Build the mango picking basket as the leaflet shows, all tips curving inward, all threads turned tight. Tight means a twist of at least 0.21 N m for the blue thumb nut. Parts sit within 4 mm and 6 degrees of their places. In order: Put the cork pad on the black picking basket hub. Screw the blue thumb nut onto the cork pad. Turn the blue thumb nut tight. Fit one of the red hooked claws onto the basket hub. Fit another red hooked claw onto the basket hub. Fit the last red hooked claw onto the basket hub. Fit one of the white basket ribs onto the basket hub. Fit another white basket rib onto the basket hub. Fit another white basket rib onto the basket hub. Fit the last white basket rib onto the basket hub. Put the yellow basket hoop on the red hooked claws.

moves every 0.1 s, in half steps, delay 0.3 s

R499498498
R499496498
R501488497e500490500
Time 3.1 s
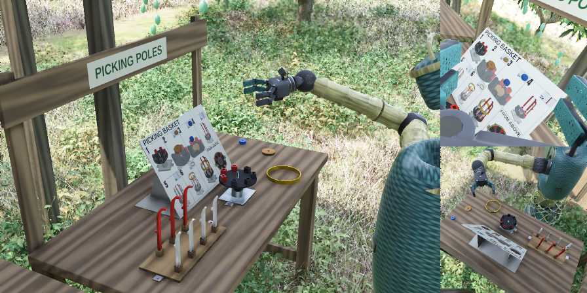C524 R528638690406511467466491594112e692680711

R501476497e502476499
R501466497e502464499
R501456497e502456499
R500450496e500452500
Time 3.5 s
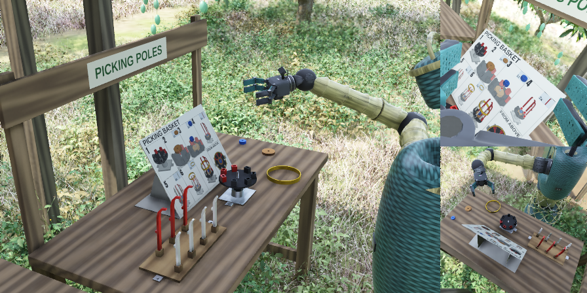C524 R528636690406511467466492594112e692679711

R500440496e497450502
R500448496e494458502
R499458498e499462498
R499458498e502458499
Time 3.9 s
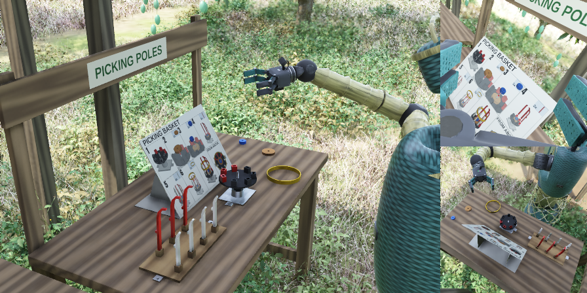C524 R528626690406511467466492594112e692670711

R502454499e502456499
R502454499e500456500
R500462500e500462500
R499466498e500464500
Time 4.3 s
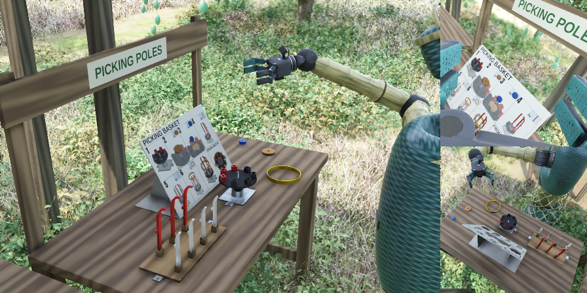C524 R528616690406511467466492594112e691661711

R499460498e500462500
R501456497e500460500
R500456496e500458500
R500458496e500458500
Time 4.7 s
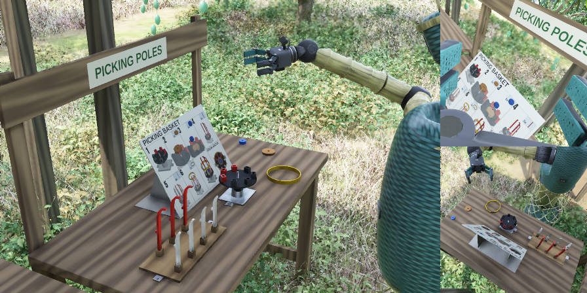C524 R528608690406511467466492594112e691652711

R500460496e500460500
R501462497e502464499
R501460497e502460499
R501458497e502456499
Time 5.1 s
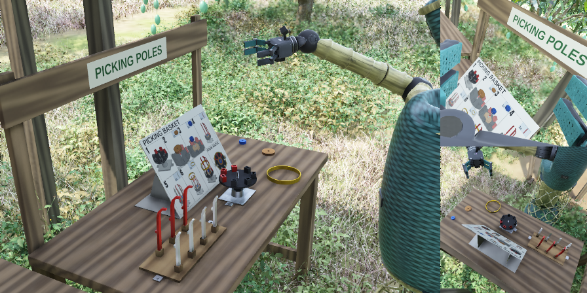C524 R528599690406511467466492594112e691643711

R499464498e503458498
R499474498e502466499
R499484498e504480500
hold
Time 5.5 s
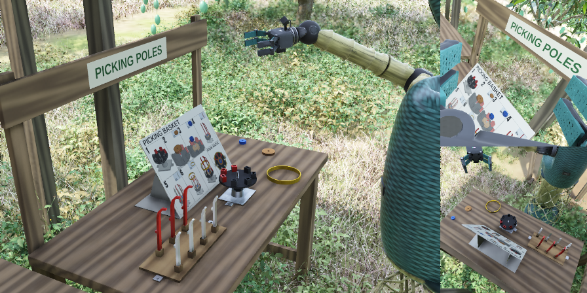C524 R528590690406511467466492594112e692635711

hold
R506528510497504488466
R514560522491508475500
R521586534486512464500
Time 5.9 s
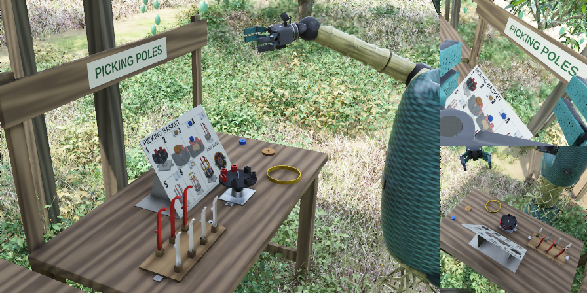C524 R528588690406511467466492594112e692630711

R526602541485516457500
R525608543485522457500
R525612543487524456500
R527610542487526456500e516486495
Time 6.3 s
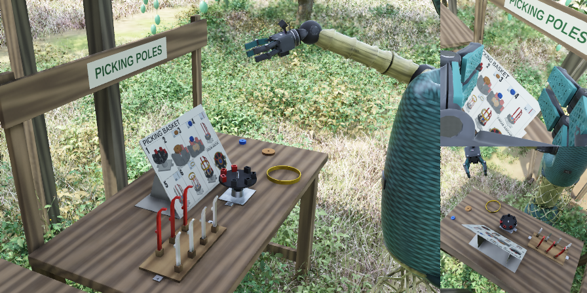C524 R531602696408527471472505596078e695631709

R526608545488530458500e512480497
R525608543492532460500
R525610543493534462500
R525606543494536464500
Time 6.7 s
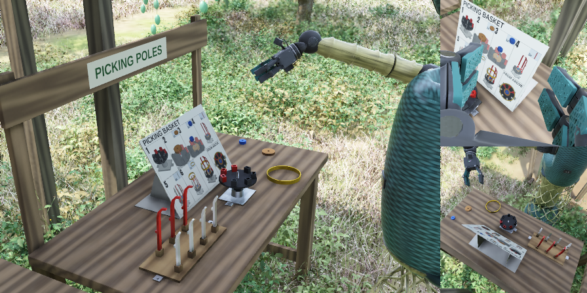C524 R537626706416552483494522597078e700630708

R526608545495536465500
R526608545496538467500
R527608547500542469500
R528608544502542470500
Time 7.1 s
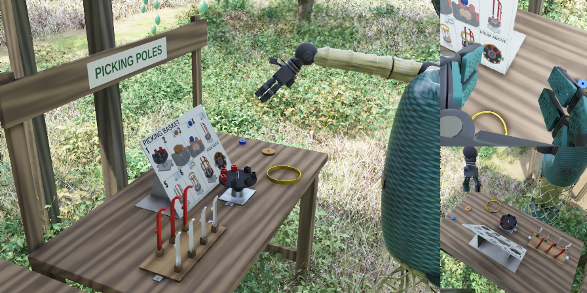C524 R542650716431572498525526593078e701627708

R529606543505542473500e473484510
R529608543506544475500
R529606543509544477500
R523604540510540482500
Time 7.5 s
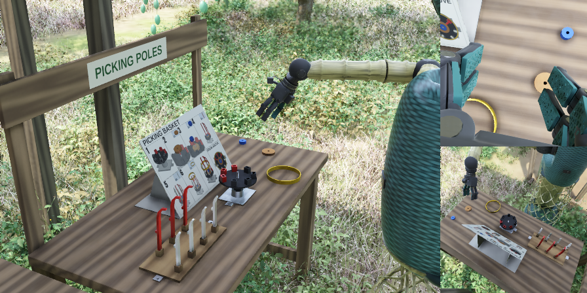C524 R548674727451586515556518581078e697625709

R517600539509536485500
R506584532507522489500
R495562522504510495500
R495534510
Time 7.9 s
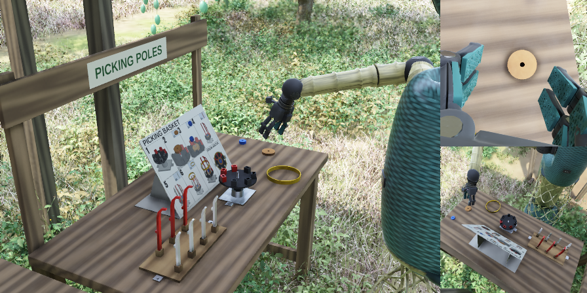C524 R554697737471590532580505560078e690623712

R498512501
R500500496
R500498496
hold
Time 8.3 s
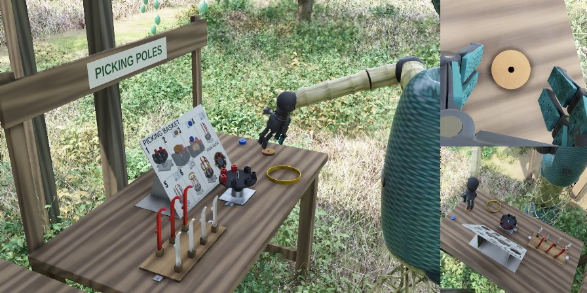C524 R554709742477591536584500554078e682623714

hold
hold
hold
R498498494
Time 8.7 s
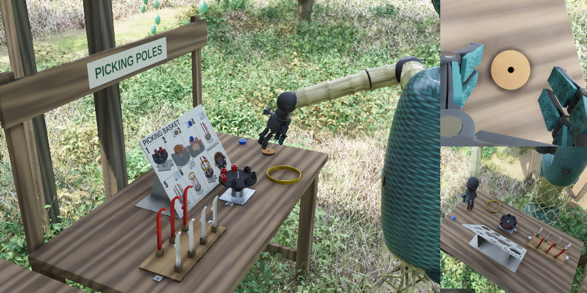C524 R553709742477590536584500554078e682623714

R497498492
R498500494
hold
hold
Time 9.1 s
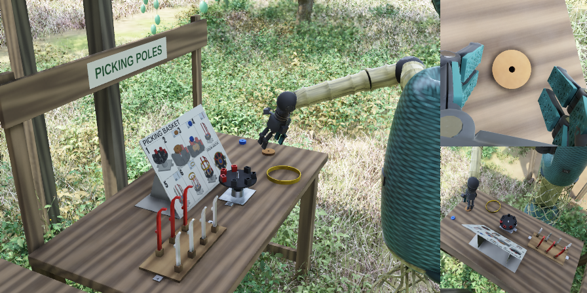C524 R553708741477590536584500554078e682623714

R495518515
R488536529
R485546528
R488544522500500500468
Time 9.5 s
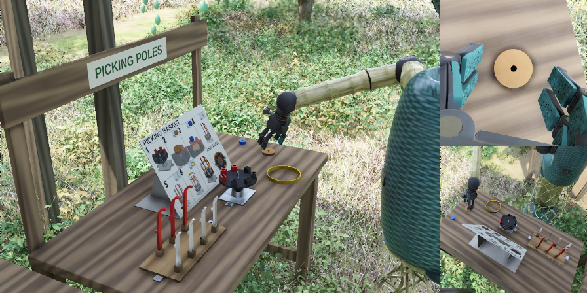C524 R553709741477590536584500554078e682623714

R496528512
hold
hold
R499498498
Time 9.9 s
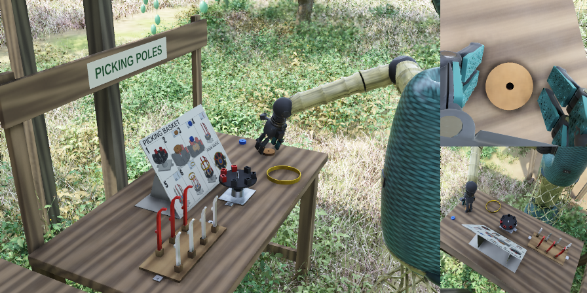C524 R550717746477591536584500554070e677623715

R499484498
R497466495
R492446479
R482436457
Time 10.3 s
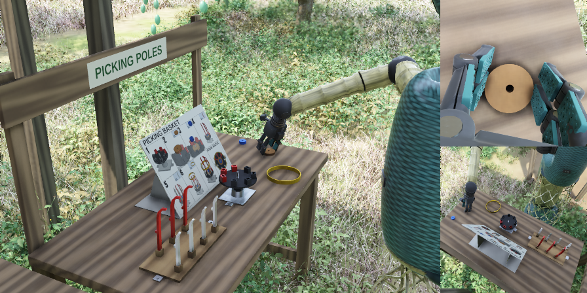C524 R550718747477591536584500554056e676623715

R468444423502498499500
R454454397
R448460384502498499500
R447462379499496498500
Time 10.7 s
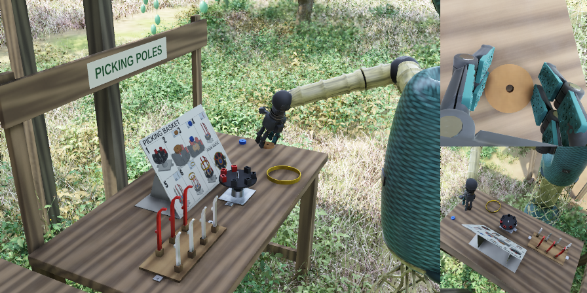C524 R548707741477590536584501554056e678623715

R452468379
R453472381500498500500
R453474381500498500500e437498502
R454476382500496500500
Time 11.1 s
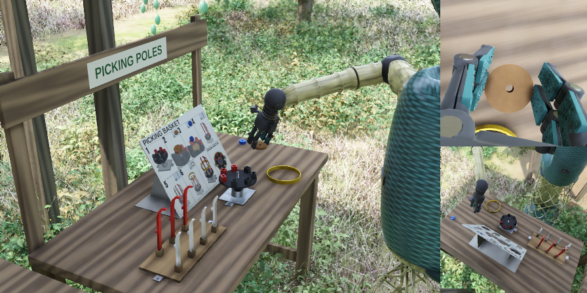C524 R538698718476590536583500556056e668622716

R456478386
R457480387497498499500
R457486387497498499500
R458488392498496501500e409506491
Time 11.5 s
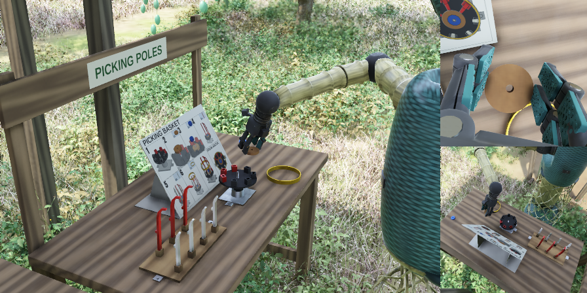C524 R528692692475590536582499558056e652620717

R459490394498496501500e402508484
R462494399e406506482
R470504419500498500500e426504483
R485520453e458506489
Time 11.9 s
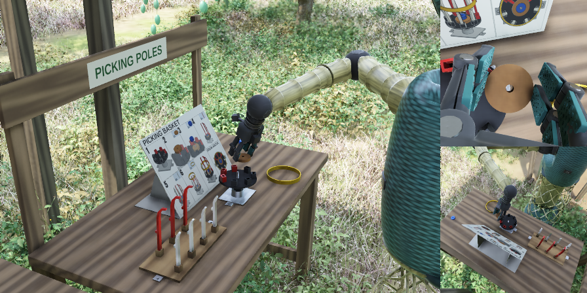C524 R518688667475590535581500559056e632618716

R494518483500498500500
R500510500
hold
R501500497
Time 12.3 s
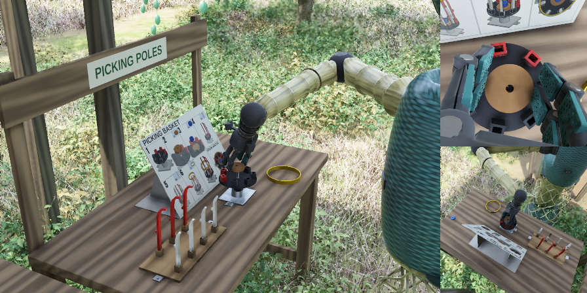C524 R513690653475590535580499560056e617619713

hold
hold
hold
hold
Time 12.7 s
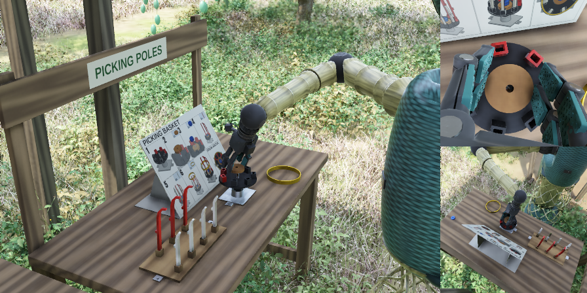C524 R513691653475590534580499560056e616620712

R500498500
R501498502
R501500502
hold
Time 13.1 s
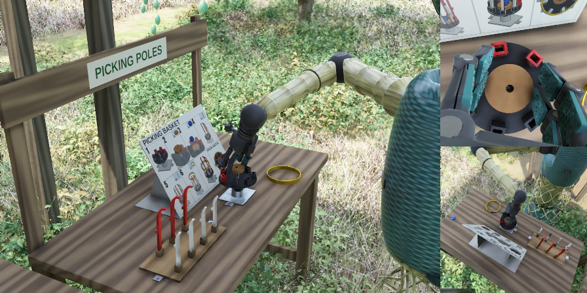C524 R513691653475590534580499560056e616620712

hold
hold
R506502494
R508506490
R506512491
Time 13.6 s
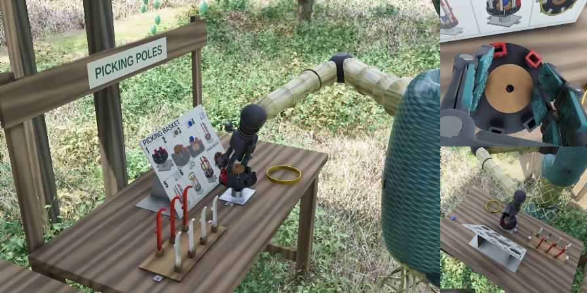C524 R513691653475590534580499560056e616620713

R501516494
R499512498
hold
hold
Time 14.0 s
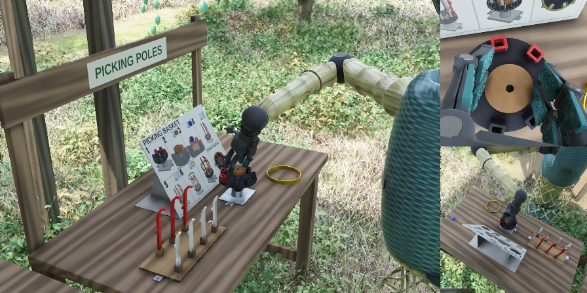C524 R514693652475590534580499560056e616620713

hold
hold
R502512499
R502524499
R499524498
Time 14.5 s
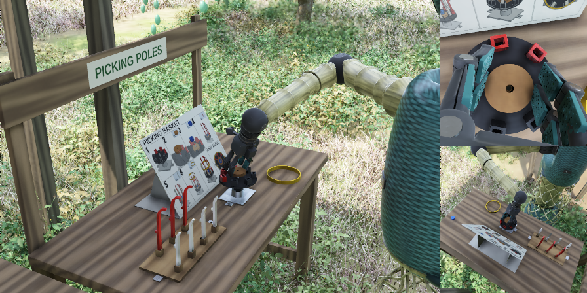C524 R514694652475590534580499560056e616621712

R499516498
hold
R502502499
hold
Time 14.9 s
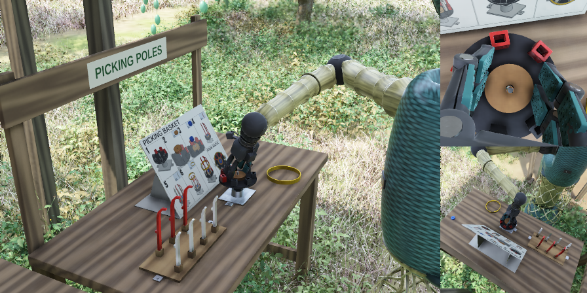C524 R514699652475590534580499560056e615622712

hold
R500500500500500500510
hold
hold
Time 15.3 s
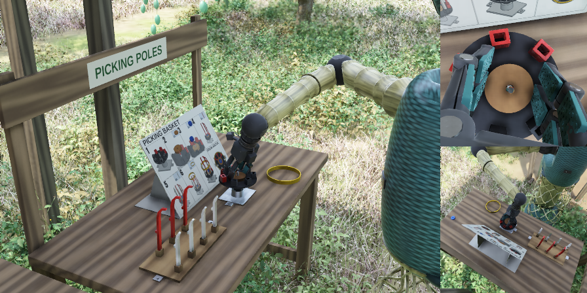C524 R514699652475590534580500560056e615622712

hold
R502496499
R501482497
R500464500500500500484
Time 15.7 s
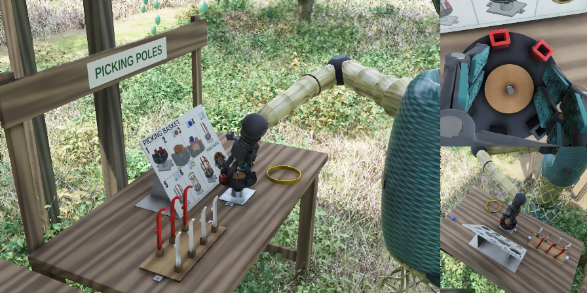C524 R514699652475590534580500560066e615622712

R501452513499496498500
R503450534498492494500
R507468567498484489500
R509488596498476485500
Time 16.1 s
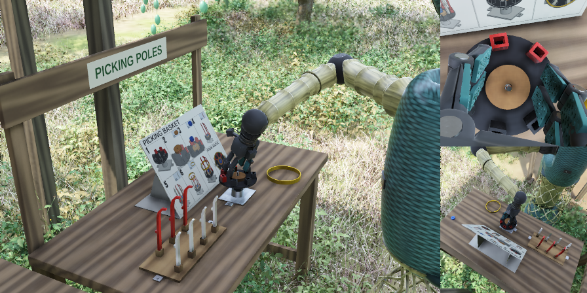C524 R514694652475591534580500561053e616621712

R511502614497472483500e579506516
R510504617495470482500
R511508618495468482500
R509508620494466483500
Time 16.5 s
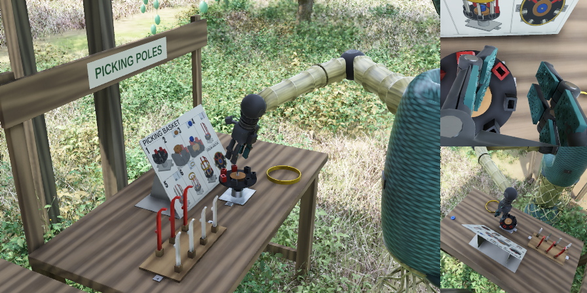C524 R516689669478593529570494571050e627618715

R508512618494462483500
R508516618493460481500
R509518615492462484500
R509516615491466486500
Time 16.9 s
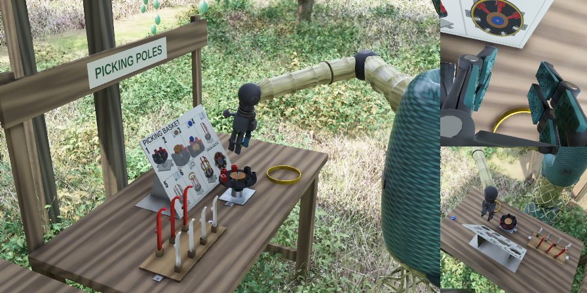C524 R518691695485597520549490586050e640618717

R512514616494470490500e503508501
R512512616495472492500e498508501
R513512617495476492500e491504501
R512512616496478493500e480500498
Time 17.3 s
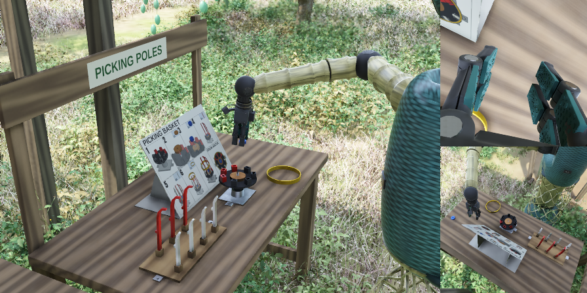C524 R520695720492599510523492597050e643619717

R513514615496480493500e471504499
R512512613496480493500e465506494
R511518604497482495500e461508494
R509524589500484496500e458510493
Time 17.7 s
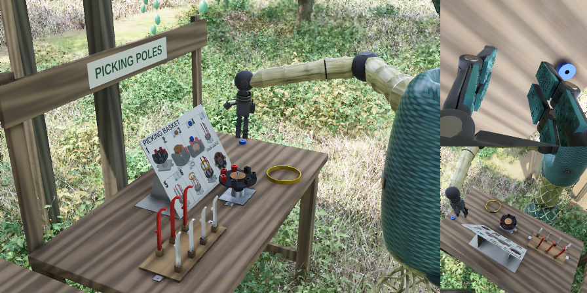C524 R522698746496600504505497600050e641620717

R506536555501490497500e465516494
R501544521502494499500
R499530498
R498508489
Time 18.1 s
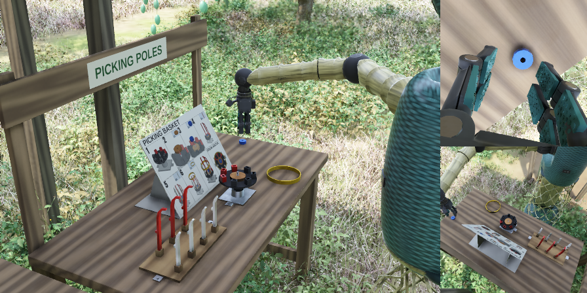C524 R525703768499600499493501600050e633621716

hold
R499492487502500499500
hold
hold
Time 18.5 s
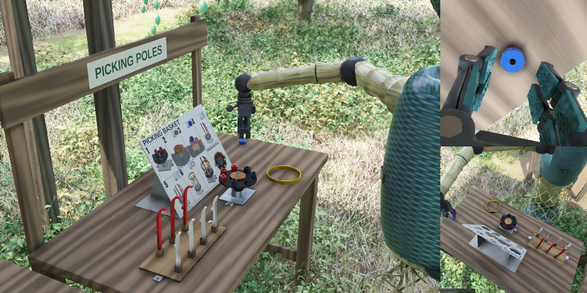C524 R525710771499600500492500600050e631622716

hold
hold
R499500491
R500500488
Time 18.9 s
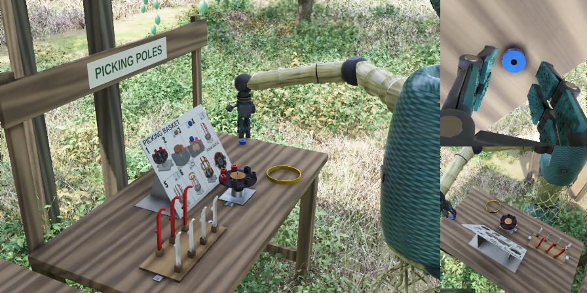C524 R525709770500600500491500600050e632622716

hold
hold
R501502497
hold
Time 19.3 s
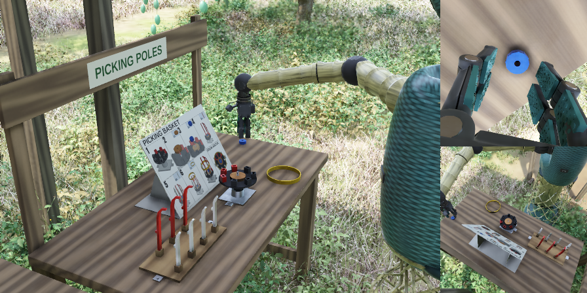C524 R525709769500600500491500600050e632622716

hold
R497516499
R495536503
R495548503
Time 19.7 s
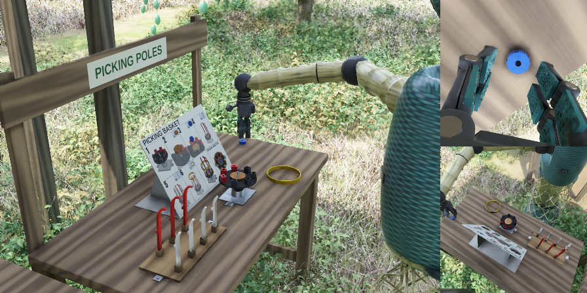C524 R525709769500600500491500600050e632622716

R497548502500500500460
R502536499500500500460
R502516499500500500460
R501502497500500500470
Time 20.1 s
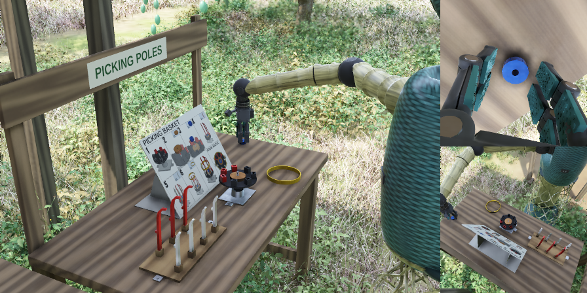C524 R524716769500600500491500600050e629624715

hold
R500492496
R500478496
R499458487500492500500
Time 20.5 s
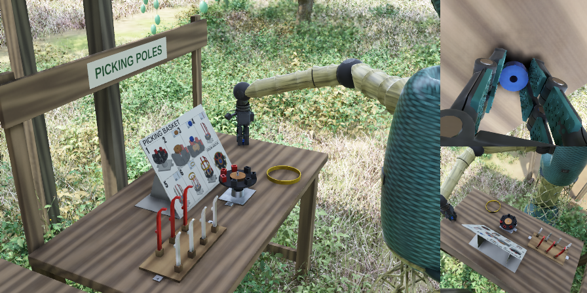C524 R524719770500600500492500600029e628625715

R498446471500478500500
R498448440500452500500
R494464404497426499500
R492476382497410499500
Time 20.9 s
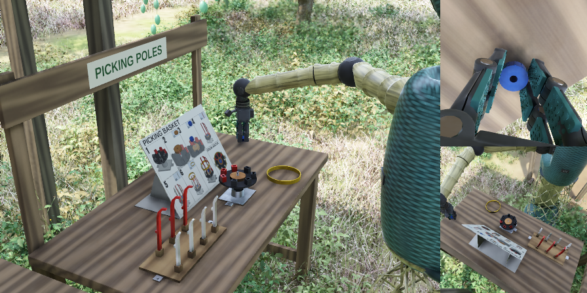C524 R524713768500600500487500599029e629623715

R490480376498404497500
R492478375498402497500e512504500
R491480378497404499500e509508499
R491482378497404499500e506506501
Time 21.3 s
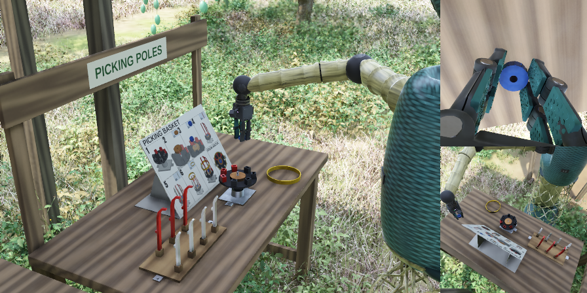C524 R522705749499600501437499577029e636620717

R491482378496404498500
R491482378498402497500
R491484380499402498500
R492484382497402499500
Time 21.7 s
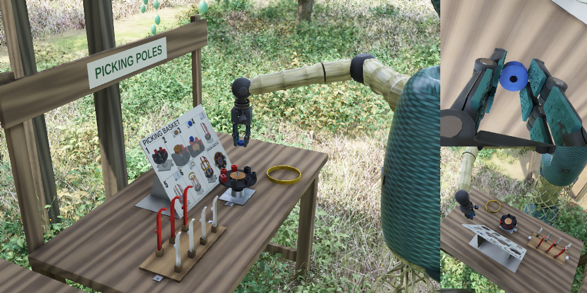C524 R521700723499600501401499517029e639620717

R493482384496402498500
R494484386496404498500e477502498
R492486387497404499500e472506497
R494486390497404499500
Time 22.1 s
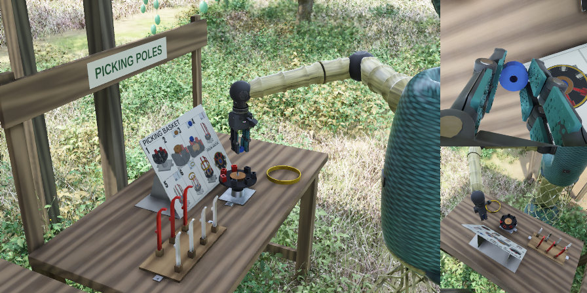C524 R519696696500600501415500447029e636619716

R495484392497404499500
R493482388497406499500
R492478387499410498500
R493492407499428498500
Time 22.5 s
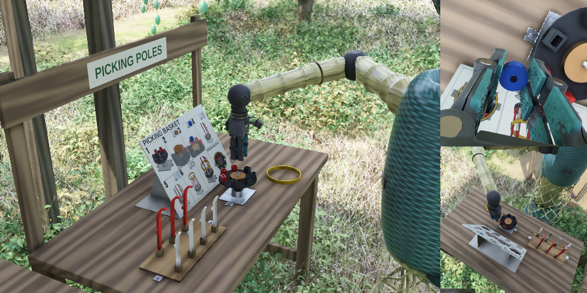C524 R517692672500600501471501404029e629618715

R496514441499456498500
R499522477498480501500
R501516497498494501500
hold
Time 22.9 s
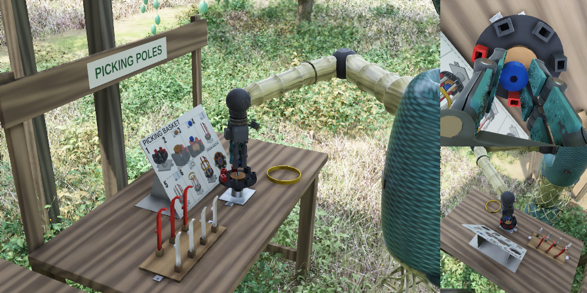C524 R516690651500600501528500404029e618616713

hold
hold
hold
R501500502
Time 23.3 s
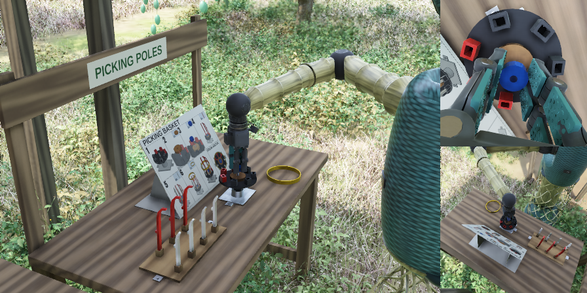C524 R516693650500600500533500406029e617617713

R500500504
R502500506e506506501
Re503508501
hold
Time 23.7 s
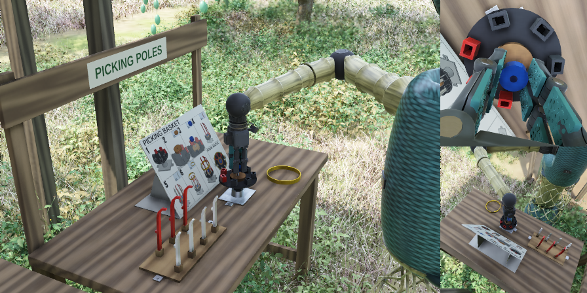C524 R516692650500600500533500406029e617617713

hold
hold
R499502498
R500506496
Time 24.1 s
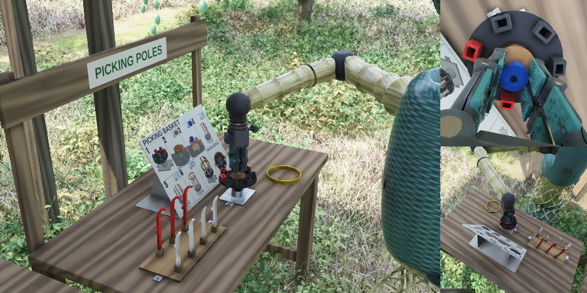C524 R516692650500600500533500406029e617617713

R501512497
R499516498
R500512500
hold
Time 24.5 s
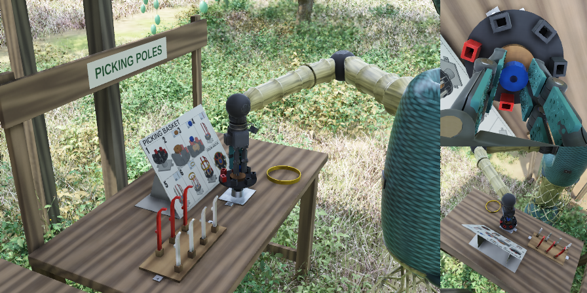C524 R516694650500600500533500406029e617618713

hold
hold
R499504498
R499508498500506500500
R500506500500542500500
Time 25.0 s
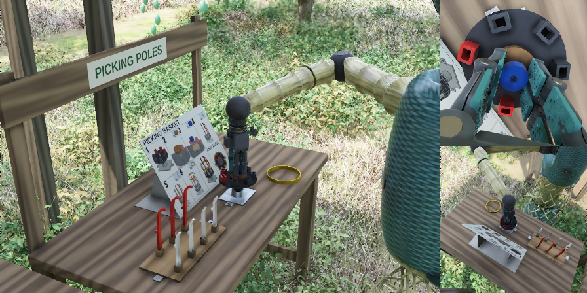C524 R516696650500600500533500406029e617618713

R500504500500582500500
R500504500500604500500e500506500
R500504500500606500500
R500504500500608500500
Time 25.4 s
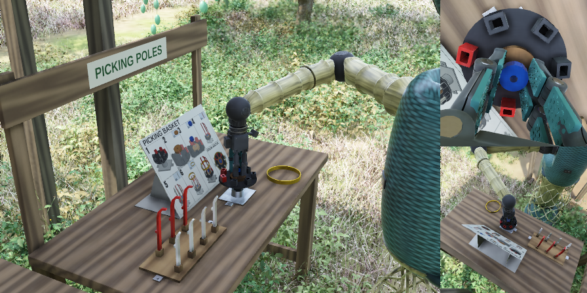C524 R516696650500600500522500402029e617618713

R500504500502606499500e498506501
R500504500503606501500
R500504500503608501500
R500504500500608500500
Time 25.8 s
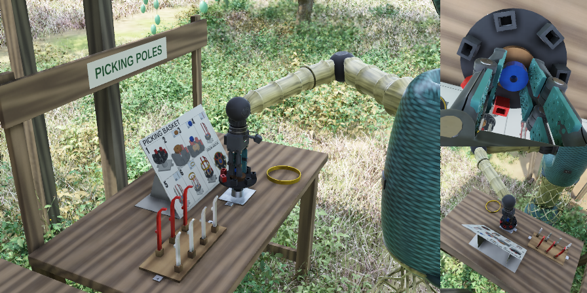C524 R516696650500600499448499415029e617619713

R500504500500606500500e501506502
R500504500502606499500
R500504500500606500500
R500504500500606500500
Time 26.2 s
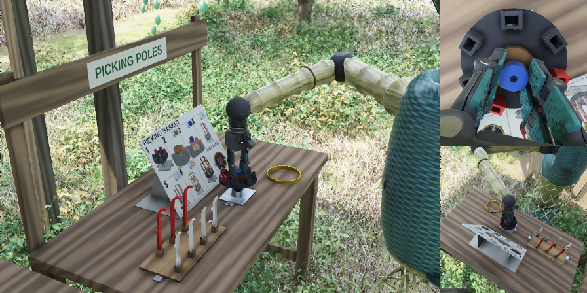C524 R516696650500600500403500476029e617619713

R500504500502606499500e498504501
R500504500503608501500
R500504500503606501500
R500504500501606502500e501506502
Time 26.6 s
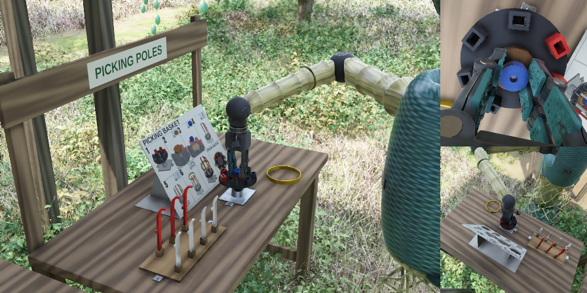C524 R516696650500600499414500551029e617619713

R500504500503606501500
R500504500502608499500
R500504500502606499500e498504501
R500504500503606501500
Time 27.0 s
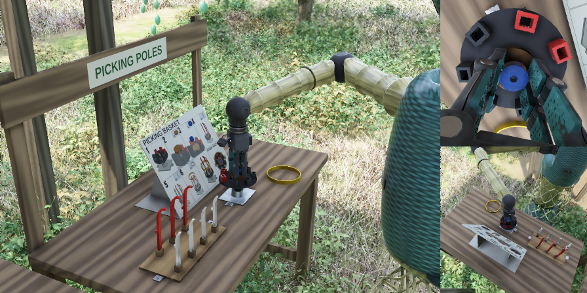C524 R516696650500600499475501597029e617620713

R500504500503606501500
R500504500502606499500
R500504500502606499500
R500504500502608499500
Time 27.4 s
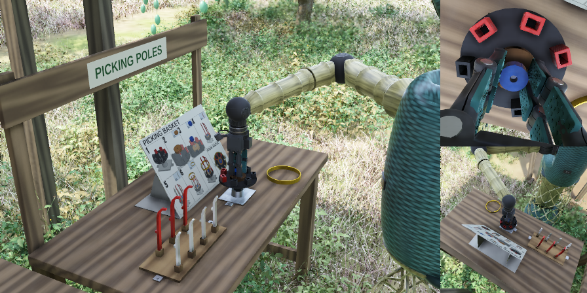C524 R516696650500600499550501587029e617620713

R500504500502608499500
R500504500502606499500
R500504500502606499500
R500504500502606499500
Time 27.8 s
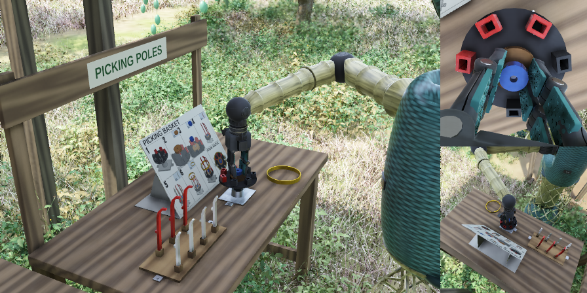C524 R516696650500600500596501526029e617619713

R500504500502598499500
R500504500500560500500
R500504500500522500500
Re500526500
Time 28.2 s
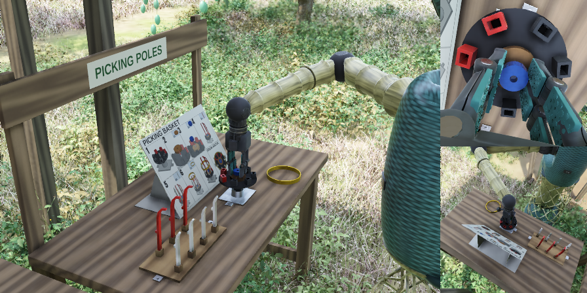C524 R516696650500600500587500451029e617619713

hold
Re500522500
hold
hold
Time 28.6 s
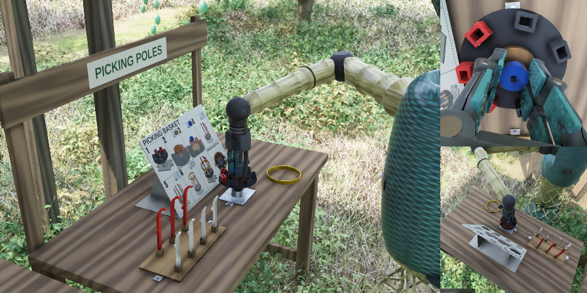C524 R516696650500600500571500430029e617619713

R500504500500500500512
hold
hold
hold
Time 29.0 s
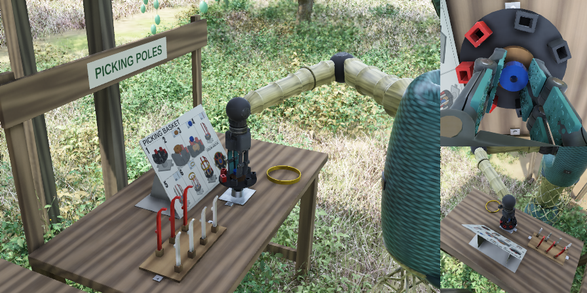C524 R516696650500600500571500430029e617620713

R501498497502492499500
R501498497500454500500
R500498500500418500500
R500498500500402500500
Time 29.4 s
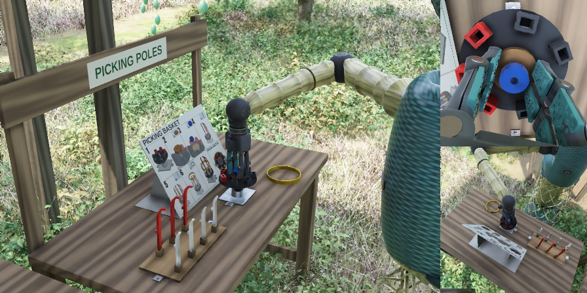C524 R516697650500600500571500430041e617620713

R501500497500398500500
R501500497499398498500
R500498500499398498500
R500498500500398500500
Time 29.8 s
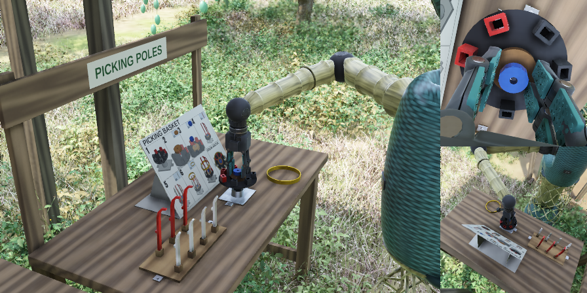C524 R516697650500600500596500473041e617619713

R499500498500398500500
R501500497500398500500
R499498498500398500500e505528504
R500498500500400500500
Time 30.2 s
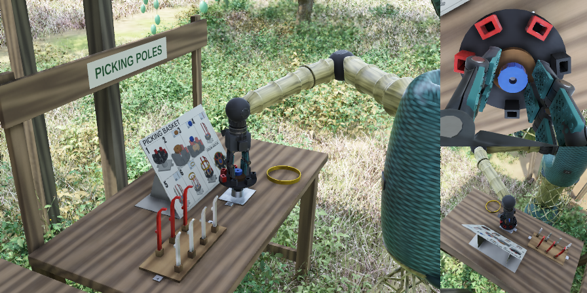C524 R516697650500600500589500546041e616617712

R503502501499398498500
R499498498499398498500
R501498497500398500500e501504502
R502498499500398500500
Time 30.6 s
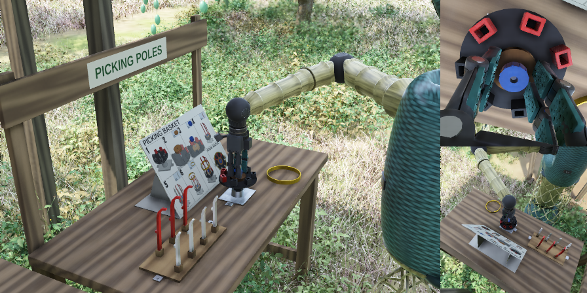C524 R516697650500600500533500594041e617620713

R502500499499400498500
R499500498499400498500
R499500498500400500500e501502502
R500498500498398501500
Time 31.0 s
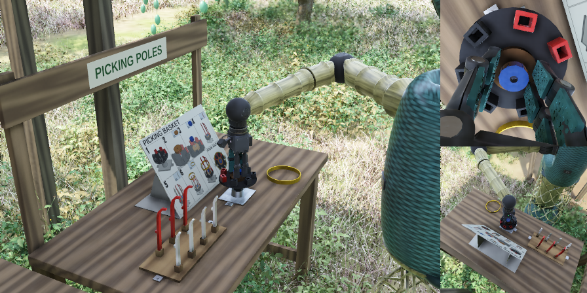C524 R516697650500600500459500591041e617620713

R502498499499398498500
R500500500500398500500e501502502
R499500498500400500500
R502500499500400500500
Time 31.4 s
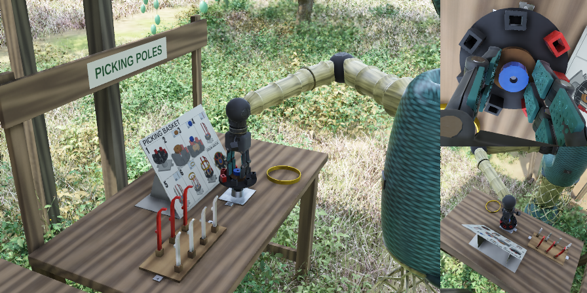C524 R516697650500600500408500539041e617620713

R499498498500398500500
R499498498499400498500e501500502
R499498498499422498500
R502500499500454500460
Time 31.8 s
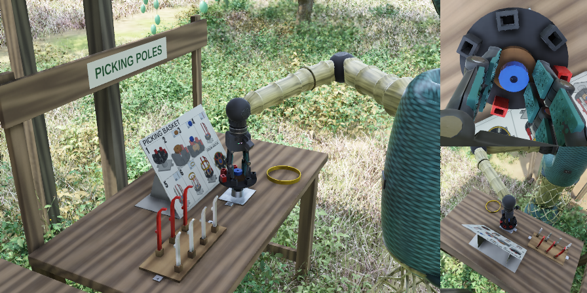C524 R516697650500600500406500465041e617619713

R502500499500478500500
hold
hold
R500498500500504500500
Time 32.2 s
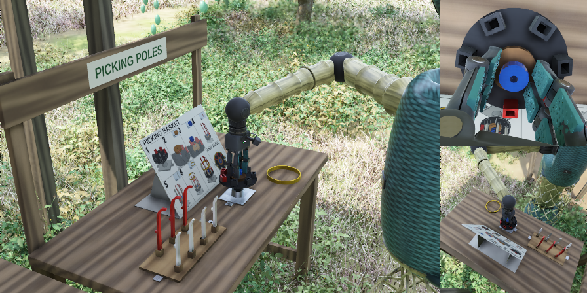C524 R516697650500600500439500420035e617619713

R500498500500534500500
R500498500503576501500
R500498500503600501500e501506502
R500498500500604500500
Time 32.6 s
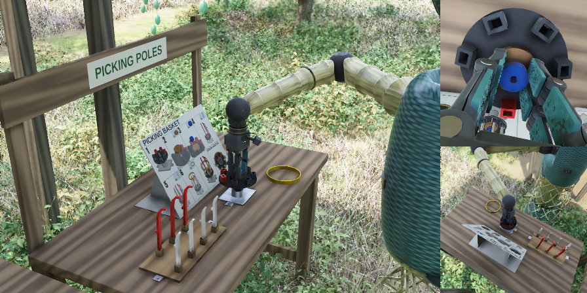C524 R516697650500600499442500419028e617619713

R500498500500602500500
R500498500503604501500
R500498500503604501500e498504501
R500498500502604499500
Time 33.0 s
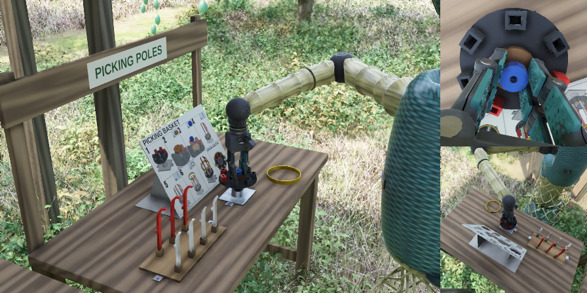C524 R516697650500600499405500470028e617620713

R500498500501604502500
R500498500503604501500
R500498500502604499500e498504501
R500498500503604501500
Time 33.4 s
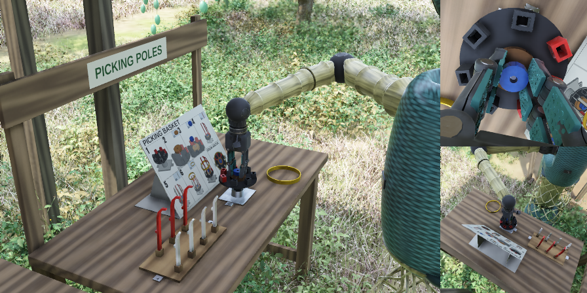C524 R516697650500600499411500545028e617620713

R500498500503602501500
R500498500503602501500
R500498500503604501500e498504501
R500498500503604501500
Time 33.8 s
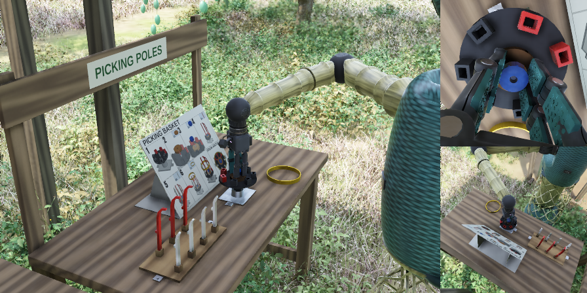C524 R516697650500600499468501595028e617620713

R500498500503604501500
R500498500502604499500
R500498500502604499500
R500498500502604499500
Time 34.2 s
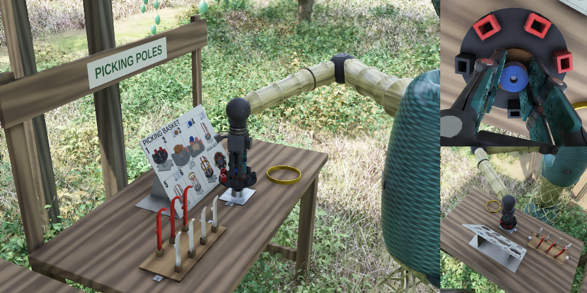C524 R516697650500600499542501591028e617620713

R500498500502604499500
R500498500502604499500
R500498500502606499500
R500498500502604499500
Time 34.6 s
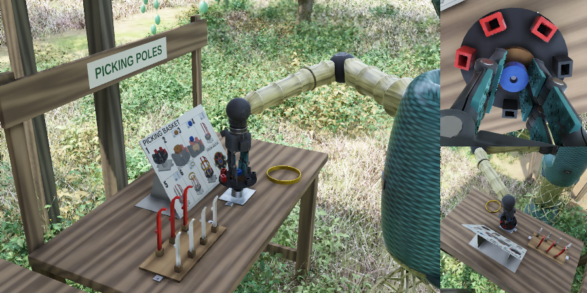C524 R516697650499600499594501535028e617620713

R500498500502604499500
R500498500502582499500
R500498500501540497500
R500498500501510497500
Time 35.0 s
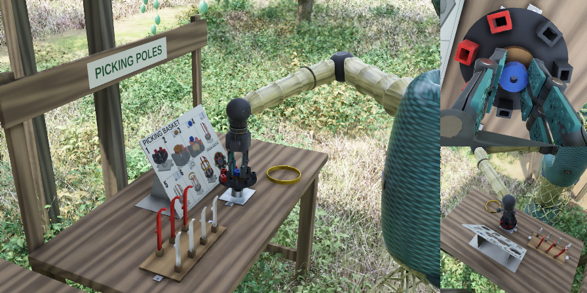C524 R516697650499600499592500460028e617619713

hold
hold
R500498500502498499513
Re506526501
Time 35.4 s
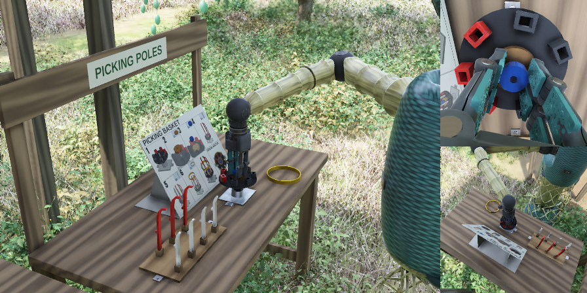C524 R516697650500600500571500430028e617618713

Re506526501
Re506522501
R502500499500478500500
R502500499500438500500
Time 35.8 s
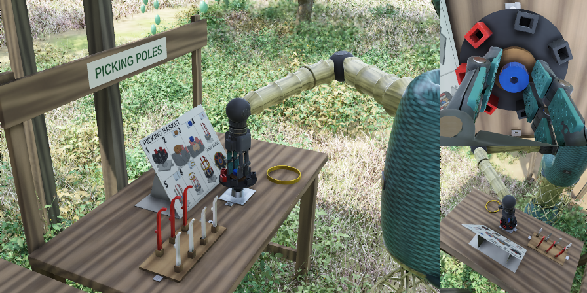C524 R516697650500600500571500430041e616619713

R501498497499408498500
R499500498499398498500
R499500498500400500500
R500498500500398500500
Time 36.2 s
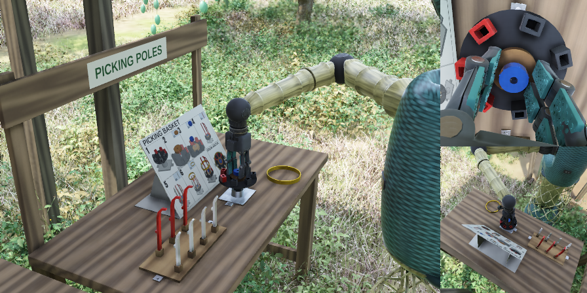C524 R516697650500600500584500446041e617620713

R502498499500400500500
R501498497500400500500
R499500498500398500500
R500500500499398498500
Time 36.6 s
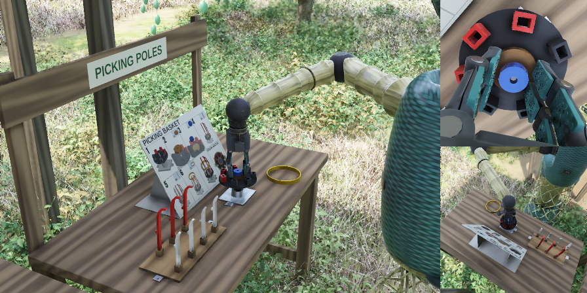C524 R516697650500600500598500518041e616619713

R500498500499398498500
R499498498500398500500e505524504
R501498497500398500500
R502502499499398498500
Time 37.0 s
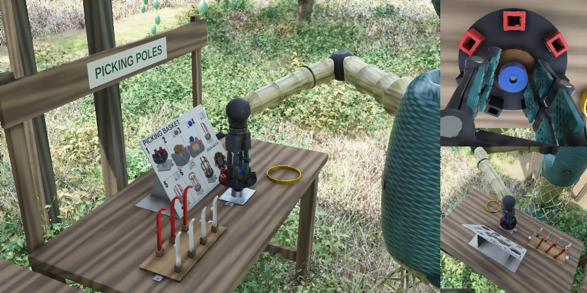C524 R516697650500600500560500580041e616617712

R499498498500400500500
R501498497500400500500e501502502
R502498499500400500500
R501500502499398498500
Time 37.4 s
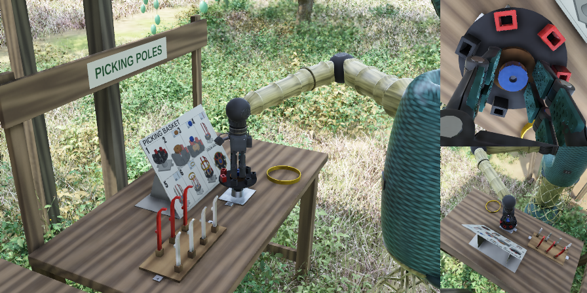C524 R516697650500600500488500599041e616620713

R500500500499398498500e501500502
R499498498500400500500
R501498497500398500500
R501498497499398498500e498502501
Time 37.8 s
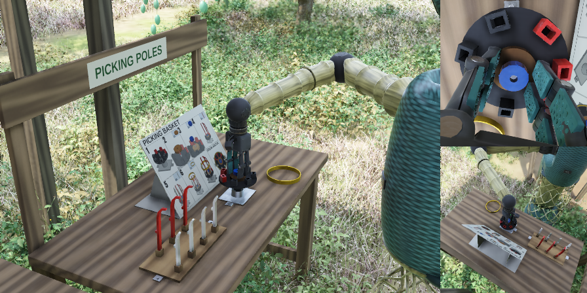C524 R516697650500600500423500564041e617619713

R500500500499398498500
R500500500500398500500
R500498500500398500500
R501498497500408500500e501504502
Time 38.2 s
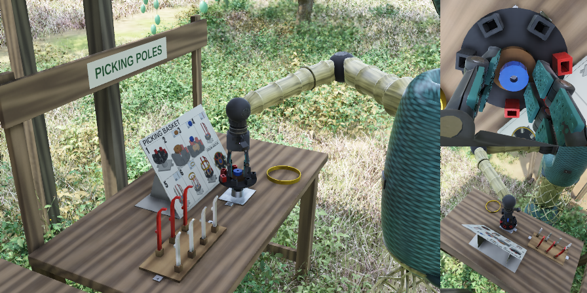C524 R516697650500600500400500495041e617619713

R501500497500436500500
R502500499500464500460
R500498500500484500500
hold
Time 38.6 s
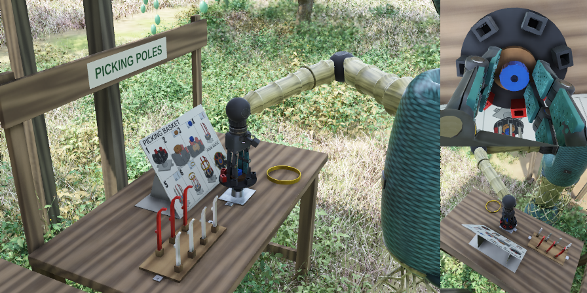C524 R516697650500600500429500429041e617619713

hold
R500500500500514500500
R500500500500552500500
R500500500500586500500
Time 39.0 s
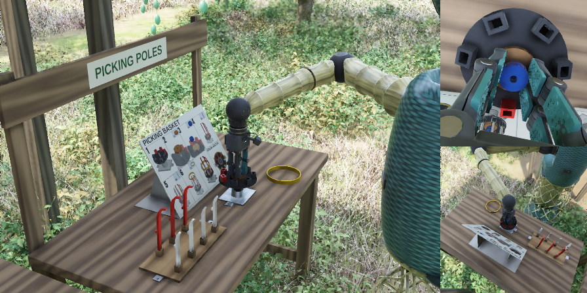C524 R516697650500600500443500418028e617619713

R500500500500602500500
R500500500500604500500e497506499
R500500500500604500500
R500500500500604500500
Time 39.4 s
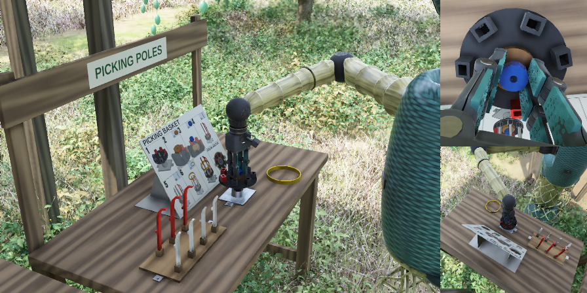C524 R516697650500600500418500442028e617619713

R500500500502604499500
R500500500503604501500e501504502
R500500500503604501500
R500500500502604499500
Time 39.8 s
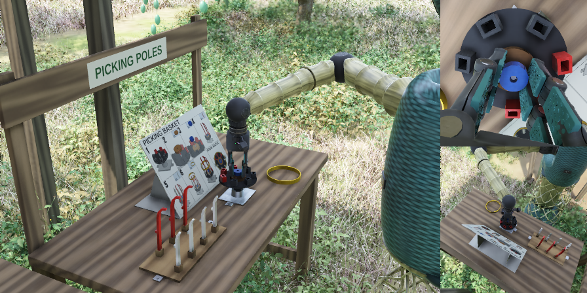C524 R516697650500600499401500516028e617619713

R500500500501604502500e501502502
R500500500503606501500
R500500500502604499500
R500500500503604501500e501504502
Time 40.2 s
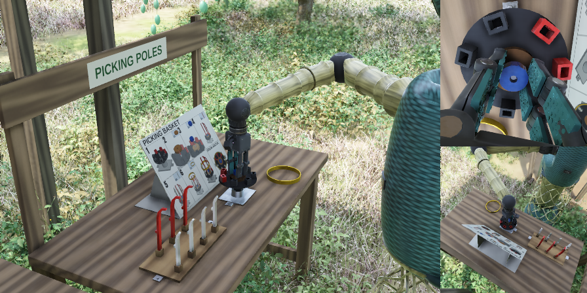C524 R516697650500600499440501580028e617620713

R500500500503604501500
R500500500503604501500
R500500500503604501500
R500500500503604501500
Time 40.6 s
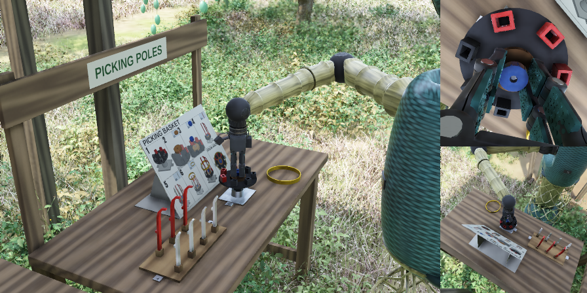C524 R516697650500600499513501599028e617620713

R500500500502602499500
R500500500502604499500
R500500500502604499500
R500500500502604499500
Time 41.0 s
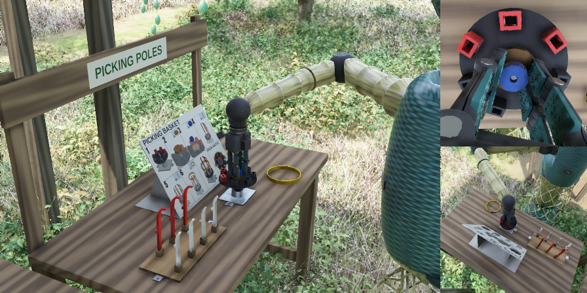C524 R516697650500600499579501562028e617620713

R500500500502604499500
R500500500503604498500
R500500500502600499500
R500500500502566499500
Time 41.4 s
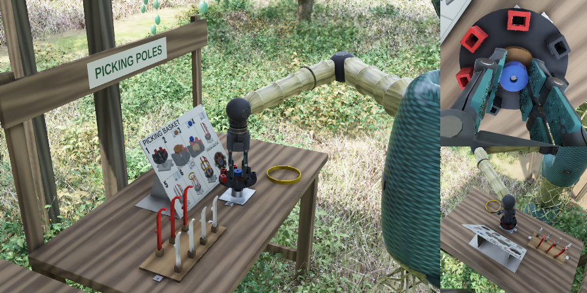C524 R516697650499600499600501490028e617619713

R500500500502526499500
hold
hold
R500500500502498499513
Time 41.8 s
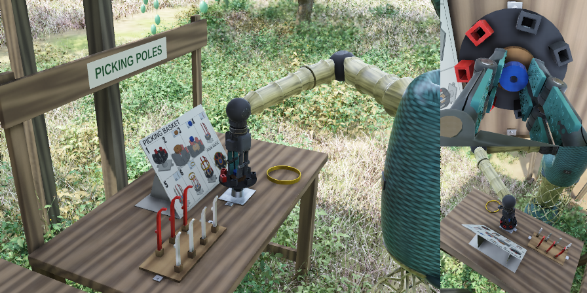C524 R516697650500600500573500431028e617618713

hold
Re506528501
R501498497500500500500
R501498497500496500500
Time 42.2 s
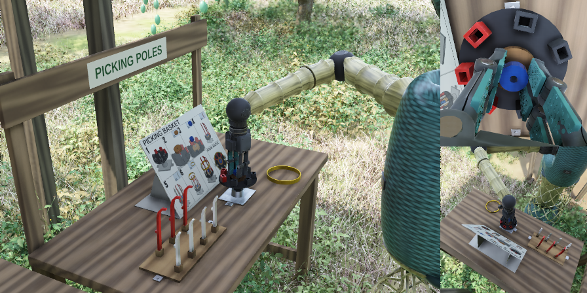C524 R516697650500600500571500430031e617618713

R499498498500462500500
R500500500499424498500
R502500499499402498500
R501498497500398500500
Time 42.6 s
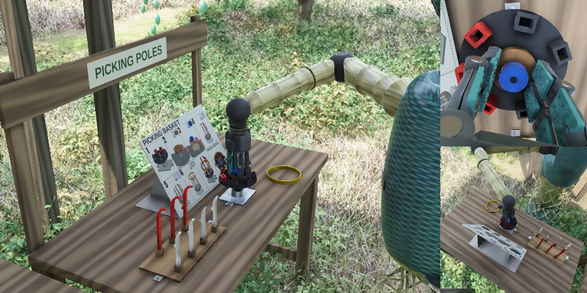C524 R516697650500600500572500431041e617619713

R499498498500398500500
R499498498500400500500
R500500500500398500500
R502500499500398500500
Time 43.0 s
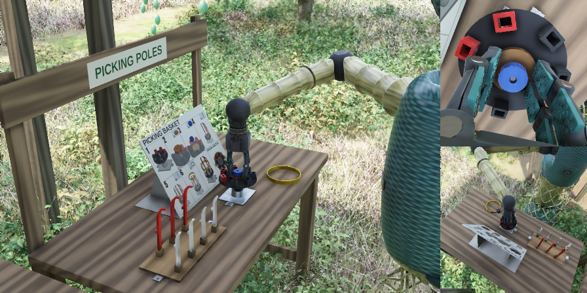C524 R516697650500600500599500488041e616618712

R501498497499400498500
R499498498499400498500
R500500500500398500500e508536505
R502500499500398500500
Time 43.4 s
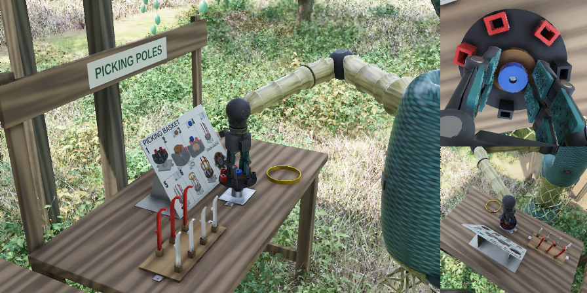C524 R516697650500600500580500559041e616616712

R503500501500396500500
R499496498500396500500e501502502
R501498497499400498500
R500500500499400498500
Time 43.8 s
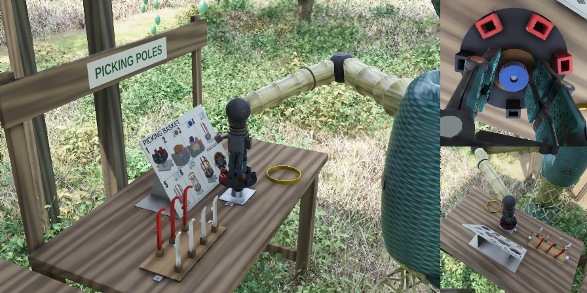C524 R516697650500600500519500598041e617620713

R500500500500398500500
R499500498500398500500e501502502
R501498497499398498500
R502498499499398498500
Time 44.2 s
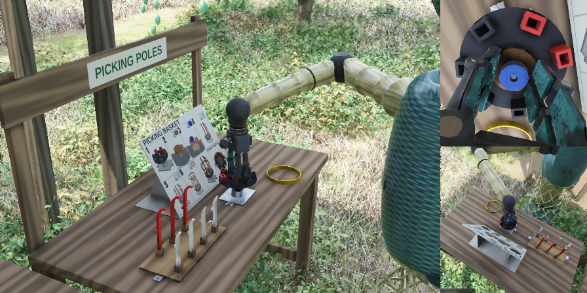C524 R516697650500600500446500584041e617620713

R500498500500400500500e501502502
R500500500500400500500
R499500498500400500500
R499498498500398500500
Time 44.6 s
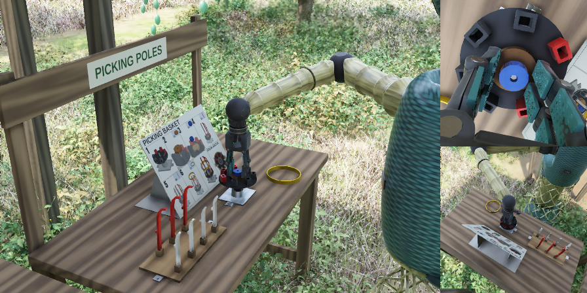C524 R516697650500600500403500524041e617619713

R501498497499398498500e497500499
R502498499499416498500
R500500500500446500460
R500500500500474500460
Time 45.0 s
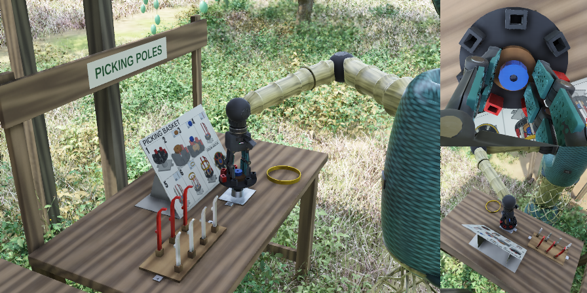C524 R516697650500600500412500452041e617619713

R501500497500490500500
hold
hold
R502498499500528500500
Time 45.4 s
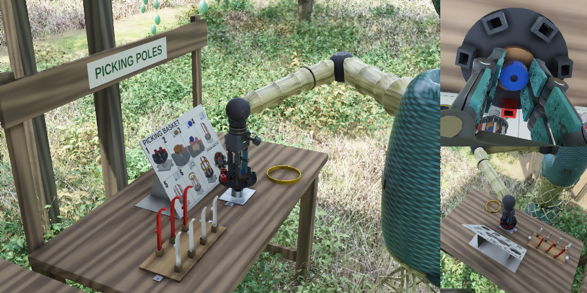C524 R516697650500600500442500419029e616619713

R502500499500570500500
R502500499500596500500e500504500
R502500499500604500500
R502500499500604500500
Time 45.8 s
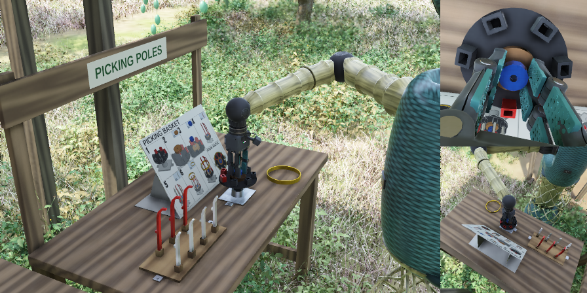C524 R516697650500600500437500423029e617619713

R502500499502604499500e501504502
R502500499503606501500
R502500499503604501500
R500500500500606500500e498504501
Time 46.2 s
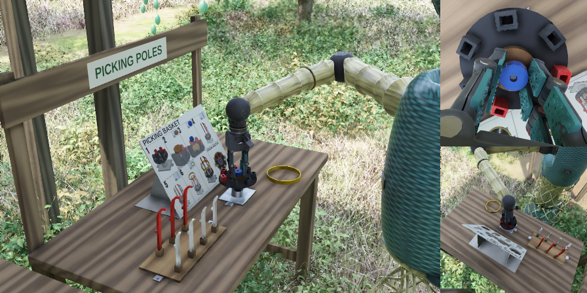C524 R516697650500600499401500484029e617619713

R500500500500606500500
R500500500500604500500
R500500500501604502500e501502502
R500500500503604501500
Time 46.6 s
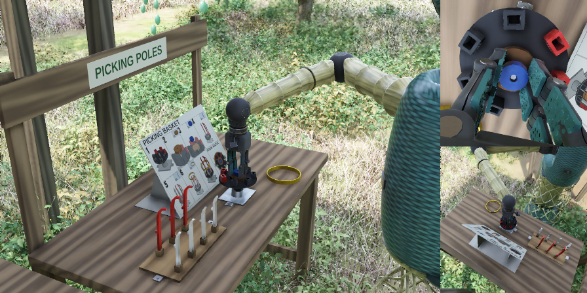C524 R516697650500600500419500558029e617620713

R500500500503604501500
R500500500503604501500e498504501
R500500500503602501500
R500500500503602501500
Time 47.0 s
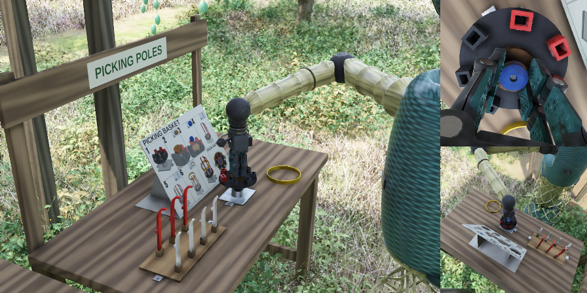C524 R516697650500600499482501598029e617620713

R500500500503604501500e498502501
R500500500503604501500
R500500500503602501500
R500500500502604499500
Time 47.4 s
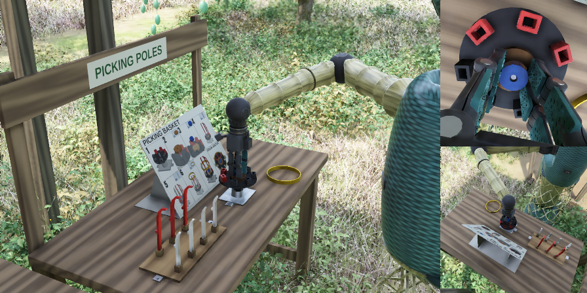C524 R516697650500600499555501583029e617620713

R500500500502604499500
R500500500502604499500
R500500500502604499500
R500500500502604499500
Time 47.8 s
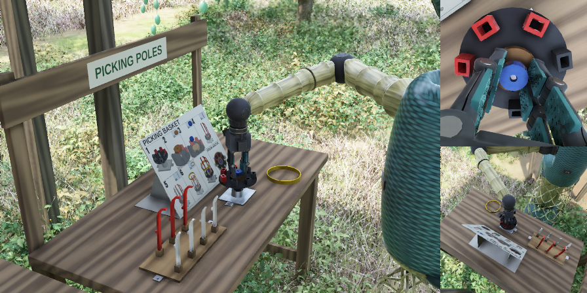C524 R516697650500600499598501521029e617620713

R500500500502586499500
R500500500502548499500
hold
hold
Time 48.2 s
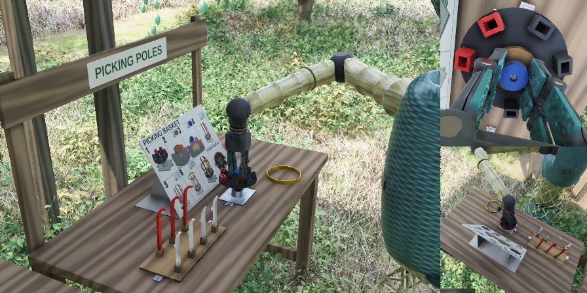C524 R516697650499600499584500446029e617619713

R500500500502500499512
hold
hold
R500498500500498500500
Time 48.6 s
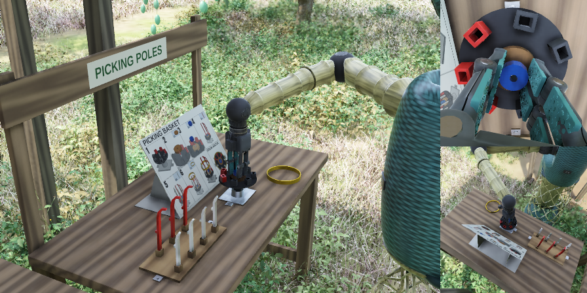C524 R516697650500600500571500430029e617619713

R501498497500496500500
R501498497500466500500
R499498498500426500500
R500498500500404500500
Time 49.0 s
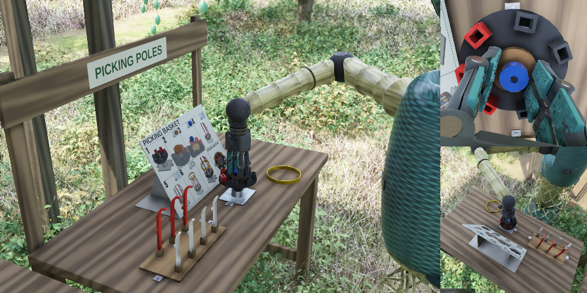C524 R516697650500600500571500430041e617619713

R502500499499398498500
R502500499499398498500
R499498498500398500500
R499498498500398500500
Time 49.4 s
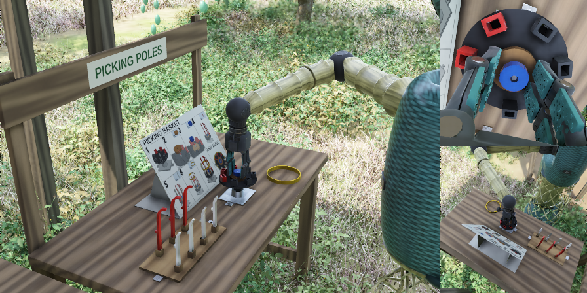C524 R516697650500600500595500467041e616618713

R501498497500398500500
R499498498500398500500
R500500500500398500500
R502500499499400498500
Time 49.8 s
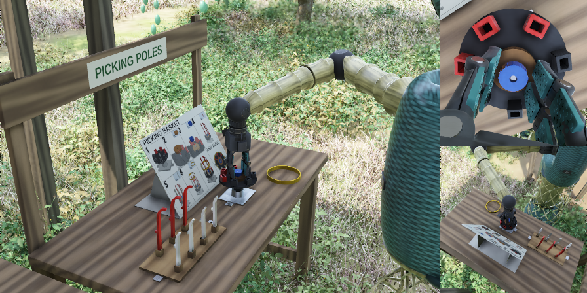C524 R516697650500600500591500541041e616617712

R502500499499400498500
R499498498500398500500
R499498498500398500500
R501498497500398500500e508544505
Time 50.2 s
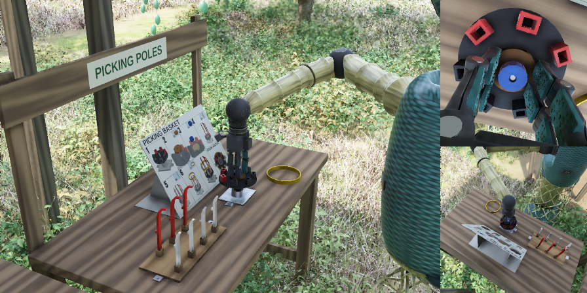C524 R516697650500600500538500592041e616615712

R502500499499398498500
R501502502499392498500
R498498501498394501500e502506503
R501498497500398500500
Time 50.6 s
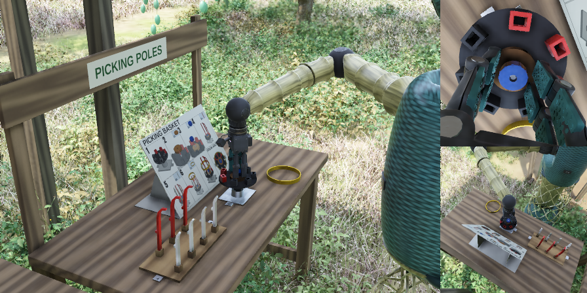C524 R515697650500600500467500594041e616617712

R502500499500400500500
R500500500500400500500
R500498500500400500500e501504502
R501498497499398498500
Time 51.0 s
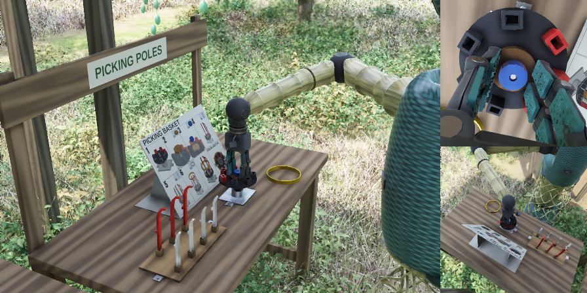C524 R516697650500600500410500543041e617620713

R501500497499398498500
R499498498500398500500
R500498500500414500500
R502498499500442500500e500504500
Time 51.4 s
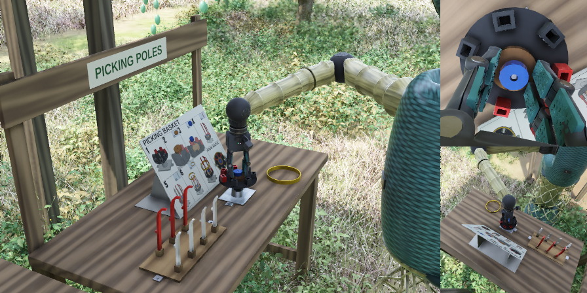C524 R516697650500600500404500471041e617620713

R499500498500472500460
R500500500500490500500
hold
R502498499
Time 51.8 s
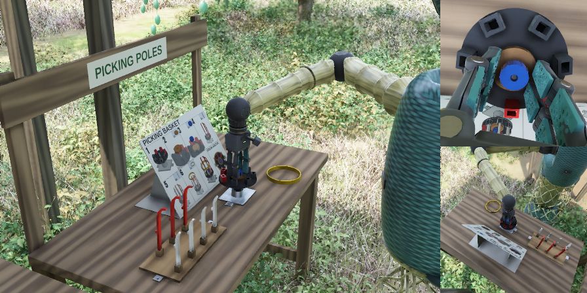C524 R516697650500600500438500421041e617619713

R502498499500524500500
R502498499500564500500
R502498499500594500500
R502498499500604500500e501506502
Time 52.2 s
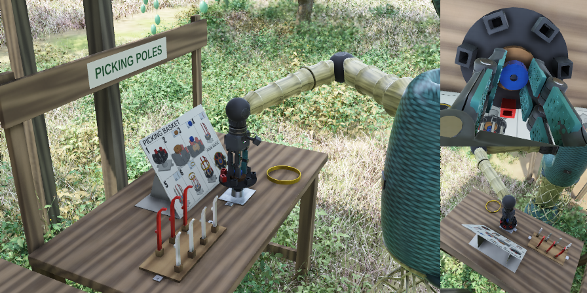C524 R516697650500600500442500418029e617619713

R501498497502604499500
R501498497502604499500
R501498497501602502500
R501498497501602502500e501504502
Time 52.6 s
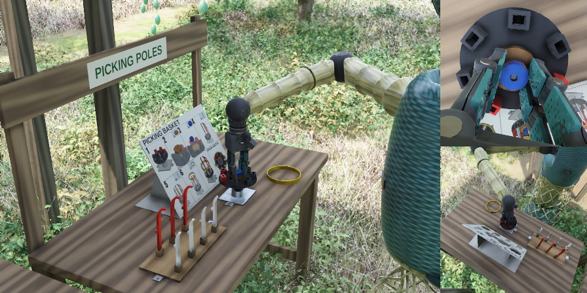C524 R516697650500600499406500465029e617619713

R500498500500604500500
R499498498500604500500
R499498498503604501500
R499498498503604501500e498504501
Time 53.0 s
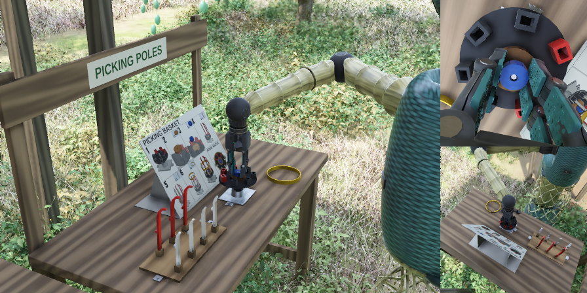C524 R516697650500600500408500540029e617620713

R499498498501602502500
R500498500501604502500
R500498500503604501500e498502501
R500498500503604501500
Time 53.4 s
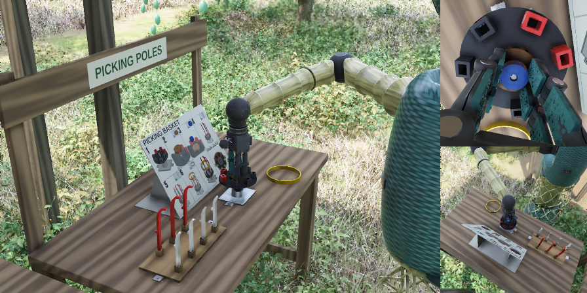C524 R516697650500600500462501592029e617620713

R498498501503604501500
R498498501503604501500e498502501
R498498501503604501500
R498498501502604499500
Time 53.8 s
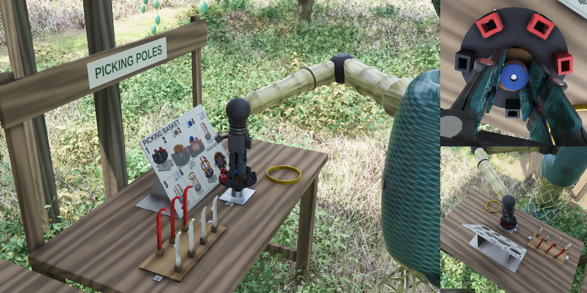C524 R516697650500600499537501593029e617620713

R500498500502604499500
R500498500502604499500
R500498500502604499500
R500498500502604499500
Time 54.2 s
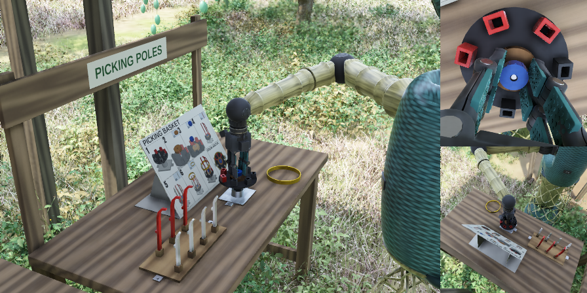C524 R516697650500600499591501541029e617620713

R500498500502604499500
R501498502502590499500
R501498502502554499500
R500498500502520499500
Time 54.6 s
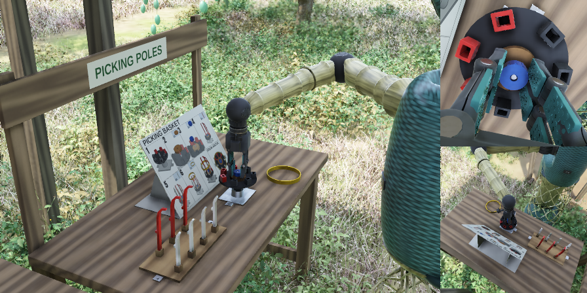C524 R516697650499600499594500465029e617619713

hold
Re506520501
hold
Re506514501
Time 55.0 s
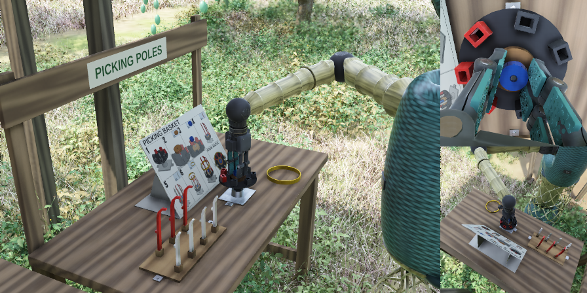C524 R516697650500600500572500431029e617619713

hold
hold
hold
Re498492501
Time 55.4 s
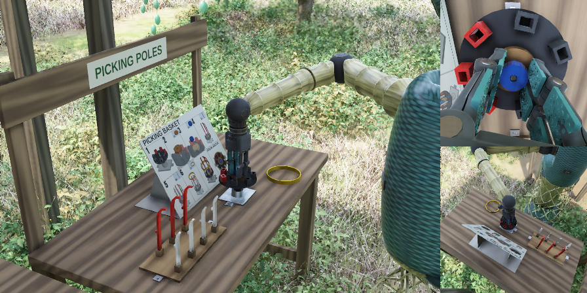C524 R516697650500600500572500430029e617621713

hold
hold
hold
hold
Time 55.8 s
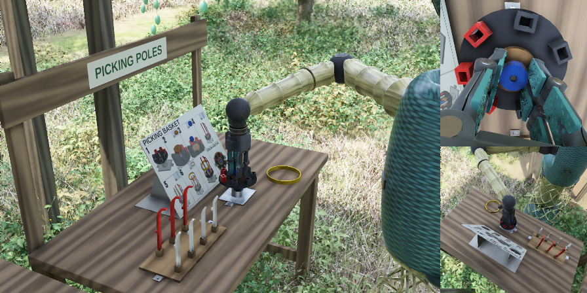C524 R516697650500600500572500430029e617620713

Re490430495
Re486412492
Re485424491
Re490442492
Re490454492
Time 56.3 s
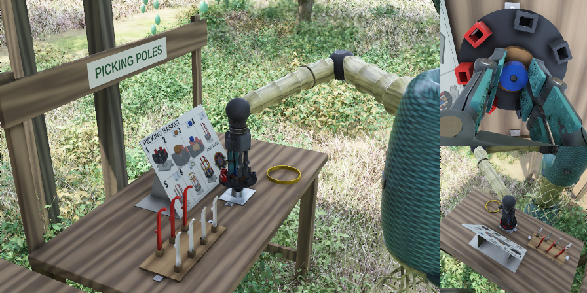C524 R516697650500600500571500430029e616617712

Re490462492
Re490462492
Re489462490
Re488460489
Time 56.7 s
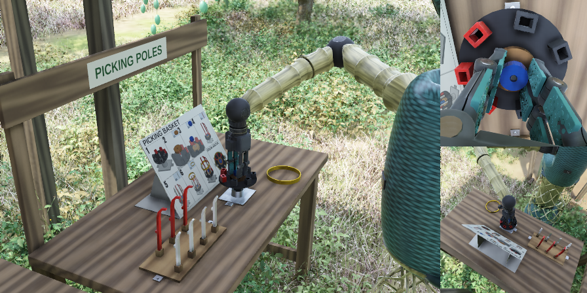C524 R516697650500600500571500430029e613604711

Re487458487
Re486454485
Re486456485
Re485456484
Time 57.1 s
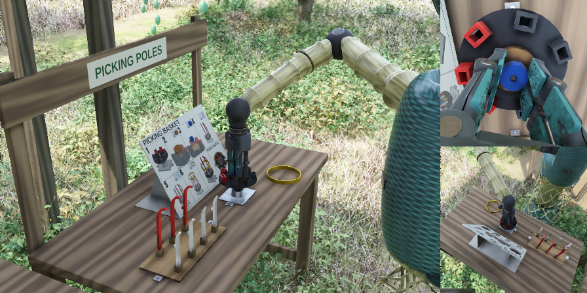C524 R516697650500600500571500430029e611596709

Re487454482
Re484452479
Re483450477
R500498500e478450473
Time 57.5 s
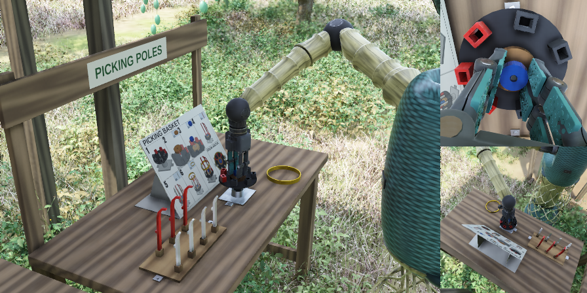C524 R516697650500600500571500430029e608587706

Re480448472
Re479448471
Re477450467
Re476450466
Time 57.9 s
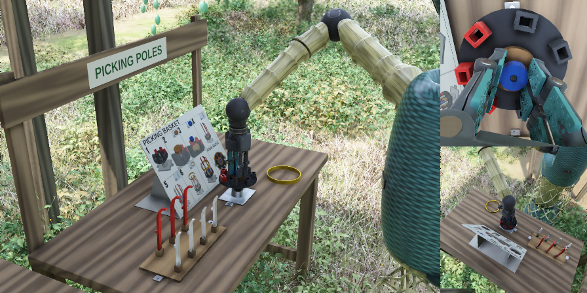C524 R516697650500600499571500430029e605577701

Re478450464
Re475450461
Re473450458
Re473452458
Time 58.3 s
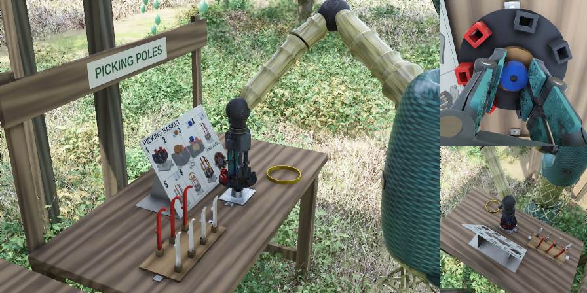C524 R516697650500600499571500430029e601567695

Re472454456
Re474454455
Re472456452
Re472460452
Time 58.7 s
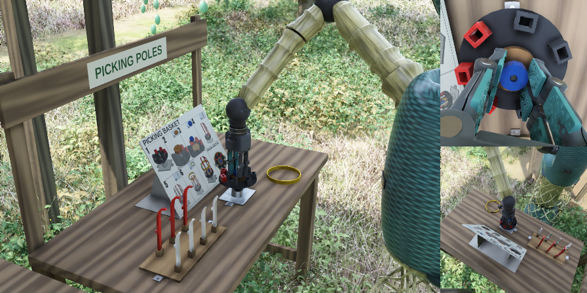C524 R516697650500600499571500430029e596558687

Re471462450
R501496502e473464451
Re475466452
Re475468452
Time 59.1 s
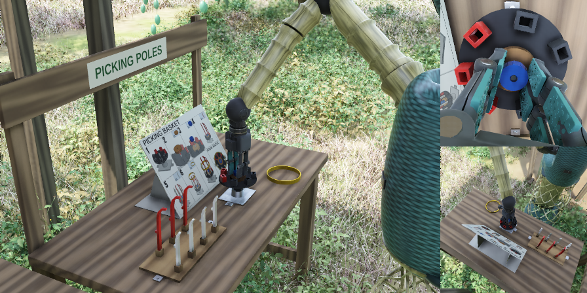C524 R516697650500600499571500430029e590550678

Re473470451
Re475472449
R500496500502510499500e475474449
R501496502502542499500e469472439
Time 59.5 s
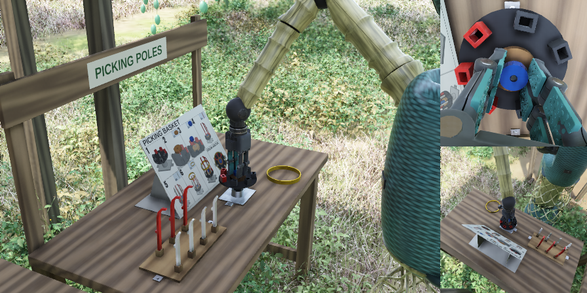C524 R516697650500600499571500430029e585544669

R501496502502562499500
R501496502502544499500e477482453
hold
hold
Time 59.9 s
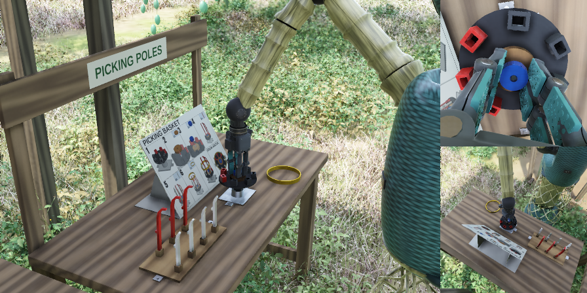C524 R516697650500600499558499418029e580539660

hold
R501496502502506499512
hold
hold
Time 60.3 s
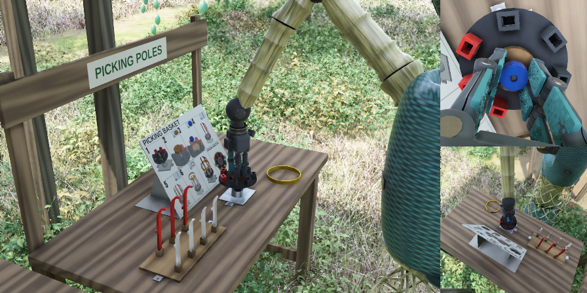C524 R516697650500600499548499412029e577537654

hold
R500496496
R500484496
R501466497500490500500
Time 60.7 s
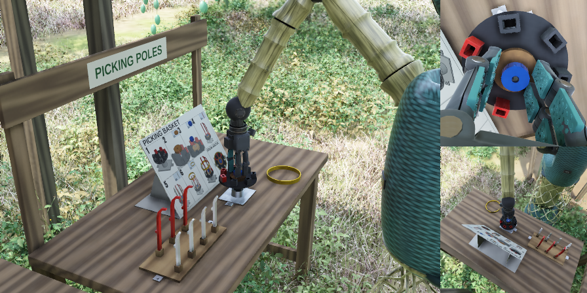C524 R516697650500600499546499411041e578536654

R502452499500462500500
R502448499500434500500
R502460499500414500500
R501472497500404500500
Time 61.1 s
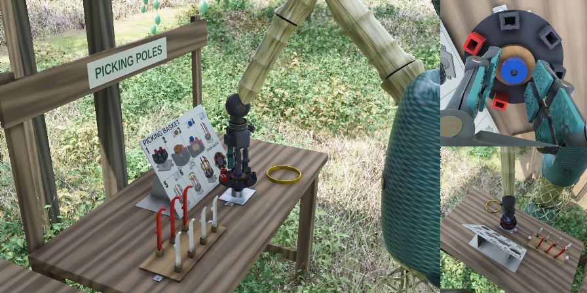C524 R516692650500600500552500414041e580534654

R501482497500400500500
R501484497499400498500
R501486497499400498500
R499488498500402500500
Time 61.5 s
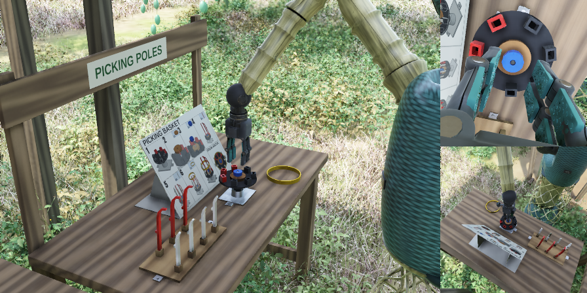C524 R516684650500600500593500463041e592535665

R499490498498400501500
R501490497497400499500
R501492497499400498500
R499492498500400500500
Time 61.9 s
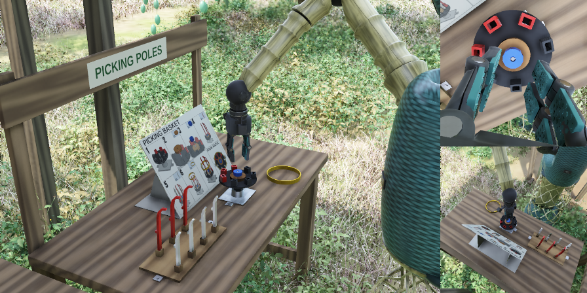C524 R516681650500600500593500536041e600543679

R499494498500400500500
R502494499500400500500
R502494499500400500500
R500494500499400498500
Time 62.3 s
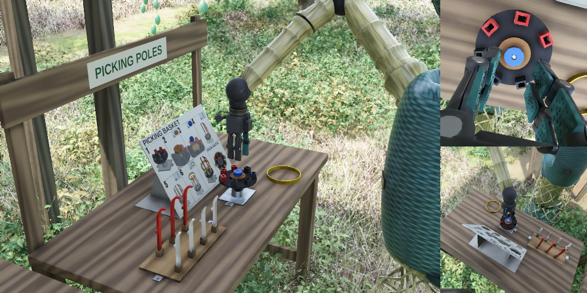C524 R516679650500600500544500590041e606552688

R497494499499400498500
R499494498498400501500
R500494500498398501500
R501494502500400500500
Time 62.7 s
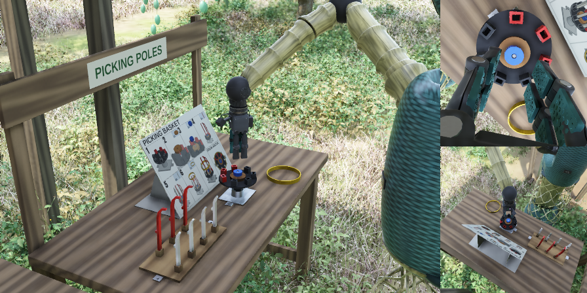C524 R516678650501600500472500596041e609560694

R500494500500400500500
R499492498500400500500
R499490498499398498500
R500490500499400498500
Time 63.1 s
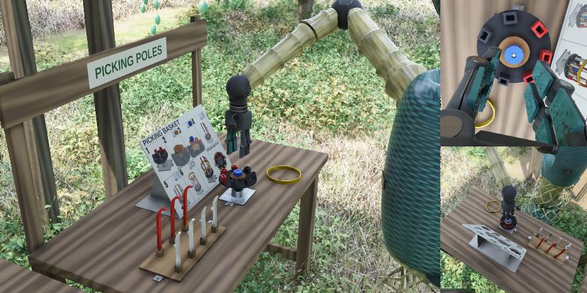C524 R516677650500600500414500551041e612566699

R500490500500400500500
R501488497500398500500
R501486497500400500500
R499486498500404500500
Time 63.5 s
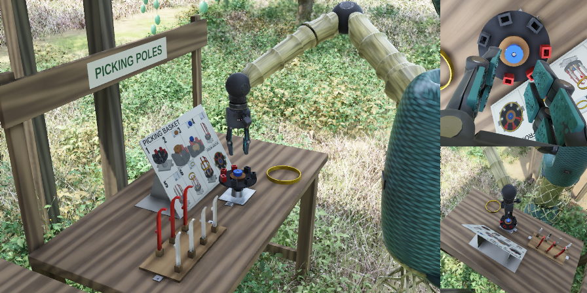C524 R516675650500600500402500479041e614571702

R500488500500414500500
R500490500500432500500
R499494498500464500500
hold
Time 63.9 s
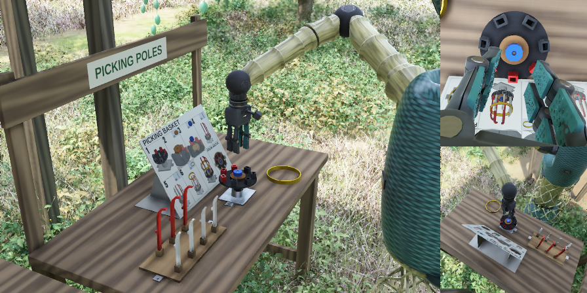C524 R516672650500600500440500420041e615574704

hold
R502500499500500500500
hold
hold
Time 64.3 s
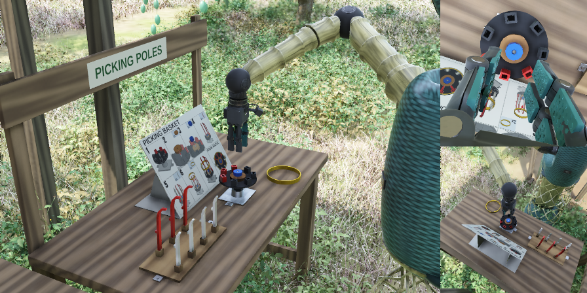C524 R515671650500600500461500408041e616575704

B502500498
B512500491
B525500480
B531499474
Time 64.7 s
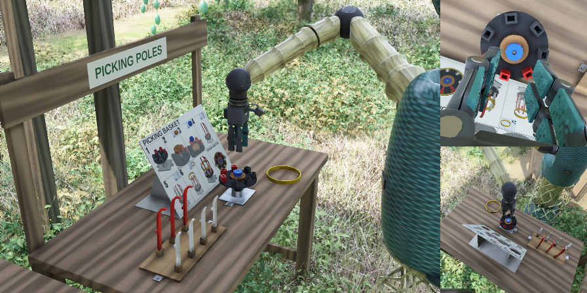C524 R516671650500600500461500408041e616575704

B527499478
B515500490
hold
hold
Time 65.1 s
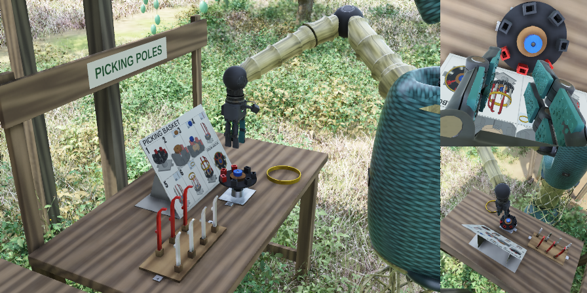C524 R513672661500600500455500411041e617575708

hold
hold
hold
hold
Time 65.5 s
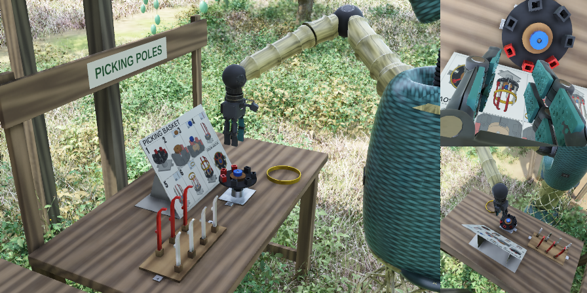C524 R512671662500600500455500411041e616575709

hold
hold
hold
R484498475500500500487
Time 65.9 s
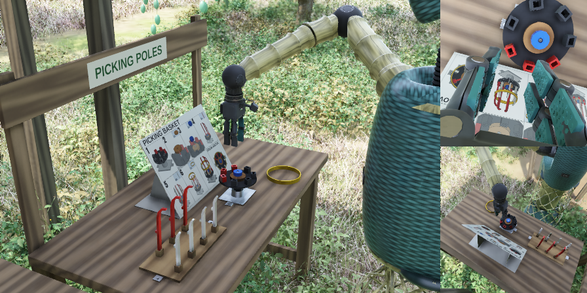C524 R512671662500600500455500411041e616575710

R468496445
R451494419
R442494404
R440494398
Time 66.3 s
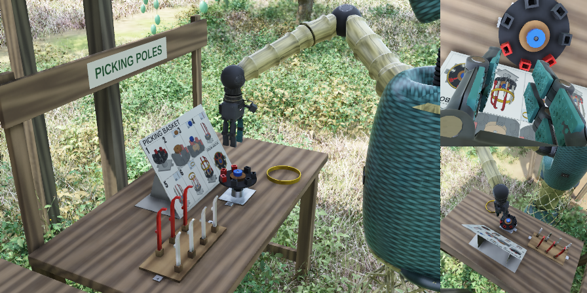C524 R510671659500600500455500411036e614574709

R440494401
R440494401
R439494399
R440494398
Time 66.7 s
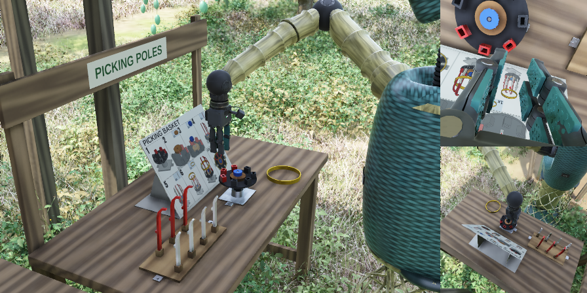C524 R498670639500600500455500411028e595568699

R439494399
R440494401
R441494403
R442494404
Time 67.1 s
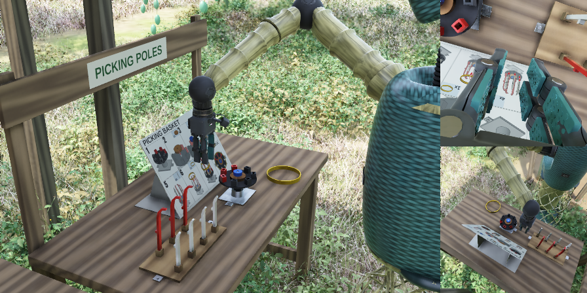C524 R485669618500600500455500411028e575563686

R448498414e437498431
R464512440
R480522468
R494518490
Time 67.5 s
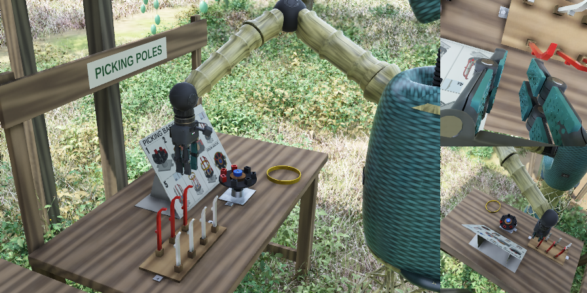C524 R473668597501600500455500411028e558563671

hold
R500500500
hold
R500500500
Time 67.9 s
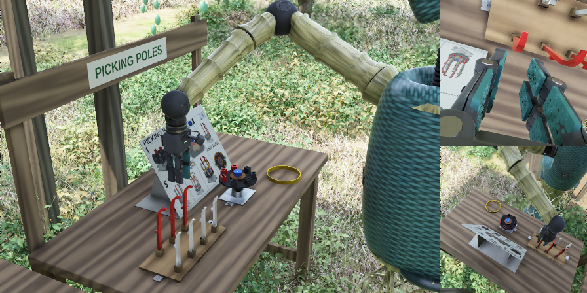C524 R469672591500600500455500411028e551564663

hold
hold
R500500500
hold
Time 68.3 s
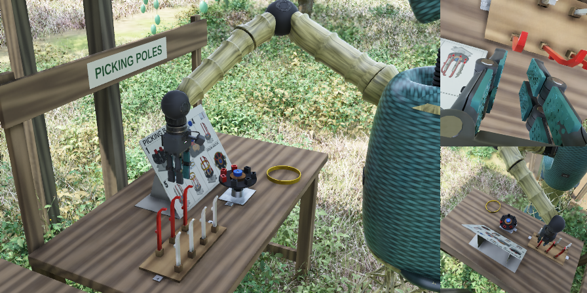C524 R469672591500600500455500411028e551564663

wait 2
R503518498
R505538497500498500500
R505554497
R502558499
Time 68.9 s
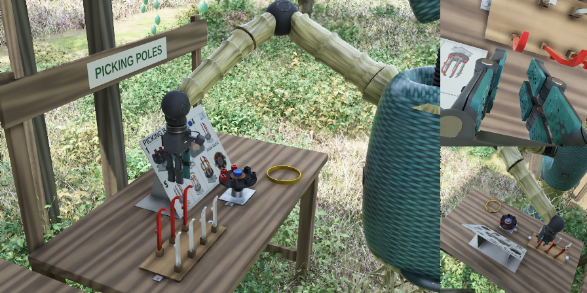C524 R469672591500600500455500411028e551564663

R502554499
R500542500500500500472
R500522500
hold
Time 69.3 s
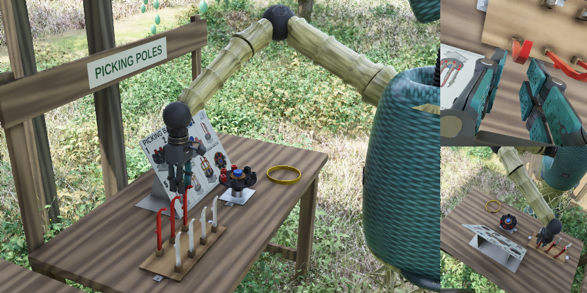C524 R469682591500600500455500410028e548569663

hold
hold
R501490497
R501478497
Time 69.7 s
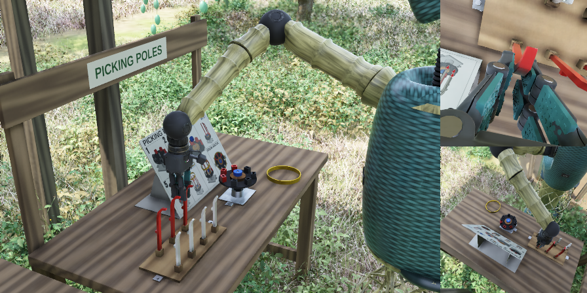C524 R469688591500600500455500410011e546572663

R500460500
R502448503e517470501
R510438515500506500500
R521436534500512500500
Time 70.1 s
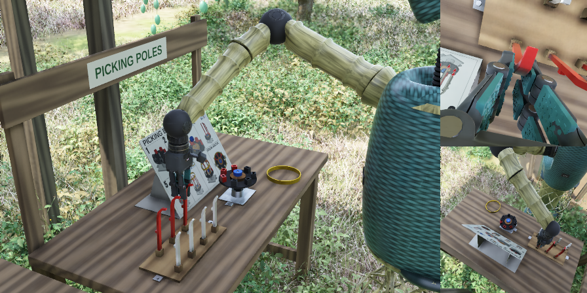C524 R469686591500600500455500410011e547571663

R538446568500520500500
R554462593499528498500
R563472607499532498500
R564474609499532498500
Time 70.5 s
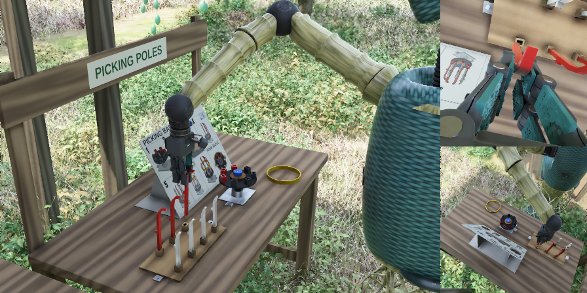C524 R471673594500600500452500413011e554564666

R563474607501532497500e596486565
R563474607501532497500e600486560
R563476607501532497500
R562480610501534497500
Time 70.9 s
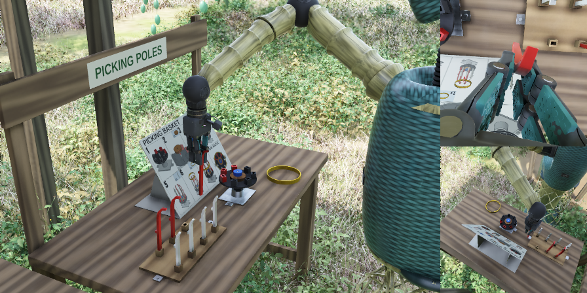C524 R484666616499600499434499425011e573560682

R561482611501536497500
R559484612501540497500
R556488611502544499500
R550494601502542499500
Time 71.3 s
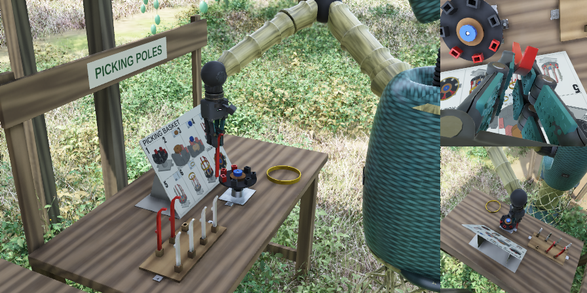C524 R497661639500600498418499443011e595559695

R534508573501532497500
R518522543501518497500
R506520517502508499500
R500510504
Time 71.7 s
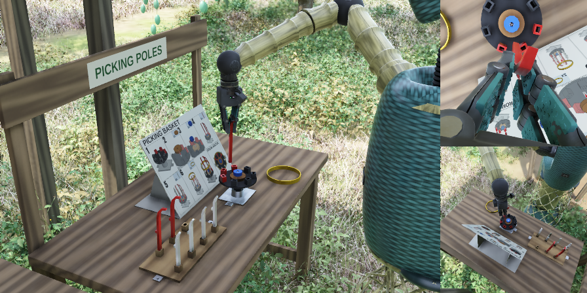C524 R509659662500600497404499471011e616564705

hold
hold
hold
hold
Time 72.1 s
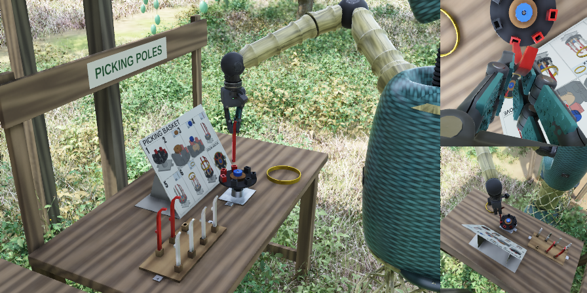C524 R512662668500600497402500479011e619567707

R500498496
hold
hold
hold
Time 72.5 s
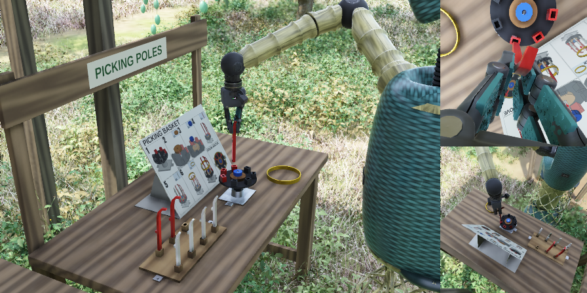C524 R512662668500600497402500479011e619567707

hold
R500510500499500498500
R502522499
R502534499499500498500
R500536500
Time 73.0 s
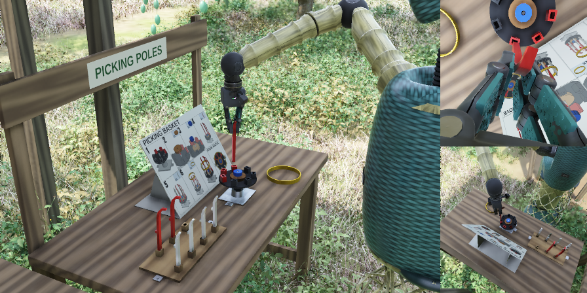C524 R512662668500600497402500479011e619567707

R500532500
R501526497
R501514497
hold
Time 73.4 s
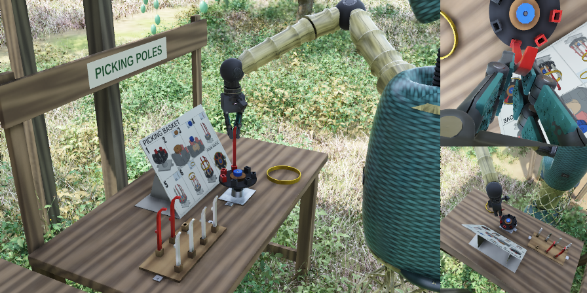C524 R512668668502600497402501479011e617569707

hold
R500504500499500498517
hold
R499502498500500500500
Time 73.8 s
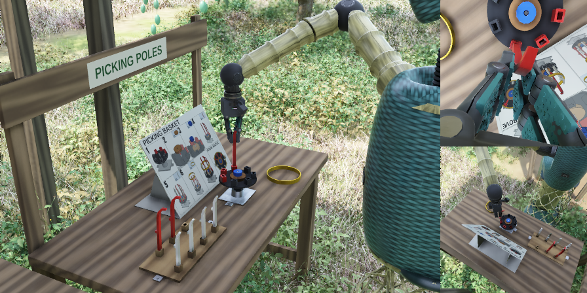C524 R512672668501600497402501479011e616570707

hold
R500496500
R496488512500492500500
R487478527501480502500
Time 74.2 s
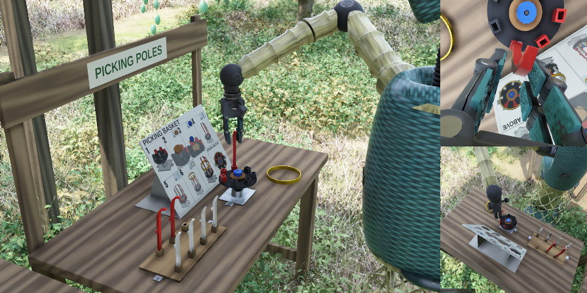C524 R512672668502600496402501479028e616570707

R476482541501468502500
R467494542501460502500
R453500504501462502500
R440498457501466502500
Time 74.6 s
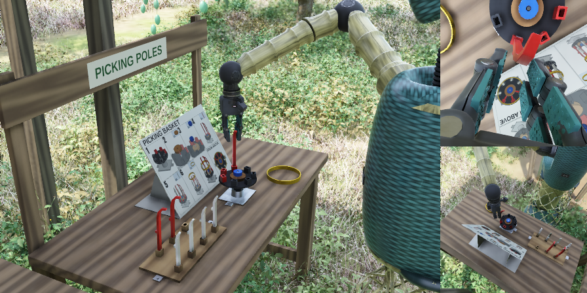C524 R510670671501600497404500472028e617570708

R436496417503474501500
R438496397503482501500
R441494391501484502500
R443496394499488503500
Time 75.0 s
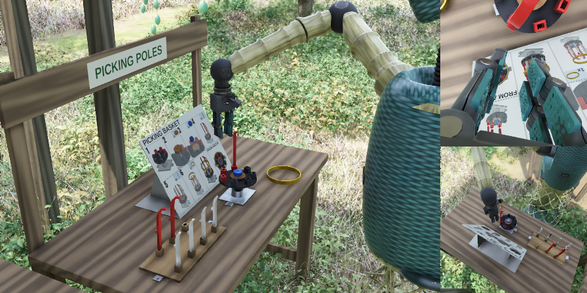C524 R501669672501600497415500447028e608570705

R445498395499490503500e417478444
R448498391500492500500
R447496387500492500500
R447496387499492503500
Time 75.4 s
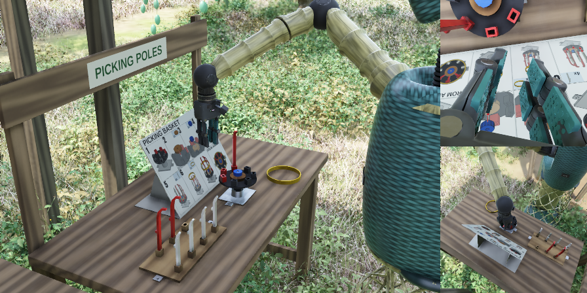C524 R488668650501600499422500437028e589566695

R450498392499490503500
R452498393498490501500
R452498391500488500500e429496429
R454496387501486502500e431496425
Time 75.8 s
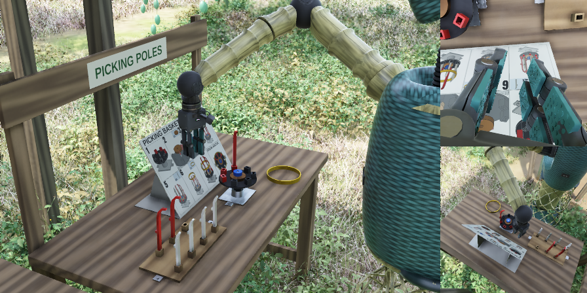C524 R476668626501600499426500432028e571562682

R460496384499482503500e436500425
R465498385499480503500
R477500389501472502500
R490504395501466502500
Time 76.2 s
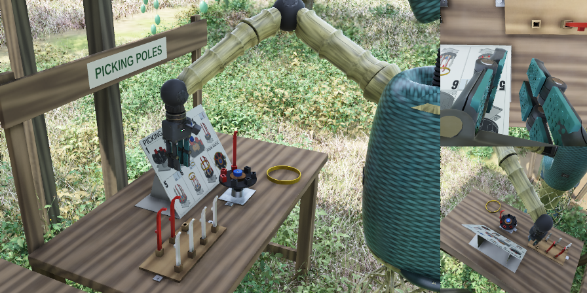C524 R466668603501600500433500426028e556562667

R497514424498474501500
R500524460498486501500
R500522486
R501506497500498500500
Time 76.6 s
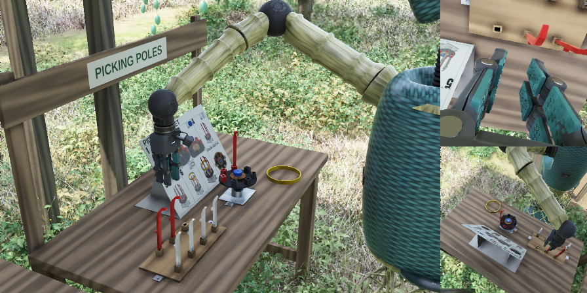C524 R461668579500600501449501414028e544563652

hold
R502498499
hold
hold
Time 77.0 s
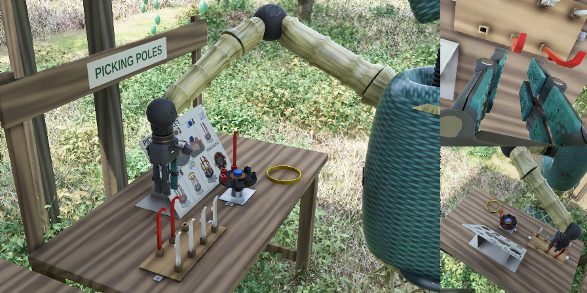C524 R461671573500600500455500411028e541566649

R501500502
R501500502
hold
hold
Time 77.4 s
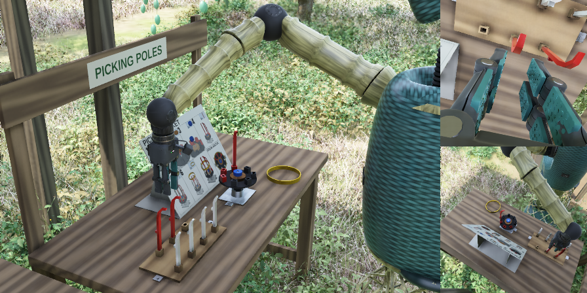C524 R461671573500600500455500411028e541566649

R500520500
R500540500e490514495
R500556500e486520492
R500560500
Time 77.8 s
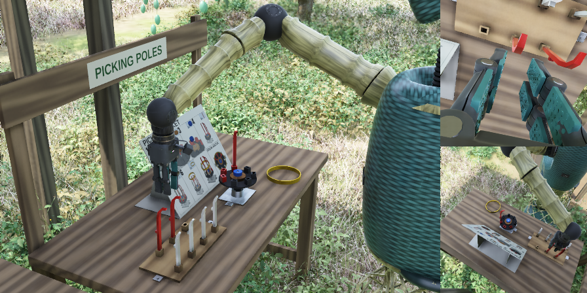C524 R461671574500600500455500411028e541566649

R502554499
R500540500499500503472
R500524500
R500506500500500500500
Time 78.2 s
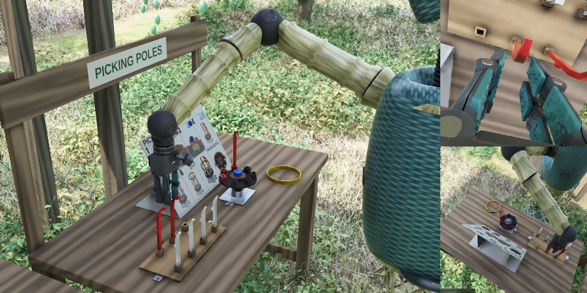C524 R461682574501600500455500411028e538570648

R500498500
R502498499
R502490499
R502476499
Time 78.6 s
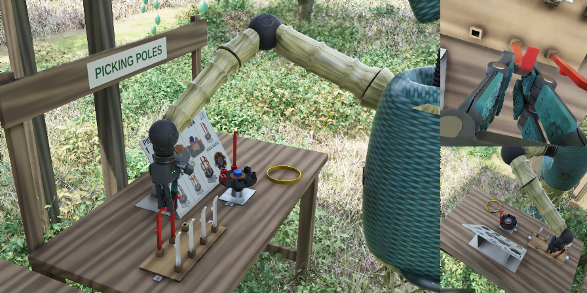C524 R461688574500600500455500411011e537573648

R500460500
R501450502
R507442515
R515440531e534464528
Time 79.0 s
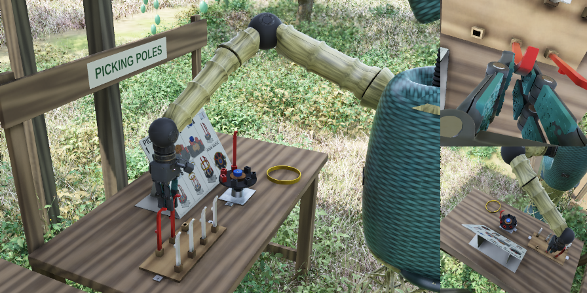C524 R461686574500600500455500411011e537572648

R528452563e548468550
R542470589499500498500e559480571
R546480603e566490582
R547482608e570492581
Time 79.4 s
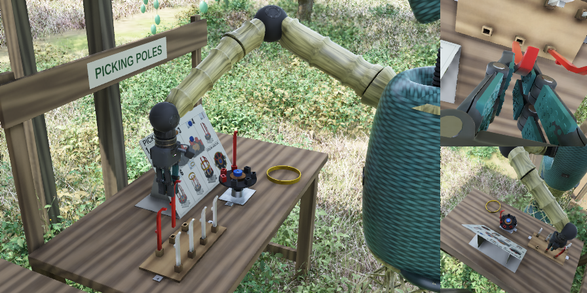C524 R462674577500600500455500411011e542566652

R548482607501500497500e572494577
R549482604e576496572
R549482604501500497500e577500570
R548482607e582504569
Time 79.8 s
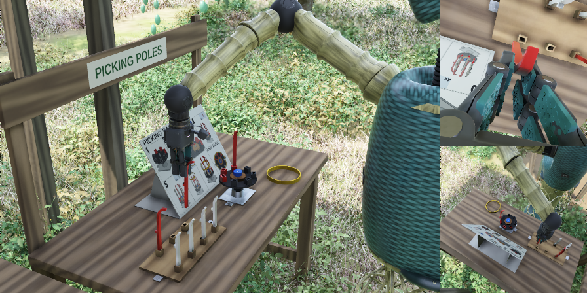C524 R472669598500600499455499411011e557562668

R548480607501500497500e583504564
R547482605
R547480605
R547482605501500497500
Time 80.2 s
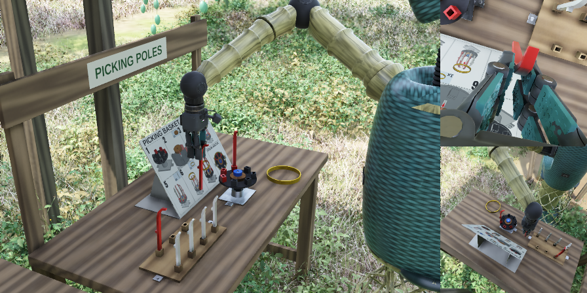C524 R482665621501600499455499411011e574562684

R545482602
R542486592
R529502565
R514518534
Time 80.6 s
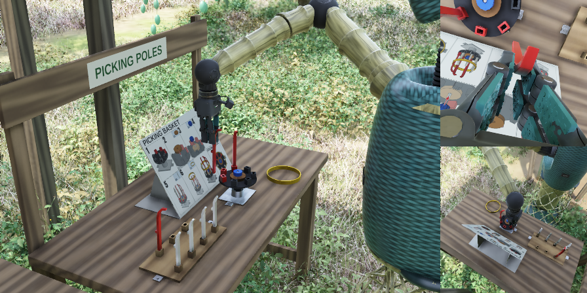C524 R492661643502600498455499411011e593565697

R503518512
R498508501
hold
hold
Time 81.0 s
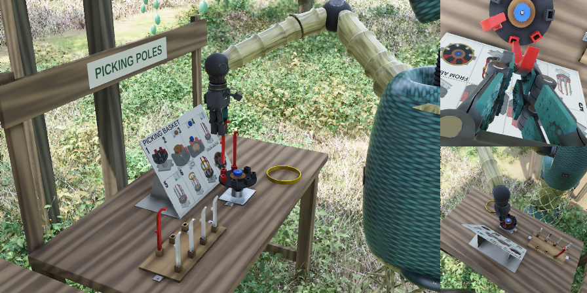C524 R499661658502600498455499411011e604569704

hold
hold
R502500499
R502502499
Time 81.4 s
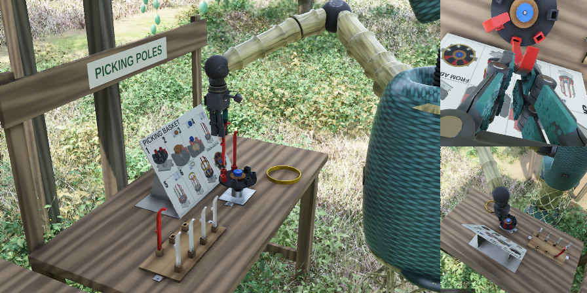C524 R499662658502600499455500411011e604570704

R501510497
R500522496
R500532496
R499536498
R500534500
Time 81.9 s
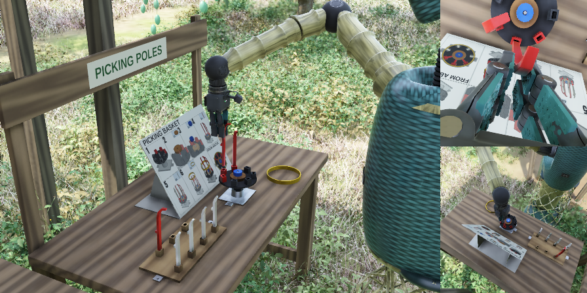C524 R499663658502600499455500411011e604570704

R502526499
R502514499
hold
hold
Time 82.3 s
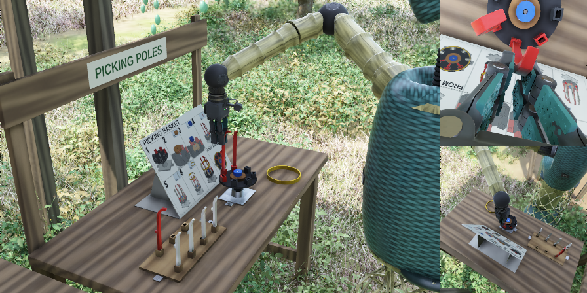C524 R499671658502600499455500411011e601572704

R499504498499500498517
hold
hold
hold
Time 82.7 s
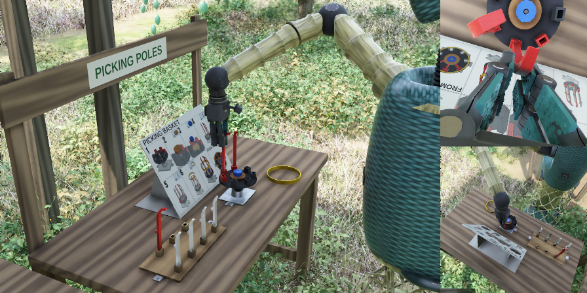C524 R499672658502600499455500411011e601573704

R495492503
R481482515
R466480517501500502500
R456488509
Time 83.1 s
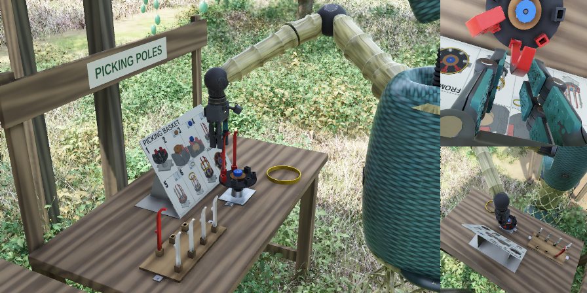C524 R499672658503600498455500411028e601573704

R448496478
R446498433
R445496398
R450494383501500502500
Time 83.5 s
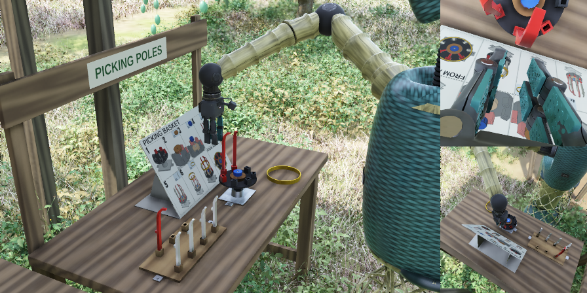C524 R493669661502600499455500411028e597572702

R456496381
R459498379e423478435
R460498381501500502500
R461496378
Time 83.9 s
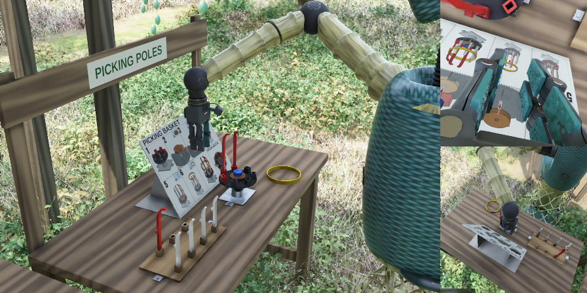C524 R481669642502600499455500411028e581569692

R463496377
R463498381
R462498380e434492421
R462498380e436494417
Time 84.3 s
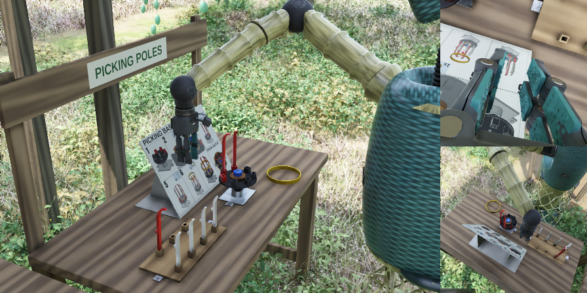C524 R472668616502600500455501411028e564565677

R462496380499500503500e440498417
R462496380e444504415
R460498381e444508412
R461500385e449510412
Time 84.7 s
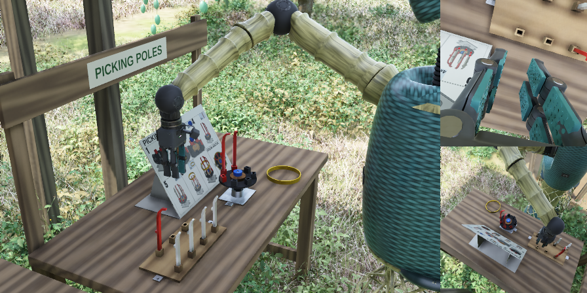C524 R464668590502600500455501411028e549563660

R467506407499500503500
R479520440
R490524473
hold
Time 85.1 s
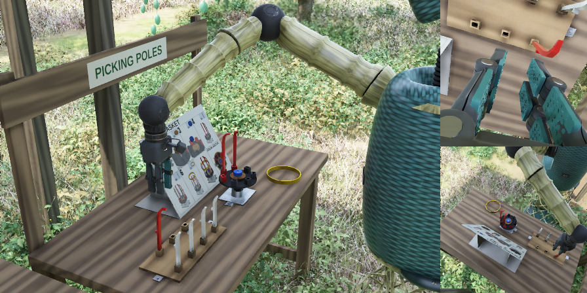C524 R456668565501600500455501411028e537565641

R500502500
hold
hold
hold
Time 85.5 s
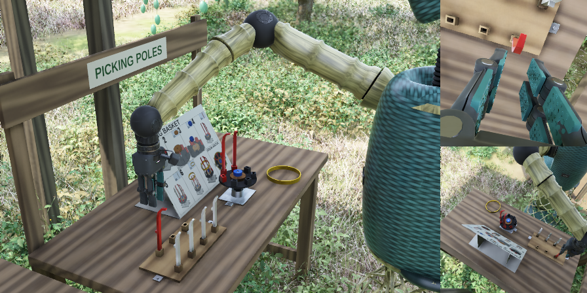C524 R452671557501600500455500411028e532568634

R499520503
R501540502
R500558500
R500560500
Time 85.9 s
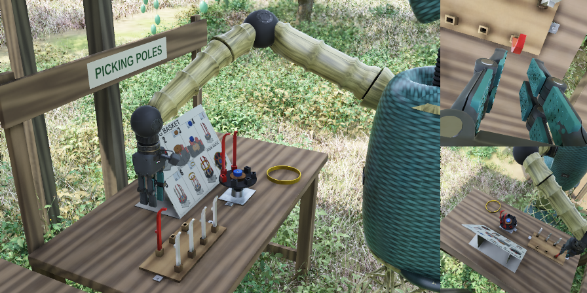C524 R452671557500600500455500411028e532568634

R500554500e487522491
R500542500500498500472
R500522500
R501508502
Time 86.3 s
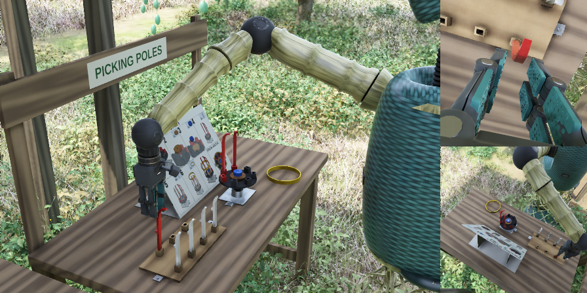C524 R452682557500600500455500411028e530574634

hold
R500498500
R500490500
R500478500
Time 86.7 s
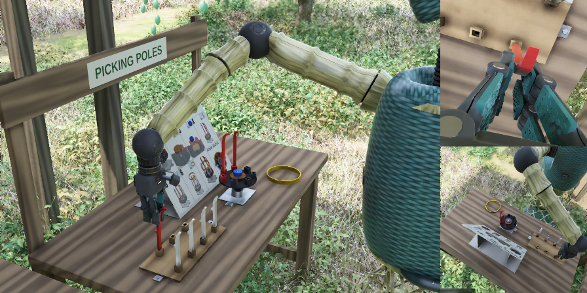C524 R452688557500600500456500410011e528576633

R502460499
R503448501
R509440514500496500500
R519440533500490500500
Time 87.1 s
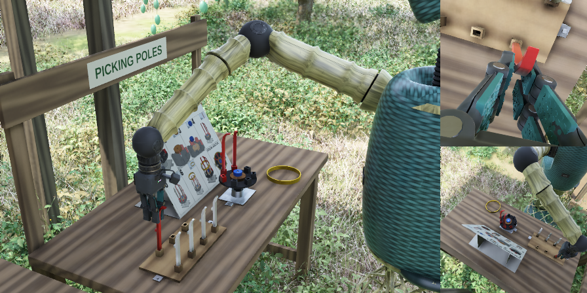C524 R452686557500600500456500410011e529575633

R534452566500480500500e544466562
R550470591501474497500
R557480606501470497500
R558484607501468497500
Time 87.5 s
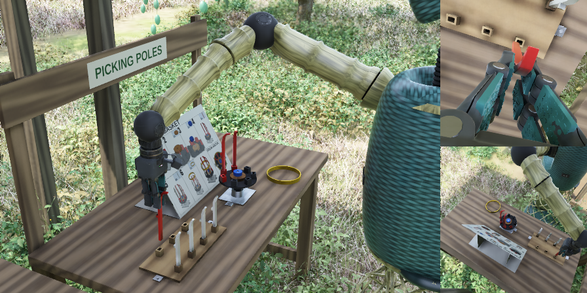C524 R454674560500600500459500409011e534569638

R558482607501466497500
R557482606501468497500e574494591
R557482606501468497500e577496584
R557482606501468497500
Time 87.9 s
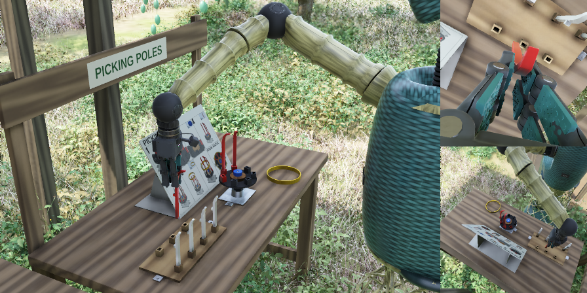C524 R466669581500600500479500402011e546565658

R559482605501468497500
R560482606501468497500
R558482607501468497500
R558482607501468497500
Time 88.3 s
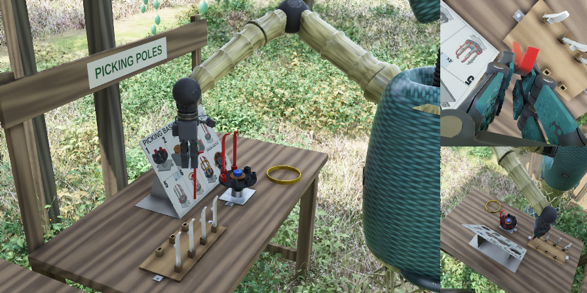C524 R478665604501600500503500400011e564565677

R554482601501468497500
R552486593501472497500
R537502566501480497500
R519518538502488499500
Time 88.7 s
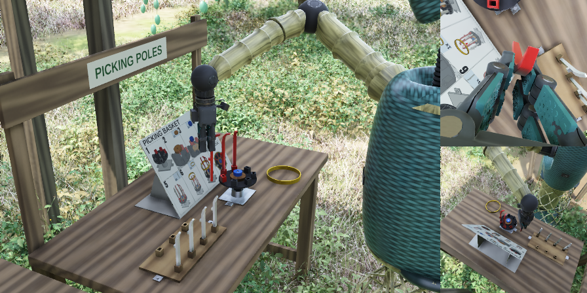C524 R491661627501600500527500404011e584569694

R507520515
R501510502
hold
hold
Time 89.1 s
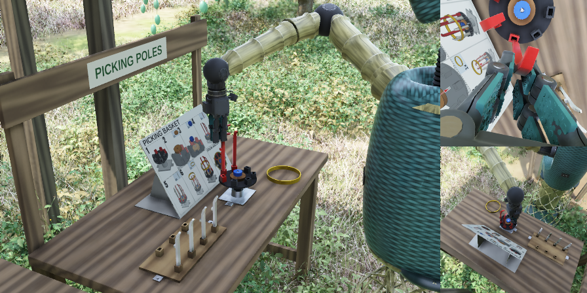C524 R499661642502600500542499409011e597573702

hold
hold
hold
hold
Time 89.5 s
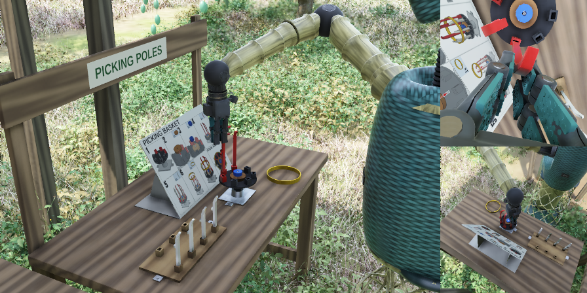C524 R499662642502600501542500409011e597574703

R500498496
hold
hold
hold
R502510499502500499500
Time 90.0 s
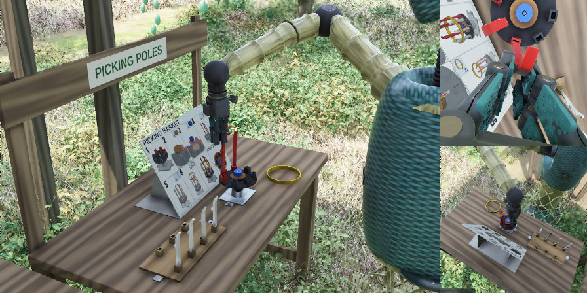C524 R499662642502600501542500409011e597574703

R502522499
R499534498
R499538498
R502534499
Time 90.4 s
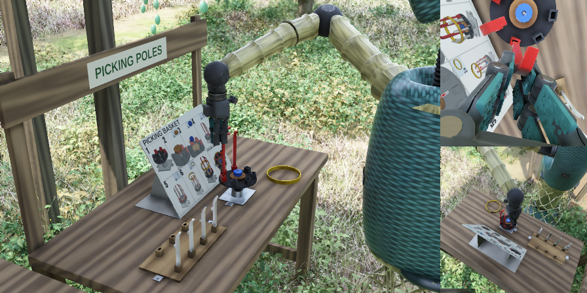C524 R499664642503600501542500409011e596574702

R502526499
R500514500
hold
hold
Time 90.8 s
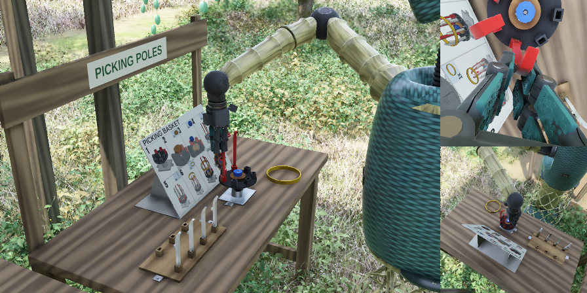C524 R499671642503600502542500409011e594576702

R500504500500500500517
hold
hold
hold
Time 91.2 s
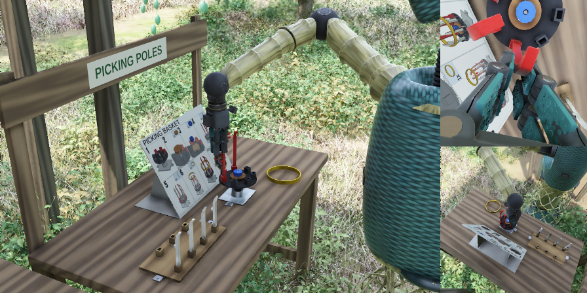C524 R499672642503600502542500409012e594577702

R491494494500504500500
R476488489501512502500
R458494475501526502500
R442510456501540502500
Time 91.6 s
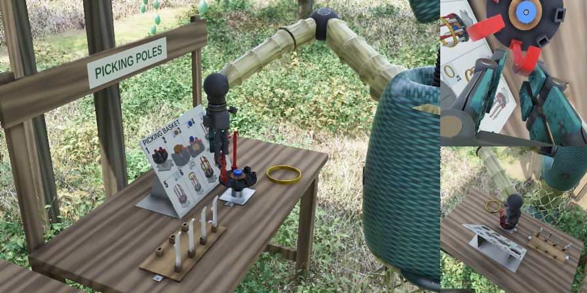C524 R499672642503600501542500409028e594577702

R447520427501546502500
R470522393499544503500
R499516375499540503500
R517510369499536503500
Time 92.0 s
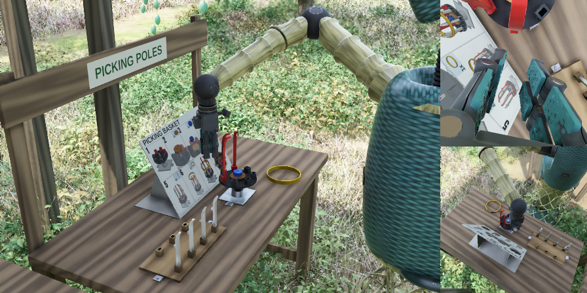C524 R489673635502600501520501402028e585575697

R524508369499540503500e442464435
R524508374499550503500
R521512395499552503500
R514522429498544501500
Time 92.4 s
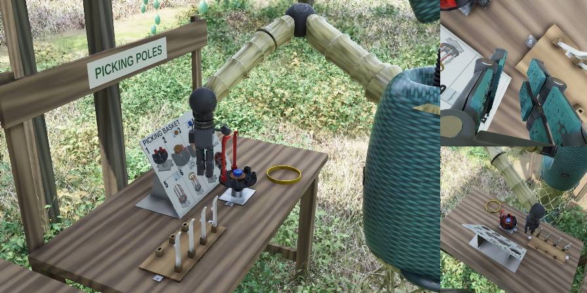C524 R489676609501600501491501400028e570570685

R507522467498528501500
R504514491
hold
hold
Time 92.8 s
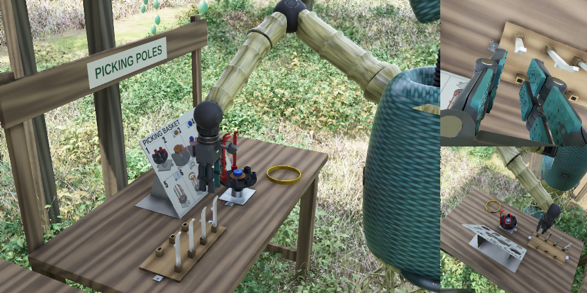C524 R493680589500600501458501409028e559564672

hold
R498528501
R498558501
R500568500
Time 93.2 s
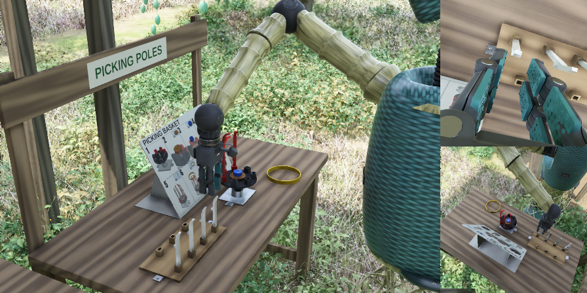C524 R493681589500600500456500410028e558564671

R499558498498500501472
R502534499
hold
R500500500
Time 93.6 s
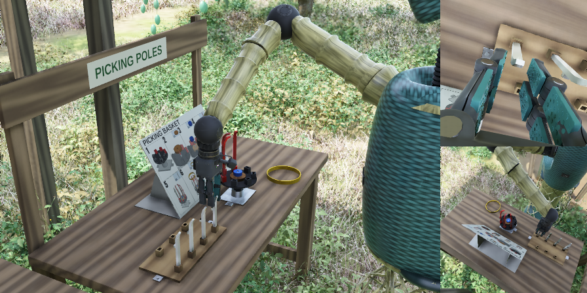C524 R492692589500600500456500410028e554569670

R500498500
R500490500
R500478500
R501462497
R501448502500504500500
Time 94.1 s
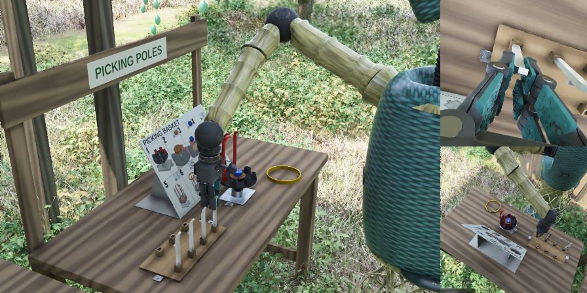C524 R493695589500600500456500410011e553571670

R507436515500514500500
R517432534500528500500
R532440562500550500500
R546454587502572499500e588456549
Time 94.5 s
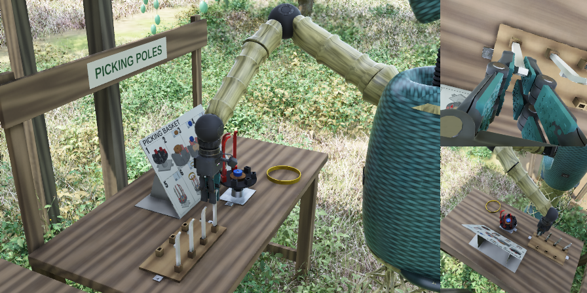C524 R493688589500600500455500411011e556568671

R551464600501582497500e594462552
R552468604501586497500e600470553
R554474603502584499500e600478550
R554478608502586499500e604484548
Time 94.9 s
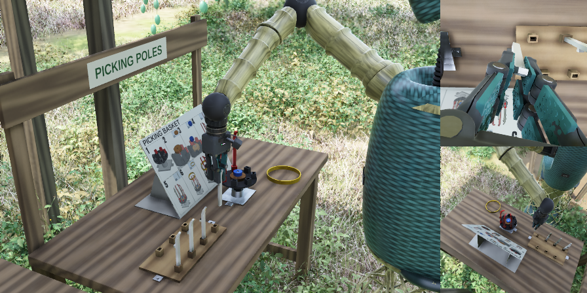C524 R499675602499600500427499432011e570559679

R552482609502580499500
R548484609502574499500
R546488610502568499500
R548490609502562499500
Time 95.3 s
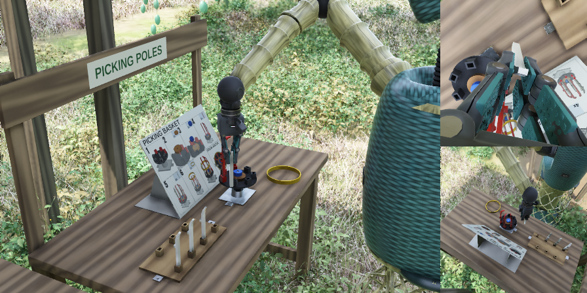C524 R510669624499600499401499488011e593554691

R547492608502558499500
R540494598502552499500
R529508569503538498500
R516522540503520498500
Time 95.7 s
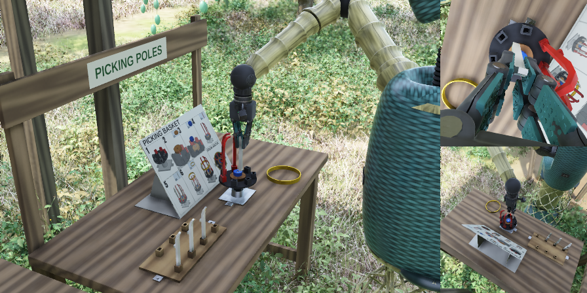C524 R521666648499600499408500538011e616557701

R505520516503508498500
R499510503
hold
hold
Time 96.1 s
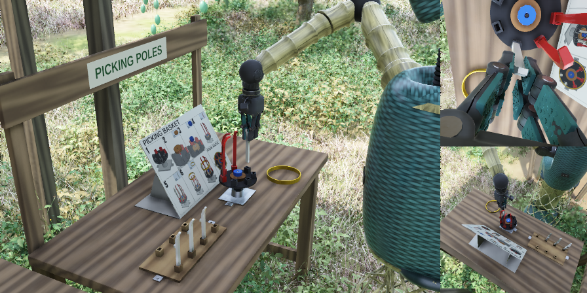C524 R527668663500600500422500563011e628561706

hold
R500508500
R500520500501500502500
R500530500
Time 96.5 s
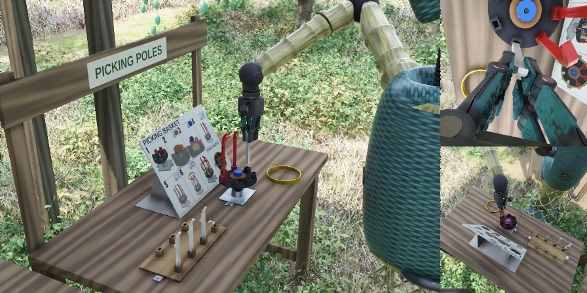C524 R527669664500600500423500563011e628561705

R500536500
R502536499
R501528497
R501514497
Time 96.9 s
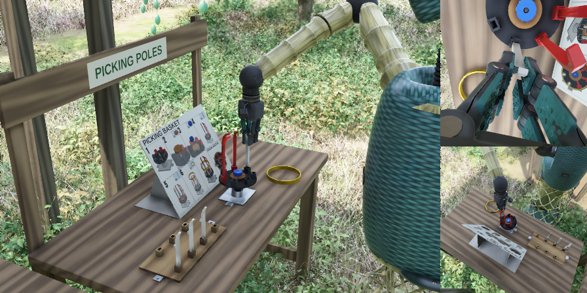C524 R527673664499600501423499563011e627562706

hold
hold
R500502500500500500517
hold
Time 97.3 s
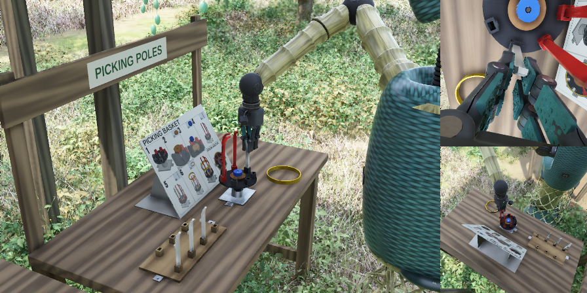C524 R527679664499600501423499563011e624564706

hold
hold
R500480500500494500500
R501446502500482500500
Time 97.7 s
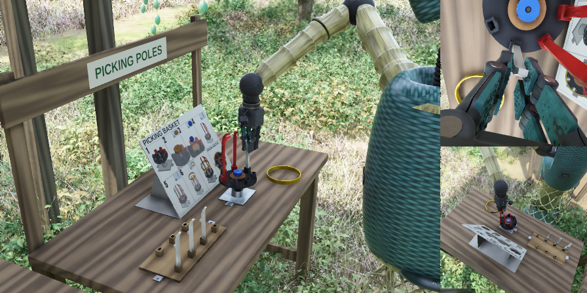C524 R527679664499600501423499563023e624564706

R503414508500466500500
R501392513500448500500
R492394495501434497500
R478416464501428497500
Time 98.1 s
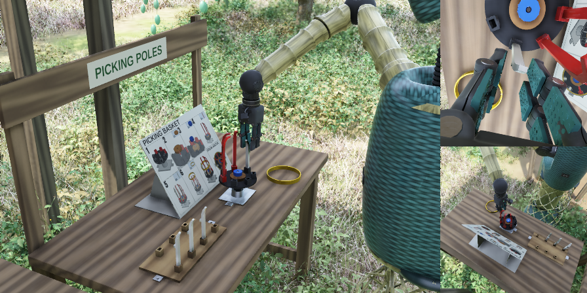C524 R527674664499600501419499559028e627563706

R461448430501426497500
R450480402501428497500
R445502386499432498500
R442518383498438501500
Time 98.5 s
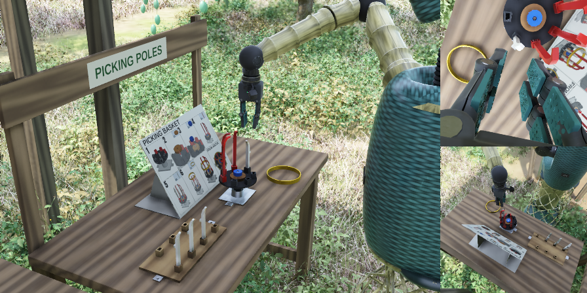C524 R526653663499600500402499517028e632560706

R443528384498444501500
R446532385498448501500
R445534383498450501500
R446536385498452501500
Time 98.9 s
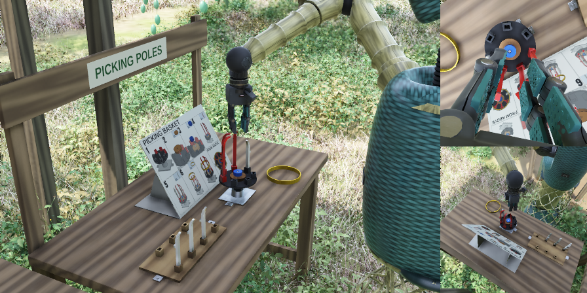C524 R515652641500600501405500468028e612553698

R447536387498454501500
R447538387498456501500e391510432
R447538387498458501500e396514429
R449540386498462501500e398520425
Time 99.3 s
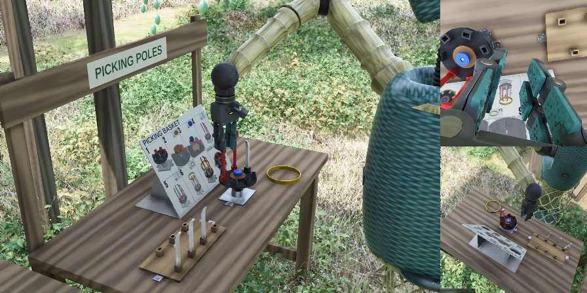C524 R503659617500600501424501436028e587552686

R452544386498470501500e404526423
R457550390498480501500e409528420
R466554408498490501500e425528429
R479554437
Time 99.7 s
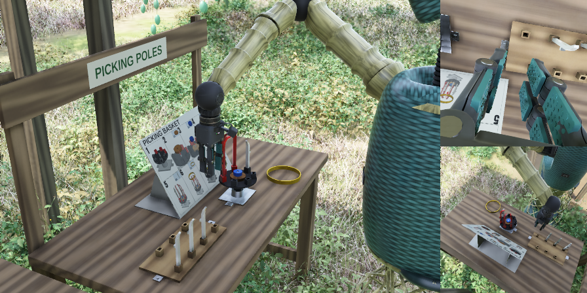C524 R492667593500600501447501415028e565555671

R491542468
R496520490
hold
hold
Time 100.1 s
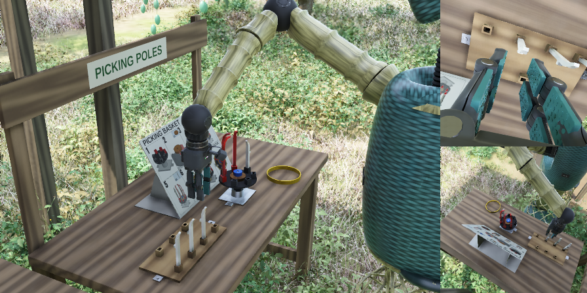C524 R485678574501600501456501410028e548560656

hold
R500530500
R500558500
R500570500
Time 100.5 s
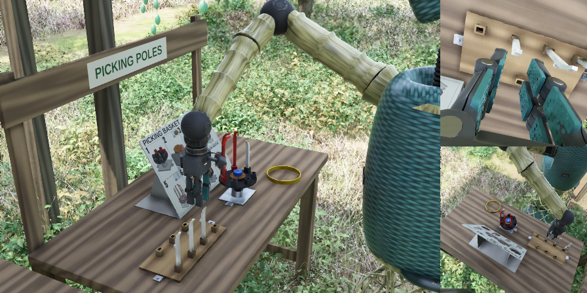C524 R484681572500600500456500410028e547562655

R500562500500500500472
R503538501
R502512499
hold
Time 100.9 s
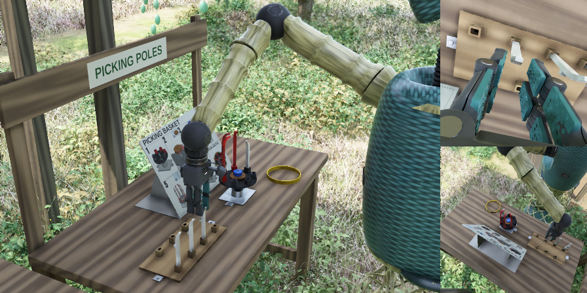C524 R484690572500600500456500410028e543567654

R500498500
R500490500
R500476500
R502460499
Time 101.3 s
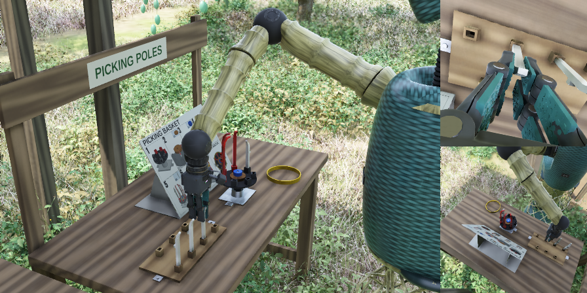C524 R484695572500600500455500410011e541570653

R503450501500502500500e518468503
R509442514500514500500
R519440530500532500500
R537454559500560500500
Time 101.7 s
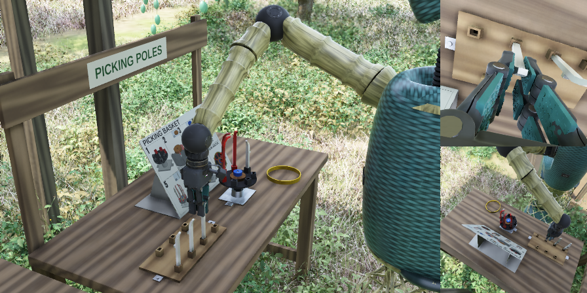C524 R484689572500600500455500411011e543567654

R552470583500582500500
R560478595500592500500e579446547
R562478598502596499500e583444542
R562476598501596497500e588448539
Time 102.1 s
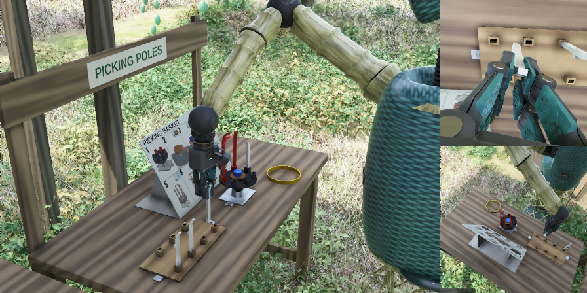C524 R490679582499600500429499430011e552557659

R560476599501594497500e592452537
R558476603502594499500e595454535
R559474605502596499500e596456532
R560474602502596499500e596458525
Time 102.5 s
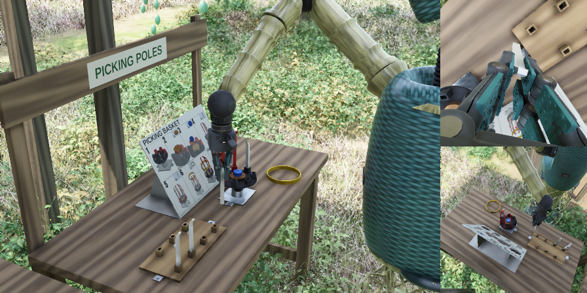C524 R503674603499600499400499492011e571546669

R562478598502596499500e593458517
R562482594502596499500e587460507
R561486589502596499500e582460498
R562490584502594499500e574460489
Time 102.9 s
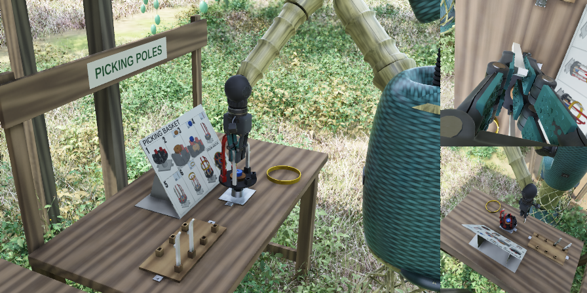C524 R516669624499600499419500559011e592537677

R559492579503588498500e563462484
R542506556503564498500e533474484
R523520533501538497500e501488487
R507520515e489494490
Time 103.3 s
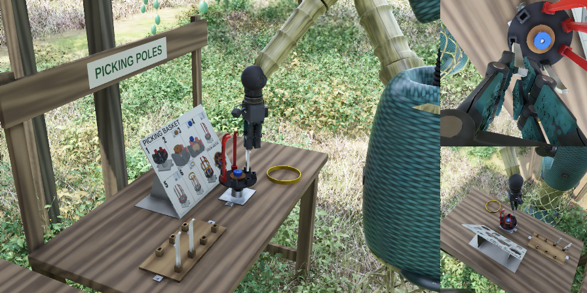C524 R529666643499600499477501597011e611529678

R500510504502504499500e491498494
hold
hold
hold
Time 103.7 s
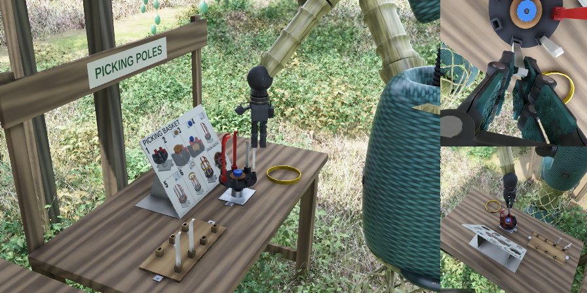C524 R534669650500600499501501600011e615526676

hold
hold
hold
R499510498
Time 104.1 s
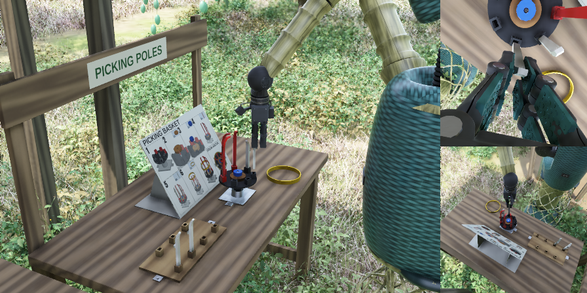C524 R534670650500600500501500600011e614526675

R499522498
R499532498
R500534500
R502534499
R502528499
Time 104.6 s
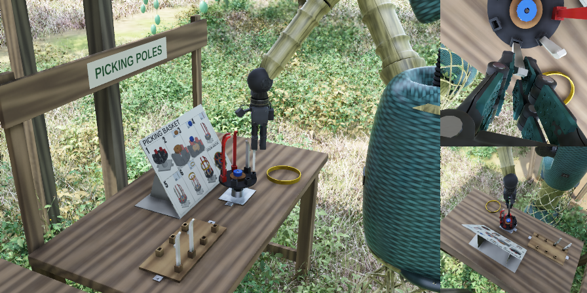C524 R534672649500600500501500600011e612527676

R500516500
hold
hold
R501502497500500500517
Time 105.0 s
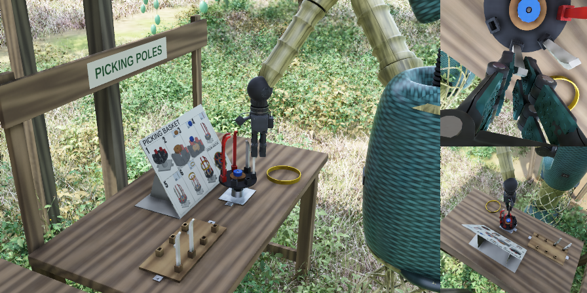C524 R534679649500600500501500600011e606529676

hold
R500502500
hold
R509492499
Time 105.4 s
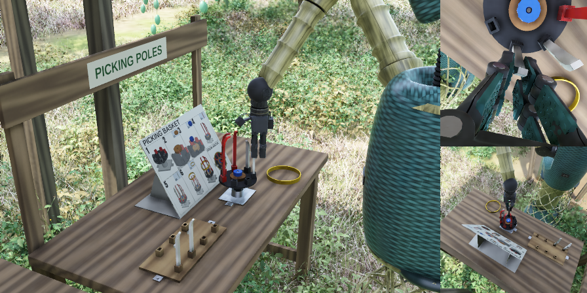C524 R534679649500600500501500600012e606529676

R523482499502498499500
R542480499502494499500
R564490497500488500500
R553500479498472501500e534492505
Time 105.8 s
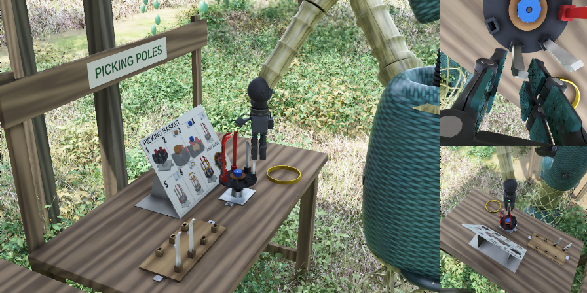C524 R534679649500600500501500600028e607529676

R515502448500450500500e491502501
R472502418501432497500e451514498
R445502402501424497500e425522493
R431500399499420498500e413526489
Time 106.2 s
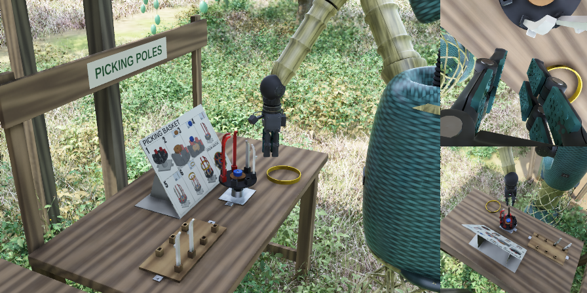C524 R545677648499600500490500599028e616527677

R428498401498420501500
R423498400498422501500
R420500399497424499500
R416500401497424499500
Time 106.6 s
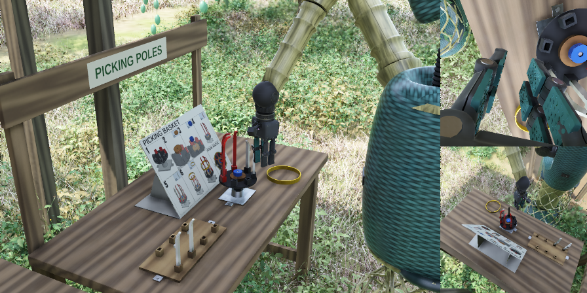C524 R536677629501600501440500580028e601530674

R419500405498426501500e411536468
R419498405498426501500e413536460
R419498402498426501500e416540461
R417500403498426501500e418544460
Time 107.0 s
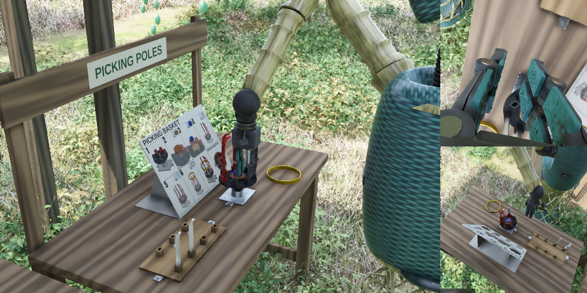C524 R519677608501600501406500535028e582537669

R419500405498426501500e420546456
R417500403497424499500e422550455
R419500402497424499500e424552451
R422502403498424501500e426554447
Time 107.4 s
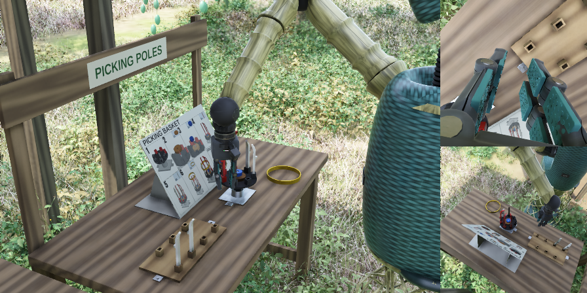C524 R502677588500600501402501480028e563545660

R424504406498424501500e433554446
R438510421498436501500
R460524447498458501500
R481526477499480503500
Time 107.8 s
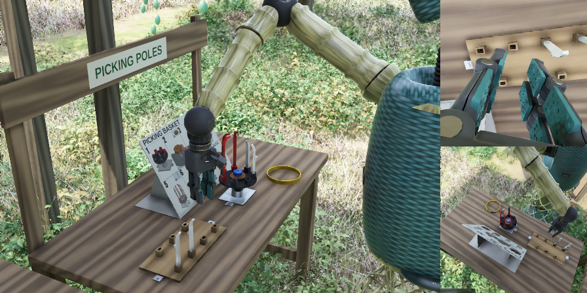C524 R485677567501600501427501431028e546556649

R493514493499492503500
hold
hold
hold
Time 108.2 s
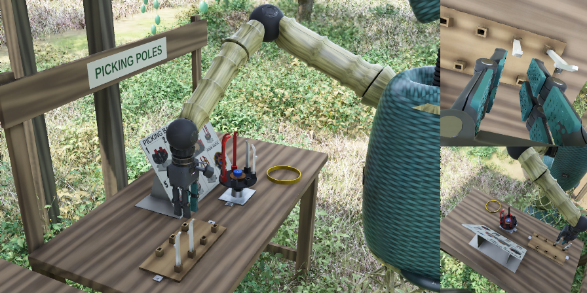C524 R476681556501600500455501411028e537565641

hold
hold
R501500502
hold
hold
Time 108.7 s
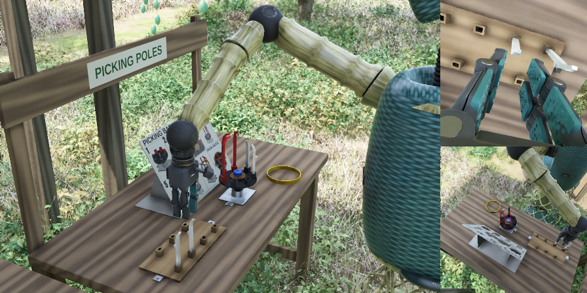C524 R476681555500600500455500411028e537565641

hold
R500528500
R500558500
R500570500
R500560500500500500472
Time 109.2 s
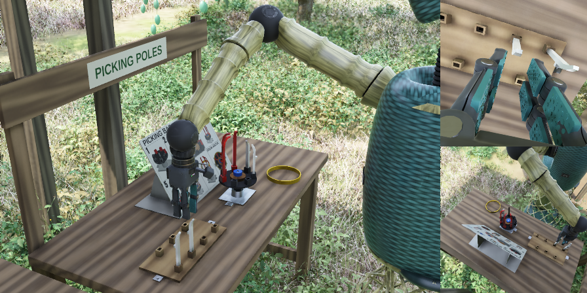C524 R476681556500600500455500411028e537565642

R503536501
hold
hold
R500498500
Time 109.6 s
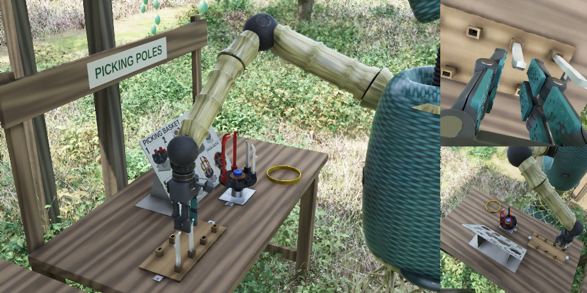C524 R476694556500600500455500411027e533572640

R500490500
R500476500
R500460500e512476504
R501450502500504500500e517468504
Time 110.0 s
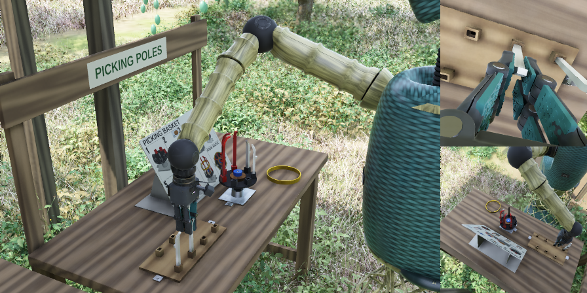C524 R476695556500600500455500411011e533573640

R507440512500524500500e526458512
R519438526500548500500e538446519
R529452543500572500500e543438520
R534472554500590500500e544440517
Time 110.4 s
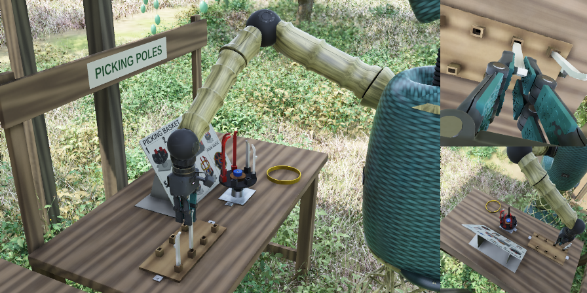C524 R476686556500600500452500412011e535569641

R536484557499596498500e546442513
R538486561500598500500
R544484567502598499500
R548486572502596499500
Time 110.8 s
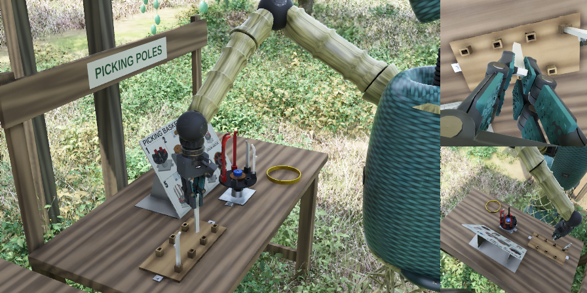C524 R482678566499600500413499451011e544556645

R551490581500598500500e561438514
R556492588500598500500e566438510
R560490595502596499500e570440510
R562492598502594499500e572444509
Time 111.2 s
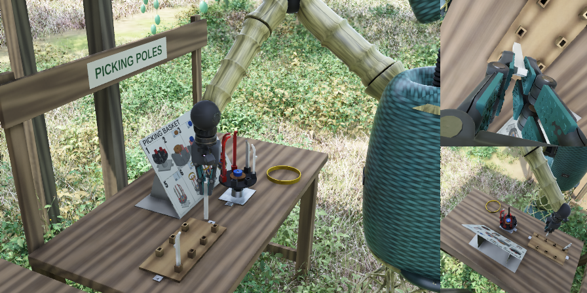C524 R492675581500600500402500521011e555544648

R561490596502596499500e570444503
R559490593502596499500e564446493
R554486586502596499500e560446483
R552484578502596499500e555450475
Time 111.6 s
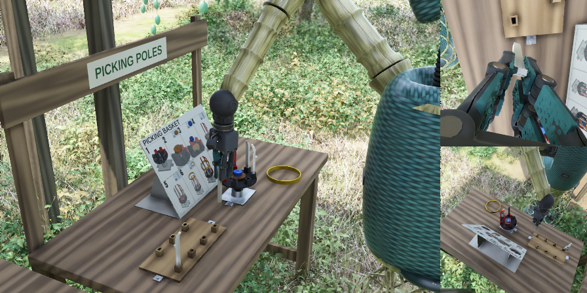C524 R505674601499600499440500580011e571531651

R548482572502596499500e548452467
R544480567502596499500e545458469
R543480565502598499500e550472497
R540482560502594499500e550484516
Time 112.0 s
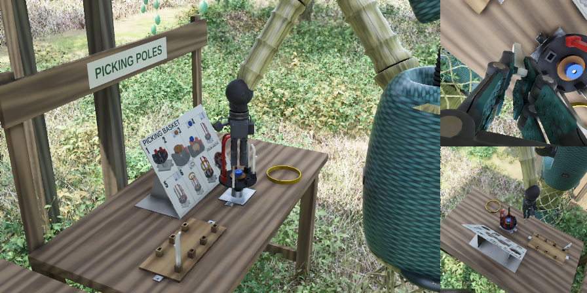C524 R517671619500600499508501600011e584520649

R530498547502570499500e525492506
R518516529502544499500e497496488
R506518510502520499500e486500485
R500508500502506499500e490500492
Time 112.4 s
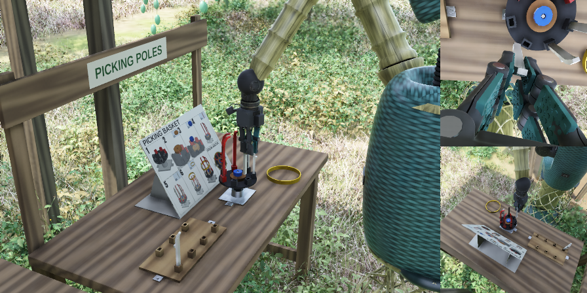C524 R526667633499600500570501571011e595514648

Re496500498
hold
hold
hold
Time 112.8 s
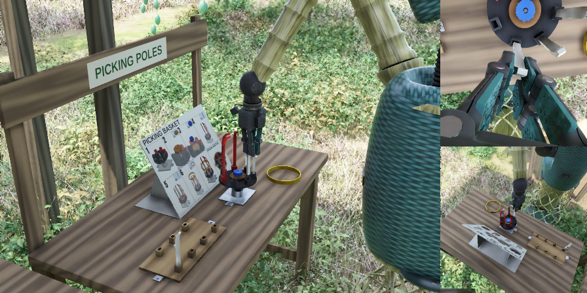C524 R527670635500600500579500561011e594513647

hold
hold
R500510500497500499500
R499520498
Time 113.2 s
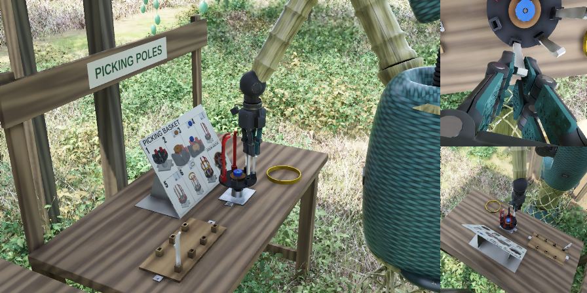C524 R527670635500600500579500561011e594513647

R499532498
R499536498e464512492
R501534497e466512491
R502528499e472512494
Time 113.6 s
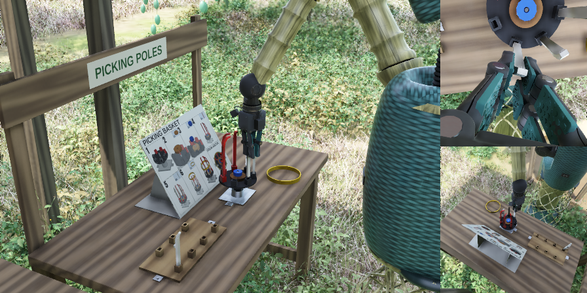C524 R527673635500600499579500561011e593515648

R500516500e486506497
Re496502500
hold
hold
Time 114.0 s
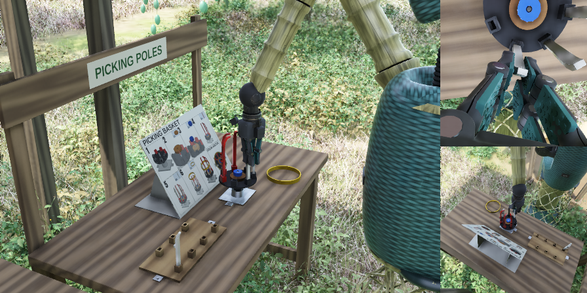C524 R527679635500600499579500561011e586518647

R500504500498500501517
hold
hold
hold
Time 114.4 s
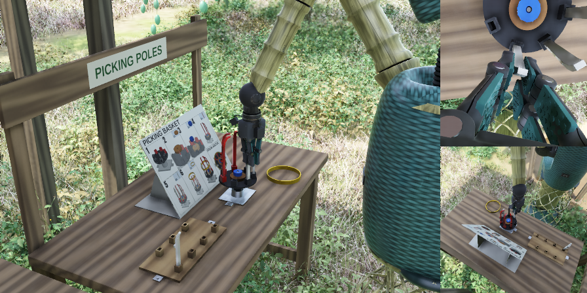C524 R527679635500600499579500561011e586518647

R502496496500498500500
R511486488500488500500
R524480478500474500500
R544484461500454500500
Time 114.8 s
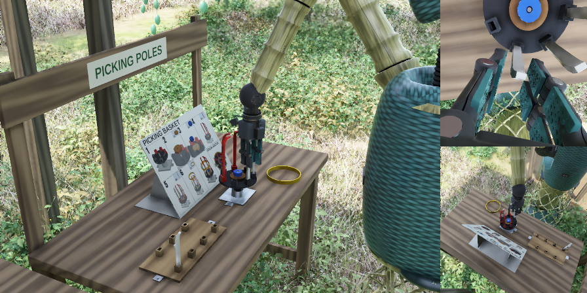C524 R527680635500600499579501561028e586518647

R554494442500432500500e522488498
R531500426500416500500e502498499
R499500416500410500500e482514509
R471502412500408500500
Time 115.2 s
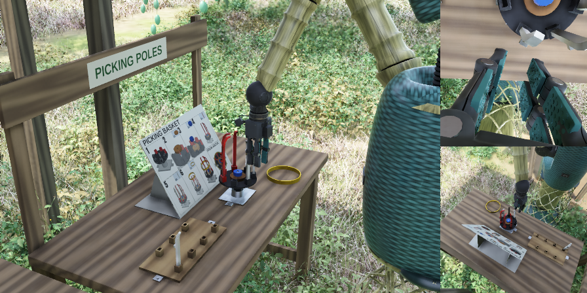C524 R534677629500600499561501579028e591516648

R452502410500406500500
R438500409498406501500
R430500407498408501500e435554517
R424502406498406501500e426556507
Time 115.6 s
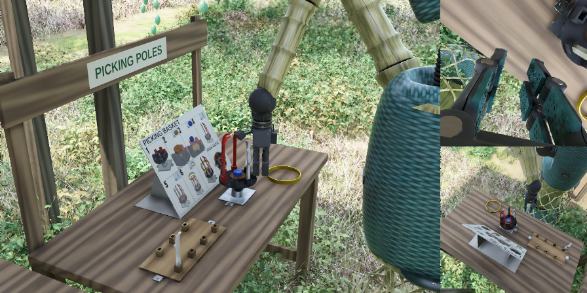C524 R532677611500600500497500600028e587518648

R421502405498406501500e423560501
R419500409498410501500e425564498
R417500410497410499500e424566489
R416500409498410501500e424566482
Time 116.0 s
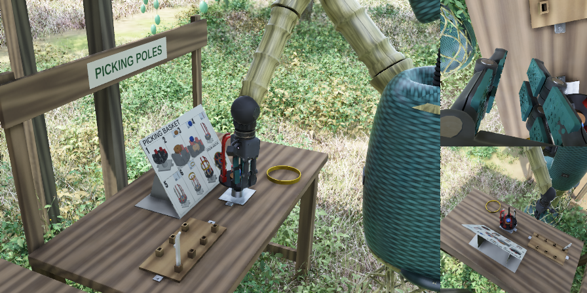C524 R518677592500600500434500575028e573528651

R416502409498410501500e424568477
R417502410498410501500e427568470
R417502410498410501500
R417502410498408501500
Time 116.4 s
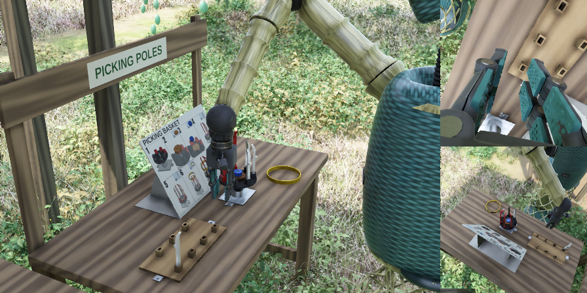C524 R500677572500600500401500517028e557542648

R417500410500406500500
R420502418501408502500
R425504427499414503500e449560449
R446516449498436501500e462550462
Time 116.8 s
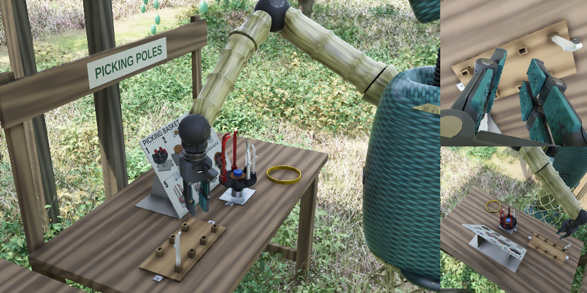C524 R482677553501600500413501451028e541557641

R468526473498462501500e475536476
R486520490499484503500e489518490
R496506498499496503500
hold
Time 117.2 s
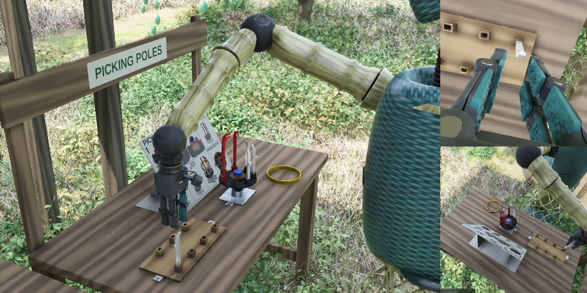C524 R469679540501600500451501413028e530570631

hold
R500530500
R500558500
R500572500
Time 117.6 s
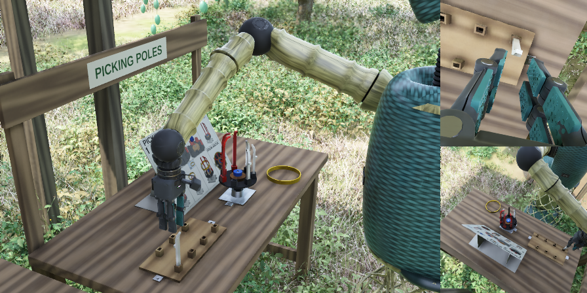C524 R468681539500600500455500411028e529573630

R498562501500500500472
R501536502
R501512502
hold
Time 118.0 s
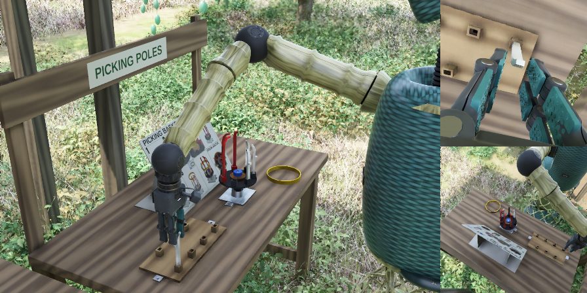C524 R467693539500600500455500411028e526578629

R502500499
R500490500
R500478500
R500462500
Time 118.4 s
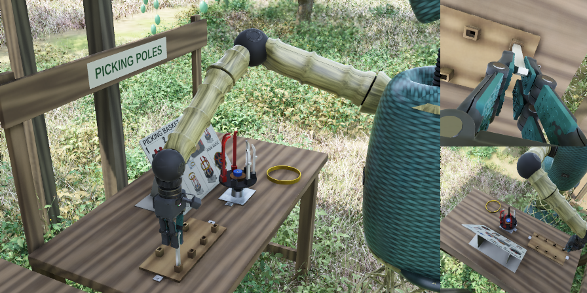C524 R468695539500600500455500411011e525581628

R501450502500506500500e513466501
R506442513500530500500
R512442526500558500500
R515460538500580500500
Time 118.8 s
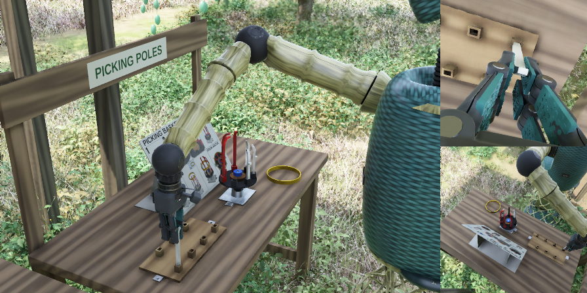C524 R468690539500600500455500411011e526579629

R519482545500592500500e528448511
R518492548499600498500e530446507
R519492549500600500500
R523492554502600499500
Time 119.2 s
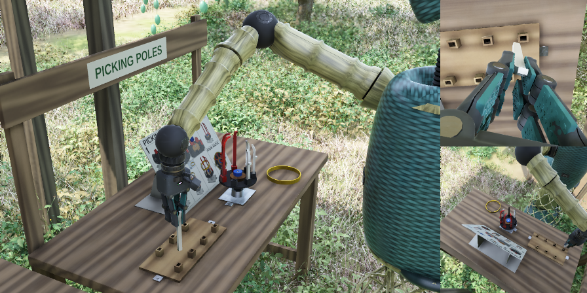C524 R470680545499600500420499440011e532568632

R530492562502602499500e538442507
R533490567500600500500e543438508
R535486575500598500500e549436510
R540484581500598500500e554436511
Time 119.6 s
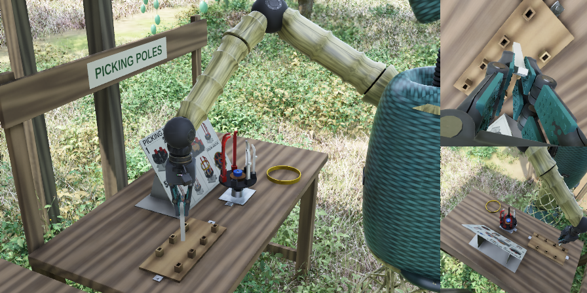C524 R475679557500600500401500511011e538556633

R542484589502598499500e559436510
R546484596502598499500e561438511
R551482600502598499500e565438509
R551482600502598499500e565438502
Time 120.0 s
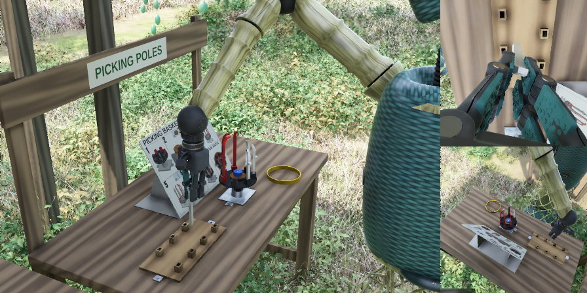C524 R483676573499600499434500575011e549543636

R548482595502598499500e561442492
R543482586502598499500e554448485
R542484582502598499500e550460497
R538486575502596499500e544468503
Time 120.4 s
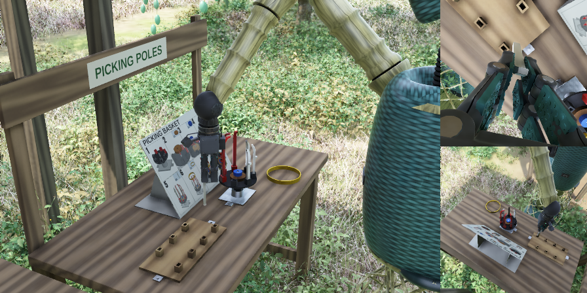C524 R494673595500600499501501600011e563529638

R536488572502596499500e541474505
R530488566502596499500e534476502
R528488560502594499500e533482507
R528488560502596499500e535486518
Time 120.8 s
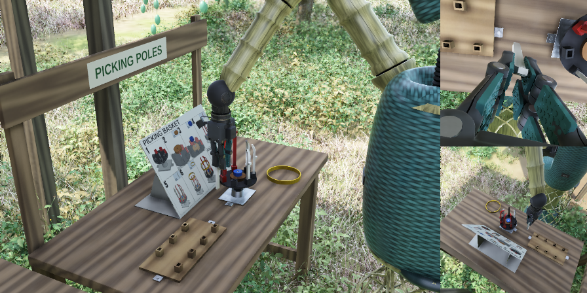C524 R502670612500600499567501574011e574521638

R530490559500596500500e536494531
R524502549500578500500e527504540
R517518534502556499500e510516541
R508520516502530499500e500518531
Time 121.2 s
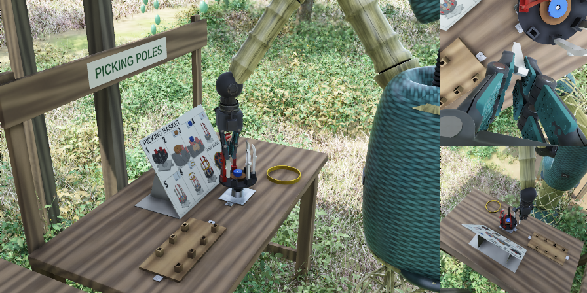C524 R509667626500600500599500512011e582517640

R502512503e499512522
hold
hold
hold
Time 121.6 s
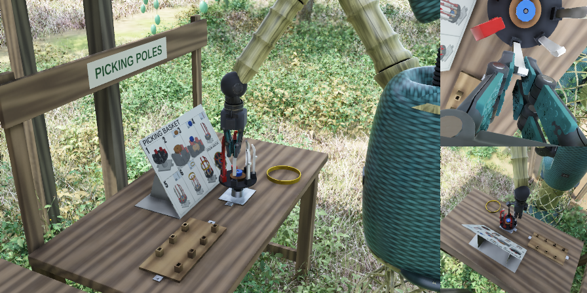C524 R512670632500600500597500476011e586519649

hold
hold
hold
R499498498
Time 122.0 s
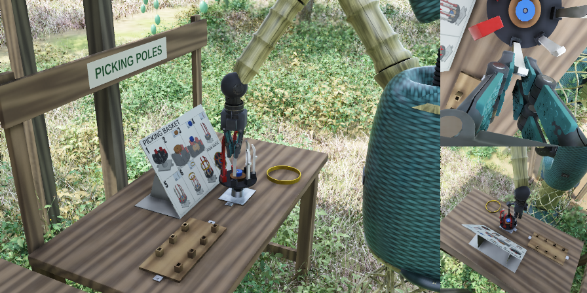C524 R512670632500600500597500476011e586520650

hold
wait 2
R499510498
R499520498
R499530498
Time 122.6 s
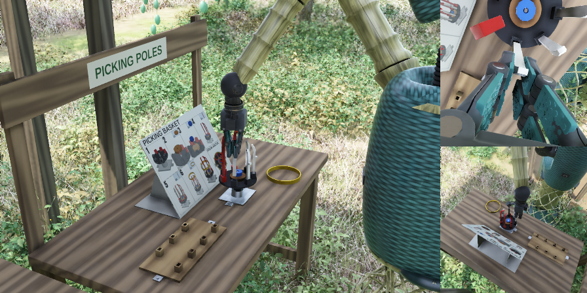C524 R512670632500600500597500476011e586520650

R501536497
R501536497
R500528500
R500516500
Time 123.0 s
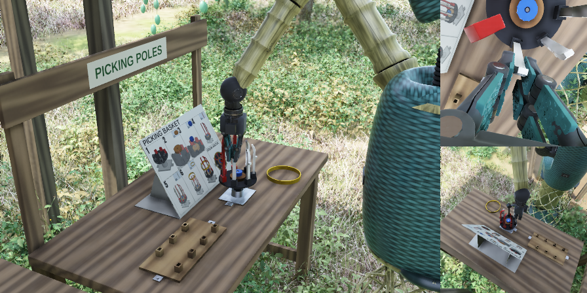C524 R511675632500600500597500476011e583521650

hold
hold
R502502499497500499517
hold
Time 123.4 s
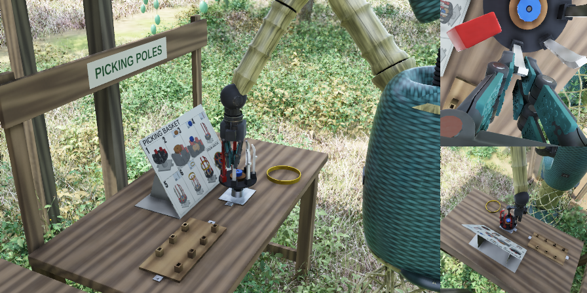C524 R511679632500600500597500476011e578524649

hold
hold
R499492498
R499464498
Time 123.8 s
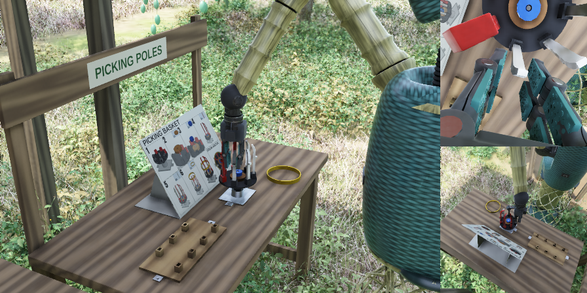C524 R511680632500600499597500476028e578524650

R499430498
R500404496
R500396496
R499410498e567482524
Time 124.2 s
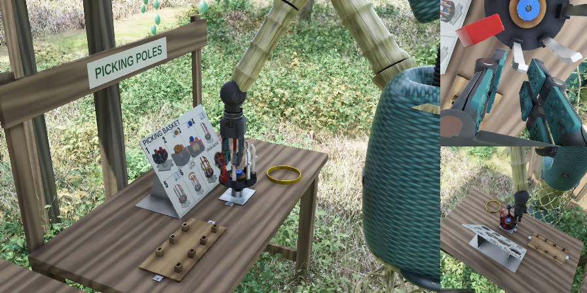C524 R511675632500600499597500476028e581523651

R499436503e552496533
R502468506e528502522
Re509502506
hold
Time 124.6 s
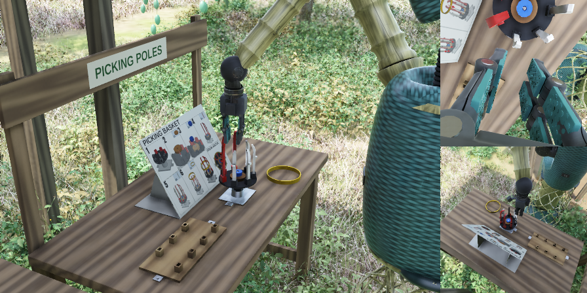C524 R511655631500600499597500476028e596516653

hold
R500498500
B500500492
B500500479
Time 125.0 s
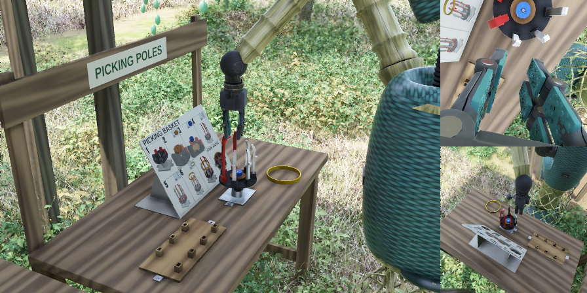C524 R511652631500600499597500477028e600517656

B500500471
R504500502 B500500476
hold
R495500496
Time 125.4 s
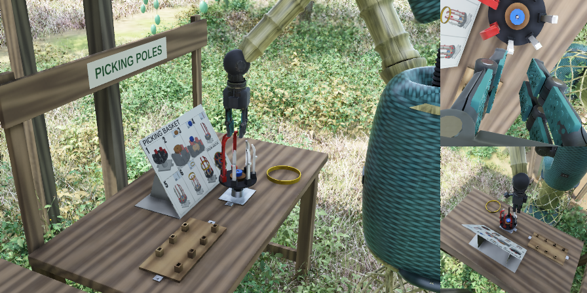C524 R515652637500600499596500473028e603516657

R494500494502500499500
hold
hold
hold
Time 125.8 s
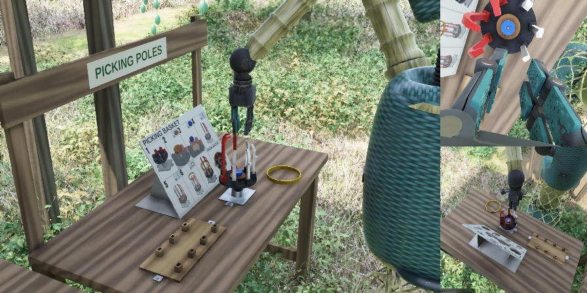C524 R518652641500600499595500470028e609517659

hold
R524514516500476504500
R553530535502452511500
R578544552502432515500
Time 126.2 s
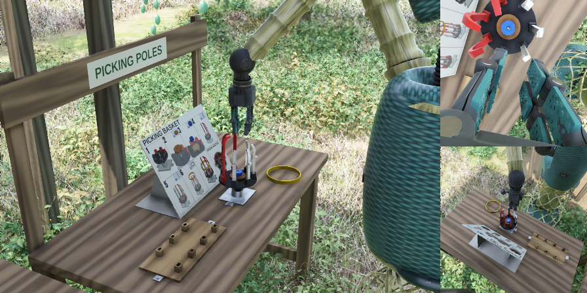C524 R519652641500600499595500470028e608516658

R590552559505418518500
R591560554510412520500
R588568549513410520500
R581576546517410520500
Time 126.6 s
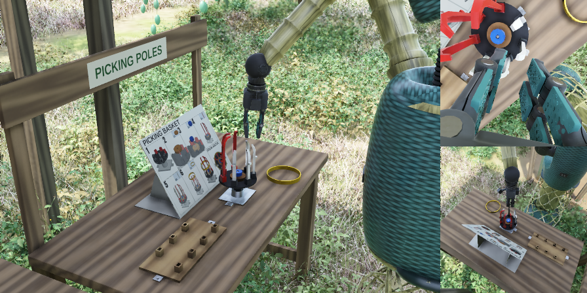C524 R530659649492600499599508508028e619520669

R577586546522412519500
R574590546524412520500
R571590545526414519500
R563588543528422518500e559574552
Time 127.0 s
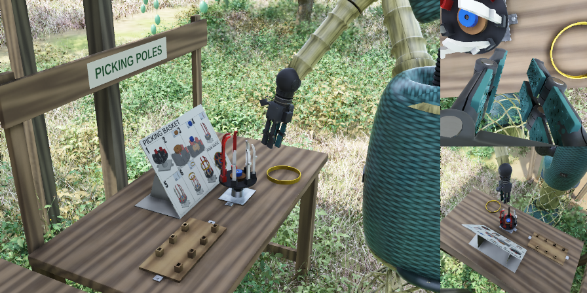C524 R548675660477597499571518568028e641533687

R552588538528430515500
R527580528521452510500e529584550
R501568516511476507500e498570542
R490542504506492501500e488546526
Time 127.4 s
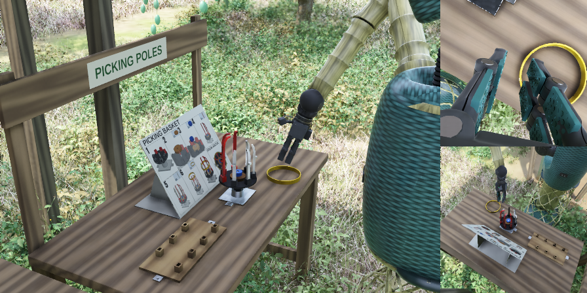C524 R563694669463593499516507598028e653546697

R493516497e494522513
R498500497e499506503
Re500502500
hold
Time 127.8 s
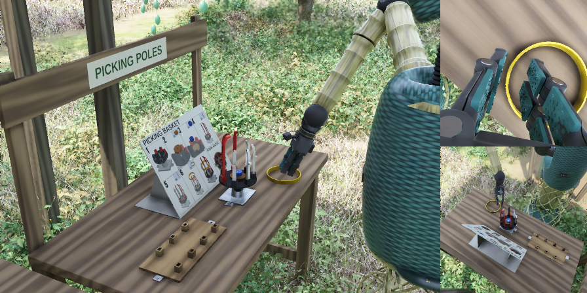C524 R564707673460591499498500600028e656561706

hold
R492518498
R486534497
R485544498
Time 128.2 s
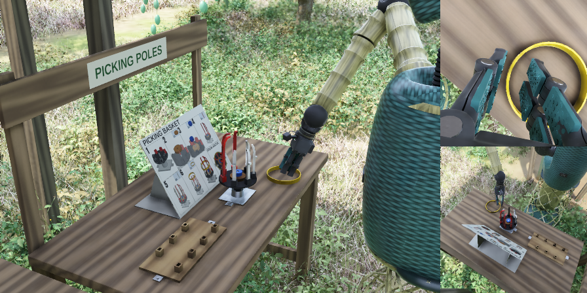C524 R564707673460591499499500600028e656562706

R486540500500500500472
R490522499
R496504498
hold
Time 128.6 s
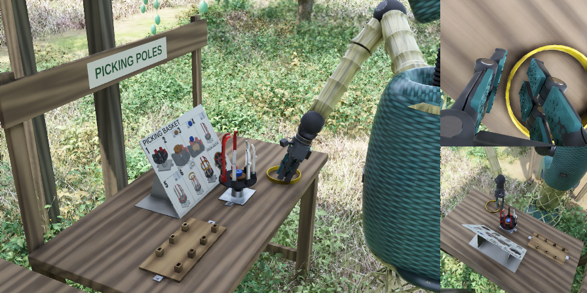C524 R561714673460592499499500600028e655570710

R501496497
R500484500
R498464497
R496432486500498500500
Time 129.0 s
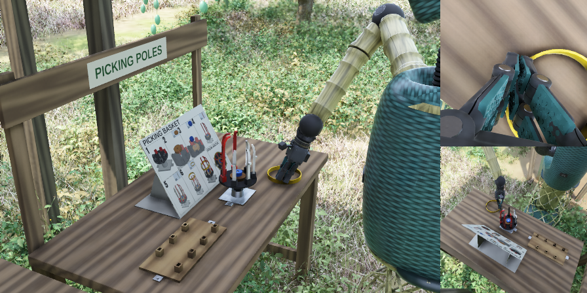C524 R560716672460592500498500600002e654574712

R493406474500496500500
R488390463500494500500
R485390450500492500500e470368415
R475390445500490500500e489390422
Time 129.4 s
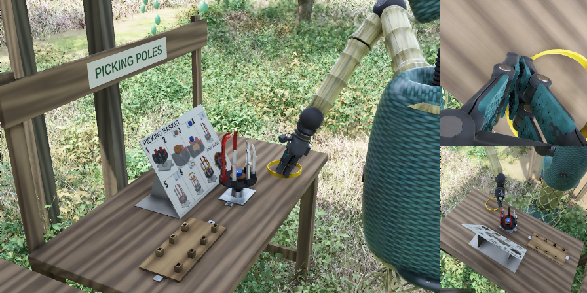C524 R560706671459591499498500600002e653565708

R468392445500492500500e508418434
R458394444499492498500e493416422
R446396444499492498500e483420421
R433400443500492500500e494452449
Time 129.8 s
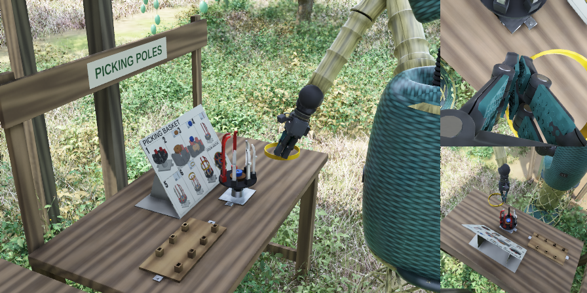C524 R556682660460591497492500600002e649538692

R430406445498492501500e498472471
R426414450498490501500e488486484
R416424446498490501500e473500498
R404448442498488501500e443510507
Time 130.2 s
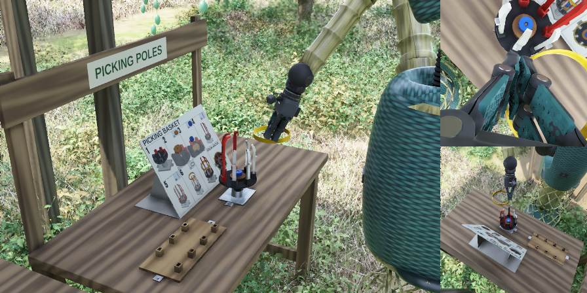C524 R544660648461592496487499599002e648523677

R402474446499486503500
R424506463499488503500
R456528478
R483526492
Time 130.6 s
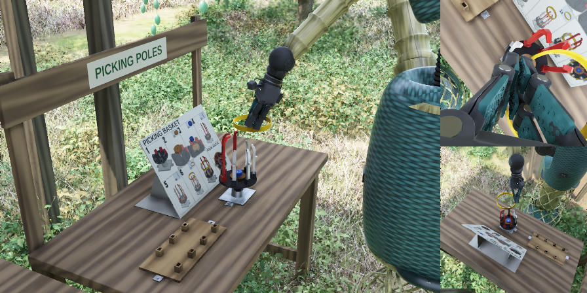C524 R526646637461592492479500598002e640521674

R496512498499498503500
hold
R501500502500500500500
hold
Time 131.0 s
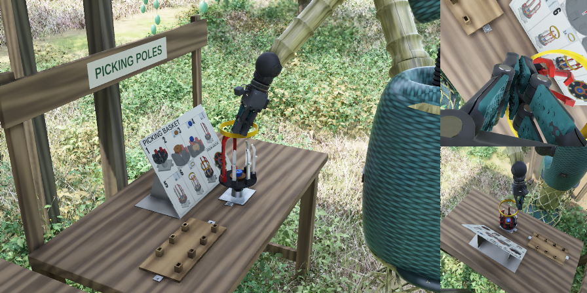C524 R517650633461591490475500597002e627522673

R500500500
hold
hold
hold
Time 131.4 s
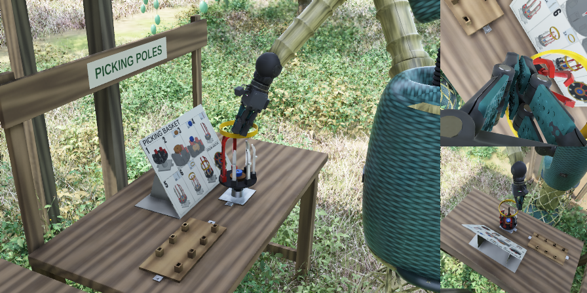C524 R517650633460591490474500597002e627522674

R500500500
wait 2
R502522499500498500500
R502542499
R500556500502496499500
R502558499e443492470
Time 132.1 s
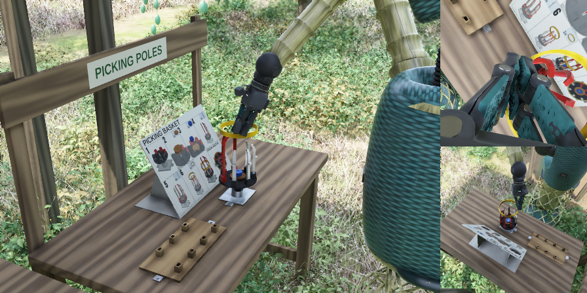C524 R517651633460591490474500597002e627523674

R503554498502496499500e442488464
R503544498e447490465
R501526497e466494476
R500512500
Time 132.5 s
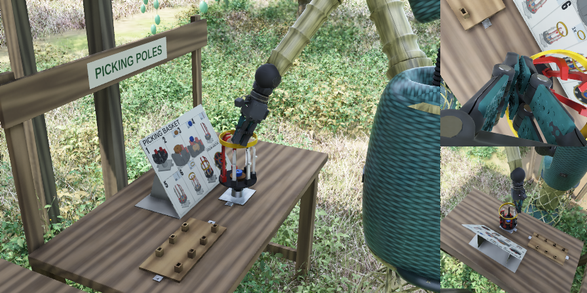C524 R517662633461592489472500596002e617523671

hold
hold
hold
hold
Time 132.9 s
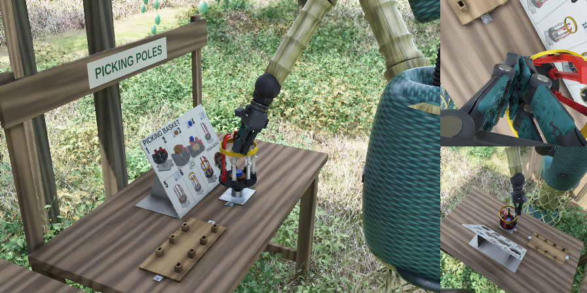C524 R517668633462592489471499596002e609521666

hold
R501510497
R501520497
R499526498
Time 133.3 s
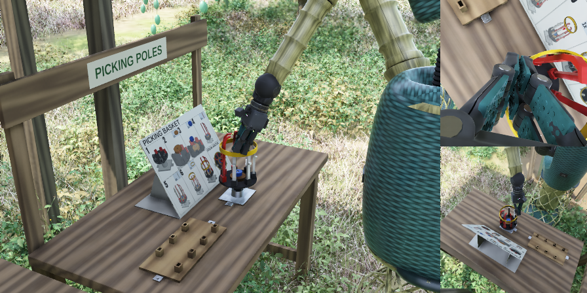C524 R517668633462592489471499596002e610521666

R500526500
R500522500
R500514500
hold
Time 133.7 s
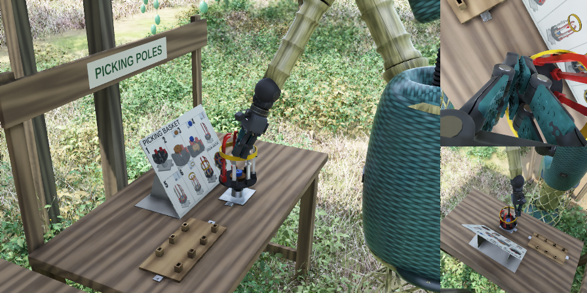C524 R517673633462592489471499596002e604520662

hold
R502500499
hold
R499500498
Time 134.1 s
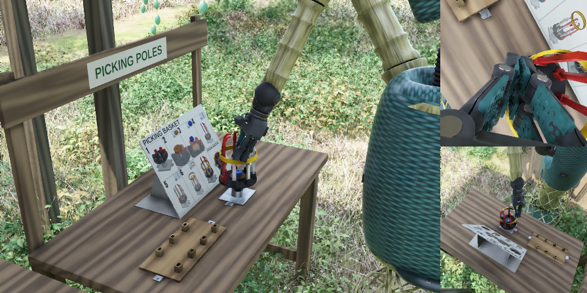C524 R517675633462592489471499596002e598518655

hold
hold
hold
hold
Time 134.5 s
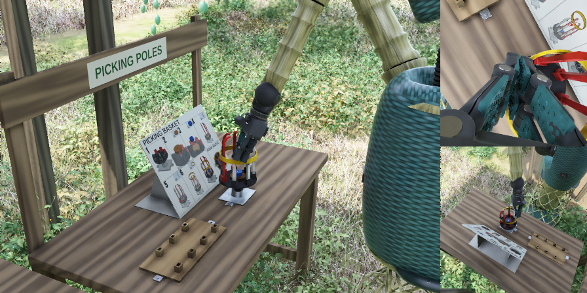C524 R517675633462592489471499596002e597518654

hold
hold
hold
hold
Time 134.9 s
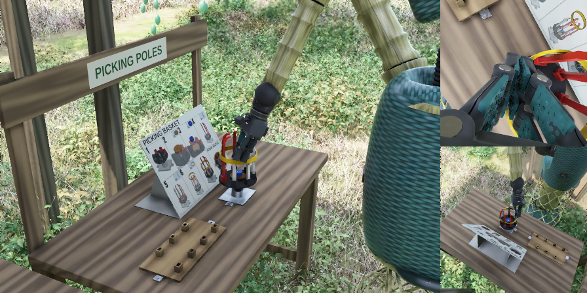C524 R517675633462592489471499596002e597518654

R500500500501498502510
R500500500500498500503
R499498498500500500500
R500502504
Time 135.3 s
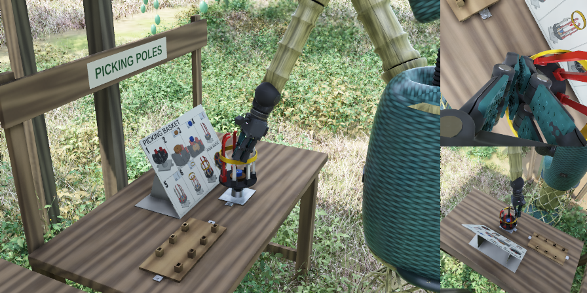C524 R517675633461592489471499596002e597518654

Re500500500
Re513514532
Re521518544
Re522522550
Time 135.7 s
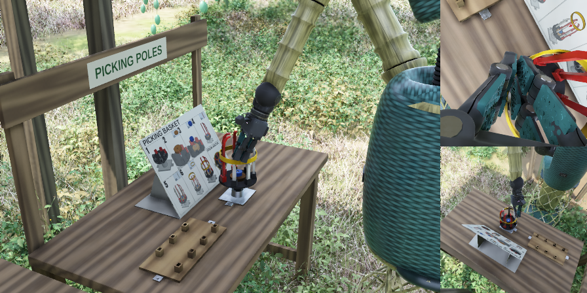C524 R517675633461591489470499595007e597518653

Re526528557
Re527532558
Re527536558
Re527538558
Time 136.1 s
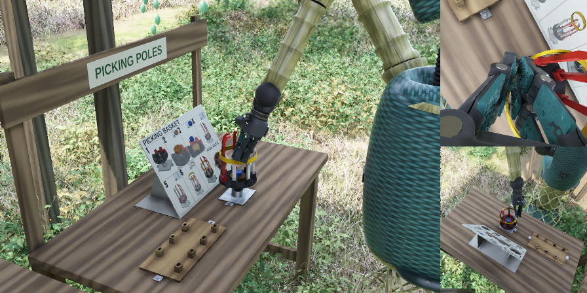C524 R518675633461591489470499595007e601521661

Re526540557
Re525544555
Re524544553
Re523548552
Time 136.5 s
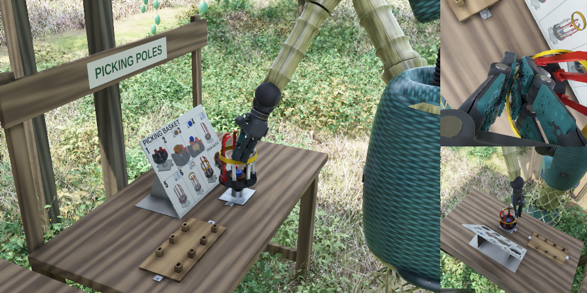C524 R518675633461591489470499595008e607529673

R500500500506500501500e511532533
R502500496520500506500e488506500
R502500492532500510500
R502500492535500514500
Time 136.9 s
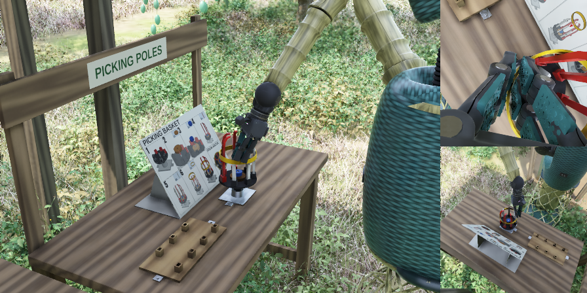C524 R518675633461591489470499595007e612538685

R501498494535500514500
R501500497532500513500
R500500496525500510500
R500500496515500505500
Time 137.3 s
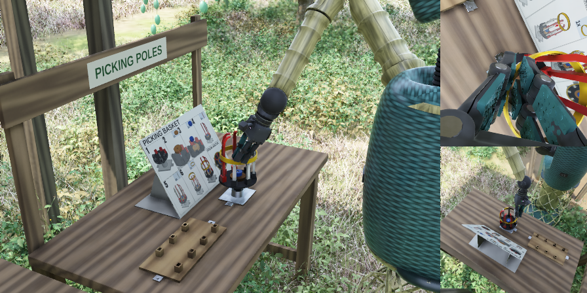C524 R518675632454588509471475593008e608539684

R503496498
R508486497
R515476493
R523464488
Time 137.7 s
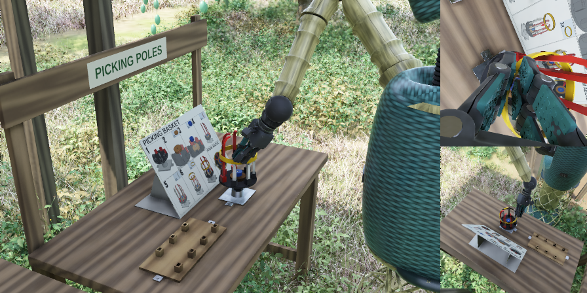C524 R518676631450583523473460588008e600539681

R523452488498500501540
R518442491494500499540
R503436501487500494540
R480430513477500491538
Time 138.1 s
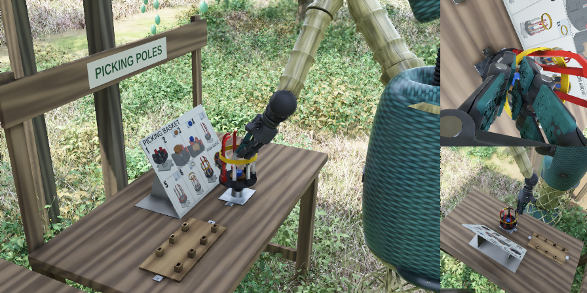C524 R522669630449583522473460588008e605535679

R457426522472500489500e576496518
R448426526469500489500e566542560
R449430528466500488500e549564573
R456440523470500490500e531558561
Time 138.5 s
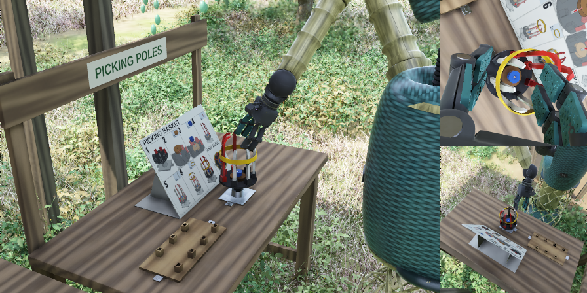C524 R520655631453587512472472592060e619526676

R464450514479500492500e516548544
R479470504488500496500e506530525
R491488501494500499500
hold
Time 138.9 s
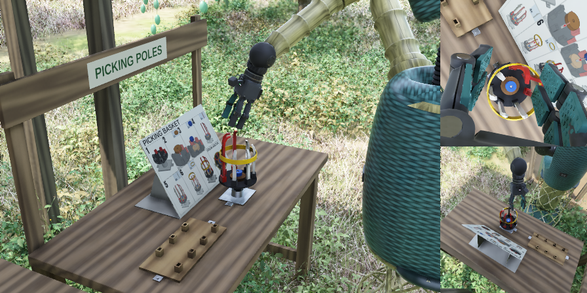C524 R510641637460591492470495595060e630536689

hold
hold
hold
hold
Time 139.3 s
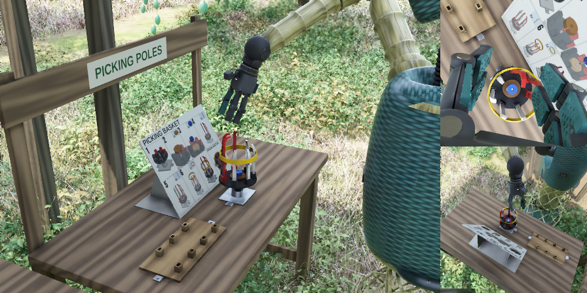C524 R508638637461591489470499595060e631541692

R501500497
hold
hold
hold
hold
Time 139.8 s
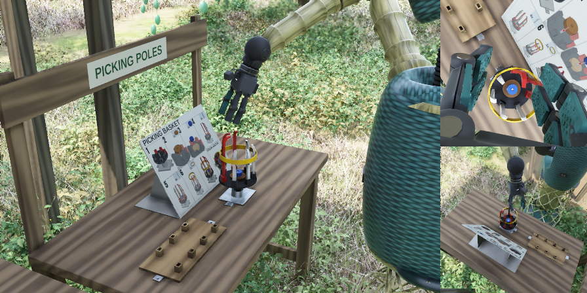C524 R508638637461591489470499595060e631540692

hold
hold
hold
hold
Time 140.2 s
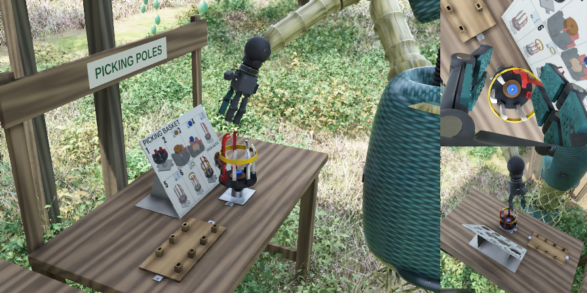C524 R508638637461591489470499595060e631540692

hold
hold
hold
hold
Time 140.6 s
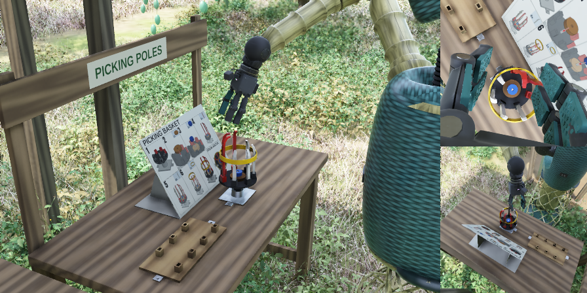C524 R508638637461591489470499595060e631540692

done
